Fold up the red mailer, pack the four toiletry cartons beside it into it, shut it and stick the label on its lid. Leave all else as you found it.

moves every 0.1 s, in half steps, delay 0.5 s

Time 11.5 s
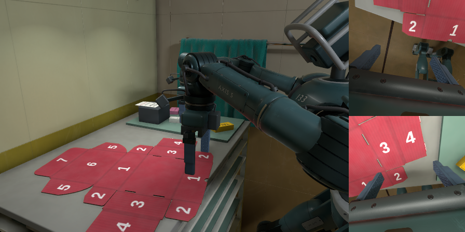C517 R515581500500600501537499593110e576537543 L516572392500600500536500593110e557539333

hold
R500496500 L500496500
R500484500e500484500 L500484500e500484500
R500468500e500466500 L500468500e500466500
R500454500e500454500 L500454500e500454500
R500446500e501452498 L500446500e499452502
R500450500e501454498 L500450500e499456502
R500458500e500460500 L500458500e500460500
R500460500e500460500 L500460500e500460500
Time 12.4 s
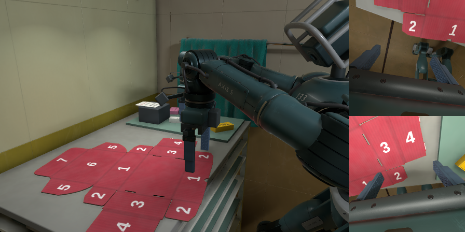C517 R515577500500600501537499593110e576533542 L516568392500600500536500593110e557535334

R500458500e500460500 L500460500e500458500
R500460500e500458500 L500460500e500458500
R500460500e500458500 L500460500e500458500
R500468500e499462502 L500468500e501464498
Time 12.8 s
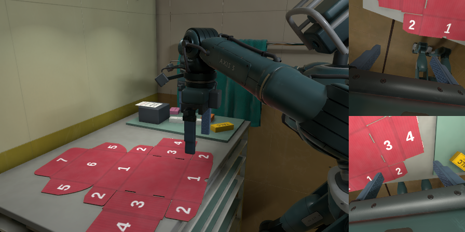C517 R515567500500600501537499593110e576524542 L516558392500600500537500593110e557526334

R500480500e499474504 L500480500e501474498
L500494500
R500502500
hold
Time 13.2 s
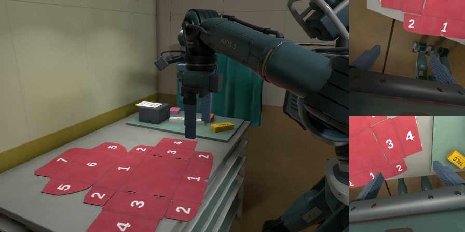C517 R515558500501600501537499593110e576515542 L516549392500600500536500593110e557517334

hold
hold
B497502506
B490507520
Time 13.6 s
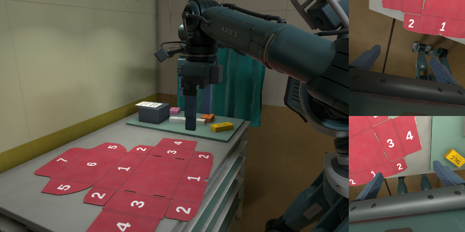C517 R515556500501600501537499593110e576512543 L516547392500600500536500593110e557514333

B480514538
B471520553
B465523562
B465523563
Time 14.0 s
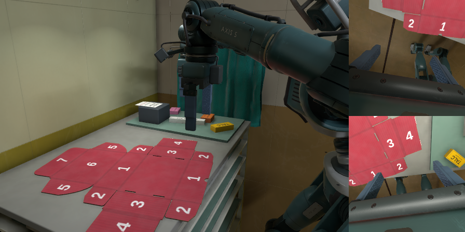C517 R515556500501600501537499593110e575512542 L516547391500600500536500593110e557514333

B469520556
B478515542
B488508524
hold
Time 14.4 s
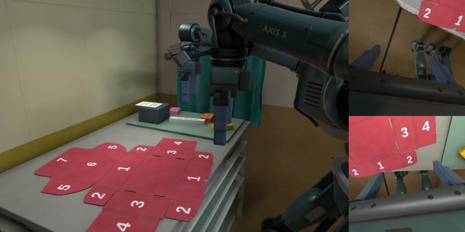C517 R516556472501600501524499597110e570512523 L533547365500600500523500597110e581514313

hold
hold
hold
hold
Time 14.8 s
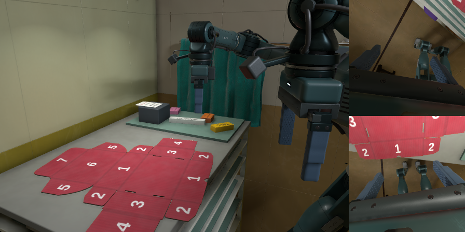C517 R521556447500600501511499599110e568512505 L551547343500600500510500600110e606514298

hold
hold
R488528471469528505460 L483518532500498500460e475488511
R474550443439558508460 L465538562500496500460
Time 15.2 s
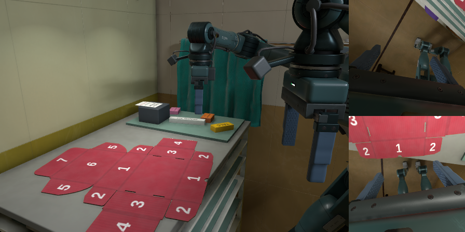C517 R520556448500600501511499599110e567512505 L551547344500600500510500599110e606514299

R466538441427568506460 L457548581500496500460
R469504446425566503460 L458546579500496500460
R474472450422566500460 L461546578502496501460e432478543
R475454460420564495460 L459546577502496501460e430486547
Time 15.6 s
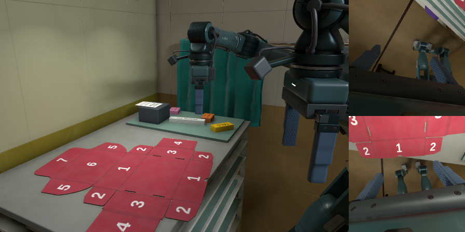C517 R520558445498600493518507598104e567514507 L550548346500600500509500600107e604513299

R479442474415558490460 L458546579502496501460
R485440487414550487500 L458544579501496503460
R492444504413544485500 L458544579501496503460
R500456521413538483500 L459544577500496500460
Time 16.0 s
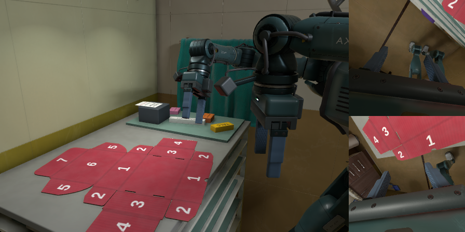C517 R514561434481583448558553562068e571527520 L541558362500600499506501600071e591506307

R512482542409536482500e567572561 L461544578500496500465e440498571
R524512558410534480500e577568560 L461544578502496501500e445502573
R534542563424528482500e575544553 L465540571501496503500
R539560563442526486500 L470534562
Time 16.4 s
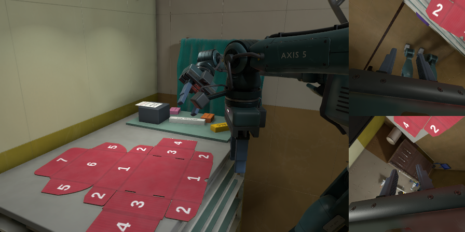C517 R510549430460544419576565498032e578538532 L532567378500600500503500600035e576504320

R539568561449524482500 L471532558502496501500
R545574556441518462500 L468536567
R551578552429512446500e565544519 L463540576500496500500
R559580550421510437500 L464540581
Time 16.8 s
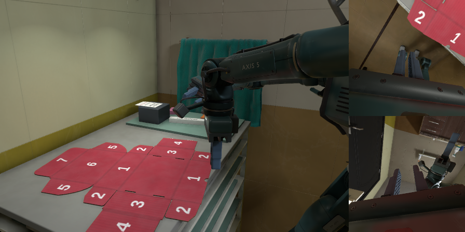C517 R515551441443499418576536446028e593551545 L524576394500600500500500600000e564504335

R566584550420510435500 L464540579499496502500
R572586552422512435500 L464540581501496503500
R574584551423514440500 L462540580502496501500e482540591
R580582551424516442500 L462542580502496501500e489544595
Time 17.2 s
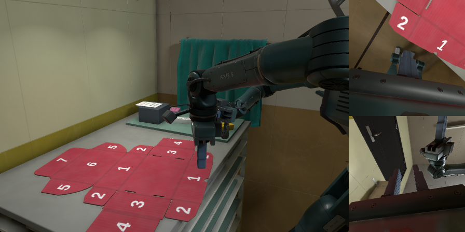C517 R524566453429484432570489429028e608561550 L517584408501600500498500600000e556509349

R589580551423516444500 L462542580499496502500e494552603
R595574551425520447500 L464540581499496502500e504560606
R587570544435520454500 L467534571e511560602
R551564525462512473500 L481520540
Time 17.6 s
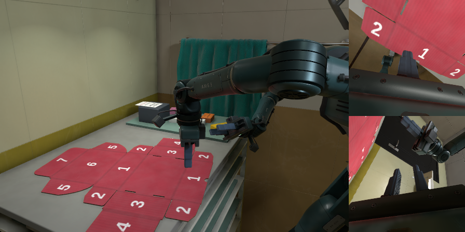C517 R539584464415486449543425450028e622566553 L509592425501600500495500600000e551517368

R515556507 L493506510
R499554497
R498546499
R500528500501500498500
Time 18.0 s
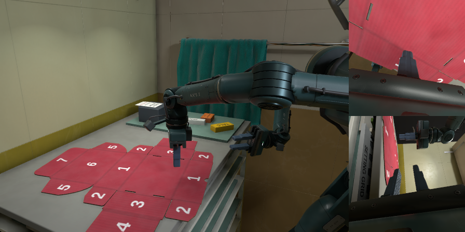C517 R559599474406498466504400495028e634565555 L502601442501600500492500600000e552529390

hold
hold
hold
hold
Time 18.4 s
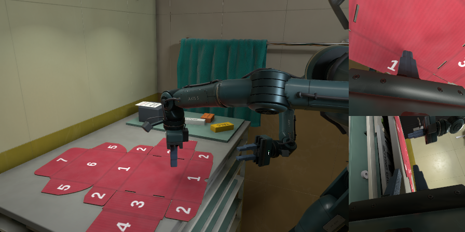C517 R561611475405499468501400500028e634570552 L501601443500600500493500600000e552531392

hold
R497500501
hold
hold
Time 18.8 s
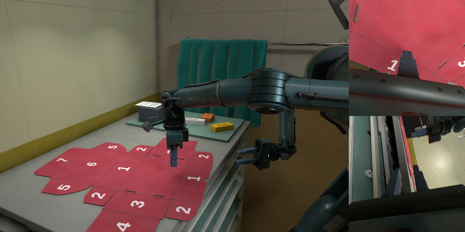C517 R561612475405500468500400500028e634571552 L501601443500600500493500600000e552530392

hold
L497530495
L497554491
L498546493
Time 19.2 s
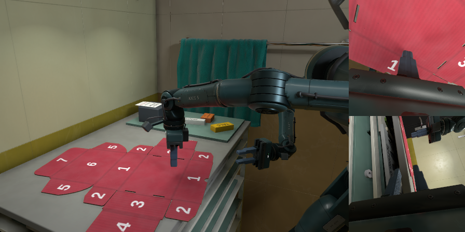C517 R560612475405500468500400500028e634571552 L501601443500600500493500600000e552530392

L499516497
hold
hold
hold
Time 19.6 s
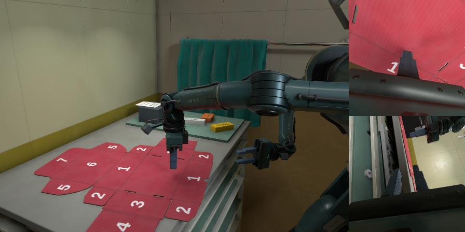C517 R560612475405500468500400500028e634571552 L500607442500600500493500600000e552534392

L500504500
L500508500
L500512500
L500500500
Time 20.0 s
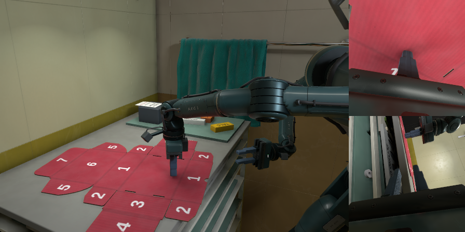C517 R560612475405500468500400500028e634570552 L500609442500600500493500600000e552535392

hold
hold
hold
hold
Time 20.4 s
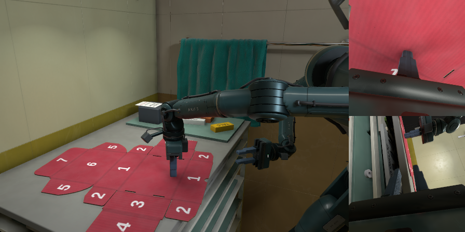C517 R560612475405500468500400500028e634570552 L500610442500600500492500600000e552536392

hold
L499504502
L502508501
L520510496
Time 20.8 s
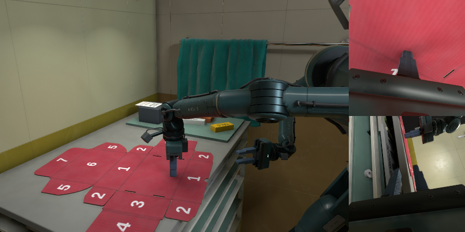C517 R560612475405500468500400500028e634571552 L500610442500600500493500600000e552536392

L541508490
L557508485501500498500
L560508483
L560508483e494474460
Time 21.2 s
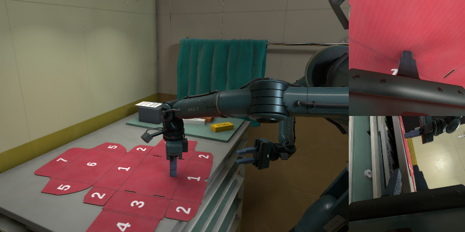C517 R560612475405500468500400500028e634570552 L500610442500600500492500600000e552536392

L559508485e498472468
L562508484
L557508485
L539508489
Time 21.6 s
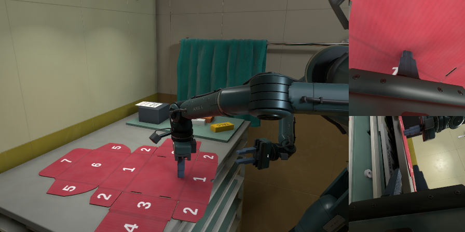C517 R560612475405500468500400500028e634571552 L509610439499600500492500600000e550530382

hold
hold
hold
L504510499
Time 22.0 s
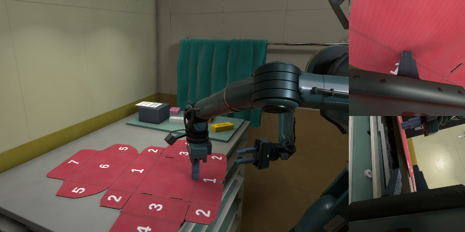C517 R560612475405500468500400500028e634570552 L520610436499600500492500600000e550524375

L507512498
L528512492
L548512488
L543512489
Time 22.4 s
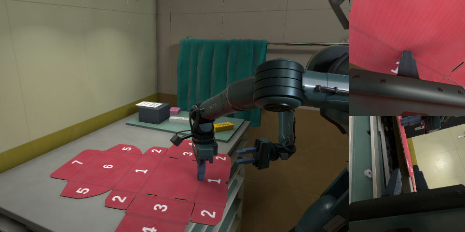C517 R560612475405500468500400500028e634570552 L522610436499600500492500600000e550524374

hold
hold
hold
R485500495 L505464497e504476495
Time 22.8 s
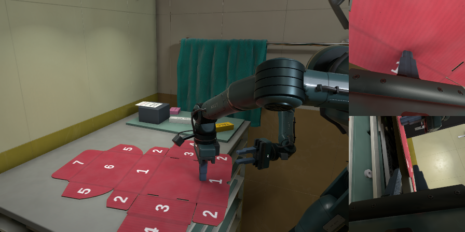C517 R560612475405500468500400500028e634570552 L526610435499600500492499600000e550522372

R468500490500498500500 L505416497e509452486
R460498487500496500500 L497380501e514436481
R464500488 L498388499e515442486
R479500493 L498428499
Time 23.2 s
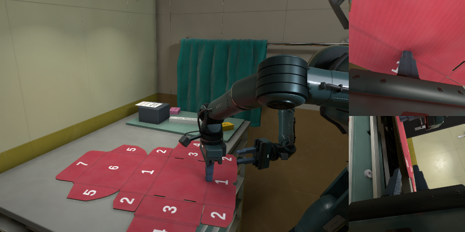C517 R560612475405500468500400500028e634570552 L528610434499600500492500600000e550522371

R492500498
hold
hold
hold
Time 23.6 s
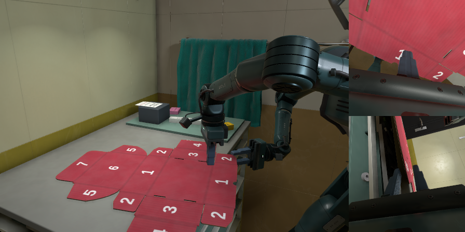C517 R553612473406500466500400500028e631573551 L529590434499600500492500600000e553510368

hold
hold
R503502499
hold
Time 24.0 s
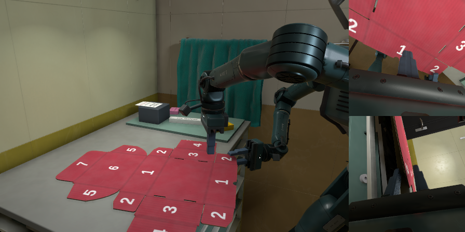C517 R552612473406500466500400500028e630573550 L529586434500600500492500600000e553509368

hold
hold
R500500500500500500472
hold
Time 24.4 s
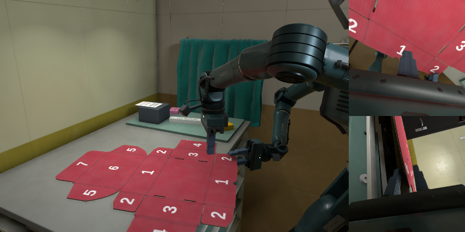C517 R552612473406500466500400500028e630573550 L529586434500600500492500600000e553509368

hold
hold
hold
hold
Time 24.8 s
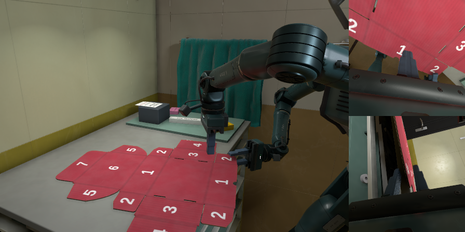C517 R553612472406500466500400500024e630573550 L529586434500600500492500600000e553509368

hold
hold
R498488499493504475500 L491492482504484499530
R499476497487510450500 L481486462508470501500
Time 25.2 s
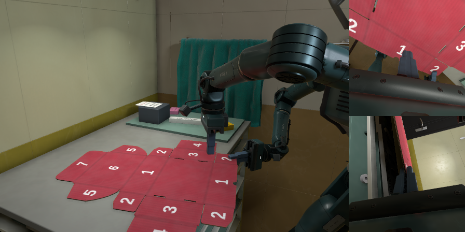C517 R553612472406500466500400500002e630573550 L529586434500600500492500600000e553509368

R499470496483512442500 L475484452510464501500
R499474496481510441500 L477484455511464499500
R496478501481510441500e465454516 L475484459511466499500
R494480500479512441500e455450515 L475484459508466501500
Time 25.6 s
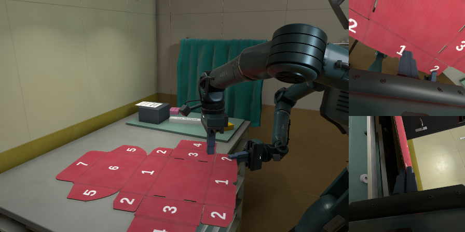C517 R552611472406506467493400502002e631572551 L528586433500600501488499599000e553509366

R491482501479512441500e459454510 L476486457508466501500
R491484503479512441500 L476484457510466501500
R488486505476512442500 L476484457510466501500e518490457
R483488507475512440500 L476484457510464501500
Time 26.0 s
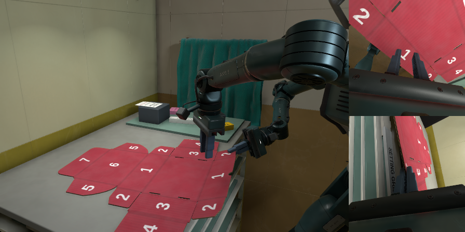C517 R551604472413539471456412516002e627563555 L523582423498600509463491593030e555508354

R482488509475512440500 L475484454508464501500
R480490510474510437500 L473484454510464501500
R478494510474506437500 L473484454510464501500
R475498511472502436500 L473484452511462499500
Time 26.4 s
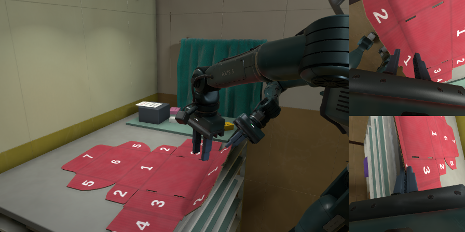C517 R549600472431565468427439532002e620554557 L518579414495599515442485580030e559506345

R475500511471500438500 L473482452511462499500
R475504511469500438500 L481488467508474501500
R474506510469502440500 L492496487
R473510512469502440500 L499500497
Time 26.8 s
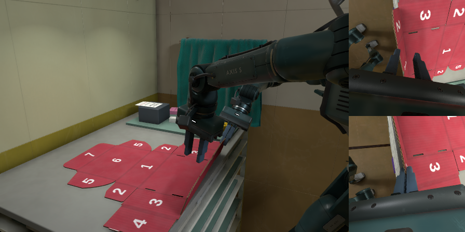C517 R544597475461581456412481544002e614548556 L513576405489597520423479560030e563506336

R473512512469502440500
R475518511469502440500
R480520510470502442500
R487516508479502460500
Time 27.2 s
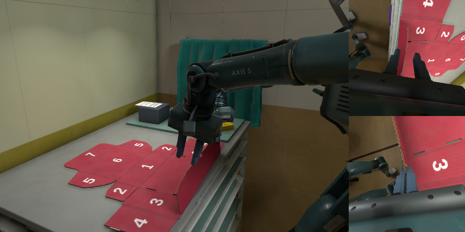C517 R539598477498579439415530543002e603551551 L509573398485596524413476543030e566506331

hold
R506496500509502518500
R516488495523502545500e551468558
R524482491531502562500e566458569 Le501492504
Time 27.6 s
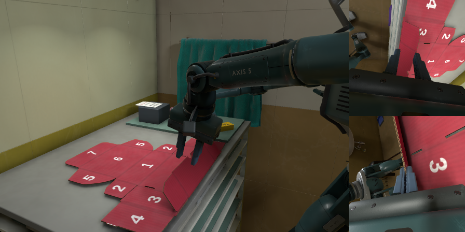C517 R534601479528558424437571531002e590558539 L509573398485596524413476544030e566506331

R529482488533500567500e570458562
R530488486533500567500 L500514500
R530492486533500567500 L500538500
R532496485532498563500 L500550500
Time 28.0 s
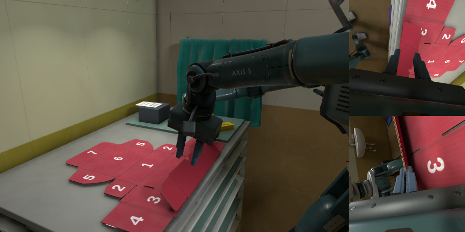C517 R534601479522564426432564535002e593556542 L509573398485596524413476544030e566506331

R532500485532498558500 L500550500
R525502487525500548500 L502538501
R513500494513500525500 L502520501
hold
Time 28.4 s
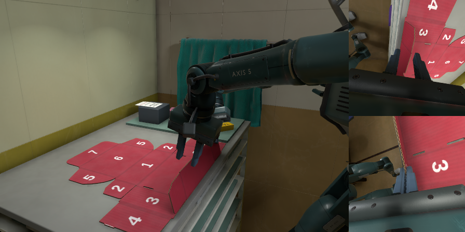C517 R540598476484582445412513546002e608548554 L509577398485596524413476544030e565507331

R497500501502498501500
hold
hold
hold
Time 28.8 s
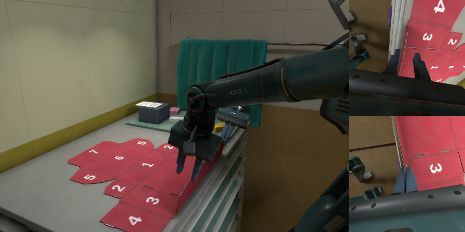C517 R545598474457580459414477544002e614548556 L510584398485596524413476544030e564510331

L499516504500498500500
L498534506
L498542506
L498540508501498503500e488528505
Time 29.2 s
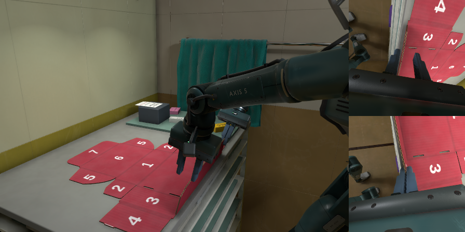C517 R545598474457580459413476543002e614548556 L510584398485596524413476544030e564510331

L499540508e491526501
L499538508e489524507
L501524504
L499508502
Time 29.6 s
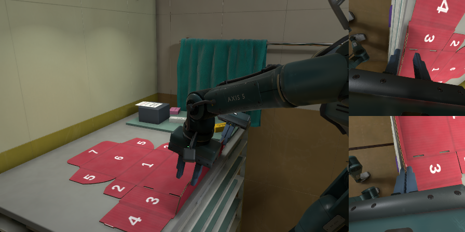C517 R545598474457580459413476543002e614548556 L509590399485596523413476543030e562512333

L500500500500498500500
hold
hold
L500500500500500500470
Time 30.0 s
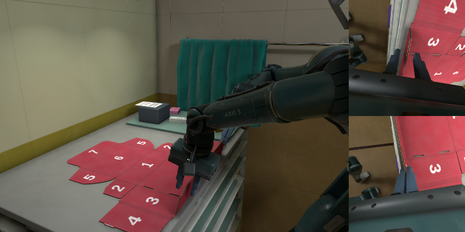C517 R545598474457580459413476543002e614548556 L509597401484596524413475542030e561517334

hold
hold
hold
hold
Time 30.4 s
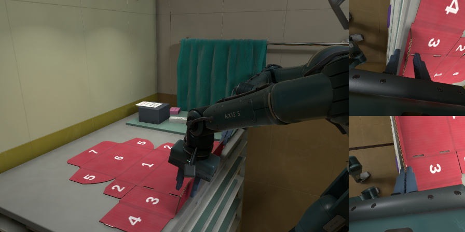C517 R545598474457580459413476543002e614548556 L509597401484596523412475541030e561517334

hold
hold
hold
R491498503508470496500 L497498503497512501500
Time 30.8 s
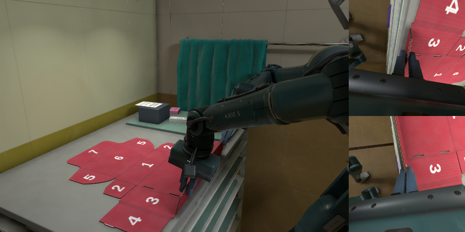C517 R545598474457580459413476543002e614548556 L509597401484596523412475541003e561517334

R480496504515438492500 L494498504495524503500
R472494504519422492500 L492498506494530504500
R473494498521420492500 L492498506494532504500
R473492493521420492500 L494496506494532506500
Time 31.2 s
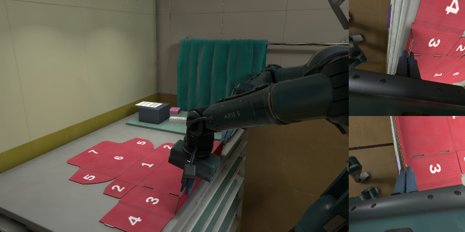C517 R545598474457580459413476543002e614548556 L509597400484596523412475541002e560517334

R473494491521420492500 L493496508492532506500
R475496486521420492500 L495498509492534504500
R476496482523420493500e410482425 L495498509492532504500e493496517
R479496479523420493500e415478418 L496496507492532506500
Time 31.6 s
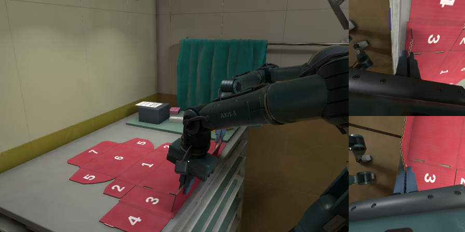C517 R540596475484587454403478494002e604546552 L508597401486596522423475559002e559518335

R482496477523420493500e423480412 L495496509492532506500
R485500474521422492500e432482409 L497498510492532504500
R488500473521422492500 L497498510492532504500
R493502470523422493500 L499498508492532506500
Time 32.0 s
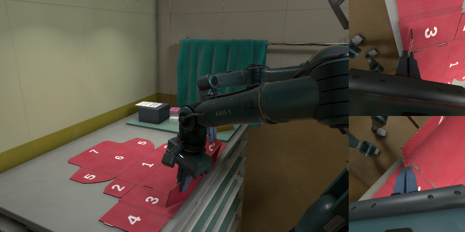C517 R535595472514593466422489438002e586545539 L506596403487597520440476576002e558519338

R497502470523422493500e461472412 L499496508492532506500
R501502471521422492500e468452416 L499496510492532504500
R502504473521426494500e474454423 L499496510492530504500
R504504482514450496500 L500498506493520502500
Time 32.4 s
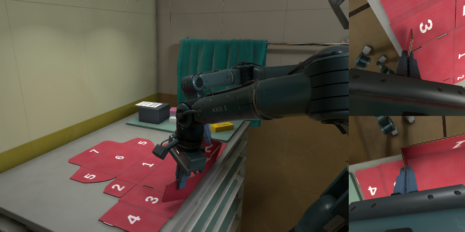C517 R532595467532595495469505405002e571541520 L505596405488598518461478589002e557518341

R500502494504482499500 L501500503496512501500
R498496508494518504500 L501498511491532503500
R495496515487546508500 L502498521483562507500
R495496522484558510500 L504498527478578510500e488496536
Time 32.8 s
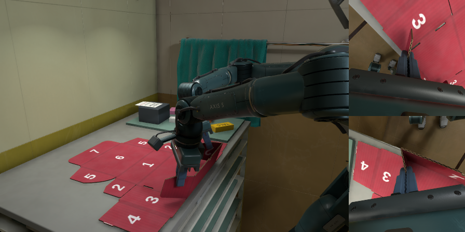C517 R532595461531591528525520405002e564534502 L505595407487598516483482597002e556518343

R497498522482560509500 L509500526476582509500e490490537
R500498521484560510500 L513500525476584509500e492494531
R502498520484562510500 L516502522475584511500e494494525
R507498519484560510500 L519502519478582510500e495494522
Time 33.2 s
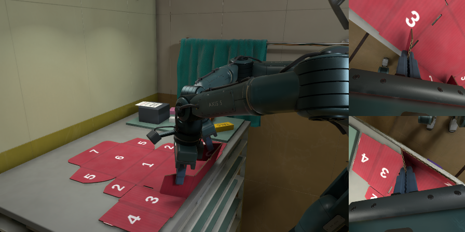C517 R532595462532592524519519404002e564534504 L505594409487598512509489599002e555519346

R507498519485560508500 L522502517478582510500e499488516
R508500519485560508500 L525504514475584511500
R509500518485558508500 L524504512478580510500
R507500511490540505500 L517504507486552506500
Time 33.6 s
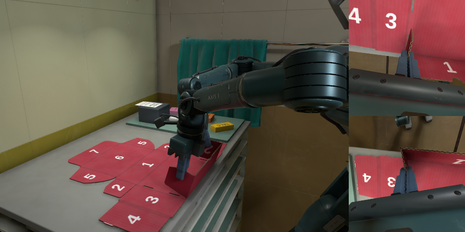C517 R532595467531595499474507404002e570535519 L507595414483599504564508576002e553517352

R503500503 L508500502496518501500
R499500497499502497500 L494498498506478496500
R496502499499500496500 L482498496512446489500
R496502501497500495500 L477498495515430486500e497506510
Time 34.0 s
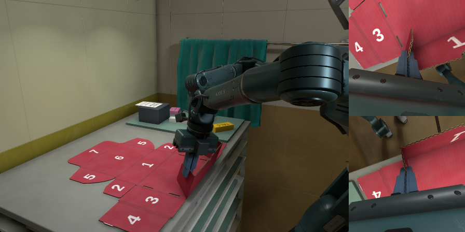C517 R534595471520595476436494423002e579538534 L511595417476597499594523525002e553516354

R496502501498500493500 L477498493515428486500
L480498489515428486500
R496502499500500494500 L481500486513428485500
R496502499497500495500 L484500484513426485500
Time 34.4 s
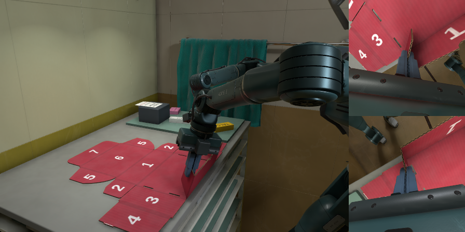C517 R534595471518594472431492428002e581538536 L510595416479598499592520533002e553517354

R496502501497500495500 L487502483511428487500e501502496
L493500489507452492500e501498498
L497500495503480497500
hold
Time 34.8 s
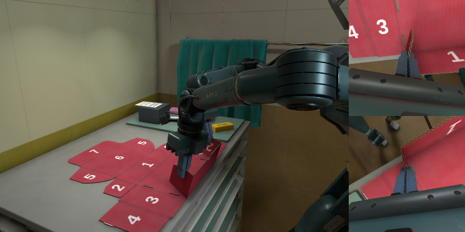C517 R534595472522593471431494428002e580539535 L506595414489599501565506576002e552519355

hold
R499500497501500498520
hold
hold
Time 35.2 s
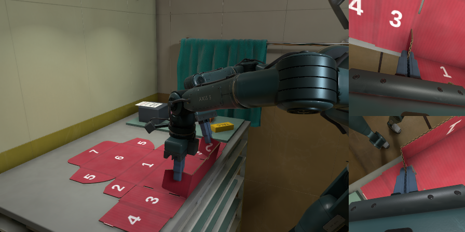C517 R533595472524592469431494428002e580539534 L504595412494600504537499593002e552519354

hold
hold
hold
R488462517500502500522
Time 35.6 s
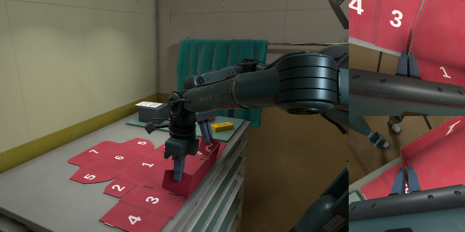C517 R533595471525592469431495428017e580539534 L504595412494600504536499593002e552519354

R476426534499508496500 L499500502
R473430540493528481500
R476458534490548465500
R478476535488560458500
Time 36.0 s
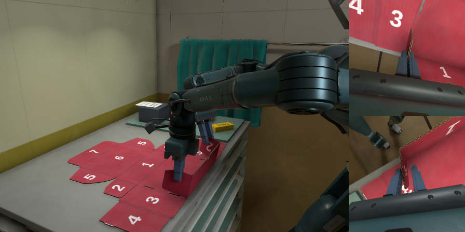C517 R533595472525592469431495428022e580539534 L504595412494600504536499593002e552519354

R476476536488562458500
R475476538486560458500e498504499
R474476536486560458500e498504499 L498500499501500498500
R471476537488560458500e502506501 L495494496504500493500
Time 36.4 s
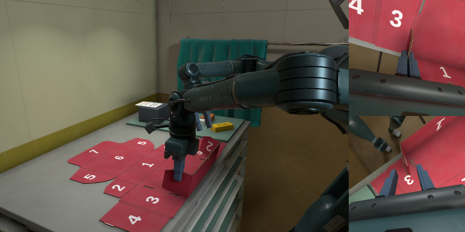C517 R528583479529587461418502443044e579536534 L504595412494600504536499593002e552520355

R471478539488560458500e505506504 L490490497507500485500
R471478539488558458500e505506504 L490488497510502482500
R468478540488560458500e506506508 L490488497510502482500
R467476538488560458500e509502511 L490486497510502482500
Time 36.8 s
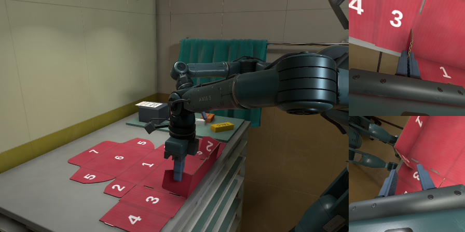C517 R523578487532573439405527482044e579537534 L504595412494600504536499593002e552520355

R466478540488560458500 L490488497510502482500
R466480540488560458500 L490488497510504482500
R466484540488560458500e524514522 L492488498509502484500
R470492535488560458500e531524529 L498494499506502489500
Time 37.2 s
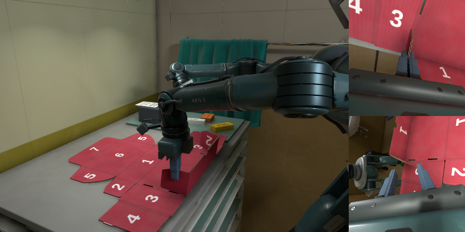C517 R516573495520558421418554519044e580539535 L502592411505599509536489593002e551522356

R472506529488560458500e538524533 L499498502
R474528521488560458500e544532533
R477548514487560460500 L500500500501500498500
R480570504488560458500
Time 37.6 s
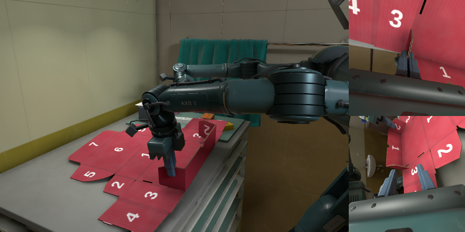C517 R509569503499548412453577542044e584540538 L500590411518597516536479591002e550526359

R484576499487558460500
R492552498491536476500
R498520499497514491500
hold
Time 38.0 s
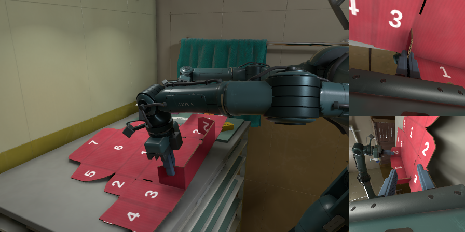C517 R504574508474544414498589546044e593546545 L500589411520597516536478591002e550527361

hold
R491512482 L500500500
R483524467502500501500
R480530458503500499500
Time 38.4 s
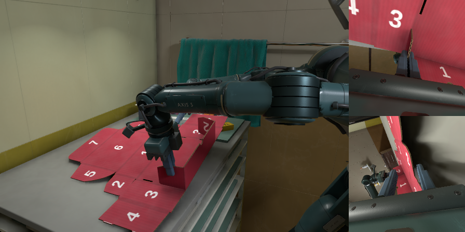C517 R502585508459545421526589537044e599550548 L500589411520597516536478591002e550527361

R481524460502500501500 L500500500502500501500
R486504470496490518500 L505500497503498516500
R495482484492478537500 L513500494507494532500
R505470491492470546500e490534478 L521498492511492539500
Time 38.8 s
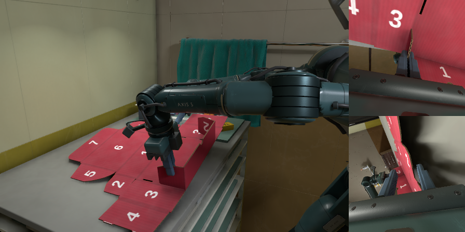C517 R500587504460546421526589538044e597551547 L500589411520597516536478591002e550527361

R511468491492466546500e484534472 L523500493510494541500
R517470493492464544500 L525504493507494542500e531466434
R523472493497462543500 L527506496507496542500e530472445
R530470491504462541500 L527506494507496542500
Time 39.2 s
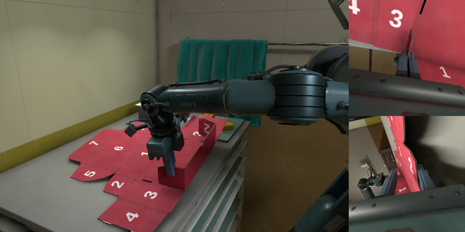C517 R497588498460539417513592538044e594555543 L501590410508598518536480591002e552524352

R535474490511460537500 L527510494506498540500
R540478492521460534500 L528512496506498542500
R545482491530462533500 L528516496507498542500
R550472489541462528500 L525512495512498542500
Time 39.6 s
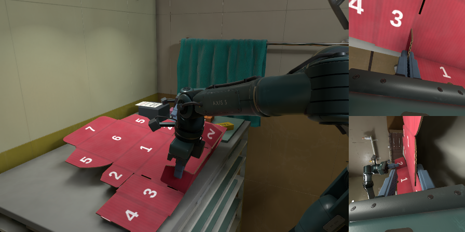C517 R501582497474524407473591531044e589560537 L506591409477594525538486592002e559518337

R550462482548464520500 L521510492516500536500
R534468486548464507500e475438498 L513504492511500525500
R516486497542466493500e452438468 L506500496505500512500
R502496501526478490500
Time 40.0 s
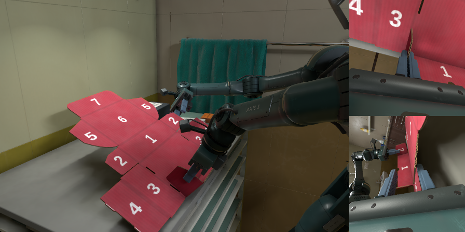C517 R509577495494533406443576531044e587556537 L512593408449581529540492592002e563519328

R500500500
R502500501
hold
R500500500500500500460
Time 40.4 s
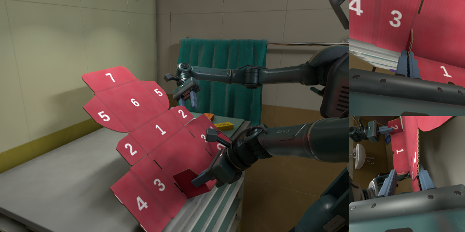C517 R516571493514562423429561536044e583544537 L515594406435567535541492591002e567528321

R500500500500500500460
R500500500500500500460
hold
hold
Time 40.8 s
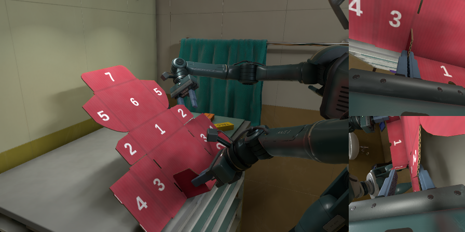C517 R516571493518565426429561536044e581542535 L515594407435567535541492591002e567528321

hold
hold
hold
hold
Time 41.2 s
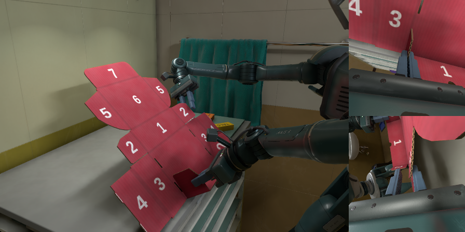C517 R516571493518565426430561536014e581542535 L515594407435567535541492591002e567528321

L499500502
hold
hold
hold
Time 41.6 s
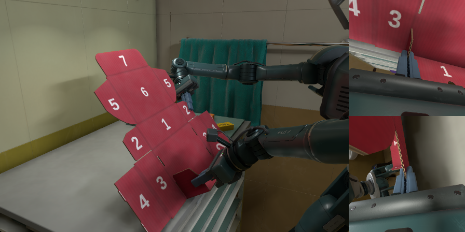C517 R516571493518565426430561536002e581542535 L515594406435567535541493591002e567528321

R501500498 L500500500502500501520
hold
hold
hold
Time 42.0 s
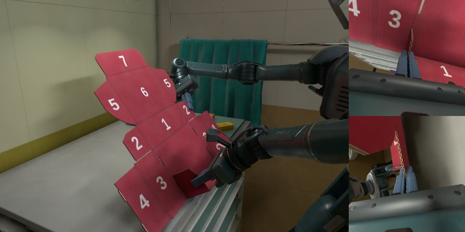C517 R516571493518565426430561536002e581542535 L515594407435567535541493591002e567528321

hold
hold
hold
hold
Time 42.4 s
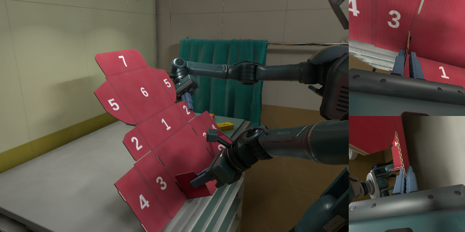C517 R516571493518565426430561536002e581542535 L515594407435567535541492591021e567528321

R482520509510500522500 L523478488500500500522
R465542516522500543500 L543458476
R465558518527500553500 L551448470e541470463
R470570516527500553500 L544448468e545472464
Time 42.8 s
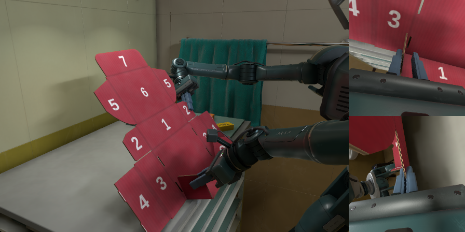C517 R516571493518565426430561536002e581542535 L515594407435567535541492591022e567528321

R477580514529500553500 L517446461
R485584508530500551500 L493450458
R497588503530500551500 L488468471
R504586501532500550500 L495488490
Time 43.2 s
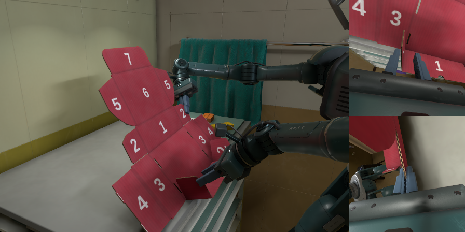C517 R511578495502575434418538542002e585544538 L522587403434567535541492591040e573525315

R511560497533502555500
R514526496532502557500
R514508494529500553500
R513508494528500549500
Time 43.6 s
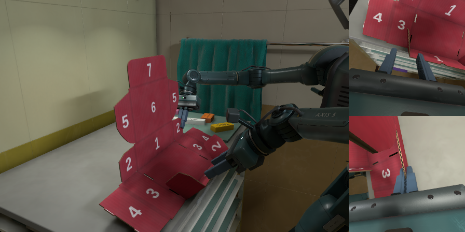C517 R508595497471581449411497546002e596550546 L523578395435567536541492591044e583521308

R510510495528500549500
R509512497528502549500e543556497
R508508496524500543500e543570489
R504504499512500527500
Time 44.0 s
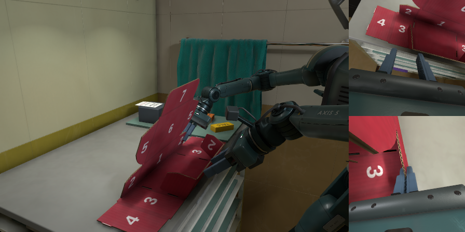C517 R511603496440572465421454541002e608553552 L523577395435567536541492591044e583521308

R499494502503500505500
R494468504495500484500
R492442506485500468500
R492424504480500458500
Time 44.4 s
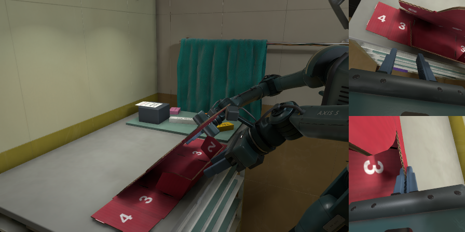C517 R513605494419554477441425530002e616563552 L523578395435567536541492591044e583521308

R495420503478500451500
R495416503475500448500e454448494 L499498504498502499500
R497410501471500445500 L498484531496522501500
R499408504470498444500 L498470565491544501500
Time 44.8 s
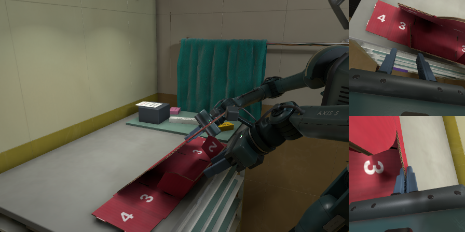C517 R513599494424560474435432534002e614558554 L523578395435567536541492591044e583521308

R504424533477490459500 L497462583487558500500
R509446570486480479500 L494460586487562500500e463448551
R511460592492476491500 L488458578489560501500e466460548
R511460592496476494500 L480458569489558501500e463484543
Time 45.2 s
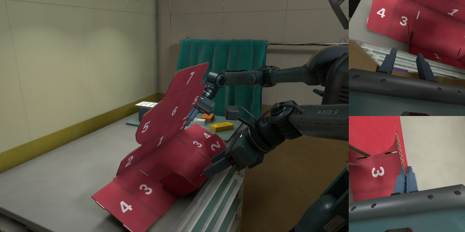C517 R512581495450578462416467543002e605547552 L523576398437568538546493588044e582519309

R512460588498476493500 L467458559489558501500e454516544
R513462584501476492500 L456458551490558499500e448530551
R508472559502482494500 L442456542490558499500
R502488526 L432454535489558501500
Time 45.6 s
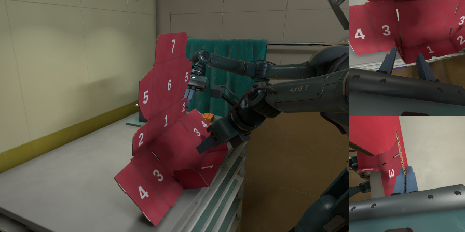C517 R513568508472581448407490535002e600542551 L522568415457572555579500561044e574509319

R501500504 L433458527489554501500
R500502500498502499500 L438464522491546501500
L444468518491542501500
L458478512494530500500
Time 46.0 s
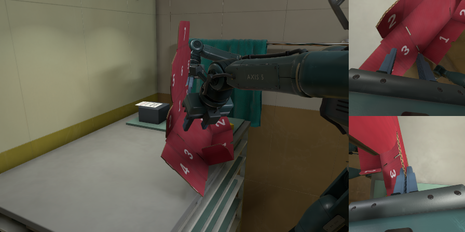C517 R515560524485582445402495519002e596537548 L513559426483577561597503524044e563513330

hold
hold
hold
hold
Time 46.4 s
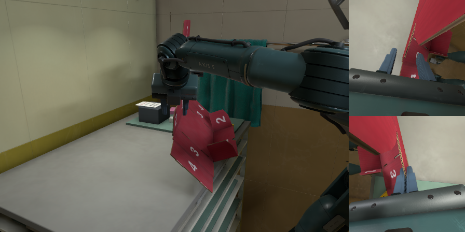C517 R515560525485582445402495519002e595537548 L500551431505581558599503487044e554516351

L498500499
L502502501502500501500
L512516502503498503500
L521532507505496504500e505508464
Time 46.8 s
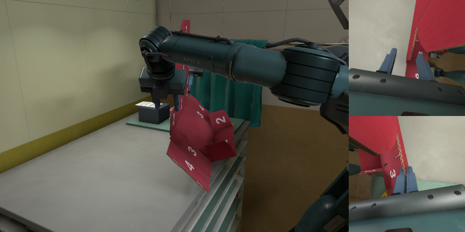C517 R515560525485582445402495519002e595537548 L497549431508582557598503482044e552516357

L519540512e507508473
L512540521504498501500
L506542527
L505538525
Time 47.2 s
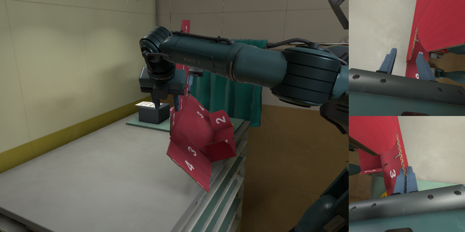C517 R515561525485582445402495519002e595537548 L498551432507581558598504482044e553517355

L503524516
hold
hold
L498500499500500500460
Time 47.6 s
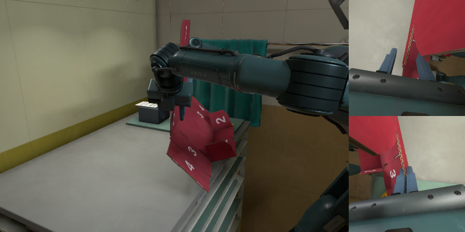C517 R515561525485582445402495519002e595537548 L501559436505580560599506484044e553520352

L498500499500500500460
L500500500500500500460
L500500500500500500465
hold
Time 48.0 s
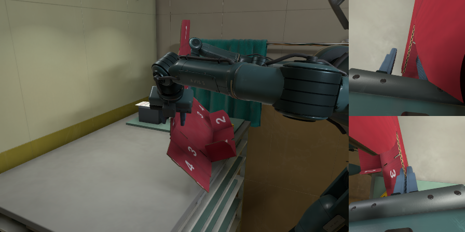C517 R515561525485582445402495519002e595537548 L501562438505580560599506484044e552522353

hold
hold
hold
hold
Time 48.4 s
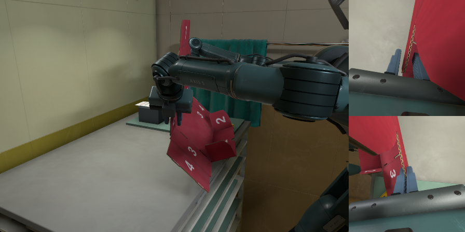C517 R515561525485582445402495519002e595537548 L501562438505580560599506484017e552522353

hold
R514500496496532501500 L504500499500488500500
R528502492496564501500 L509500499503474499500
R536502486493578502500 L515498500503470499500
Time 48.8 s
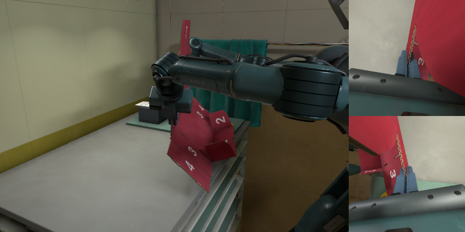C517 R515560525485582445402495519002e595537548 L501562438505580560599505484002e552522353

R533502481493578502500 L513498498503470499500
R529502476494580500500 L511500499503470499500e515474473
R525502474494580500500e558484516 L511500499503470499500
R522502471494580500500e529488507 L513498500502470501500
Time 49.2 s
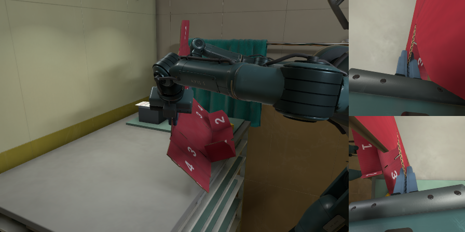C517 R518561524473581449409495540002e605539554 L502563438501580560600505493002e553521350

R517504472494578500500e502492501 L512498502502470501500
R512504470494580500500 L510500501502470501500
R506502468494580500500 L510498501502470501500
R500502468494582500500 L512498502502470501500
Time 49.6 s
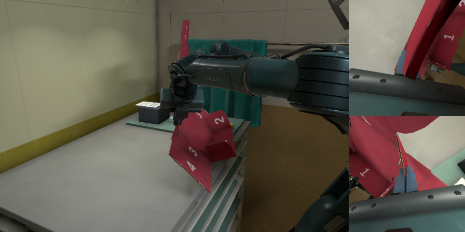C517 R524561519446579470445495584002e622538560 L505563438488579560599503515002e556516345

R495504469492584499500 L510498503503470499500
R490502472492582499500 L509498505503470499500
R486502472492582499500e385498427 L509500505504470501500
R481502475492584499500e396470425 L510500503504470501500e515454524
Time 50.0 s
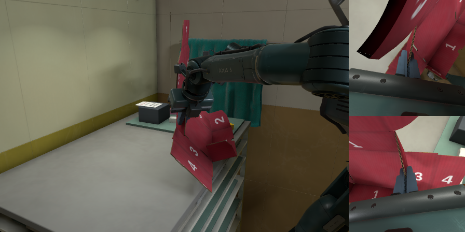C517 R527561512436577501498497600003e617537559 L508563438476579557593503536002e558509344

R480500477492578499500e414450428 L508498502504470501500e514456528
R488498490494552498500e451460455 L502498501502480501500e511470518
R499500502494520498500e486480485 L500500500502486501500
R508500515497486497500e526488525 L504500506503472499500e503482522
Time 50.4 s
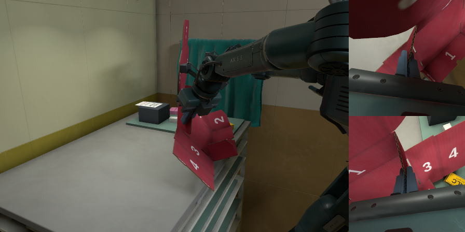C517 R524562504444576533552501585003e594539547 L511563440465579551584502555002e560500347

R514500521499462497500e553490551 L513502512503452499500e497488535
R519502527499446496500 L517502518503438497500e491498549
R517500531501436496500 L515502524503426497500
R516498535501430496500 L513500531505420497500
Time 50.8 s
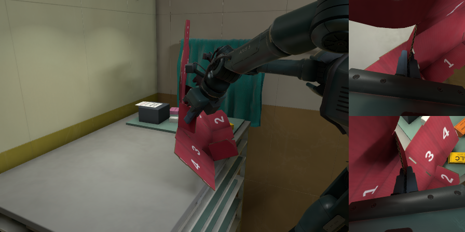C517 R522562501458576549578503563003e583532538 L512563441459578546575501566002e563494352

R511498537501426498500 L511500537505418497500
R507498536501424496500 L507500538505418497500e512500621
R502498532503424497500 L502500539505420497500e514512620
R497498530501424496500 L496498539505420497500e515526616
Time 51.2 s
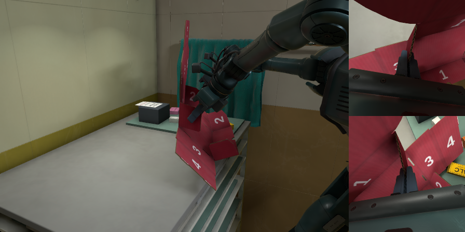C517 R525562505444577532550500587002e597531549 L515563444444578528543498590002e562492363

R493498529501424496500 L492498539505422497500e508554606
R491496522501432498500 L491500535507434498500e499568582
R493498508500460500500 L495502522504464499500e497548543
R497500491 L499504502504502501500e488512490
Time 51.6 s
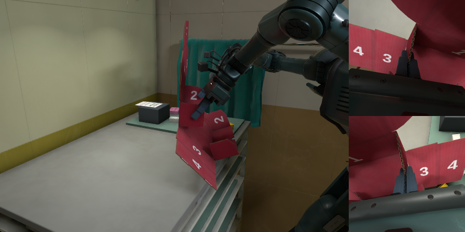C517 R527562513437578502499497600002e618533559 L516563451439579494484496599002e563492388

R499504477501498498500 L502512480504542501500e474484429
R497506470503504497500 L501520465504568501500
R496510467503508497500 L497524457505578504500
R498510468503508499500 L496524455505578504500
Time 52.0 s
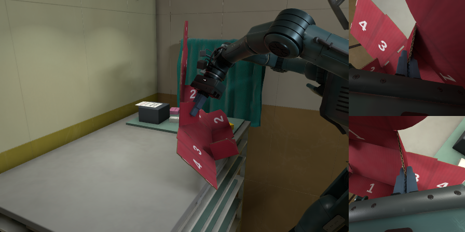C517 R525562520442579478459495591002e625533561 L514563457449580469441494581002e564503405

R499512470503510497500 L493524456504578506500e489502370
R496510472503510497500 L489526455504576506500e495512370
R496510472503510497500 L483526455504576508500e500526374
R497508476503510499500 L483524461504564508500e506526395
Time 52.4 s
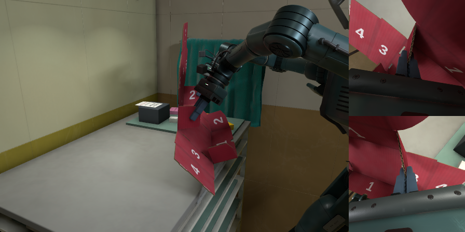C517 R524562516442580483462492592002e622533560 L514566450440580492476492597002e558499385

R499506485 L490514478503536505500
hold
hold
hold
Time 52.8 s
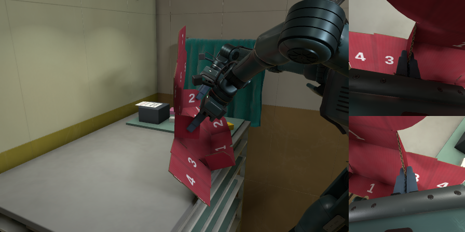C517 R524564511442581490468489594002e617533559 L512572440443578527530490595002e557502358

R499500497500500500520
hold
hold
hold
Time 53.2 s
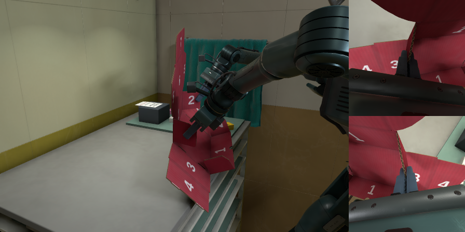C517 R524565509441581492471488595002e615533558 L511574438447576536545489589002e558504352

hold
hold
hold
hold
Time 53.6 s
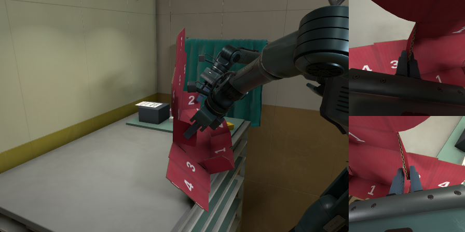C517 R523565509441581492471488595022e615533558 L511574438446576536545490589002e558504352

R508492502
R524470503
R534448505
R530436503
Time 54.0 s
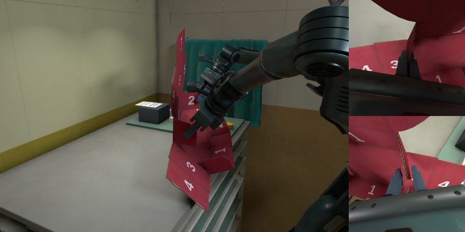C517 R523565509441581492471488595022e615533558 L511574438446576536545490589002e558504352

R522444503
R511468499
hold
hold
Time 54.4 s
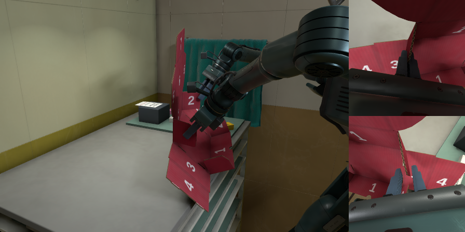C517 R527560509441581492471488595022e618532559 L511574438446576536545490589002e558504352

hold
R500522540482502490478 L502498501502502501500
R500542578464506480500 L502498501502504501500
R502552599457508476500 L501500503501506498500
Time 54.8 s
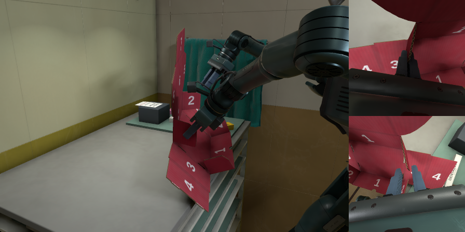C517 R530552510441581492471488595022e619530559 L511574438446576536545490589002e558504352

R501550597457508476500
R499548596457508476500 L498500499500504500500
R499548594457508476500 L500500500502504501500
R501548595459508476500 L500500500502506501500
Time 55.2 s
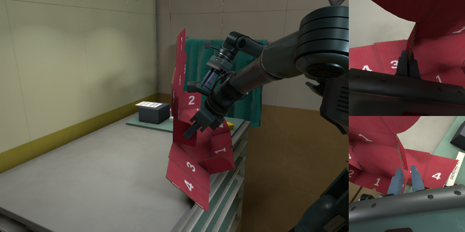C517 R530556517447583483472502596010e623532560 L511573438446576537546489588002e558504351

R500548592459508476500
R498554577461508477500 L500498500500502500500
R498566558462508480500e438520482
R497584522468508481500
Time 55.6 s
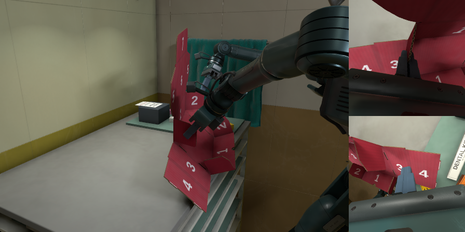C517 R530567538460582460481536591000e627534561 L511574438448576538549489587002e558504351

R497590495474508483500 L500500500
R500564487485504489500
R499524496
hold
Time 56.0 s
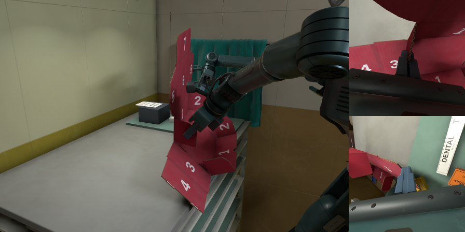C517 R531579554470573438494563577000e616538558 L511574438449576539551490586002e558504350

R500498500
hold
R501500498
R502500480500502500500 L498502499
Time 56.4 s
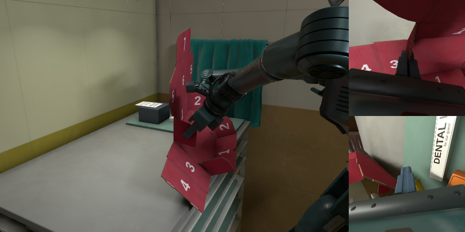C517 R530591553474566430501573569000e610544555 L511574438449576539551490586002e558504350

R504502461500504500500 L494504500501498498500
R496508453501502498500 L490512499
R486512458504500495500 L486518498503496499500
R472512474504496493500 L480530496503496499500
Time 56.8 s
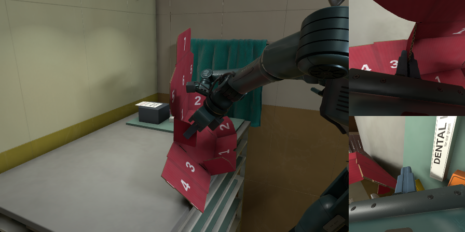C517 R530591553474567430502572569000e611544556 L511574438449576539551490586002e558504350

R463508492506494494500 L476536497503494497500
R455508502507492492500 L474540496503494497500
R453510504509492492500 L475542494503492497500
R453512504511492493500 L475544494503492497500e490526512
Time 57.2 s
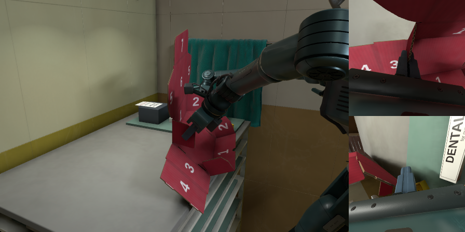C517 R529593544474568432504572570000e614544557 L509576438449577539549489586002e557506351

R456512505511494493500 L478542495501492498500
R472500502513494494500 L484534497496496494500
R490488497513496492500 L490528499491500489500
R497484495515496492500 L491522501490502486500
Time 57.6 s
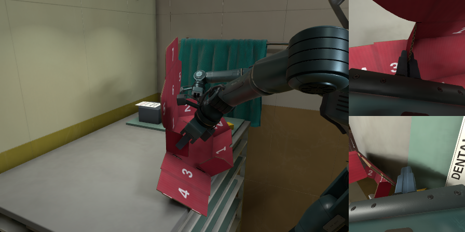C517 R521594544481573434504568573000e599545550 L504584437449577538545486588002e554512352

R495488490514498494500 L491522501488502486500
R487492483515498492500 L491524501488504486500
R483496480517498493500 L493524502488504486500
R481498475517498493500 L494522500487502488500
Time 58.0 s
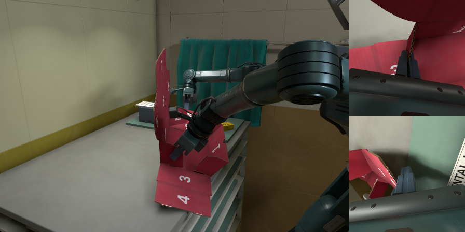C517 R515595544488579440504561579000e586543540 L500592436452581534541486590002e553515356

R483498476517498493500 L495518503489502488500
R486476458e496476499 L495510503495502490500
R487450435 L496502501499502491500
R493438418500500500500
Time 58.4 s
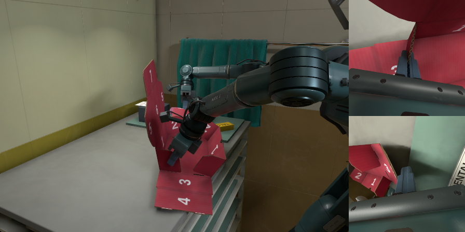C517 R512593541494586449505551586000e585540539 L498597436462588528541489590002e551519361

R494442408
R494456401
R493472397500500500500
R494488400e489490488 Le501500496
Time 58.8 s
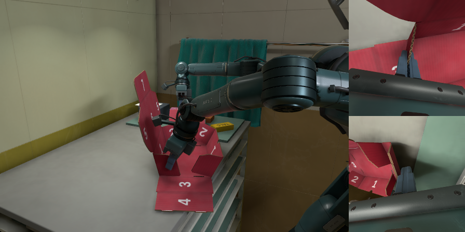C517 R509588532497590456506544589000e584536539 L497599437470593524542490590002e550522365

R494500406
R496508427
R496508455
R502498521 L499498502499502497500
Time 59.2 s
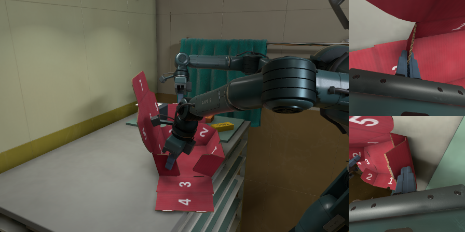C517 R508578512497590456506544590000e584533539 L497599436471593524542490590002e550522365

R506488588 L499498504498502493500
R508494633 L495498503499500489500
R508508639e511498512 L496498501500500487500e501510504
R508524633e500502500 L494498498500500485500
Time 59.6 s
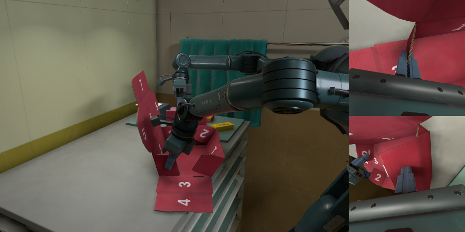C517 R507579497497590457506544590000e582532537 L497599436471593524541490591002e550522365

R507532622e487506488 L494498500500500487500
R507528578 L496498501499500491500
R503512530
hold
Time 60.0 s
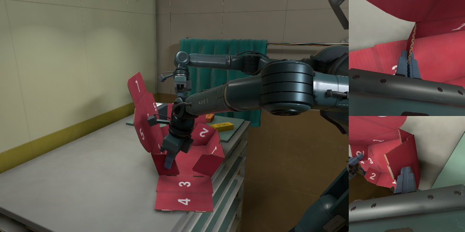C517 R508578519497590456506544589000e585532540 L496599437477595523541488590002e550524366

R500500500
R500498500500498500540
R502474494502478507540 L503504499501500509500
R504446487505456516540 L504506499503500518500
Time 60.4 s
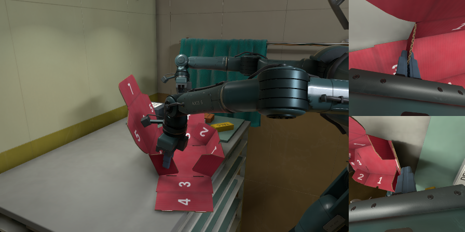C517 R509583536497590456506545589000e583533538 L495598437484596523540485590002e550526369

R509452473508444519540 L507504498501502515500e502482486
R512478464508442519540 L503502499
R513498458507440519540
R512500456506438521540
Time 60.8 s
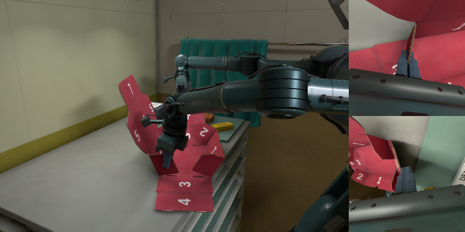C517 R510581536498590456500544590008e582533537 L496598437482596523541486590002e550525368

R512502456506440521540
R513502454506440521540
R513502454507440519540e506494506
R512500456508440519535
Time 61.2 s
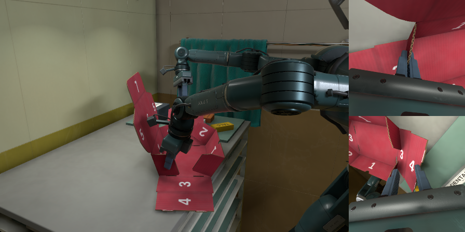C517 R512575529503592461457536583044e584530539 L496599437476594524542488590002e550523366

R511504459508440519500
R510512463507442519500
R507538471505448516500
R504564480504458514500
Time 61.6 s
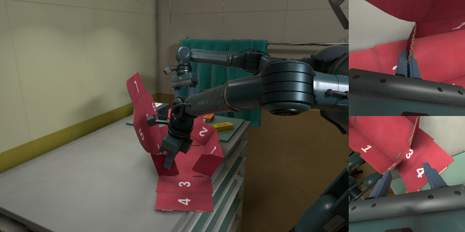C517 R514575519505594468421523556080e586530541 L496599437476594524542488590002e550523366

R502554492501474509500
R501522498
hold
hold
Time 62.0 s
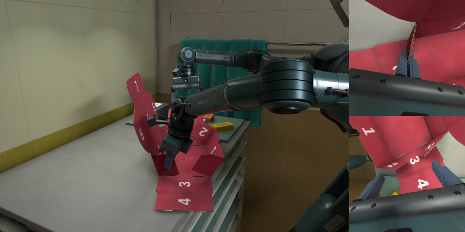C517 R516578511504597475402509519106e587531542 L496599437476594524542488590002e550523366

R497512501500498500500e496514499
R497526503500496500500 L498502499500498500500
R497528501
R498520499
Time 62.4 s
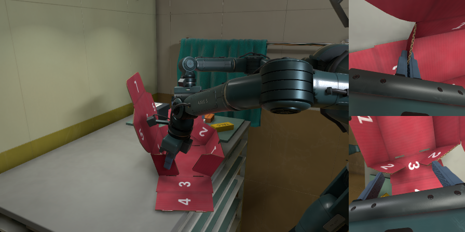C517 R517585510503597476400505508106e588534542 L496599437476594524542488590002e550523366

R498514493 L497500501501500498500
R498508487500498500500 L497500501499500496500
R497508478 L497500501500500494500
R496508472 L497500501500500494500
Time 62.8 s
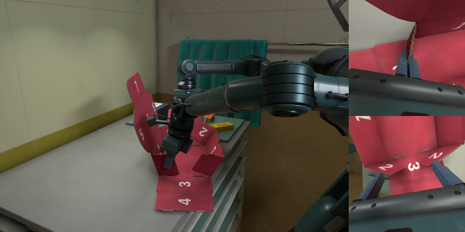C517 R516589510503597476400505506106e587537542 L496599437476594524541488590002e550524366

R495508469502498501500 L497500501500500494500
R493510468501498503500 L496500501500500494500
R494512473 L496502501499502496500
R496512480499500502500 L496502501501500496500
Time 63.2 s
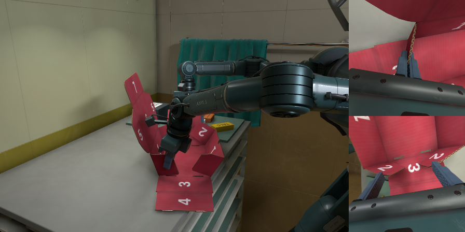C517 R516589509503597476400505506105e587537541 L496599437478595524541487590002e550525367

R497512489 L497502501501500498500
hold
hold
hold
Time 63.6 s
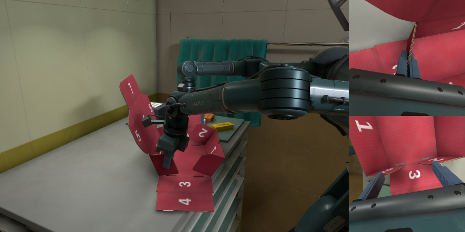C517 R515589503502597476400503504105e585538540 L495598436483596524540485590002e550526368

L497502501500500500518
hold
hold
hold
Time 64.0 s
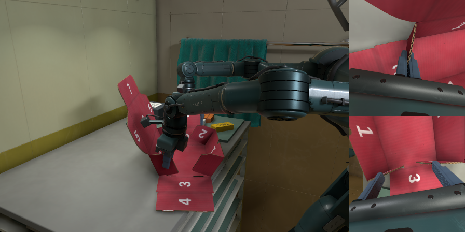C517 R514589501502597476400503505105e584538539 L495598436484596524540484590002e550527368

hold
hold
L501482498
L502448492
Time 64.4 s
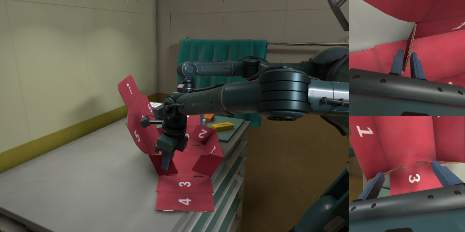C517 R514589501502597475400503505105e584538539 L495598437484596524540484590020e550527368

L511438480504498499500e507456464
L520460462511496497500
L533496441519496493500
L544526422526494491500
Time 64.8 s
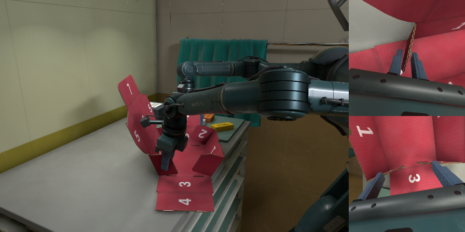C517 R514589501502597475400503505105e584538539 L495597437484596524540484590020e550526368

L549542411532492491500
L552546410535490490500
L552546410535490490500e564548380
L552546410533492489500
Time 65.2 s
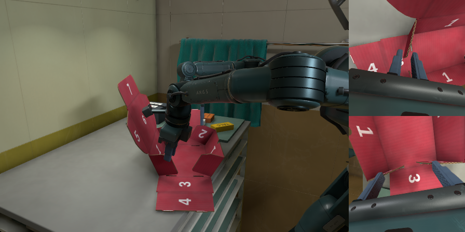C517 R514589501502597475400503505105e584537539 L500589429485594531538477590020e552520355

L549548411532492491500
L547550412532492491500
L539562431530492491500
L525584460528492492500
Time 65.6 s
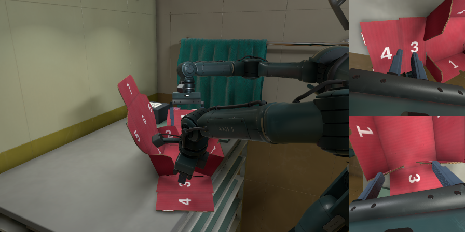C517 R514589501502597476400503505105e585537539 L511598410488585552530454583020e562530327

L511586491521494494500e511560504
L505566516512496495500e493542517
L500534538507498498500e483522520
L501510551
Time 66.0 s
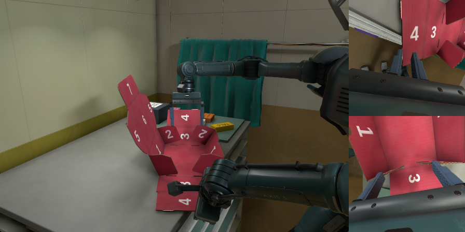C517 R514589501502597476400503505105e585538539 L521608393490571570522433571020e579542310

L499478542
L500444521
L496422507
L490418512
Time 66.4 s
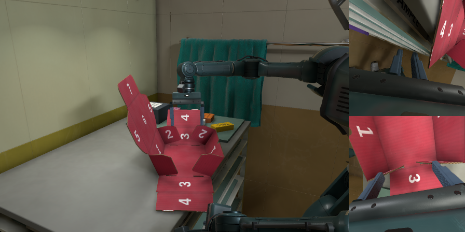C517 R514589501502597476400503505105e585537539 L522622395489563577517425564020e579552312

L477426520
L463434524e476466515
L456438532
L456440539
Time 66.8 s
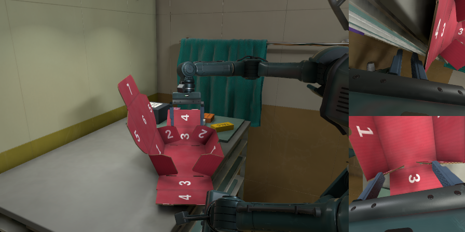C517 R514589501502597476400503505105e585537539 L522610401489563577518425564020e577547312

L468440555499500497500
L485438575498500493500
L498448592497500491500
L504466600495500488500e451464568
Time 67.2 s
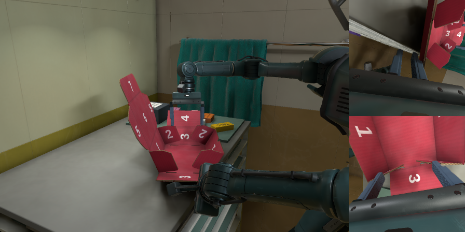C517 R514589501502597476400503505105e585538539 L516598405489563577518425564020e573540315

R501512503 L506488594494500486500e454474571
L505500583496500486500e462486568
L503506558497498491500e473492552
L502504528
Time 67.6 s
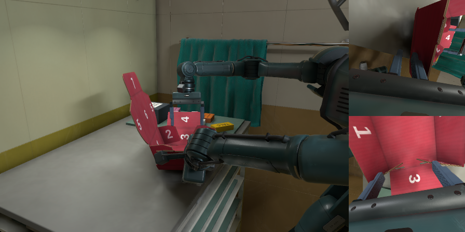C517 R514589501502597476400503505105e584538539 L512585420492565576514425565020e565534324

hold
hold
hold
R498520506502498501460 L497504503503502499514
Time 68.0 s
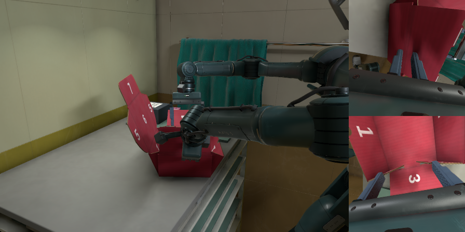C517 R514589501502597475400503505105e585537539 L513584436498568573507427568020e557530338

R496530507502498501460 L495506503504502495500
R494538506502500501460 L495508503504500495500
R496542507503500505460 L494508504504500495500
R498542508504500508460
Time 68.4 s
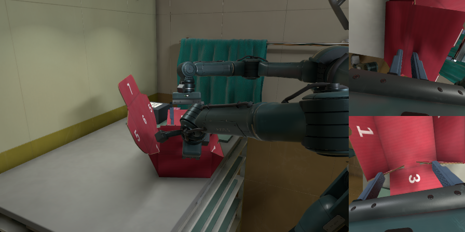C517 R514589501502597475400503505105e585537539 L513584437497568573507427568020e556529338

R502540507504500508460
R503536505503500505469
R504528506
hold
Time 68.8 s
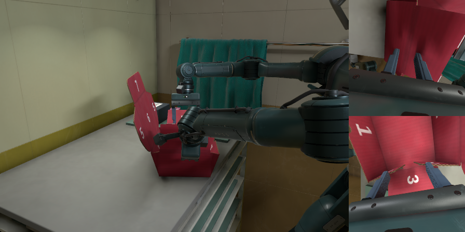C517 R513591501500597475400501504068e584538539 L513585437500566575505425566034e556532339

hold
L495514517498500499500
L493524529494500500500
L492528531483498501500
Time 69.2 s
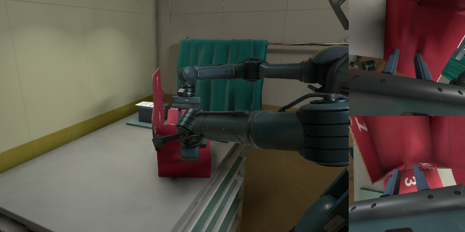C517 R513594501496597475400497504024e586540540 L513586437501566575505425566034e556533339

L493526523470498503500
L491524516460498506500
L492518512454498506500e488432578
L494518511451496508500e494430586
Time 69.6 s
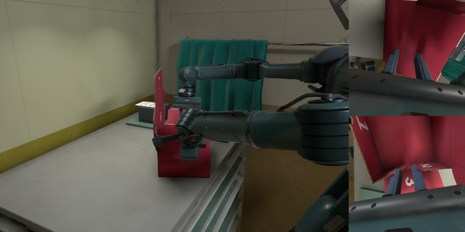C517 R513594502496597476400497504024e586540540 L512587440501567575505426567034e555533342

L494522511451494509500e498440592
L493528508453494510500e501456595
L493538510453494510500
L491552510450494511500e504500600
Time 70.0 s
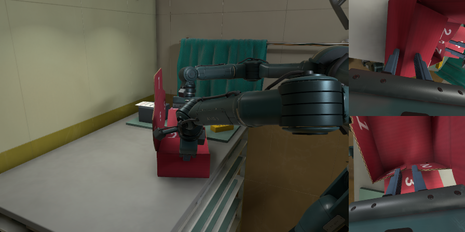C517 R513594502496597476400497504024e586540540 L511590443498583556507445583034e552523354

L490570512452494512500e499530594
L488590513465494512500e495552570
R492510506499500497500 L491510503508500496500e500498487
L491510503
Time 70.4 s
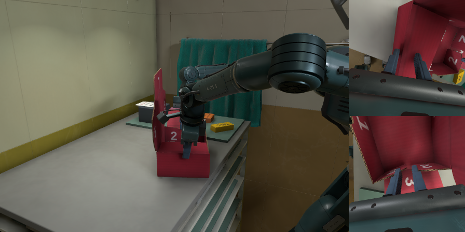C517 R513594501495597476400496504023e586540540 L511590443490596526507474596033e553511371

hold
hold
R500508500
R500498500501502496519
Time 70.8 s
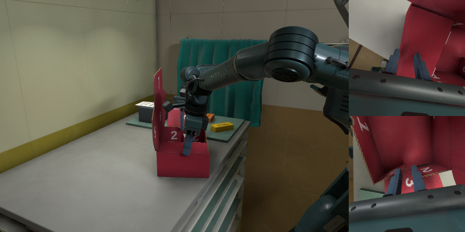C517 R513594501494597476400495504024e586540540 L511589443485598511507490599034e553510377

R502480501502506492500
R502472513502506492500
R500476534
R500492538
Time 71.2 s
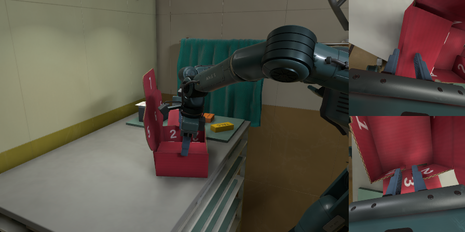C517 R512594502495597475400496504024e586540541 L509589443487598515506486599034e553510376

hold
R500502506
hold
hold
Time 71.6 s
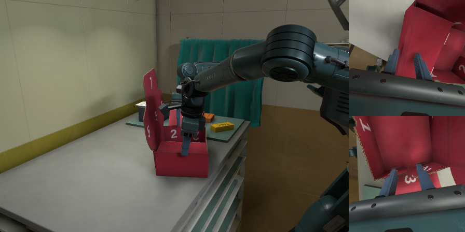C517 R513589505499597477400500507042e585538540 L509589443486598515506486599034e553509376

hold
R498502499
R496502499
hold
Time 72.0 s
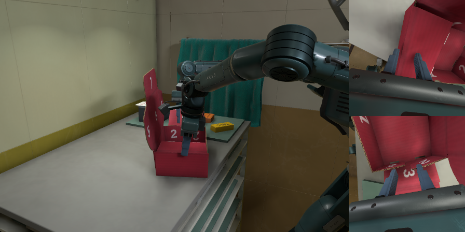C517 R513589508499597477400500507042e586538541 L510589443486598515506486599034e553509376

R498502499
hold
hold
L502502501
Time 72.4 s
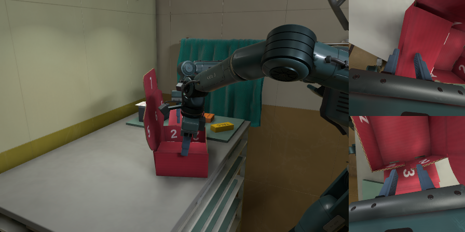C517 R513589508498597477400500507042e586538541 L510589443486598515506486599034e553509376

L500494500
hold
L500500500
hold
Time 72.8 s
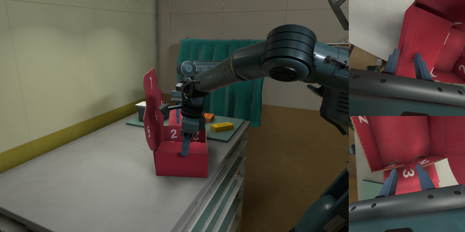C517 R512589508498597477400500507042e586538540 L509589443486598515506486599034e553509376

hold
R505506504500502500500 L498506499498502499500
R510514507500504500500 L497510501
R508518507 L496512501498502499500
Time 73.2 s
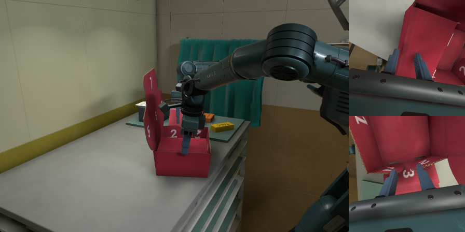C517 R512589508499597477400500507042e586538540 L510588444486598515506486599034e553509376

R502516501 L493512502498504499500
R498510493 L493514502
R496506486 L493514502497502501500
R497506478 L491514501497502501500
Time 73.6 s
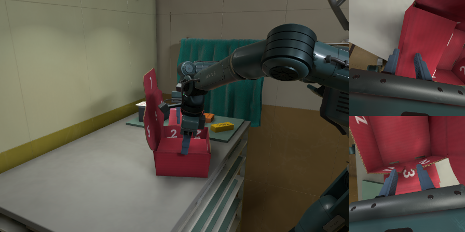C517 R513590508498597477400500509042e587538541 L509588444487598514507487599034e553510377

R497506476 L493516502497504501500
R499506483
R498506493500500500500
hold
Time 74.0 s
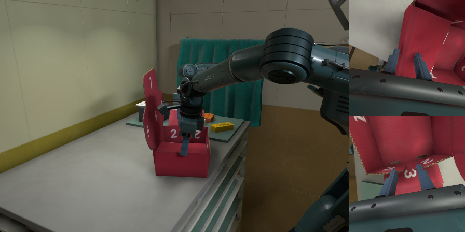C517 R514592507498597477400500509042e587539541 L509590444488598514509487599034e553511378

hold
R500510500 L496506501
R500512500 L496506501
R500514500
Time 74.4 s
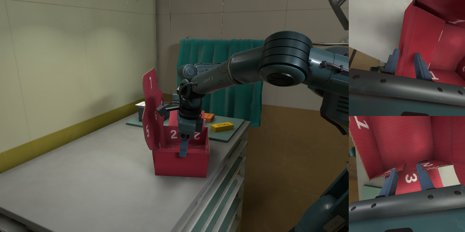C517 R513592504498597477400500509042e586539541 L508591444488598513511488599034e553512378

hold
hold
hold
hold
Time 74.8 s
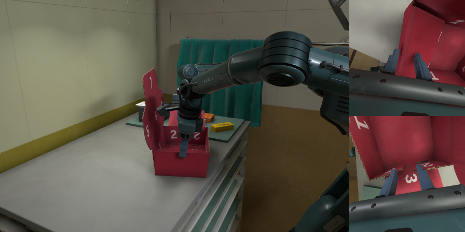C517 R513592504497597477400499509042e586540541 L508591444488598513511488599034e553512378

R500514500501500498491 L496508501
L496512501496498501500
R502514501 L493516502493498502500
L493516502492500504500
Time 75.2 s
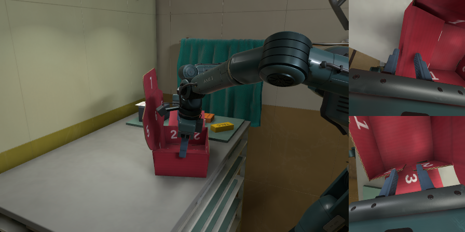C517 R513592504497597477400499509042e586540541 L508591444488598513511488599034e553512378

L494516500492500504500
L496516499492500504500
L496516499493498502500
L496516501493498502500
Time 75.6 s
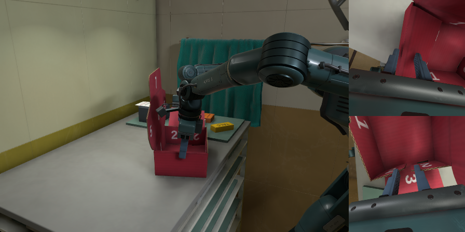C517 R513593504497597477400500509033e586540541 L508592444487599511511490599034e553513380

L496518499491500501500
L496518499491500501500e498520508
L496516499493500502500
hold
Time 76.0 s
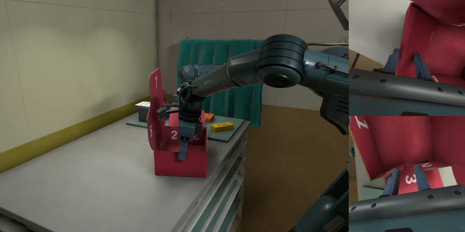C517 R513593504497597477400500509032e586540541 L507594445485599507511495599034e553514383

hold
hold
L496518499499500502500
L496532499499500504500
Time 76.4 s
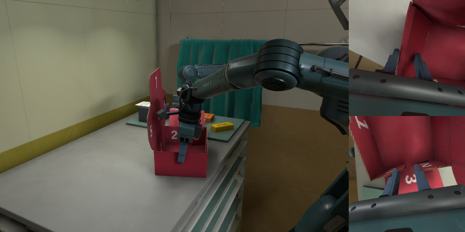C517 R513593504497597477400500509032e586540541 L507597445484599502511500599034e552517385

L496538499500500506500
L496538499500500506500
L496538499e495530496
L496534499499500504500e495530496
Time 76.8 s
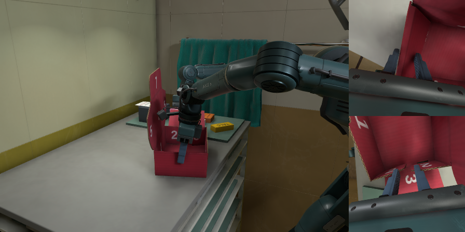C517 R513593504497597477400499509032e586540541 L506598445483599502511500599034e552517385

L497522497
hold
hold
hold
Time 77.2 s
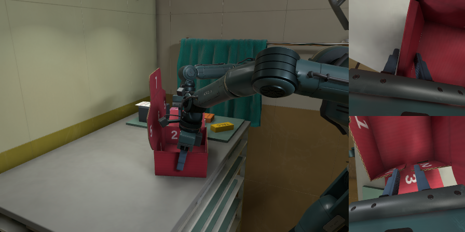C517 R513593504497597477400500509032e586540541 L506605445479598502511500599034e552521385

L498504493498500499466
L498502487
L495500482
L495498482
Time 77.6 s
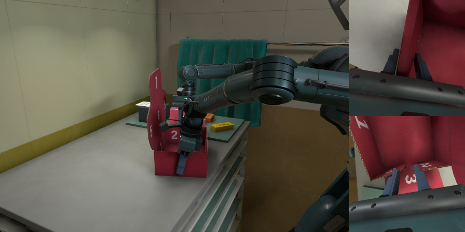C517 R513593504497597477400500509032e586540541 L506607445478597502511500599034e551523385

L496500486
hold
hold
hold
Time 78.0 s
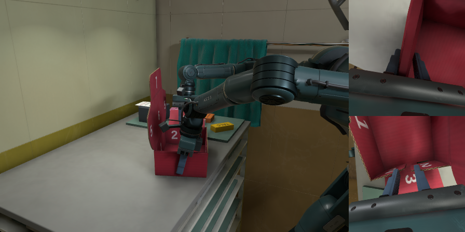C517 R513593504497597477400499509032e586540541 L506606444479598504510498599023e551523383

L499512502501502503497
L497522503
L497534503
L497544503501502504509
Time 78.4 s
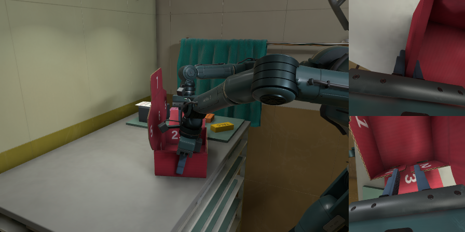C517 R513593504497597477400500509033e586540541 L505606442479598502510501599009e551522383

L496556505
L499550504
L501550504
L501550504
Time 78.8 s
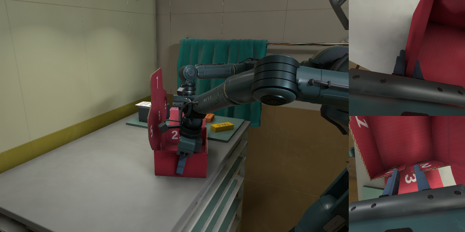C517 R514593504497597477400499509033e586540541 L505606442479598502510501599009e551523383

hold
hold
hold
R508470501501498498468e506480508 L499528502502502501490
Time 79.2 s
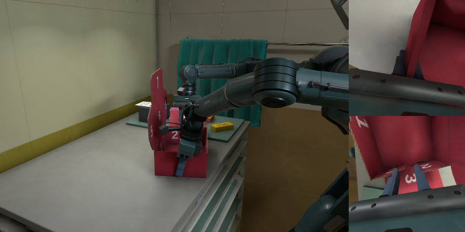C517 R514593504497597477400499509032e586540541 L505609442476597501510501600010e551525383

R516434503501502498500e512466514 L497512501499502502500
R517426518497516495500e517466518 L497508501
R514448534494532487500
R510474554491550482500
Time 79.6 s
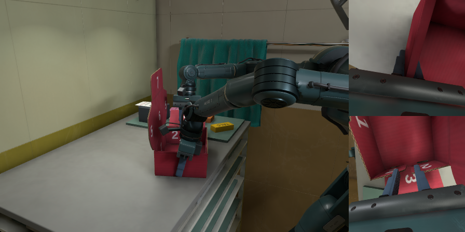C517 R514593504497597477400499509032e586540541 L505609442476597501510501600010e551525384

R507490565490560478500
R507500571491566476500
R505502569490566478500
R505502571490566478500
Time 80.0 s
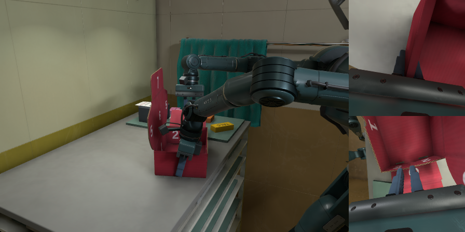C517 R517580508499597476402504521006e589534544 L505609442476597501511501599009e551524383

R503500570490564478500
R503500570490564478500e506494506
R503500570490566478500e506492506
R502500572490566478500
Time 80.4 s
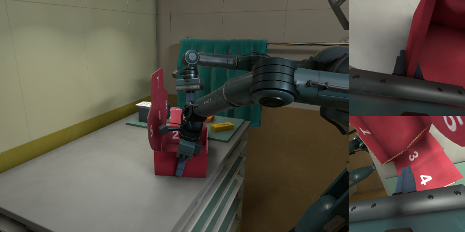C517 R519579521501595469423521561000e593534547 L505609442476597501511501599009e551524383

R502506566490564478500
R501528544492554481500
R499556516492542485500
R495572488497524491500
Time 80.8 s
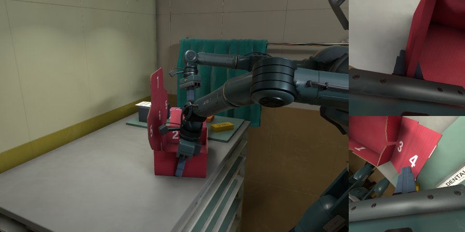C517 R520579537499592462464535586000e595534548 L504609442476597502511501599009e551524383

R493576468
R493576458
R495566456e504522499
R494514448499500502500e509498505
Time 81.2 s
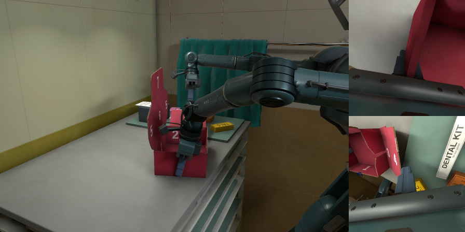C517 R520584546495590457506544590000e595536548 L504609442476597502511501599009e551524383

R493458437496500501500
R492432426491500501500
R491438422485500501500
R492454426474500502500
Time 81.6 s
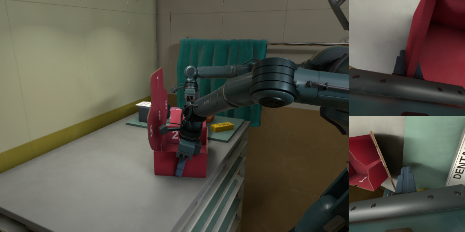C517 R519599538495590457510543590000e595542548 L504609442477597501511501599009e551524383

R492468434470500503500
R496484461479500502500
hold
hold
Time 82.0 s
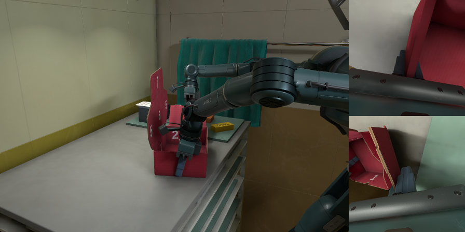C517 R518589524494587452510549587000e596539549 L504609442476597502511501599009e551524383

hold
R500512494487502502534
R502522486473502504500
R500522473470502503500
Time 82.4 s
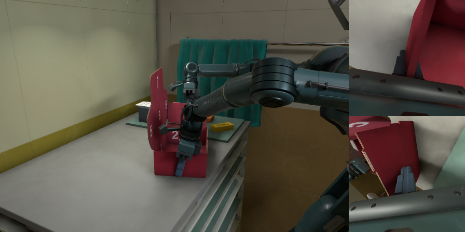C517 R516585515493579439509561579000e596541548 L504609442477597502511501599009e551524383

R494512458476500503500
R491514455492500506500
R492524466508500507500e500500500
R495524477524500503500e497484501
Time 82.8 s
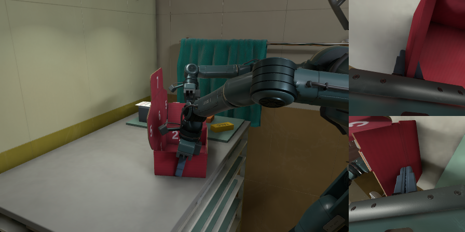C517 R517587513491573432509568573009e597544548 L504609442476597502511501599009e551524383

R497522484538502500500
R497520491546502500500
R496518494547502498500
R494518494546504500500
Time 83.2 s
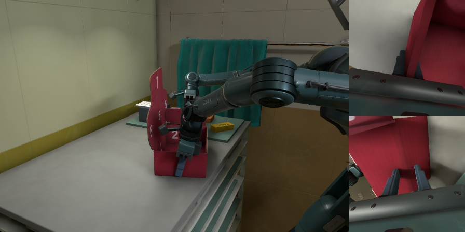C517 R516590506488567427507574567034e597547548 L504609442476597501510501599009e551524383

R494520494547504503500
R492522498547506503500
R494524500547506504500
R491532501547506504500
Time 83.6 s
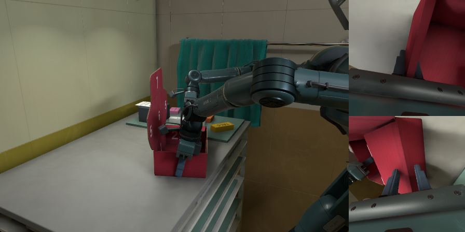C517 R515593504488585449507552585034e595542548 L504609442477597501510501599009e551524383

R492540504544506506500e470486476
R492544504532506506500
R494546504517504505500
R496548507506502506500
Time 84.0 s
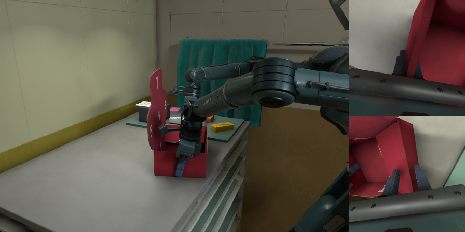C517 R514595503484597480509522597034e591538545 L504609442477597501510501599009e551524383

R496546505504500506500
R498532506503500503500
hold
hold
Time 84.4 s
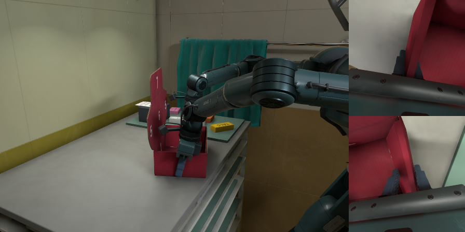C517 R513603502480598502512501599034e586537541 L504609442477597501510501599009e551524383

hold
R501504511502502501466
R501500517
R502498521
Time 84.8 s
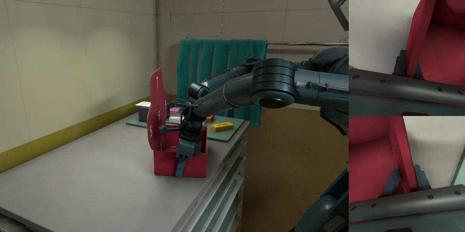C517 R512609502477597503512500599034e586539541 L504609442477597501510501599009e551524383

R502500521
R501502517
hold
R498500506
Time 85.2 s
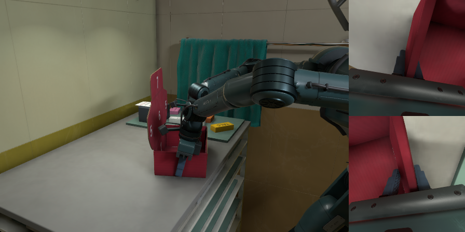C517 R512608503477597501513502599029e587539542 L504609442477597502511501599009e551524383

hold
hold
hold
R497512501500500500509
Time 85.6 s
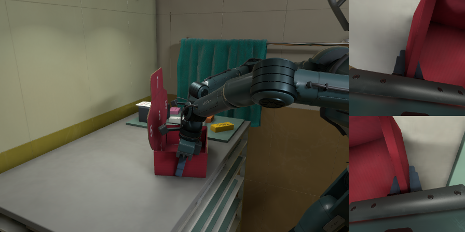C517 R513608506477597503513500599009e588539543 L505609442477597501511501599009e551524383

R497522501
R499534502
R499542502 L498506499499500504500
R501550503501502496509
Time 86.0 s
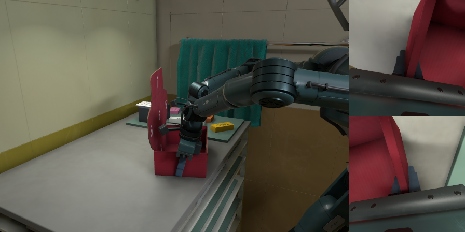C517 R513608506477597503513500599009e588539543 L505609442477597501510501599009e551524383

R501554503
R501552503
hold
hold
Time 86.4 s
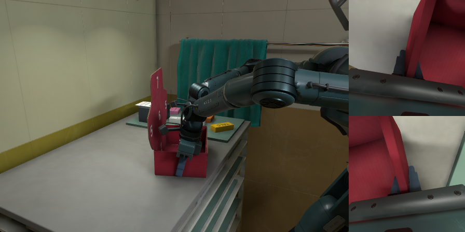C517 R512610506476597503512500599011e588540542 L505609442477597501510501599009e551525383

R499526502500500500518 L496504501499502504519
R500506500 L497502501
R498502499
R498498499 L499500502
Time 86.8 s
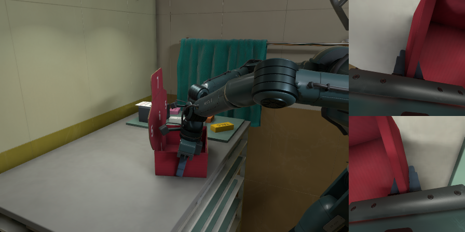C517 R512611505477597503512500599011e587541542 L505609442477597501510501600009e551525384

R505474497e504482506 L506474500
R513444498e509466511 L515444500
R518424497 L517424499
R520424498 L520424498
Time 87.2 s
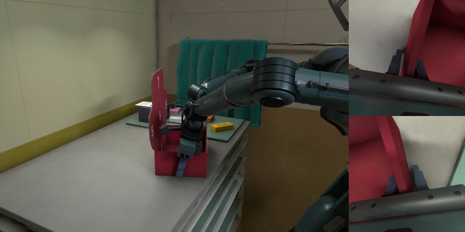C517 R513610505478598503512500599029e587541542 L505608442476597501510501599028e551524383

R518426497 L517424499
R516432497 L517430499
R511456497 L511456499
R504484499 L504484499
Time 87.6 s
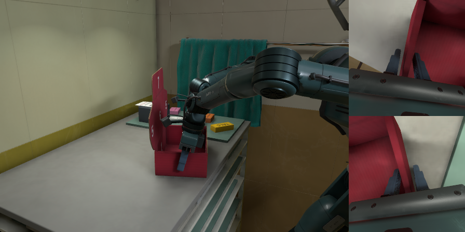C517 R515600505477597503512500599029e590535544 L508599442475597501510502599028e552517381

hold
hold
hold
hold
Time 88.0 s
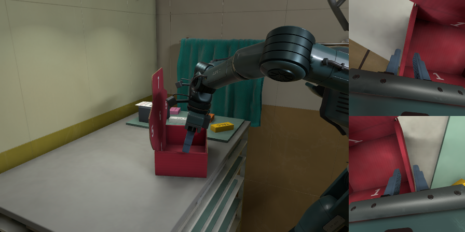C517 R518587504477597503512500599029e592531546 L511585442475597501510502599028e554509377

hold
L500504500
hold
hold
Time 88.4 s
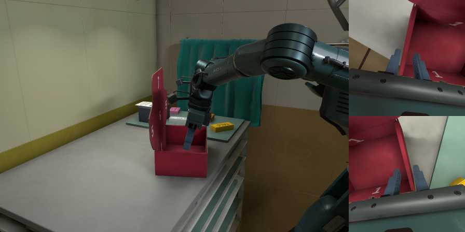C517 R518587505477597503512500599029e592531546 L511585442475597501510502599028e554509377

hold
L501500498
L503500497 B501501499
R503500499 L508500496500498500500 B503503497
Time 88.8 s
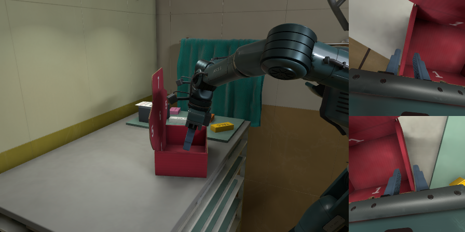C517 R518587505477597503512500599029e592531546 L511585442475597501510502599028e554509377

R506500496500498500500 L509500497e503488497 B506504495
R508500494 L512500495500496500500 B508504494
R510502495500496500500 L516500495 B509505493
R511502497500496500500 L521500494500496500500 B510506491
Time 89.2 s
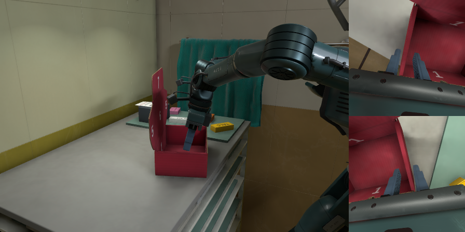C517 R518587505477597503512500599029e592531546 L511585442475597501511502599028e554509377

R514500494500496500500 L521500492 B511507490
R514500494500496500500 L523500493500496500500 B512508489
R514500494500496500500 L525500493500494500500 B513509488
R515500492500494500500 L526500491 B514509488
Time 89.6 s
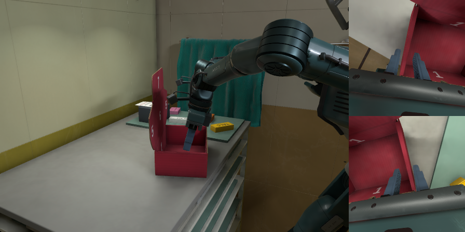C517 R518587504477597503512500599029e592530546 L511585442475597501510502599028e550507376

R515500492500494500500 L526500491501496498500 B514508488
R515500492 L526500491501494498500 B514508488
R516500495500496500500 L528500492500494500500e507484498 B513508487
R517500493500494500500 L528500492500496500500e509482499 B513508488
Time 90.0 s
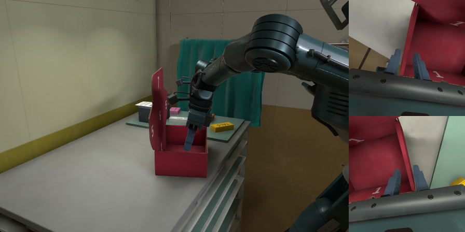C517 R518587504477597503513500599029e592531546 L511585442475597501510502600028e544504375

R515500492 L525500493500496500500 B512508489
R513500494501496498500 L521500494500496500500 B512508490
R510500495501496498500 L519500493500496500500 B510507491
R510500495500496500500 L519500493 B509505492
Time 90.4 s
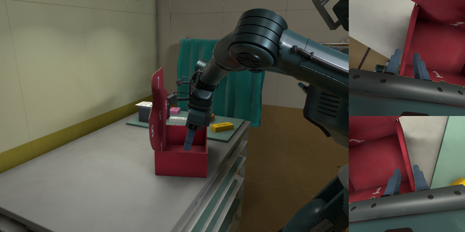C517 R518587504477597503513500599029e592531546 L511585442475597501510501600028e537502374

R509500497 L516500497500498500500 B507504493
R507500498500498500500 L511500497500498500500 B506503495
L507500498 B504503497
R503500499
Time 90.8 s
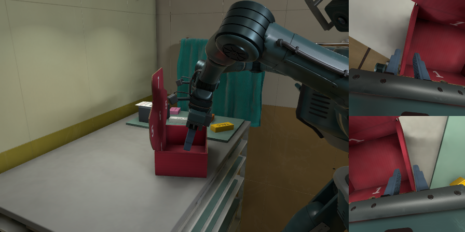C517 R518587504478597503512499599029e592531546 L511585441475597501510501600028e531500374

hold
hold
hold
hold
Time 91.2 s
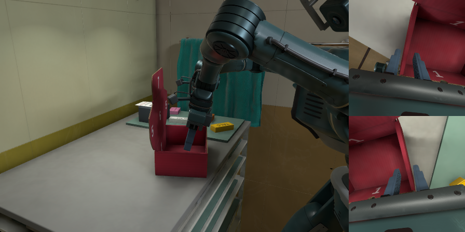C517 R518587504477597503512499599029e592531546 L511585441475597501510501599028e528499375

R514488542501486498540 L483466486503526503512
R527478586503474497540 L469430471505552504500
R533476607504466495540 L463412465507562504500
R534486605504462493500 L463416465505562504500e509494406
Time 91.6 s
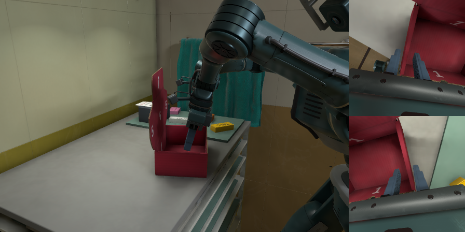C517 R518587504477597503512499599029e592531546 L511585441475597501510501599028e528499374

R534498605505454491500 L463418465504564506500e510500415
R536506604505448491500 L463418465504564506500e510508423
R540512605505444491500 L460424468507564504500e506518437
R540516605505442491500 L451438476505562504500
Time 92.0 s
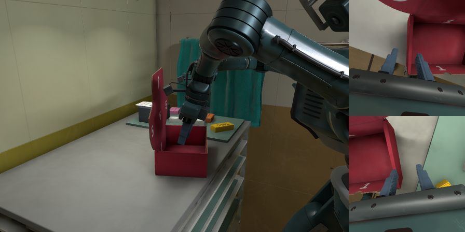C517 R523583518479598501497498600050e602531549 L506573437475596512539498592040e528497360

R537516606507442490500 L432468489504560506500
R537516606507442490500 L420496502504556506500
R537516606507440492500 L442510505503534503500
R539516607507440492500 L478506503501514503500
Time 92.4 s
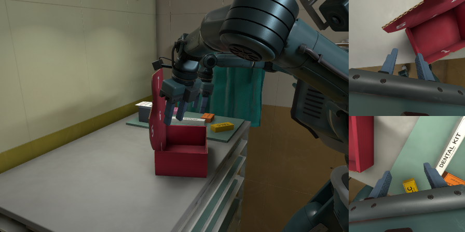C517 R530584540486599498462496592072e613532552 L499556430481594527576497565040e530498344

R541516608507442492500e494496500 Le500502500
R537514600507446492500
R522508564504464495500
R508504521503486497500
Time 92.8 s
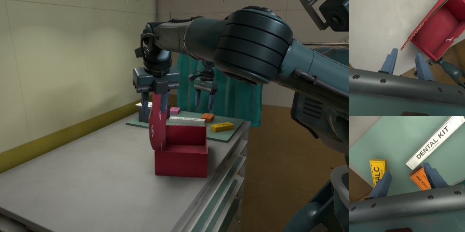C517 R538587563494600497427497568072e616533552 L485553429491593535594497534040e526506344

hold
hold
R498500499 L500500500
hold
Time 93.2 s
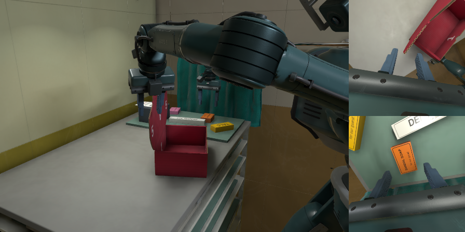C517 R546590583500600499407500537072e615533552 L485553429490593535595498532040e526507345

R497498501 L500498500
L499498502
hold
hold
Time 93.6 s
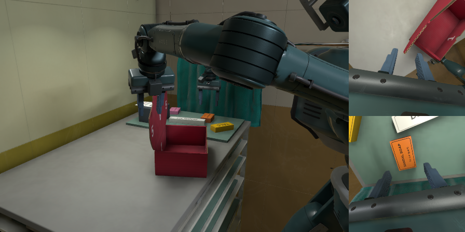C517 R546590582500600500407500537072e615533552 L485553429490593535595498532040e526507344

hold
R500526494 L500500500
R500552487
R502562486
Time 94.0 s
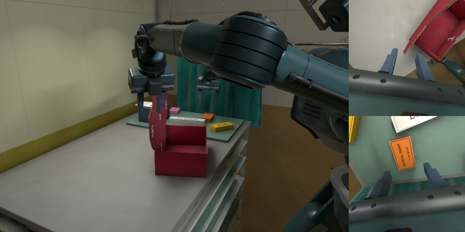C517 R546590583500600500407500537072e614533552 L485552429490593535595498532040e526507345

R501558490
R499552496
R499544497
R500526500
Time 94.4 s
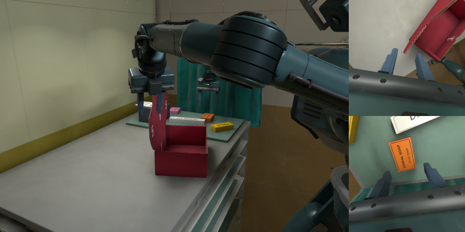C517 R546595581500600500407500537072e615534552 L485552429490593535595498532040e526507345

R502510501
hold
hold
hold
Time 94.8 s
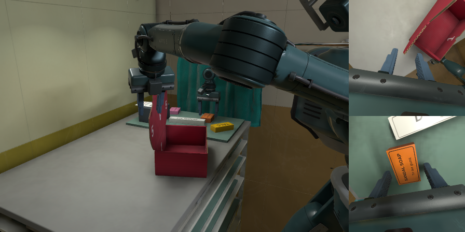C517 R546606580500600500407500537072e614537552 L485552429490593535595498532040e526507345

hold
hold
hold
hold
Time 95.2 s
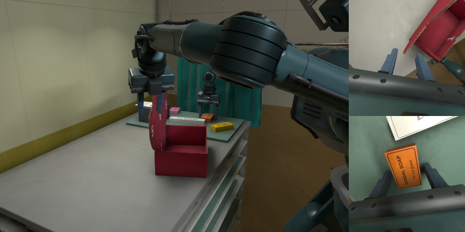C517 R546608580500600500407500537072e614537552 L485552429490593535595498532040e526507345

R500498500500498500497
hold
R500500500500500500497
hold
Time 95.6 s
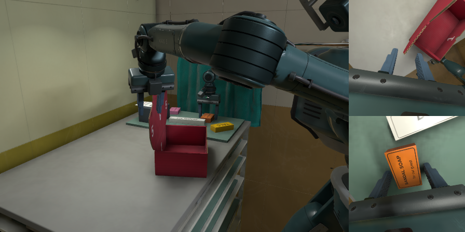C517 R546607580500600500407500537072e614537552 L485552429490593535595498532040e526507345

R502500501500500500497
R500500500
R500500500500500500497
hold
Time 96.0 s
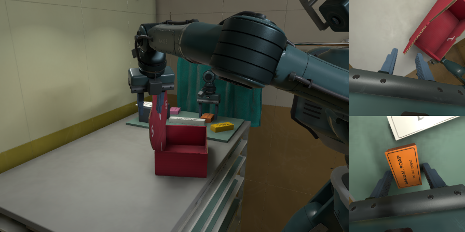C517 R546607580500600500407500537067e614537552 L485552429490593535595498532040e526507345

R500500500500500500497
hold
R500500500500500500497
hold
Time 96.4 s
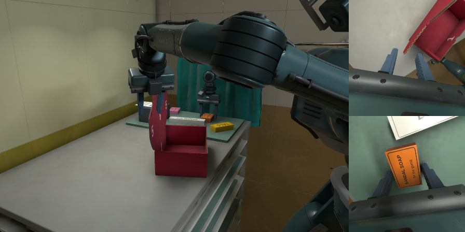C517 R546607580500600500407500537061e614537552 L485552429490593535595498532040e526507345

R500500500500500500497
hold
R500500500500500500497
hold
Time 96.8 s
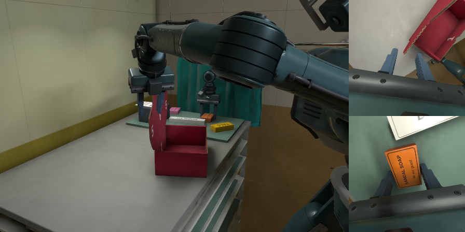C517 R546607580500600500407500537055e614537552 L485552429490593535595498532040e526507345

R500472500
R499424496
R491400476500510500500
R478414445500526500500
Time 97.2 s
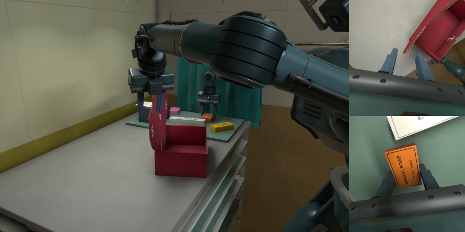C517 R546607580500600500407500537053e614537552 L485552429490593535595498532040e526507345

R467444414500540500500e490482497
R459468392498550499500e482486496
R454478380498556499500e466490495
R453482378498558499500e458492493
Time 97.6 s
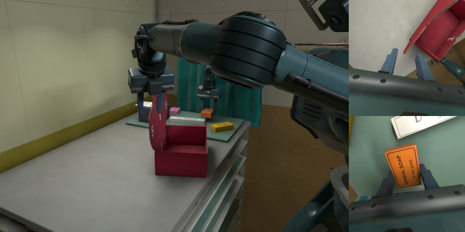C517 R545595578500600500408500539052e616534552 L485552429490593535595498532040e526507345

R454480376500558500500
R455480377500556500500
R453482378498556499500
R449488377498554499500e426488474
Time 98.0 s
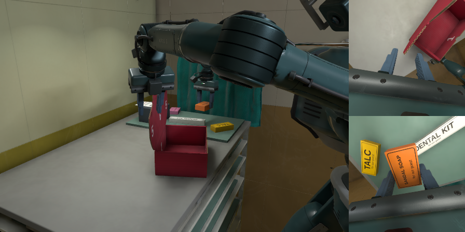C517 R537586557500600500426500568052e612532552 L485553429490593535595498532040e526507345

R448494379498548499500e422490469
R447496378500542500500e415490458
R446500380500540500500e415494452 Le501496503
R446504380500538500500e413498443
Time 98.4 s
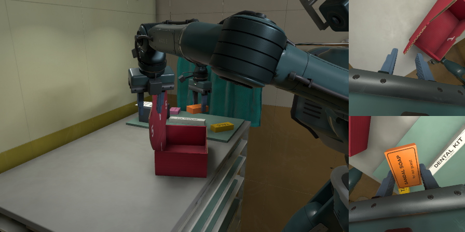C517 R527582531500600501459499591052e600530549 L485552429490593535595498532040e526506345

R452512394497534501500e425500445 L500496500500500500500
R462532416497526501500e442512452
R471552447499518502500e462522467
R482574477e477534480
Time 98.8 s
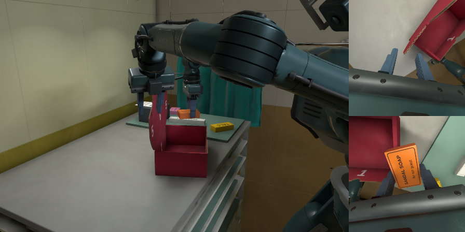C517 R516582506501600501490499599052e582528540 L485553429490593535595498532040e526507345

R490588497500502500500e490536491
R493588502
R493572502
R498552499
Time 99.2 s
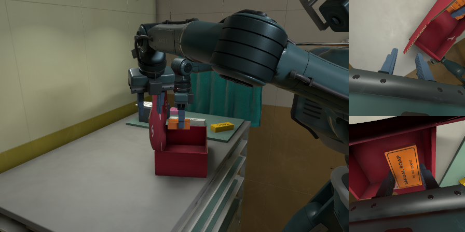C517 R507588487500600500510500600052e569530530 L485552429490593535595498532040e526506345

R499530502
R502514501
R500502500
hold
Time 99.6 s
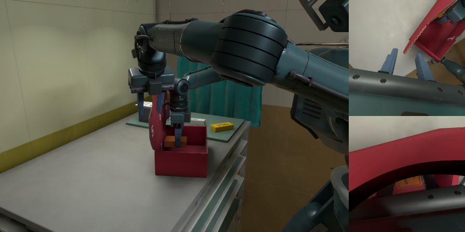C517 R505605487501600500511500599052e567538528 L485552429490593535595498532040e526506345

hold
R500500500500500500512
hold
hold
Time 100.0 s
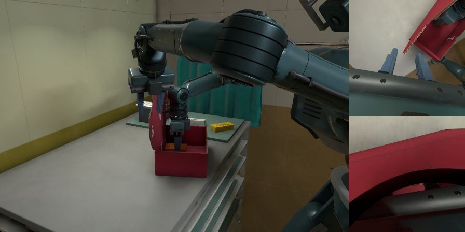C517 R505610487500600500511500599052e567540528 L485552429490593535595498532040e526506345

hold
hold
hold
R504460499
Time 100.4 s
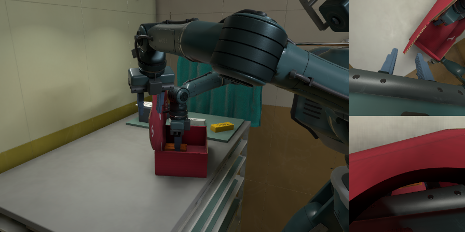C517 R505610487500600500511500599064e567540528 L485552429490593535595498532040e526506345

R506420500
R508398501e508452513
R510402501e510452509
R515414513500498500500e518460516
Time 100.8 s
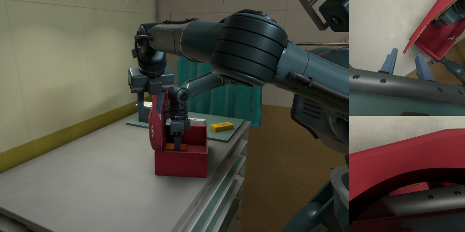C517 R505610487500600500511500599064e567540528 L485552429490593535595498532040e526506345

R521432534500494500500e526470523
R533460567500490500500e548482541
R544484598500484500500e567496553
R550496614500482500500e582506558
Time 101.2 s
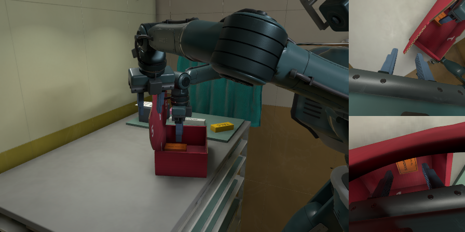C517 R507591487500600500511500599064e569531530 L485552429490593535595498532040e526505345

R551498615500482500500e579504548
R558502609501480498500
R565508598501480498500
R580514586500478500500
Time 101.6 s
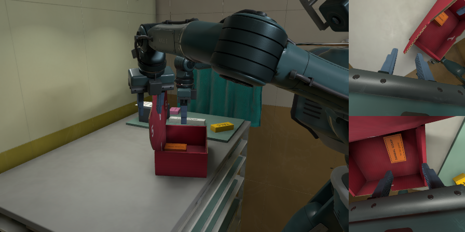C517 R514581500500600500503500600064e579527538 L485552429490593535595498532040e526506345

R591520575500474500500
R600524568500474500500
R603526564501474498500
R604526563501474498500
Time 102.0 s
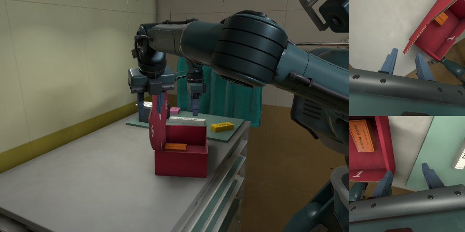C517 R526582523500600500489500599064e597529548 L485552429490593535595498532040e526506345

R597524558501474498500
R562516537500484500500
R523506514
hold
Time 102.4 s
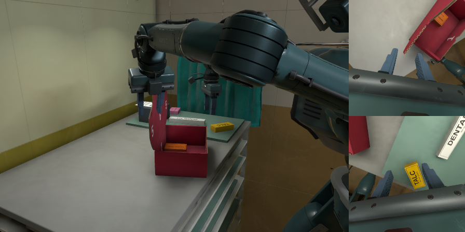C517 R546587538500600500471500596064e620533552 L485552429490593535595498532040e526506345

hold
hold
hold
R497526495
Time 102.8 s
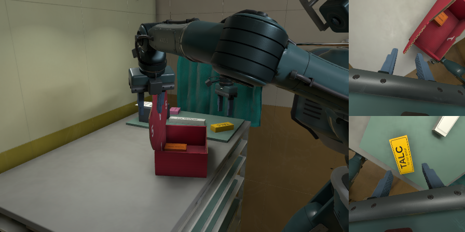C517 R560590546500600500459500591064e635534552 L485552429490593535595498532040e526506345

R495554490502500501500
R497564491
R498558493
R499552497
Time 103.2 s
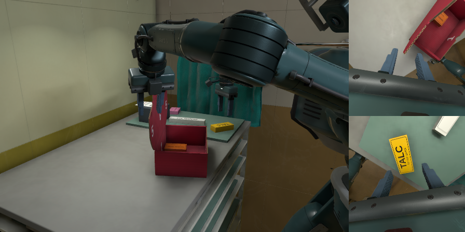C517 R560590546500600500460500591064e635534552 L485552429490593535595498532040e526506345

R499546497
R500526500
R500510500
hold
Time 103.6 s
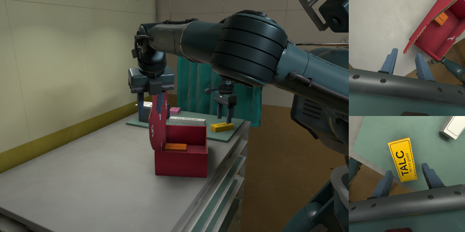C517 R559602544500600500459500591064e633535552 L485552429490593535595498532040e526506345

hold
R500498500500500500497
hold
R500500500500500500497
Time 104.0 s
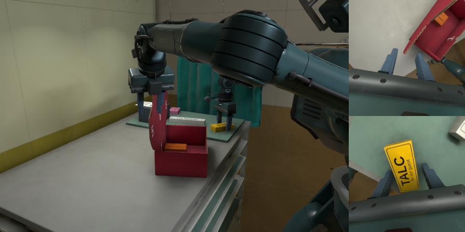C517 R559608544500600500459499591064e632536552 L485552429490593535595498532040e526506345

hold
R500500500500500500497
hold
R500500500500500500497
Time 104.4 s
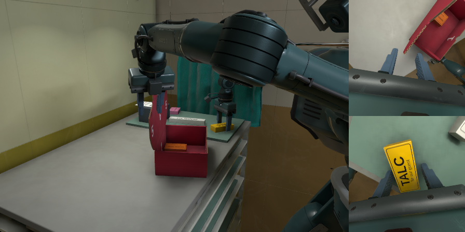C517 R559608544500600500459499591061e632536552 L485552429490593535595498532040e526506345

hold
R500500500500500500497
hold
R500500500500500500497
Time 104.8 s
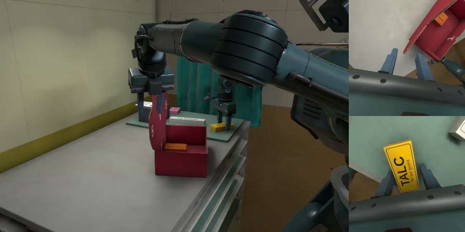C517 R559608544500600500459499591056e632536552 L485552429490593535595498532040e526506345

hold
R500500500500500500497
hold
R500500500500500500497
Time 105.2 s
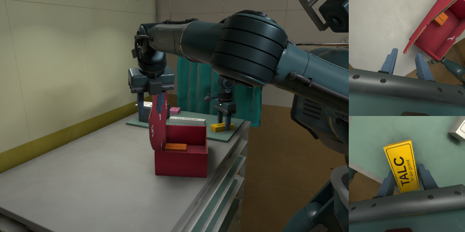C517 R559608544500600500459499591050e632536552 L485552429490593535595498532040e526506345

hold
R500492500
R498450499
R491406495500502500500
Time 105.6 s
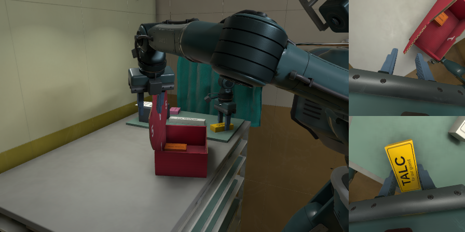C517 R559608544500600500459499591044e632536552 L485552429490593535595498532040e526506345

R468402481500506500500e472486504
R439426466500512500500e436482505 L500500500e499496502
R413452451500516500500
R399466442500520500500
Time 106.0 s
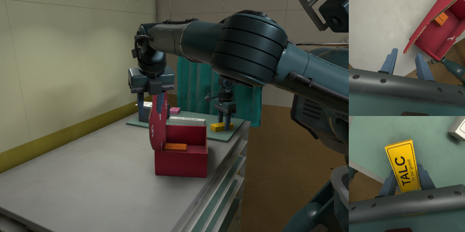C517 R559604544500600500460500591044e633535552 L485552429490593535595498532040e526506345

R394472437501522498500
R396476431500522500500
R412482420500520500500
R429488406499518502500e408484464
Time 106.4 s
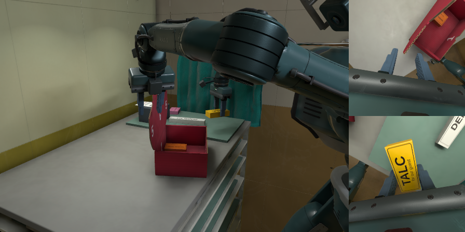C517 R548587538500600501467499594044e622532552 L485553429490593535595498532040e526506345

R448494393499516502500
R460498382499514502500
R467502378500514500500
R468504376500516500500
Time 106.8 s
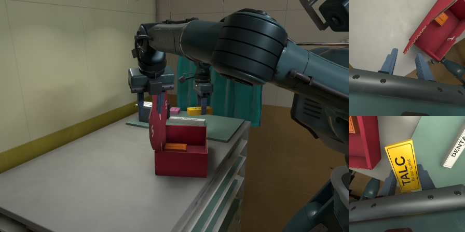C517 R527583523501600501482499598044e597530548 L485552429490593535595498532040e526506345

R466502376500516500500e423492438
R466502376497514501500
R466502378497514501500
R469506381500514500500
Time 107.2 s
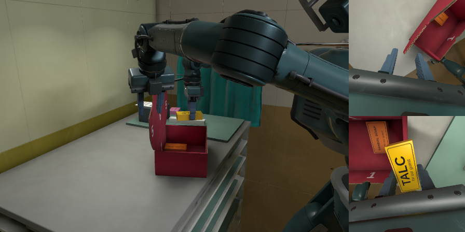C517 R517582499500600501493499600044e580528539 L485552429490593535595498532040e526506345

R473522407500512500500
R480546437499508502500
R486570472e485528476
R490582493e490532486
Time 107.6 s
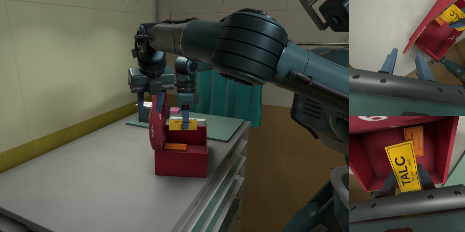C517 R510583473500600500504500600044e564527525 L485552429490593535595498532040e526506345

R493584502
R495578503
R496560501
R497542501500500500500
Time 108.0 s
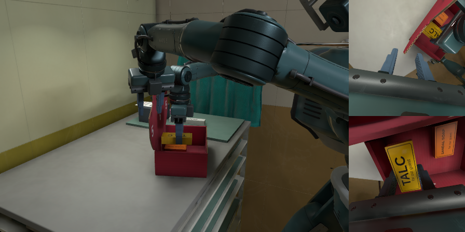C517 R505592458500600501510499599044e556531513 L485552429490593535595498532040e526506345

R500520500
hold
hold
R500502500500500500512
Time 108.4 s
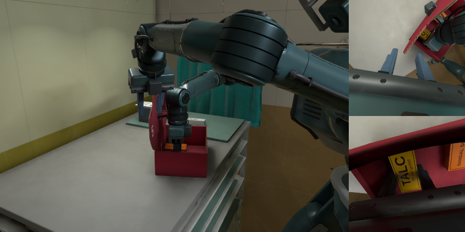C517 R504608458500600501510499599044e555539512 L485552429490593535595498532040e526506345

hold
hold
hold
hold
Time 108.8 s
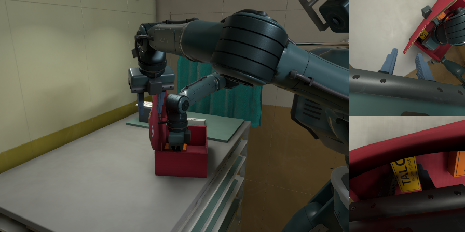C517 R504610458500600501510499599044e555541511 L485552429490593535595498532040e526506345

hold
R504458499
R506416500
R508394501e505444512 Le498500499
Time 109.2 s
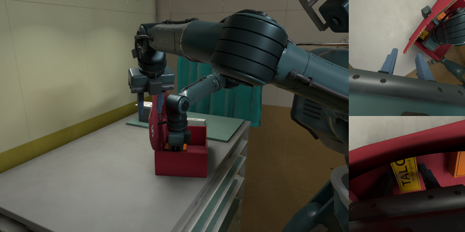C517 R504611458500600501510499599056e555541511 L485552429490593535595498532040e526506345

R511400504e508442513
R513414517
R518432537500502500500
R524460577500504500500
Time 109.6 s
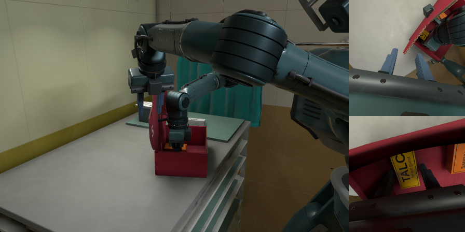C517 R505602458500600501510499599056e556537512 L485552429490593535595498532040e526506345

R530484608500504500500
R534498624499504497500
R533500626501504498500e575500574
R534502624500504500500e579496567
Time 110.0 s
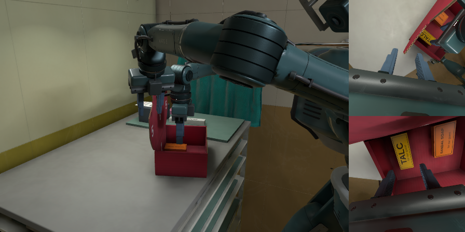C517 R507584462500600501511499599056e559527517 L485552429490593535595498532040e526506345

R532500624500504500500
R533500626500506500500
R531500625
R524504623500504500500
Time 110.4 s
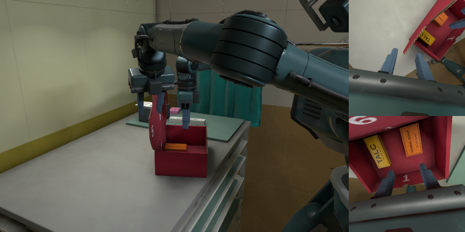C517 R514582486500600500514500599056e573527533 L485552429490593535595498532040e526506345

R514508626500506500500
R502516626501506498500e534502513
R490520625501506498500
R483522625502506501500
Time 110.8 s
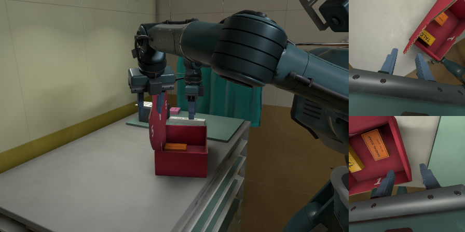C517 R521582513500600500517500599056e590528545 L485552429490593535595498532040e526506345

R481524624502506501500
R479526626502506501500
R480524615500506500500
R487516574
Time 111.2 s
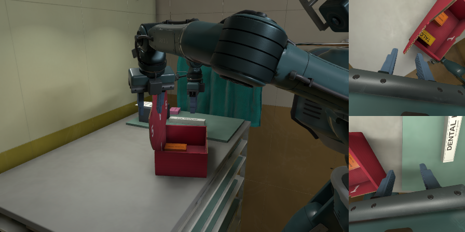C517 R522584539500600499521501598056e597530548 L485552429490593535595498532040e526506345

R494506525501502503500
hold
hold
hold
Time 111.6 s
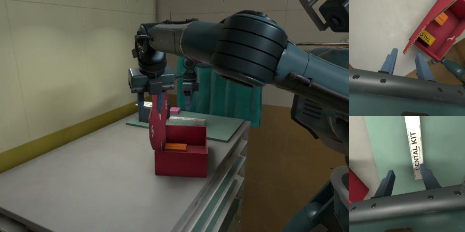C517 R519589565501600499525501597056e591533545 L485552429490593535595498532040e526506345

hold
R498500499
R496500499
hold
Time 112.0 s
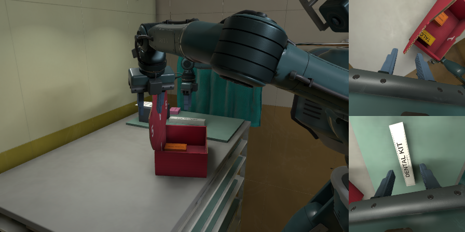C517 R518590569500600499526501597056e590533545 L485552429490593535595498532040e526506345

hold
hold
R501528498
R501554496501502498500e501514498
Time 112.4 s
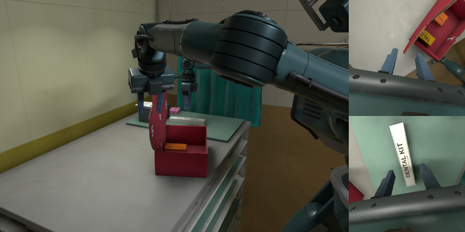C517 R518590569499600500526501597056e590533545 L485552429490593535595498532040e526506345

R504564495e496516499
R501556496500502500500
R501552498
R500544500
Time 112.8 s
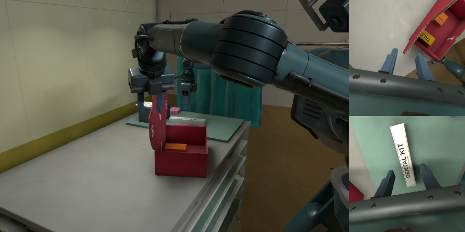C517 R518592568499600500526501597056e589534545 L485552429490593535595498532040e526506345

R500526500
hold
hold
hold
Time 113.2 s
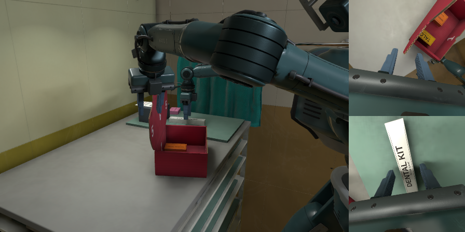C517 R518604568500600500527500596056e589538544 L485552429490593535595498532040e526506345

hold
R502500501
hold
hold
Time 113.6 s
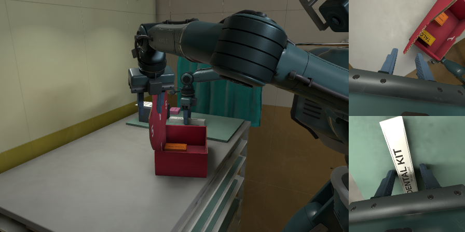C517 R518608567500600500527500596056e588539544 L485552429490593535595498532040e526506345

hold
R500500500500500500497
hold
hold
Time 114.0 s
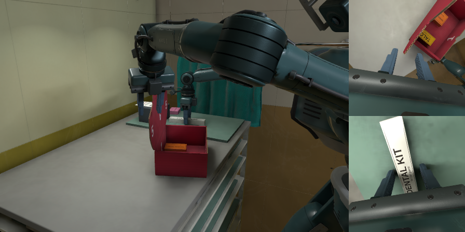C517 R518608568500600500527500596056e589539544 L485552429490593535595498532040e526506345

R500500500500500500497
hold
R500500500500500500497
hold
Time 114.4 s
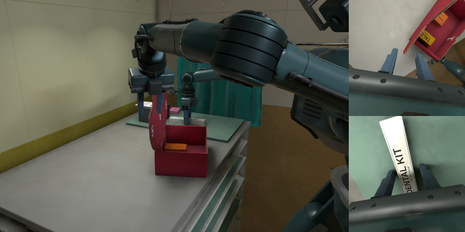C517 R518608568500600500527500596053e589539544 L485552429490593535595498532040e526506345

R500500500500500500497
hold
R500500500500500500497
hold
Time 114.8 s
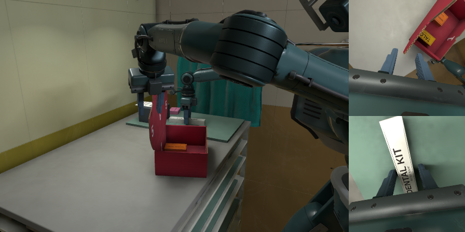C517 R518608568500600500527500596047e589539544 L485552429490593535595498532040e526506345

R500500500500500500497
hold
R500500500500500500497
hold
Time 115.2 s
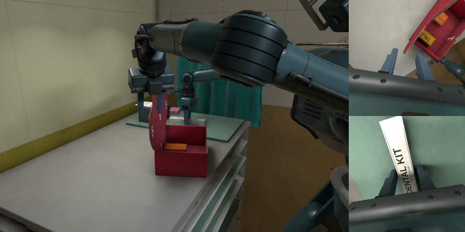C517 R518608568500600500527500596041e589539544 L485552429490593535595498532040e526506345

R500500500500500500497
hold
R501500503500500500497
hold
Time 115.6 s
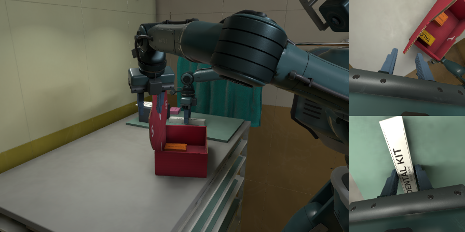C517 R518608568500600500527500596035e589539544 L485552429490593535595498532040e526506345

R500500500
R501474498
R501428496
R503402484500490500500
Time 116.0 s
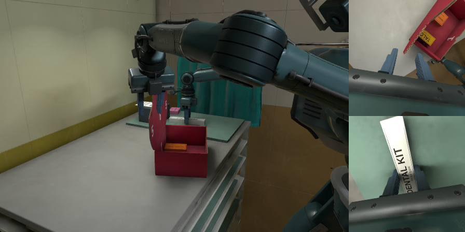C517 R518608568500600500527500596031e589539544 L485552429490593535595498532040e526506345

R505414459500472500500
R510442436500454500500
R512464416500440500500e526478510
R514476404500432500500
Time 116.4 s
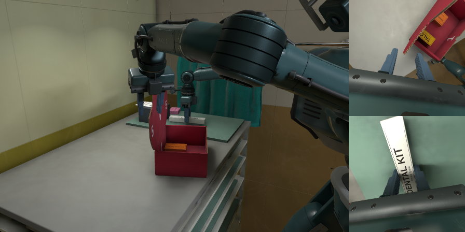C517 R519601568500600500527500596031e590537545 L485552429490593535595498532040e526506345

R516480398500430500500
R514480397500428500500
R513480399500428500500
R510484396500430500500
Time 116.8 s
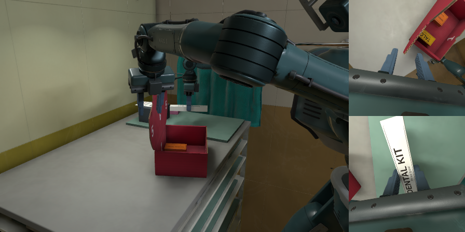C517 R520588555500600500498500600031e595531547 L485552429490593535595498532040e526506345

R506488391498434499500
R499494384498438499500e461490483
R493498382500442500500
R492500380500442500500
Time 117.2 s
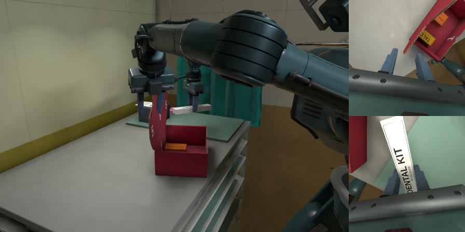C517 R523583534499600500448499586031e597530548 L485552429490593535595498532040e526506345

R491502377500442500500
R490504379500444500500e432498457
R490504379500444500500e432492451
R492518399498452499500
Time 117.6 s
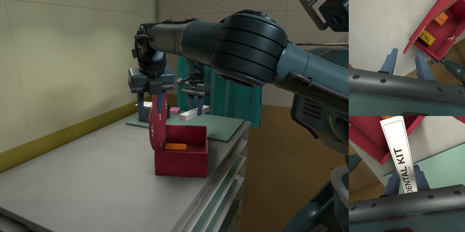C517 R523582510499600500415499553031e590528545 L485552429490593535595498532040e526506345

R494540433498468499500
R496564467500486500500
R497578489500496500500
R501582498
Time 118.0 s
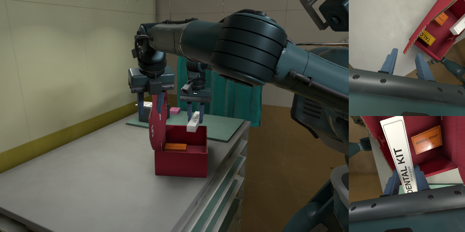C517 R521582485500600500401500514031e576528536 L485552429490593535595498532040e526506345

R500576500
R500564500
R499548502e499514497
R499530502e499508497
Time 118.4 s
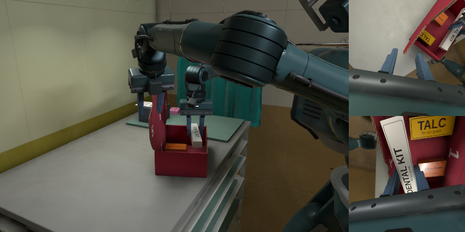C517 R520594475500600500400500499031e570533531 L485552429490593535595498532040e526506345

R500512500
hold
hold
hold
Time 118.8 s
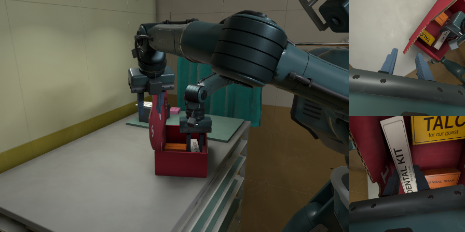C517 R520608475500600500400500499031e570540530 L485552429490593535595498532040e526506345

R500500500500500500510
hold
hold
hold
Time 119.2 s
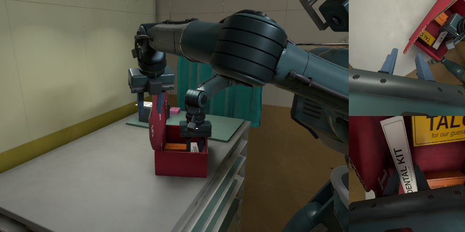C517 R520610475500600500400500499031e570540530 L485552429490593535595498532040e526506345

hold
hold
R500458500
R500418500
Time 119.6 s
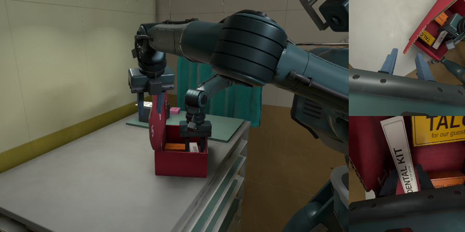C517 R520610475500600500400500499041e570540530 L485552429490593535595498532040e526506345

R500398500
R502408501
R500442500
R500478500e503484503
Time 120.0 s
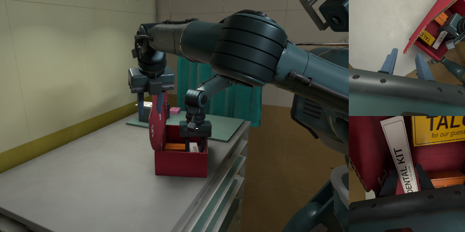C517 R520607475500600500400500499041e570539530 L485552429490593535595498532040e526506345

hold
hold
hold
hold
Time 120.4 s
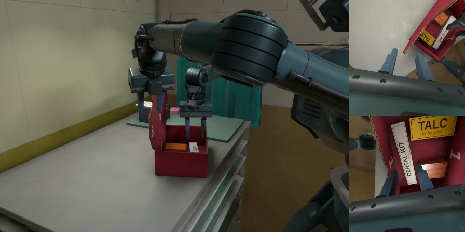C517 R520589475500600500400500499041e570532531 L485552429490593535595498532040e526506345

R503474518501500503460
R504452541503500503500
R506458580506502508500
R509484610510504509500
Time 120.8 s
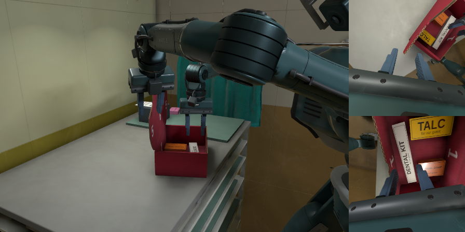C517 R520589475500600500400500499041e570531531 L485552429490593535595498532040e526506345

R510498627511504512500e580496553
R509500629513504512500
R509500629513504512500
R505500628513504512500
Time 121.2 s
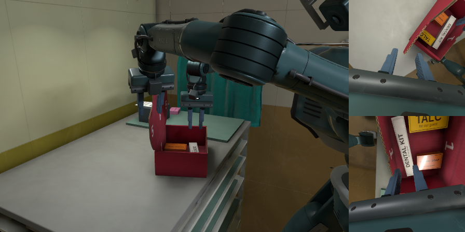C517 R521582484497600502400497500018e576528536 L485552429490593535595498532040e526506345

R497506627514504515500
R489510627516506516500
R479514626517506518500e543504511
R472516627519506519500
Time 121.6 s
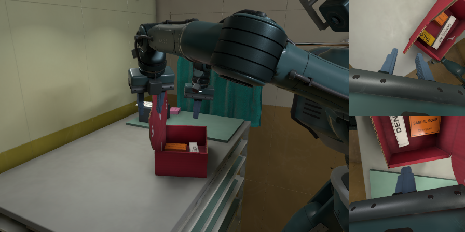C517 R523582511488599511401488502000e593528546 L485552429490593535595498532040e526506345

R470514627519506519500
R471516625519506521500
R471516625519506521500
R468516626519506521500
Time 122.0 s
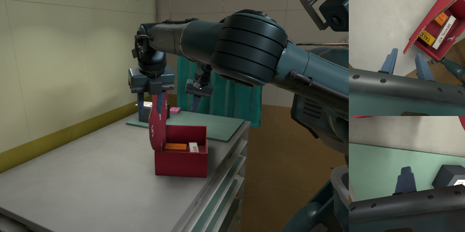C517 R521584538478595522403477504000e605530550 L485552429490593535595498532040e526506345

R468516626519506521500
R469516624519506521500e484508497
R469516624519508521500
R469516624519508521500
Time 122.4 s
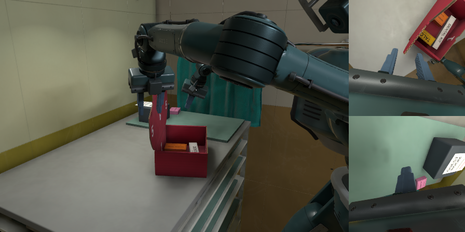C517 R515587564466587535407463504000e609533551 L485552429490593535595498532040e526506345

R469518624519506521500
R469514616517506520500
R481508574512504514500
hold
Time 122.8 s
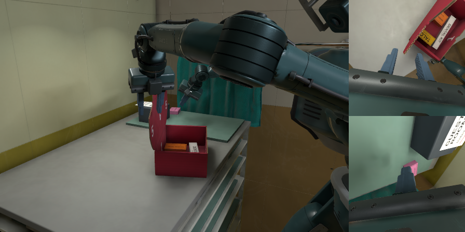C517 R509590591457577548413450502000e606535550 L485552429490593535595498532040e526506345

hold
hold
hold
hold
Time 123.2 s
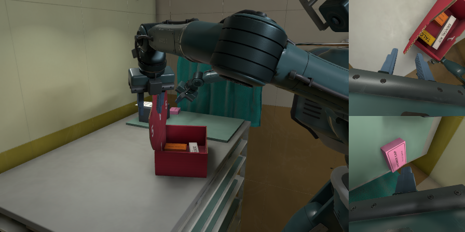C517 R505593614450565558420440499000e596540547 L485552429490593535595498532040e526506345

R496500499
R496502499
hold
hold
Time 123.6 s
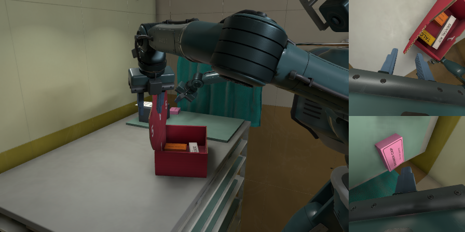C517 R504593614450564558421439499000e596541547 L485552429490593535595498532040e526506345

R500500500
hold
R499512497498500499500
R496534494497502501500
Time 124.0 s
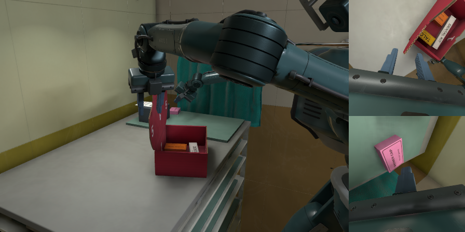C517 R504593614450564558421439498000e596541547 L485552429490593535595498532040e526506345

R496544494497502501500
R497536497
R500520500
R501508498
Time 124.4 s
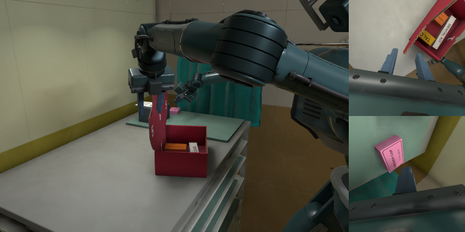C517 R504594614450564558421439499000e595541547 L485552429490593535595498532040e526506345

hold
hold
R513506485495500496500
R524508470490500491500
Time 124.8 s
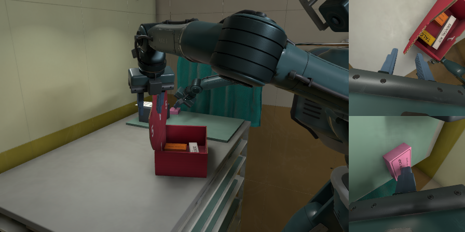C517 R503601613450565557421439500000e593544546 L485552429490593535595498532040e526506345

R535508463487500488500e539478515
R539508458483500486500
R544508455482500484500
R545508451482498484500
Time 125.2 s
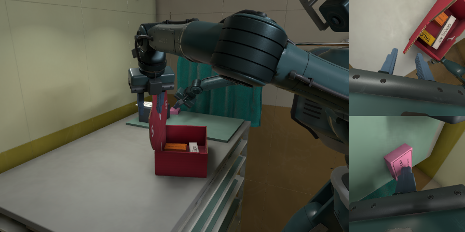C517 R504601612450565557421439501000e595544546 L485552429490593535595498532040e526506345

R546508449482498484500
R549508446480500483500
R549508444481500481500
R552508443481500481500
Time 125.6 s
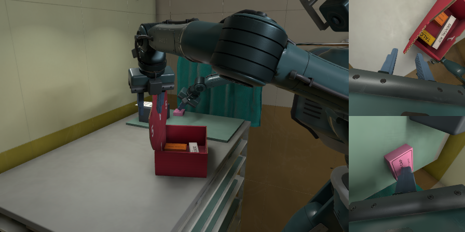C517 R511602603457575550416447507000e603540549 L485552429490593535595498532040e526506345

R552508443479500481500
R551508445480500483500
R532506464487500489500
R515506486494500494500
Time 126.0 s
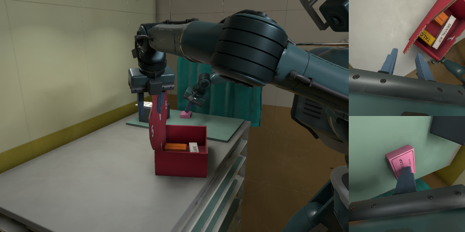C517 R521602592465585539410458512000e611538551 L485552429490593535595498532040e526506345

R503506499
hold
R500502500501500498540
R500482500500500500540
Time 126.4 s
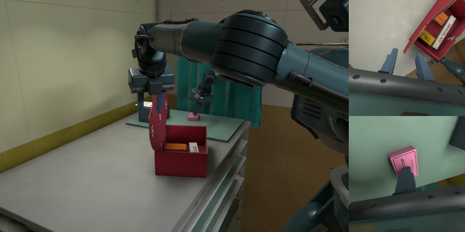C517 R530603582474592529407469517000e616536552 L485552429490593535595498532040e526506345

R502462501497500497540
R503456505485500487540
R501466504474500477540e447486494
R501478504465500470540e422486488
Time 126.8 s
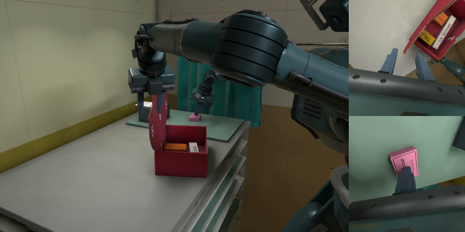C517 R530603582475593528406470517000e616536552 L485552429490593535595498532040e526506345

R501484504462500467535
R501490503472498476500
R500494500
R504498501499500497500
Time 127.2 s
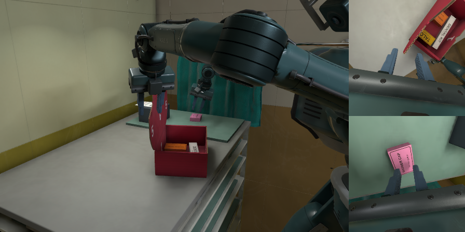C517 R531595582484597519404480520036e612534552 L485552429490593535595498532040e526506345

hold
R499502502
R499518504500502500500
R500540506500504500500
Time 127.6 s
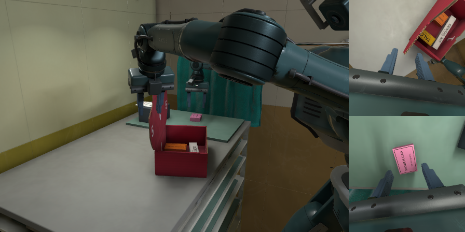C517 R531593583500600499402500521071e597533548 L485553429490593535595498532040e526506345

R500550506502504501500
R501550504
R499544502
R500540500
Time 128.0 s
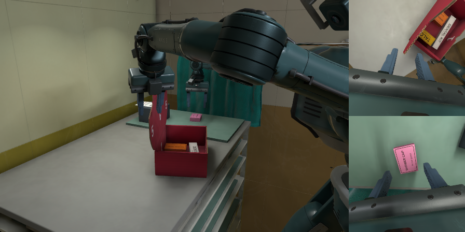C517 R531594583500600500402500522071e597534548 L485552429490593535595498532040e526506345

R500528500
hold
hold
hold
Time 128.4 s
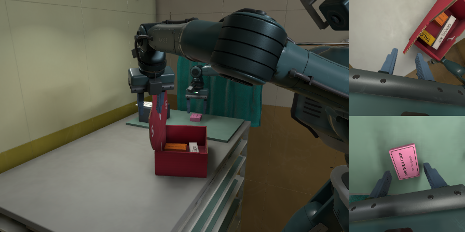C517 R531604584500600500403500523071e596538547 L485552429490593535595498532040e526506345

R500500500
hold
R502500501
hold
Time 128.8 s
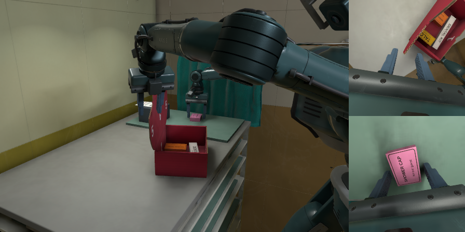C517 R531608584500600500403500523071e595540547 L485552429490593535595498532040e526506345

hold
hold
R500500500500502500497
hold
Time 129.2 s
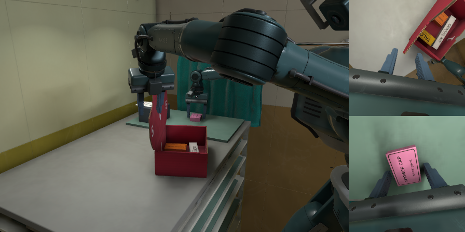C517 R531608584500600500403500523071e595540547 L485552429490593535595498532040e526506345

R500500500500500500497
hold
R500500500500500500497
hold
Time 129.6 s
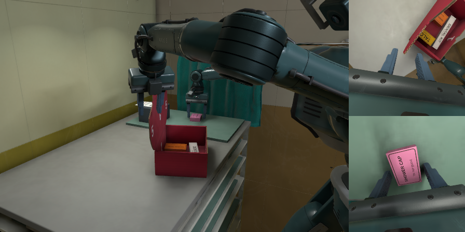C517 R531608584500600500403500524068e596540547 L485552429490593535595498532040e526506345

R500500500500500500497
hold
R500500500500500500497
hold
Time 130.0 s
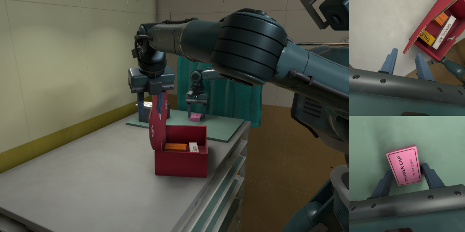C517 R531608584500600500403500524062e596540547 L485552429490593535595498532040e526506345

R500500500500500500497
hold
R502500501500500500497
hold
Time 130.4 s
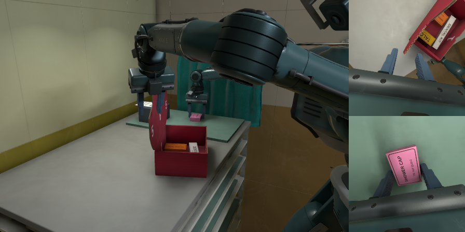C517 R531608584500600500403500524056e596540547 L485552429490593535595498532040e526506345

R500500500
hold
R498486499
R499440496
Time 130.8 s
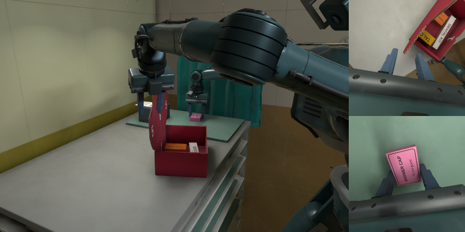C517 R531608584500600500403500524052e596540547 L485552429490593535595498532040e526506345

R499404485498504499500e516458509
R495410456498520499500
R490436425500536500500
R488462400500548500500
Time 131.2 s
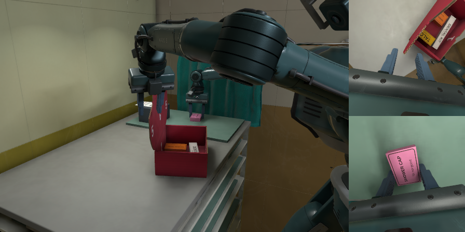C517 R531607584500600500403500524052e596539547 L485552429490593535595498532040e526506345

R487476384501556498500
R485482376499560497500e506490500
R485482376498560499500e492488498
R485484376498560499500e483490495
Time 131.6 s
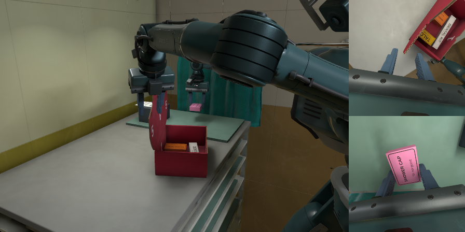C517 R530590575500600500407500537052e601532549 L485552429490593535595498532040e526506345

R484484373498560499500e471494491
R479486376498560499500e461488485
R474490378498556499500e448488479
R464494382498548499500
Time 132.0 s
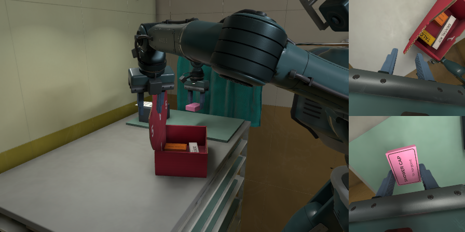C517 R527585551500600501430500571052e602530549 L485552429490593535595498532040e526506345

R457498384500542500500
R451502384500542500500
R448504387498542499500
R450512394498540499500
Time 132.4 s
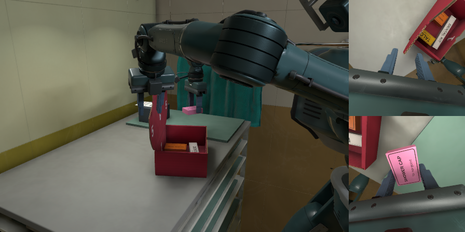C517 R523582524500600500465500594052e594528547 L485553429490593535595498532040e526506345

R457524411499534502500e435500446
R470548444499520502500e459512464
R482566477
R490576497
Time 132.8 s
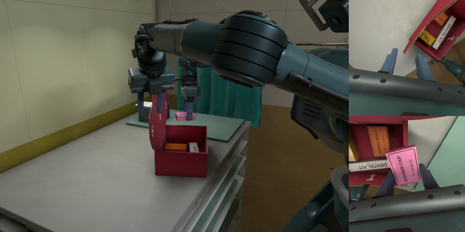C517 R513582500501600500495500600052e578528537 L485552429490593535595498532040e526506345

R491570501
R496554501
R499536502
R502518501
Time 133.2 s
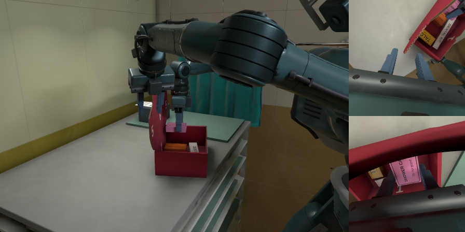C517 R506591487500600500511500599052e568530529 L485552429490593535595498532040e526506345

hold
R500502500
hold
R500502500500500500512
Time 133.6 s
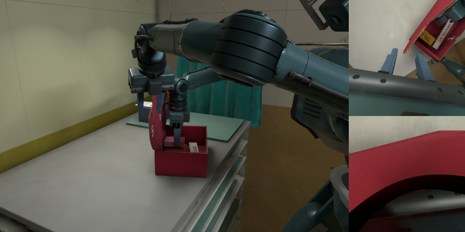C517 R505603487500600500511500599052e567536528 L485552429490593535595498532040e526506345

hold
hold
hold
hold
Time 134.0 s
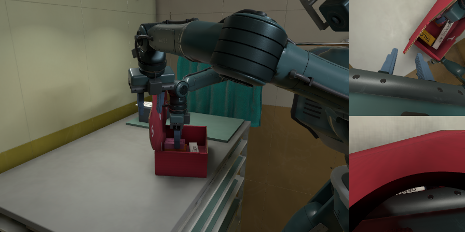C517 R505604487500600500511500599052e567537528 L485552429490593535595498532040e526506345

hold
R502460501500500500476
R506422500
R508404501e510454509
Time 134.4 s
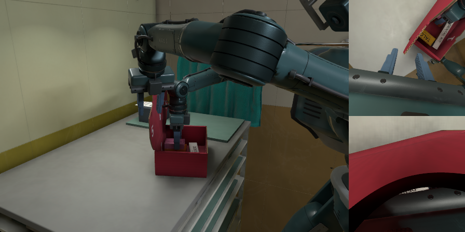C517 R505604487500600500511500599064e567537528 L485552429490593535595498532040e526506345

R511410504500498500500e513454511
R514420521496488507500e531464527
R521434540491476516500
R529446566486466525500
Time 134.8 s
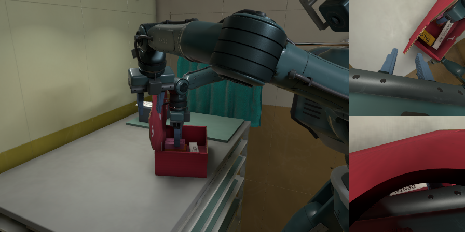C517 R505596487500600500511500599052e568534529 L485552429490593535595498532040e526506345

R535454581484458531500
R538460586483452534500
R538460586483452534500
R535458582483452534500
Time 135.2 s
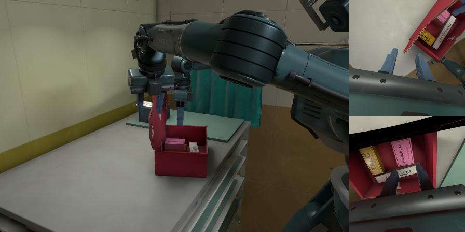C517 R508579491494600497502503600040e575526535 L485553429490593535595498532040e526506345

R529460579483452532500
R508466568483452532500
R480472555483454532500e514506502
R449480536485458529500e466502493
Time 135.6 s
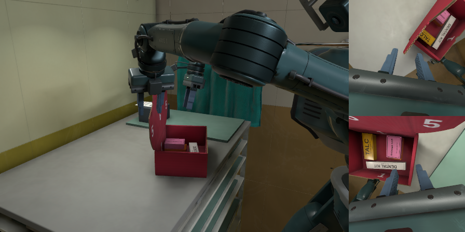C517 R516570509475594479468512594040e599529548 L485552429490593535595498532040e526506345

R424488522487462527500e429506486
R407494510488464525500e404510473
R401496506488466525500e388510462
R434498502493478517500
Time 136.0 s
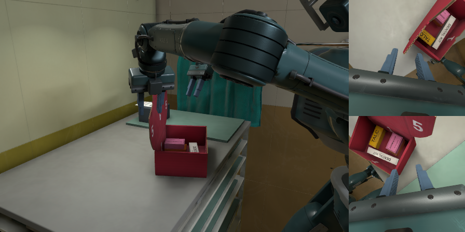C517 R518562523464583457436512576040e611532552 L485552429490593535595498532040e526506345

R473502500498490508500
hold
hold
R495510490 L500516506
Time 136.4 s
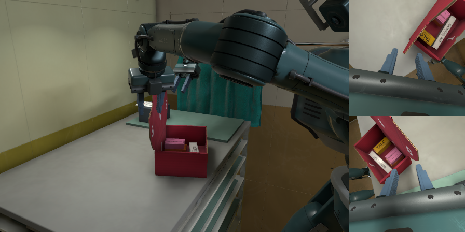C517 R500560527464571439417505555040e593533546 L485552429490593535595498532040e526506345

R490518480 L500530513
R487524475 L500538515
R489522475 L500536515
R489524475 L500536515
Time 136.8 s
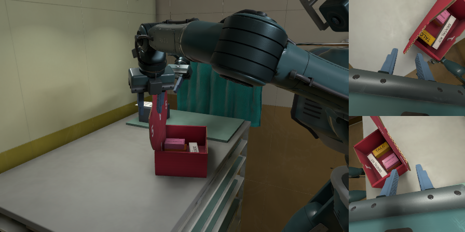C517 R497560527464569437414502551040e589534544 L485552429490593535595498532040e526506345

R488522477 L500534515e494510511
R492514485 L499522510e498502508
hold
hold
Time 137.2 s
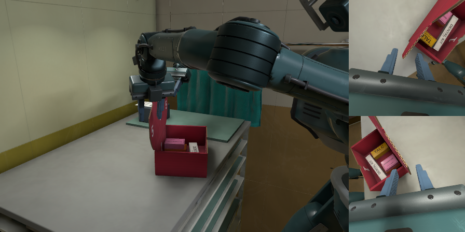C517 R495565522464569437414502551040e588536544 L485559432490593535595498532040e525509347

hold
R519500493500502500460 L518500502500500500460
R535500488 L536500505
R530498491 L530498503
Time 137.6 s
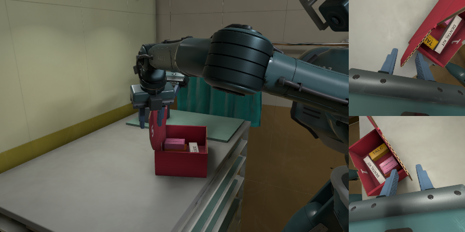C517 R493568519464569437414502551040e587537543 L485564434490593535595498532040e524510349

hold
hold
hold
hold
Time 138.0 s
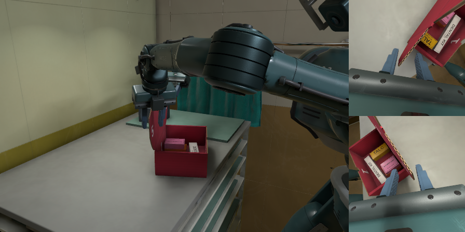C517 R497568518463569437415502552030e591537545 L488564434490593535595498532029e524509348

hold
R509502499502528501500 L510500503500472500500
R518502489502556501500 L521498513500446500500
R526502483503568499500 L527498519499434502500e516450530
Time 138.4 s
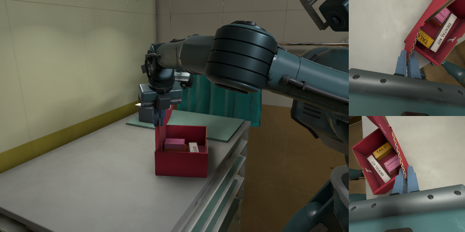C517 R498567516464569437414502551003e592537546 L490563435490593536595498531003e524509348

R523502480501566498500e568478517 L527498521498434499500e516446543
R518502476501562498500 L522498522500436500500e515452551
R517504474501560498500 L520500523500438500500e513460557
R513504473501558498500 L515500526500440500500e513468563
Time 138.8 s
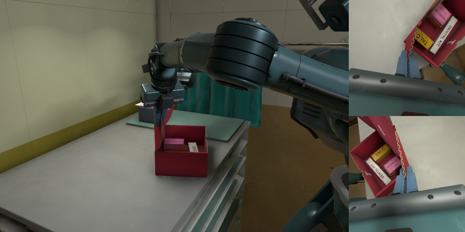C517 R500567515452568445425501567002e601537549 L492563436483593533587499548002e525506348

R511504472501556498500e476506497 L515500526500440500500e514474567
R509506473499552502500e468514494 L515502524501446503500e515478564
R510510476499544508500 L516504522501456509500
R511512478498538512500 L519506519503462511500
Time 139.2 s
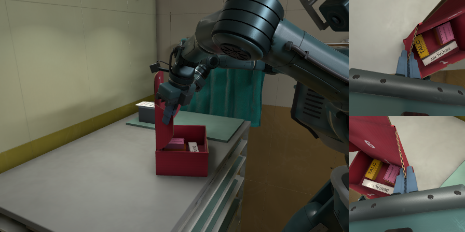C517 R504567510431568474464500593002e612533552 L497563440469593521556500583002e529496358

R511514480498534514500 L519508519504464514500
R514518483500524521500 L523514514506474521500
R522524490500510532500 L529520507505490529500
R527530496505500537500 L535526501505502537500e536474545
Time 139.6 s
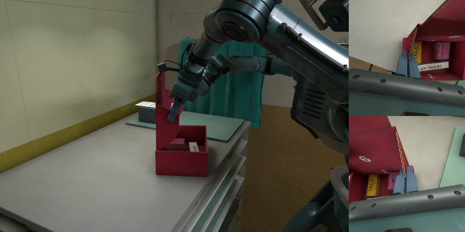C517 R506567505424565503503499600002e607535551 L499564444459591508519501598002e532490371

R526534498506496540500 L536530499502504539500
R523536501508494540500 L534536498502506540500e524504562
R522540503510492541500 L531540495499510542500e501532561
R518534502510492535500 L526536498500510534500e491540549
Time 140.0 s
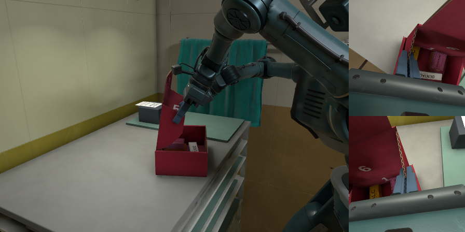C517 R509570502415550517521503598002e605540550 L503566446442582502500498600002e537486381

R510520501507496517500 L516520501501506517500e491526527
hold
L505504504
hold
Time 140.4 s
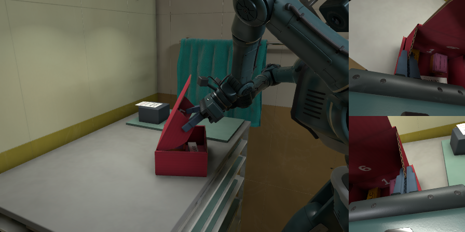C517 R515577502403520515516504599002e615548551 L510573445419559505505498600002e543486393

L500500500500500500500
hold
hold
hold
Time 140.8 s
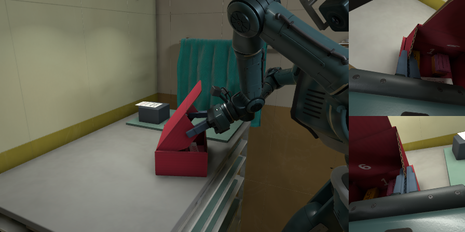C517 R517579502401511513514504599002e616550550 L511575445414551506506498600002e542489397

L500500500500500500520
hold
hold
R497504501
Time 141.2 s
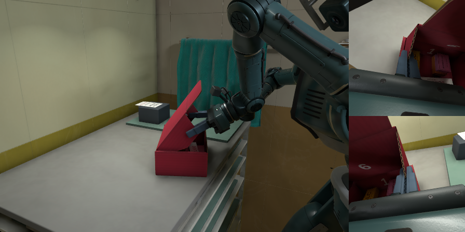C517 R517579502401511513514504599002e616550550 L511575445414551506506498600002e542489397

hold
hold
hold
hold
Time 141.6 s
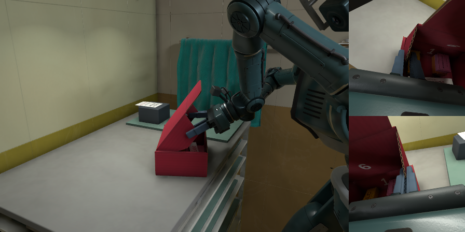C517 R517579502401511513513503599002e616550550 L511575445415552506506498600022e542489397

hold
hold
L500502500501502498500
L500502500501504496500
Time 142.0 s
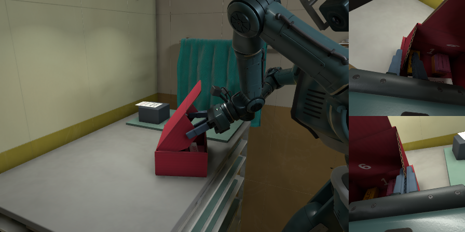C517 R517579502401511513513503599002e616550550 L511575445414551506506498600022e542489397

hold
hold
L538480487494504498518e494494479
L569462469489512494500e497476457
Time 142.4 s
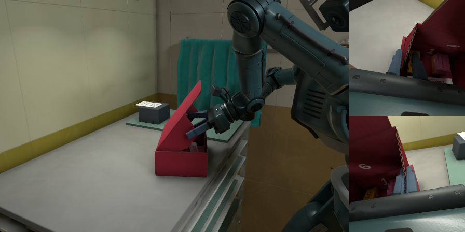C517 R517579502401511513513503599002e616550550 L511575445415552507507498600022e542489397

L550456430479530487500e500450401
L510462402468544481500e503440346
L488464414463552478500e513448328
L480462452462554475500e527466351
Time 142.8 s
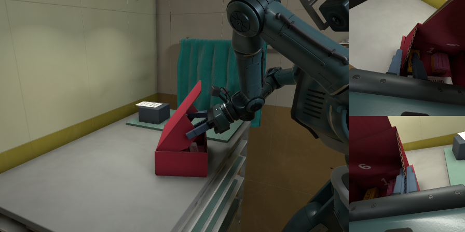C517 R517579502401511513513503599002e616550550 L514574444416553508509499600025e541489394

L474458490463552478500e529478396
L470456514465550478500
L470456528465550478500e500506468
L468454534467552479500e472530483
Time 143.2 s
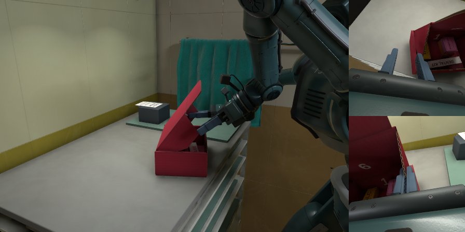C517 R516579502401511513513503599002e616550550 L520566428427566518537516592040e542478367

L470456535464552480500e461538504
L471460537462554480500e462532532
L478464550465552478500e468524561
L482468563469546480500
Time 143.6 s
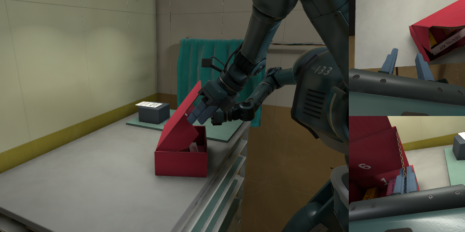C517 R516579502401511513513503599002e616550550 L514557429447582522570528566040e545476352

L492476585473538485500
L500488611480530489500
L509498624484524491500e508534645
L509500623486522491500e525540646
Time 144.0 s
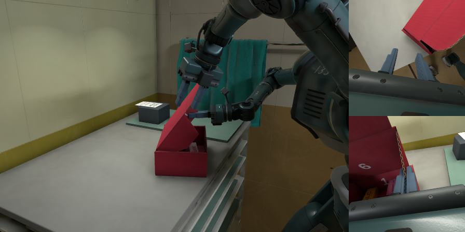C517 R516579502401511513513503599002e616550550 L509548437469594515592526528040e538483357

L508500599489518494500e530540623
L503500551
L498500514
hold
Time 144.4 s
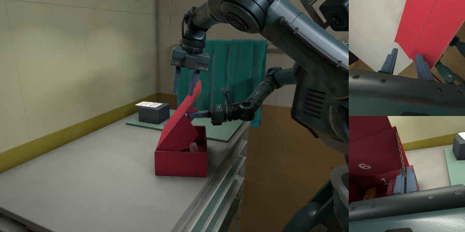C517 R516579502401511513513503599002e616550550 L508544458482598505598518501040e536489384

hold
hold
L506508496
L515518492500502500500
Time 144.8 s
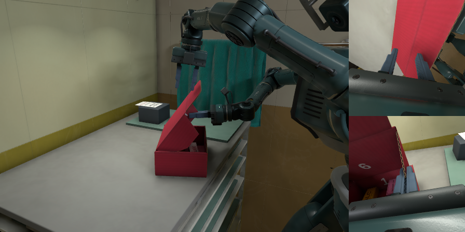C517 R516579502401511512513503599002e616550550 L510544472485599501599515492040e540495400

L519530493
L520538496
L515548499
L504552499
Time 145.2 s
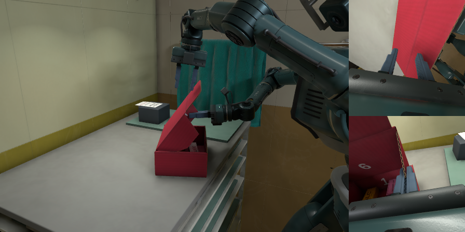C517 R516579502401511513513503599002e616550550 L510545471484599501598516492040e539494399

L494548500e493512502
L487542500e495510503
L487534502
L489528503
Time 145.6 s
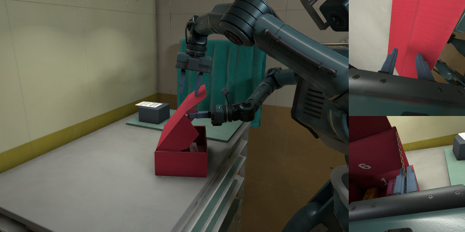C517 R517579502401510512513503599002e616550550 L514551470485599502598516492040e538495397

L491524501
L495520503
L497514501
L497510501
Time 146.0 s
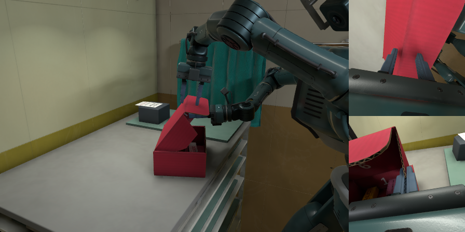C517 R516579502401511513513502599002e616550550 L514558470485599501599515491041e536497397

hold
hold
hold
R499502502499502496516 L496510501500502500500
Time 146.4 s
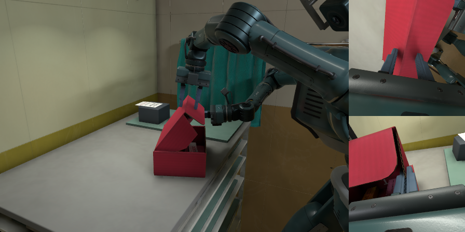C517 R516579502401510513513502599002e616550550 L513561470485599501598515491040e536498397

L493510502
R504502501 L491510501500502500500
R513500498
R537500495
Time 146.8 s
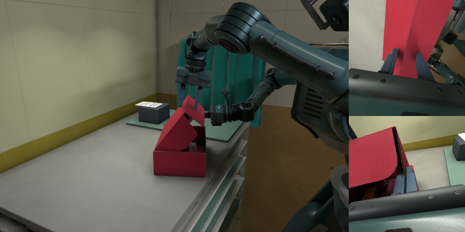C517 R516579502401510513513502599002e616550550 L513561470484599501598516491040e536498397

R557496493
R564492497
R556490509
R537494541 L494508498501500504500
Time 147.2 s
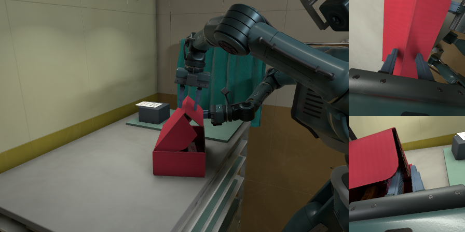C517 R518579502402512513514502599018e617550550 L512562470485599501598515490041e535499397

R517496573 L496510499500500506500
R500482586 L498518499500500513500
R493466580503498497500 L503528499502500520500
R493468575513500485500 L507538498503500530500
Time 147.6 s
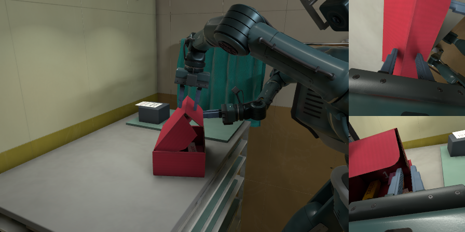C517 R530577502402512514514502599018e626546551 L512562470485599502598515490040e535499397

R493478567522502478500 L509544497503500537500e526470510
R495488541516502482500 L507532498502500526500
hold
hold
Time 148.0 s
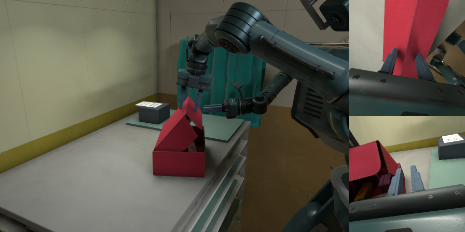C517 R532574518402513513513502599018e641534551 L513564470477597502597523490041e536497397

R500502500
R501502504503502497512 L494504500501500503490
R501500530518504483500 L491504501501500511490
R501496557534504465500 L491506501501500517500
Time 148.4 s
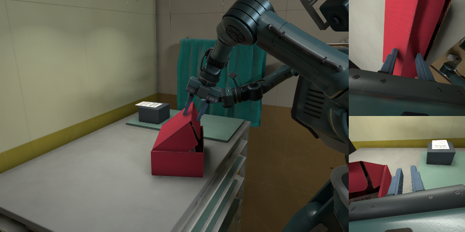C517 R531570527404522516514490599018e646530549 L515570470461592504592539491041e540493398

R503492570541504456500 L496510501501500523500e513494512
R503492570542504455500 L498514499502500526500e508500513
R503494570542504453500 L503520499502500526500e504508514
R503492570542504453500 L507522498503500524500e499516516
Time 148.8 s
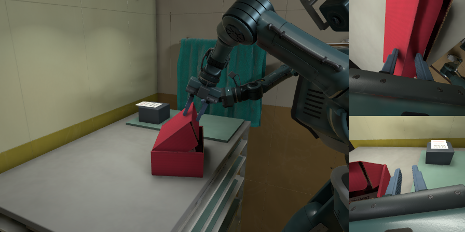C517 R531571529405526518515484598030e647529549 L515570470459591505591541491032e540493398

R505492571542504453500 L511528499501500523500e498522518
R505490571542506453500 L511528499501500523500e497526522
R507488571542506455500 L509530499502500521500e495530522
R506486573544504455500 L508530501502500520500e493534521
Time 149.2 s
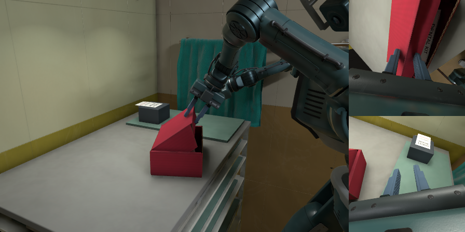C517 R532568544418547533507452587030e647527549 L515572470444583506582556492031e542492401

R505486575544504455500 L506528500501500517500e494534519
R505486569541504458500 L506526500500502513500e496528518
R503490543526504472500 L504516499499502508500e499518510
L502508501e499508504
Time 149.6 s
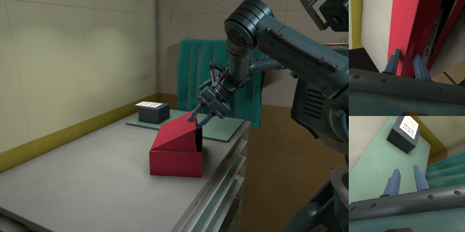C517 R533566559438559551490428569030e640531551 L517577470431572507572569493032e541497405

Le499504502
hold
hold
hold
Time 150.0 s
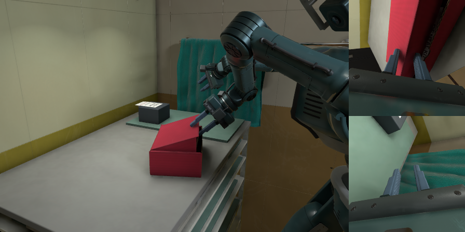C517 R534563572455558568469419549030e631537552 L519581470424565508564576494032e541503408

L499504502498500480520e471520474
L497506501496500461500
L494506498495500450500
L498504499495500450500
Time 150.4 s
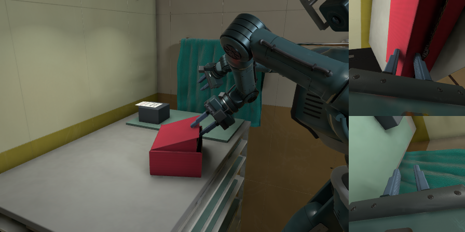C517 R534563573456558569469418549030e631537552 L519581470424565508564576493032e541503408

L504502499496500453500
L506504500496500453500
L507510498495500450500
L507512498494500452500
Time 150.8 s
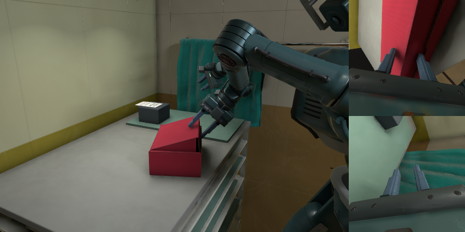C517 R534563573456558569469418549030e631537552 L519583470440580506580560492052e534507402

L507518498495500456500
L507524498496500461500
L504524499497500476500
L503522499499500489500
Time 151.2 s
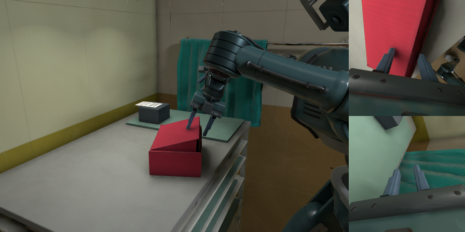C517 R534563573456558569469418549030e631537552 L520583470472596503595528490052e529514396

L501520498
L500520500499500497500
L500514500
hold
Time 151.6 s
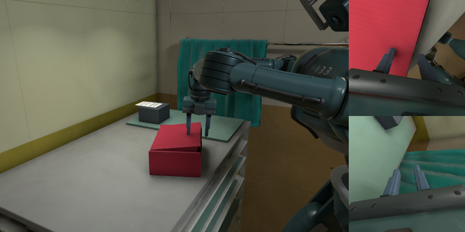C517 R534563573456558569469418549030e631537552 L521587469498600500599502490052e527522396

hold
L500468500500500500472e503478499
L498434499e505460497
L497412501e508454496
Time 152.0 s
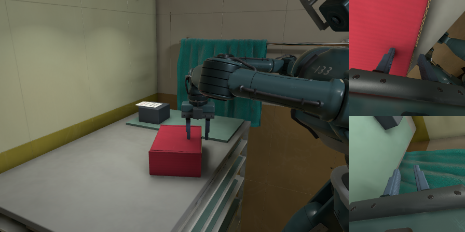C517 R534563573456558569469418549030e631537552 L521590469500600500599500489052e526524396

L499420502e508462501
L499450502
L500482500
hold
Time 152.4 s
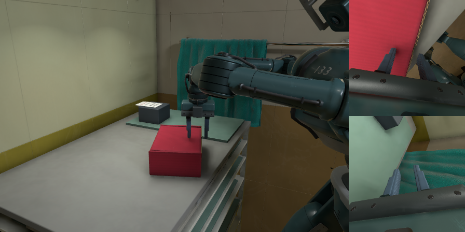C517 R534564573456558569469418549030e631537552 L521583469500600500599500489039e527520396

hold
B500500501
B500497510
B501492526
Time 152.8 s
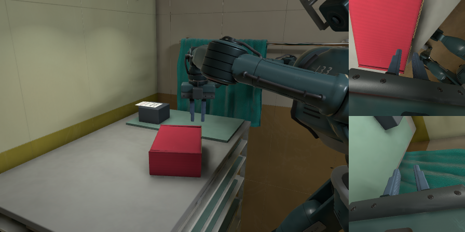C517 R534563573456558569469418549030e631537552 L521572470500600500599500489024e528515395

B501486544
B502483557
B502481563
B502481563
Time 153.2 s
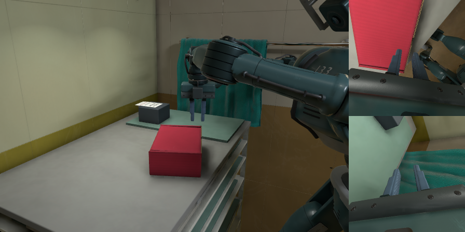C517 R533563572455558568469418548030e630537552 L521572469500600500600500490024e528515395

B501483556
B501488541
B500493523
hold
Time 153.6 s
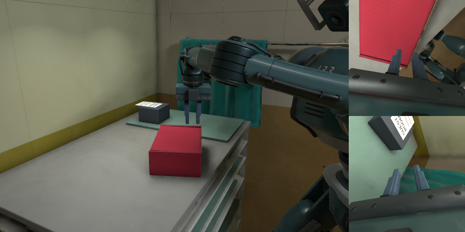C517 R511563563446558561462418543030e610537559 L515572460500600500600500506024e533515387

B500500501
B500500502
B500499505
B500498507
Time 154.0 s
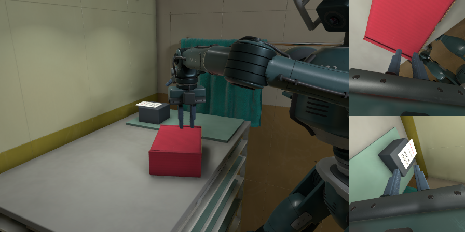C517 R494563553438558554456418538030e593537561 L511572451500600500598500518024e538515382

B501497508
B501497510
B500496512
B500496513
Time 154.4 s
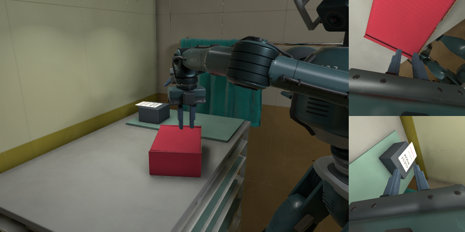C517 R493563553438558553456418537030e592537561 L511572450500600500598500519024e539515381

B500496514
B500496515
B500495516
B500495516
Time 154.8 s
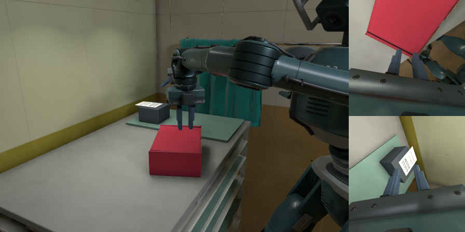C517 R489563550436558551455418536030e588537562 L510572448500600500598500522024e540515380

B500495517
B501494518
B501494518
B500494518
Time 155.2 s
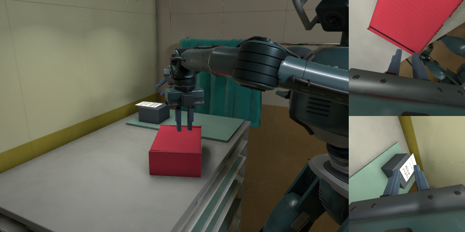C517 R484563546434558548454418534030e582537562 L509572445500600500597500526024e542515379

B500495518
B500495518
B500495517
B500495517
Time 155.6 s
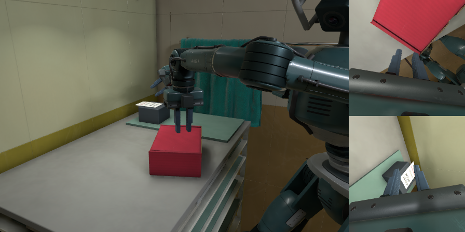C517 R477563541432558545452418532030e574537562 L508572442500600500595500531024e544515377

B501495516
B501495515
B500496514
B500496513
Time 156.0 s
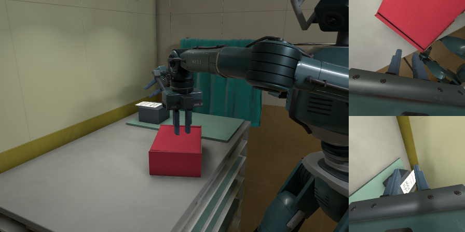C517 R472563535430558541450418529030e568537562 L507572438500600500593500536024e547515375

B500497511
B500497510
B500498509
B500498507
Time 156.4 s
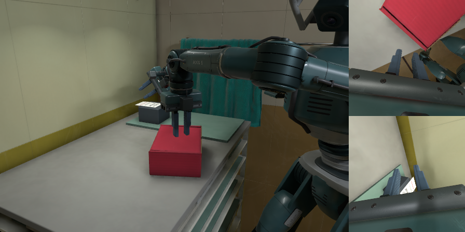C517 R467564531428558538449418527030e561537561 L507572435500600500592500540024e549515374

B500498505
B500499503
hold
B500500501
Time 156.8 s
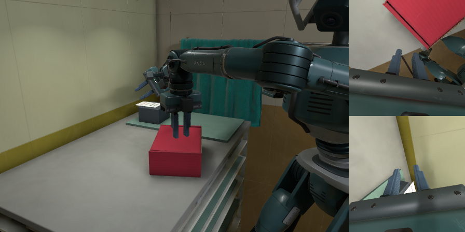C517 R464563527427558536448418525030e557537560 L507572432500600500590500543024e551515373

B500499502
B500499504
B500498505
B500498506
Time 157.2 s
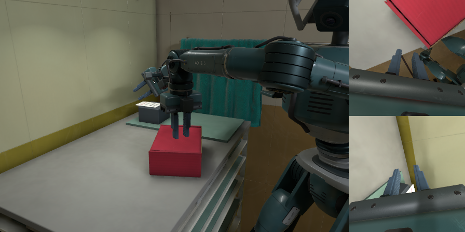C517 R462563526426558535448418525030e556537560 L506572432500600500590500544024e552515372

B500498507
B500498508
B500497508
B501497508
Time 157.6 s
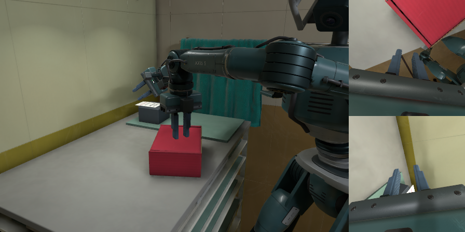C517 R462563525426558534448418524030e555537560 L506572431500600500589500545024e552515372

B501498508
B500498508
B500498507
B500498506
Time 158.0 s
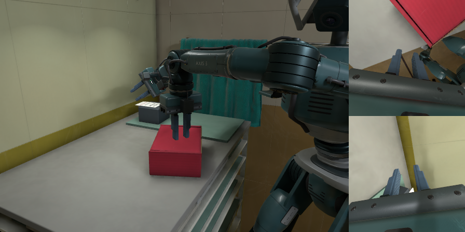C517 R459563522425558533447418523030e552537559 L506572429500600500588500547024e553515372

B500499504
B500499503
hold
hold
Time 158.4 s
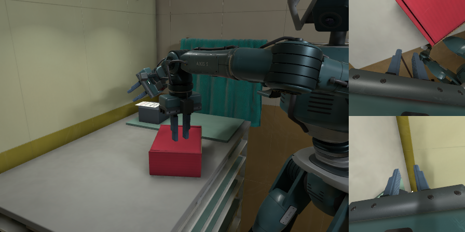C517 R457563519424558531447418522030e548537558 L506572428500600500587500549024e554515371

hold
hold
R477512539507526504500
R456526578512552508500
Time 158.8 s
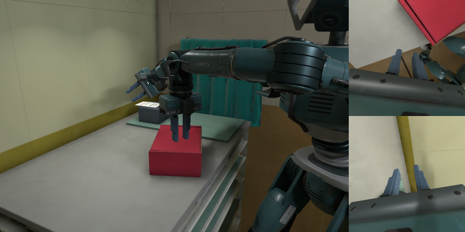C517 R456563518424558530446418521030e547537558 L506572427500600500587500549024e555515371

R447536594514566509500
R451532596516566509500
R456530593516566509500
R466532592516566509500
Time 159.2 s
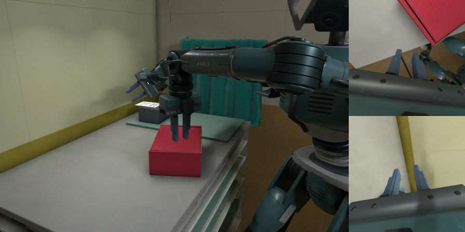C517 R455564521426556536449417523030e545539557 L506572427500600500587500549024e555515371

R488534589515566511500
R512534586517566512500
R532534584518564510500
R541538582516560509500
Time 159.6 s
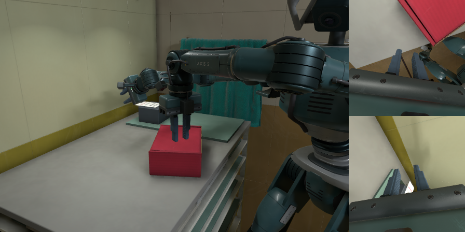C517 R444571541448546572468412534030e533549546 L506572427500600500587500549024e555515371

R536544585510548507500
R523546581507532504500
R512532554504516501500
hold
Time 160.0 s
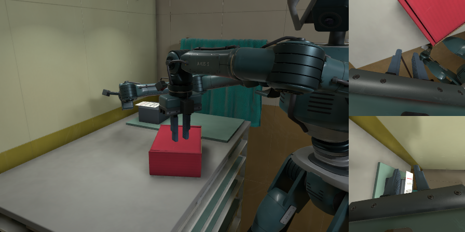C517 R445578559485534593491406533030e524555533 L506572427500600500587500549024e555515371

hold
hold
R503502516
R505504529
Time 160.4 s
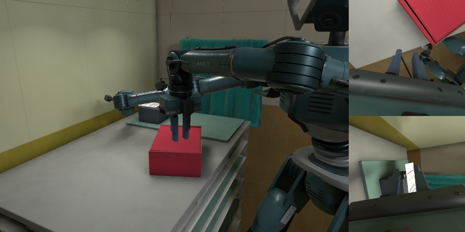C517 R451586575509528596502404528030e520557524 L506572427500600500587500549024e555515371

R510504535
R508506534
R508506534
R507506530
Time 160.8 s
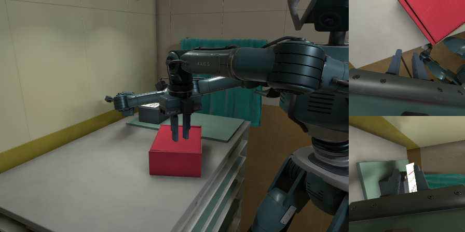C517 R451587576508528596502404528030e520557525 L506572427500600500587500549024e555515371

R507502519
hold
hold
R498500499
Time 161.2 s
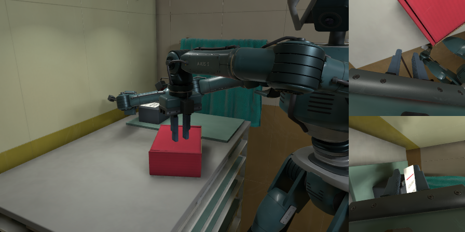C517 R453588583508528596502404528030e522557527 L506572427500600500587500549024e555515371

hold
hold
R500500500502500501470
hold
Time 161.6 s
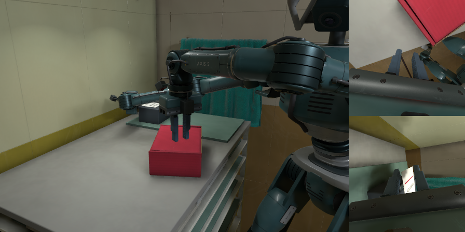C517 R454588586508528596502404528030e523557529 L506572427500600500587500549024e555515371

R500500500500500500500
hold
hold
hold
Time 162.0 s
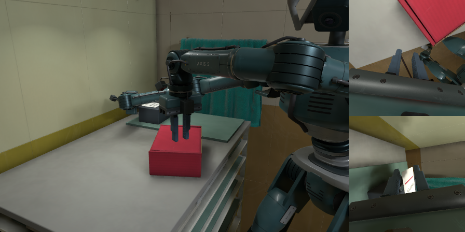C517 R453588586508527596502404527027e522557528 L506572427500600500587500549024e555515371

hold
hold
R499480502 L497498510503504503476
R497460501 L492498518508510509500
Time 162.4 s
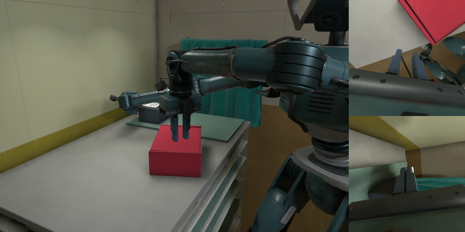C517 R453588585508527596502404527000e522557528 L506572427500600500587500549024e555515371

R497450501 L491498522509512511500
R498452499500498500500 L491496520512512510500
R491456495500496500500e503476516 L491496522512512510500
R483462493500490500500 L491496522510512509500
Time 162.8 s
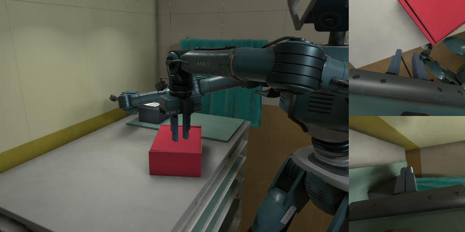C517 R453587586508527596502404527000e522557529 L506572428499600501587500549019e555515371

R474472490498468499500 L491498520510510509500
R464480487494446498500 L493498521510510509500
R461486479494436498500 L493496521509512511500
R455490469494432500500 L491496522509512511500
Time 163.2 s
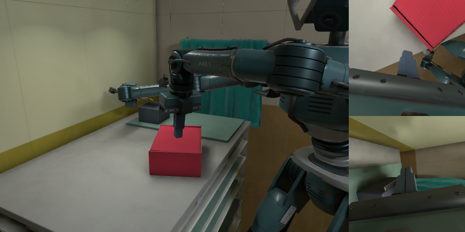C517 R452577585507528596502404528000e523553533 L504571432492599509591504541000e555516369

R456494459494432498500 L489496522510512509500
R461492450494432498500 L491496522510512509500
R471492434496432499500 L493496523509512511500
R480492418497430497500 L493496521509512511500e499504497
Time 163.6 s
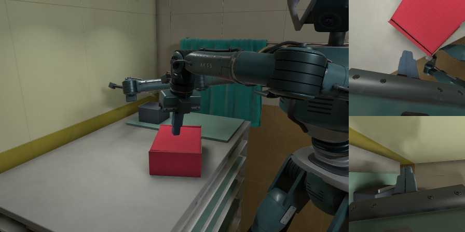C517 R446572582476531592492405529000e532549545 L502571437486598516594508533000e555518369

R487494410497430497500 L493496523510510509500e501502496
R494494408499432497500 L491496522512510510500
R502496402499432497500 L493498523512512510500
R512496397498430499500 L491496520510512509500
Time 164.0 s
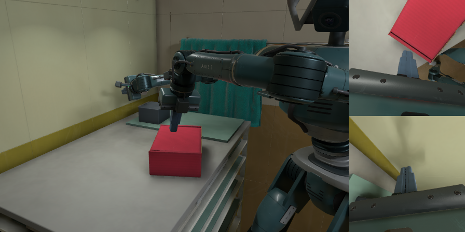C517 R438570571436534569477406525000e544542556 L500570441481595524596513525000e554519368

R526494393499430502500 L493496521509512511500
R538498388499432502500 L493496523509512511500
R549500387499432502500 L493496523510512509500
R556502392501430503500 L491496522510510509500
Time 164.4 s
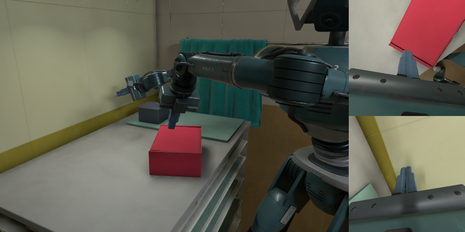C517 R436570551412537529465407511000e554533562 L499569446476591533597518519000e554521367

R566502397499430504500 L491496522510510509500
R576502400497432503500 L493496521509512511500
R587504406496432505500e514488502 L493494521511512512500
R595506413496432505500e508488501 L493494521512512510500
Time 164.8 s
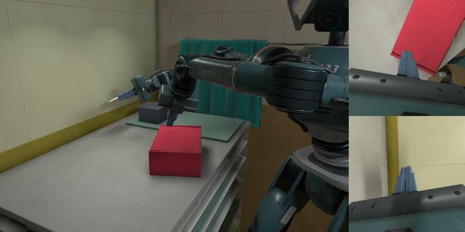C517 R444569528408536483464407494000e561526564 L497568451473587541596524511000e554523367

R603506422496434507500 L493496521510512509500
R610508430494434506500 L493496523510512509500
R614510444492432504500 L493496523510510509500
R618510458491432501500 L493496521509510511500
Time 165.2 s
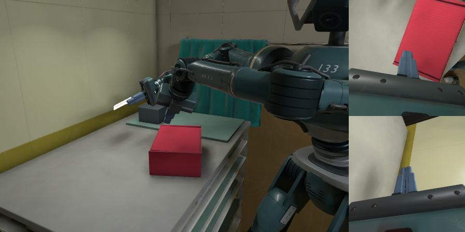C517 R460569507427534441473406480000e565523565 L496568456471582550595531505000e554527367

R625512471491432501500 L493496521509512511500
R630512481491432503500 L493494521510512509500
R632514488489432503500 L493494523510510509500
R626514492489436501500 L493496521510510509500
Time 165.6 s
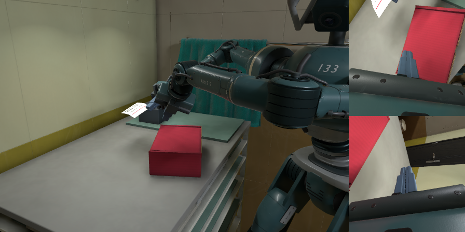C517 R483571492461528412489404475000e567521565 L494567460470576558593537499000e553530368

R581510496494458500500 L496498513506508506500e499504504
R530504499498482499500e496510501 Le500498500
Re497506501
hold
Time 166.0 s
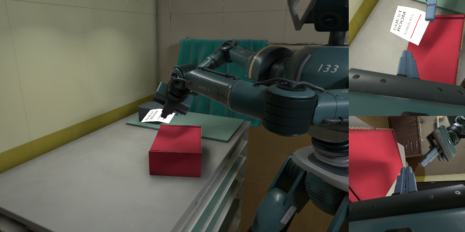C517 R514573487513519403502402481000e566522565 L492565466470569566589545494000e553534369

hold
hold
hold
hold
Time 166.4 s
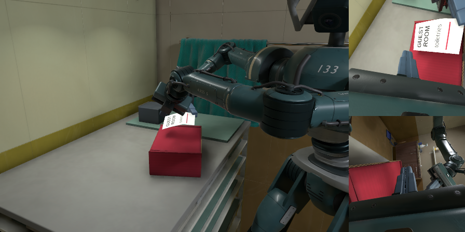C517 R521573487526517405504401484000e565523565 L492565467471567568588547492000e553535370

L502500501
hold
hold
hold
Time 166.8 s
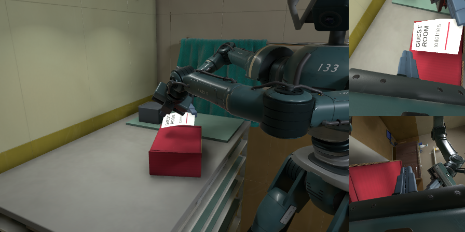C517 R521574487526517405504401483000e564523565 L492565467471567568588547492000e553535370

R502516501 L502522532
R503532503 L507544563
R503540505 L512556581500502500500
R502538507 L512552575
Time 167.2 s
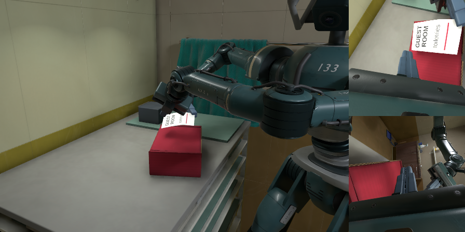C517 R521574487526517405504401483000e564523565 L492565467471567568588547492000e553535370

R503538503502502501500 L510548560
R503536505 L506546542
R501522503 L502540521
L501534509
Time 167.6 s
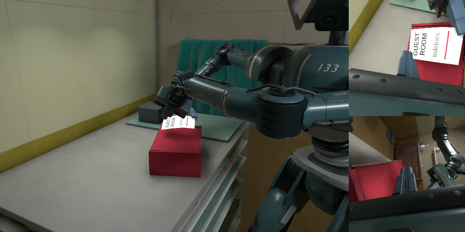C517 R521579487526517405504401484000e563525565 L493573477471567568588546492000e552539378

L502532501e501512503
R500500500 L500530500e502510501
L498518499
hold
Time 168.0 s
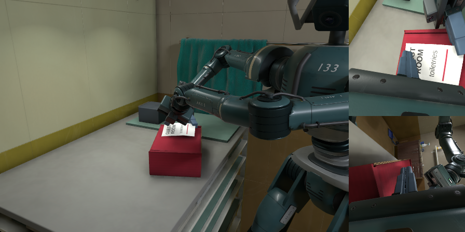C517 R522586488525518405504402483000e561527564 L495583487471567569588547492000e552544387

hold
R503496497498498499524 L498508499
R503494497
R503488497
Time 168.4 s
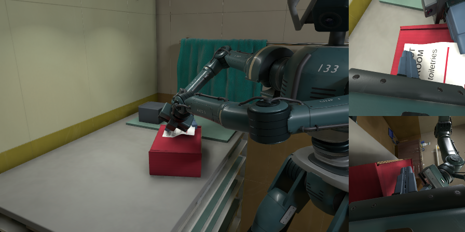C517 R521586489524518405504402482000e561527564 L495587487471566569588547492000e552546388

R505484497
R530488497
R554492501 L499504497
R545484523 L501494498
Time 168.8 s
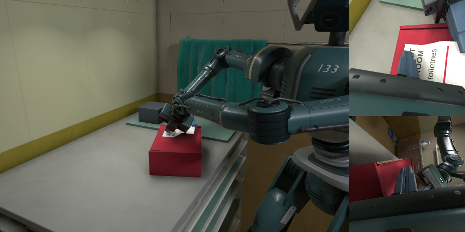C517 R522585488524518404504402483010e561527564 L495587487471566569588547492000e552546388

R520474548 L507482498
R508468561 L537478497
R505468563 L563488495
R506466561 L552512494
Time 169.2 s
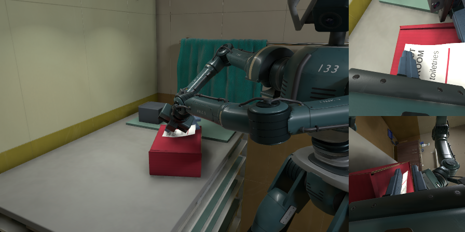C517 R528583488524517405504402483024e565523565 L495587487471566569588547492000e552546388

R506468561 L522528497
R505468563 L506524502
R505470558 L502508501500502500500
R503482537 L502492501
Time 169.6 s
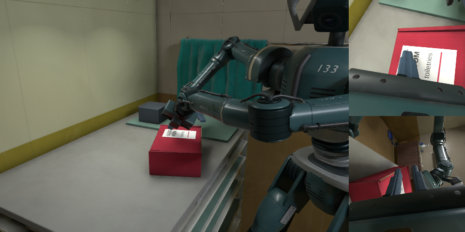C517 R531577499524517405504402483024e571516565 L502585486471567568588547492000e552543383

L509478499e497478497
L539476498
L563488495
L552510496
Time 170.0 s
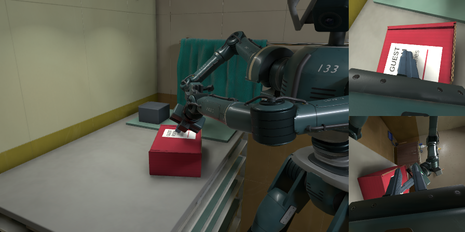C517 R532570512524518405504402483024e576511565 L505588486471566569588547492000e552544381

L522528497
R500500500 L506524500
hold
hold
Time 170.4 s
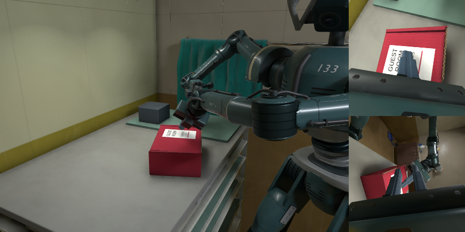C517 R532569514524517405504402483024e576510565 L512584485471567569588547492000e552540378

L499502502
hold
hold
L499504502
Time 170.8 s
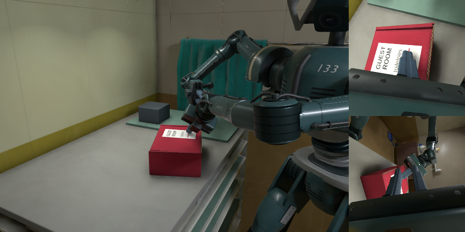C517 R532569513524517405504402483024e576510565 L515588485471567569588547492000e552541377

L499508502
hold
hold
R498500499500498500536 L501470498500500500540
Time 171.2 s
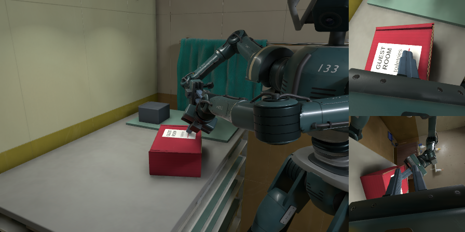C517 R533569513524517405504402483024e576510565 L515588485471567569588547492000e552541377

L502436492500500500540
R500500500 L505424472500500500540
L510438449500500500540e507458446
L514448431500500500540
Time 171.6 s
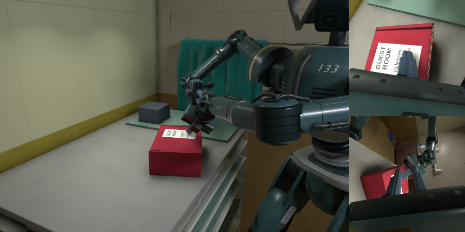C517 R533569513524517405504402483024e576510565 L515588485471566569588547492000e552542377

R500500500 L515454421
L516460417
L516458417
L516458417
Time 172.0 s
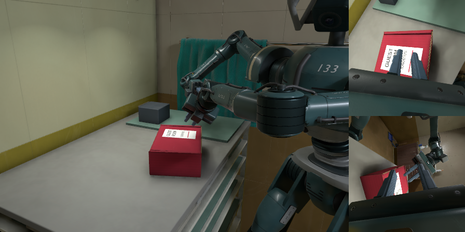C517 R532569513525517405504402483056e576511565 L516575479471567569588547492029e553534370

L514462423e540478429
L509476452e527484456
L504492482e509498486
Le501500498
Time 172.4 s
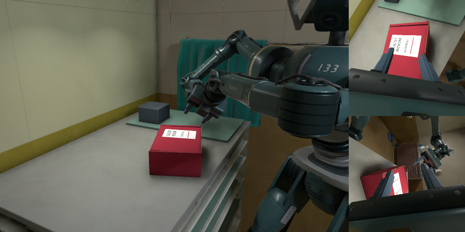C517 R532569513525517405504402483060e576510565 L520566462471567569588547492060e558529354

hold
hold
hold
hold
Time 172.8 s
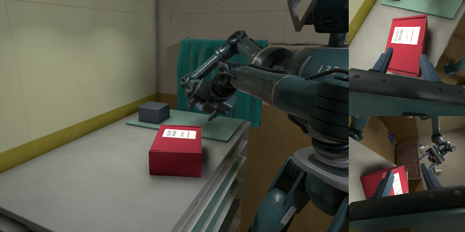C517 R532569513525517405504402483060e576511565 L522560452471567569588547492060e563527344

hold
hold
hold
hold
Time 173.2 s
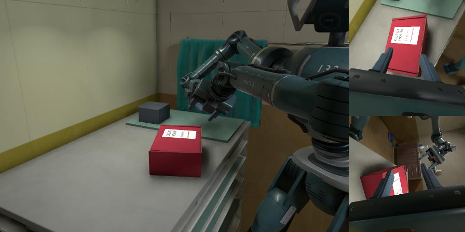C517 R532569513525517405504402483060e576511565 L522561452471567569588547492060e563526344

hold
hold
hold
hold
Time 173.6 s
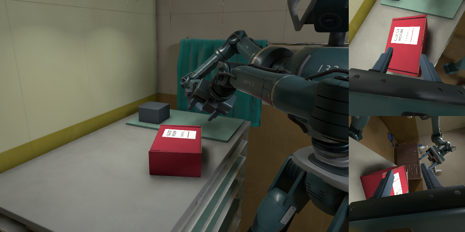C517 R532569513525517405504402483060e576511565 L522561452471567569588547492060e563526344

hold
hold
hold
hold
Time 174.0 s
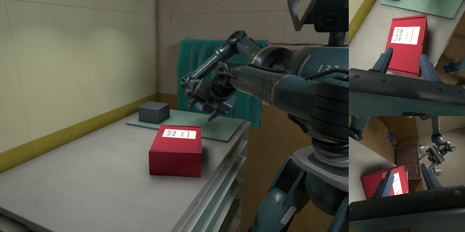C517 R532569513525517405504402483060e576511565 L522561452471567569588547492060e563526344

hold
hold
hold
hold
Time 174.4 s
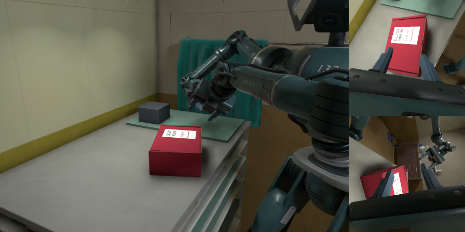C517 R532569513525517405504402483060e576511565 L522561452471567569588547492060e563526344

done
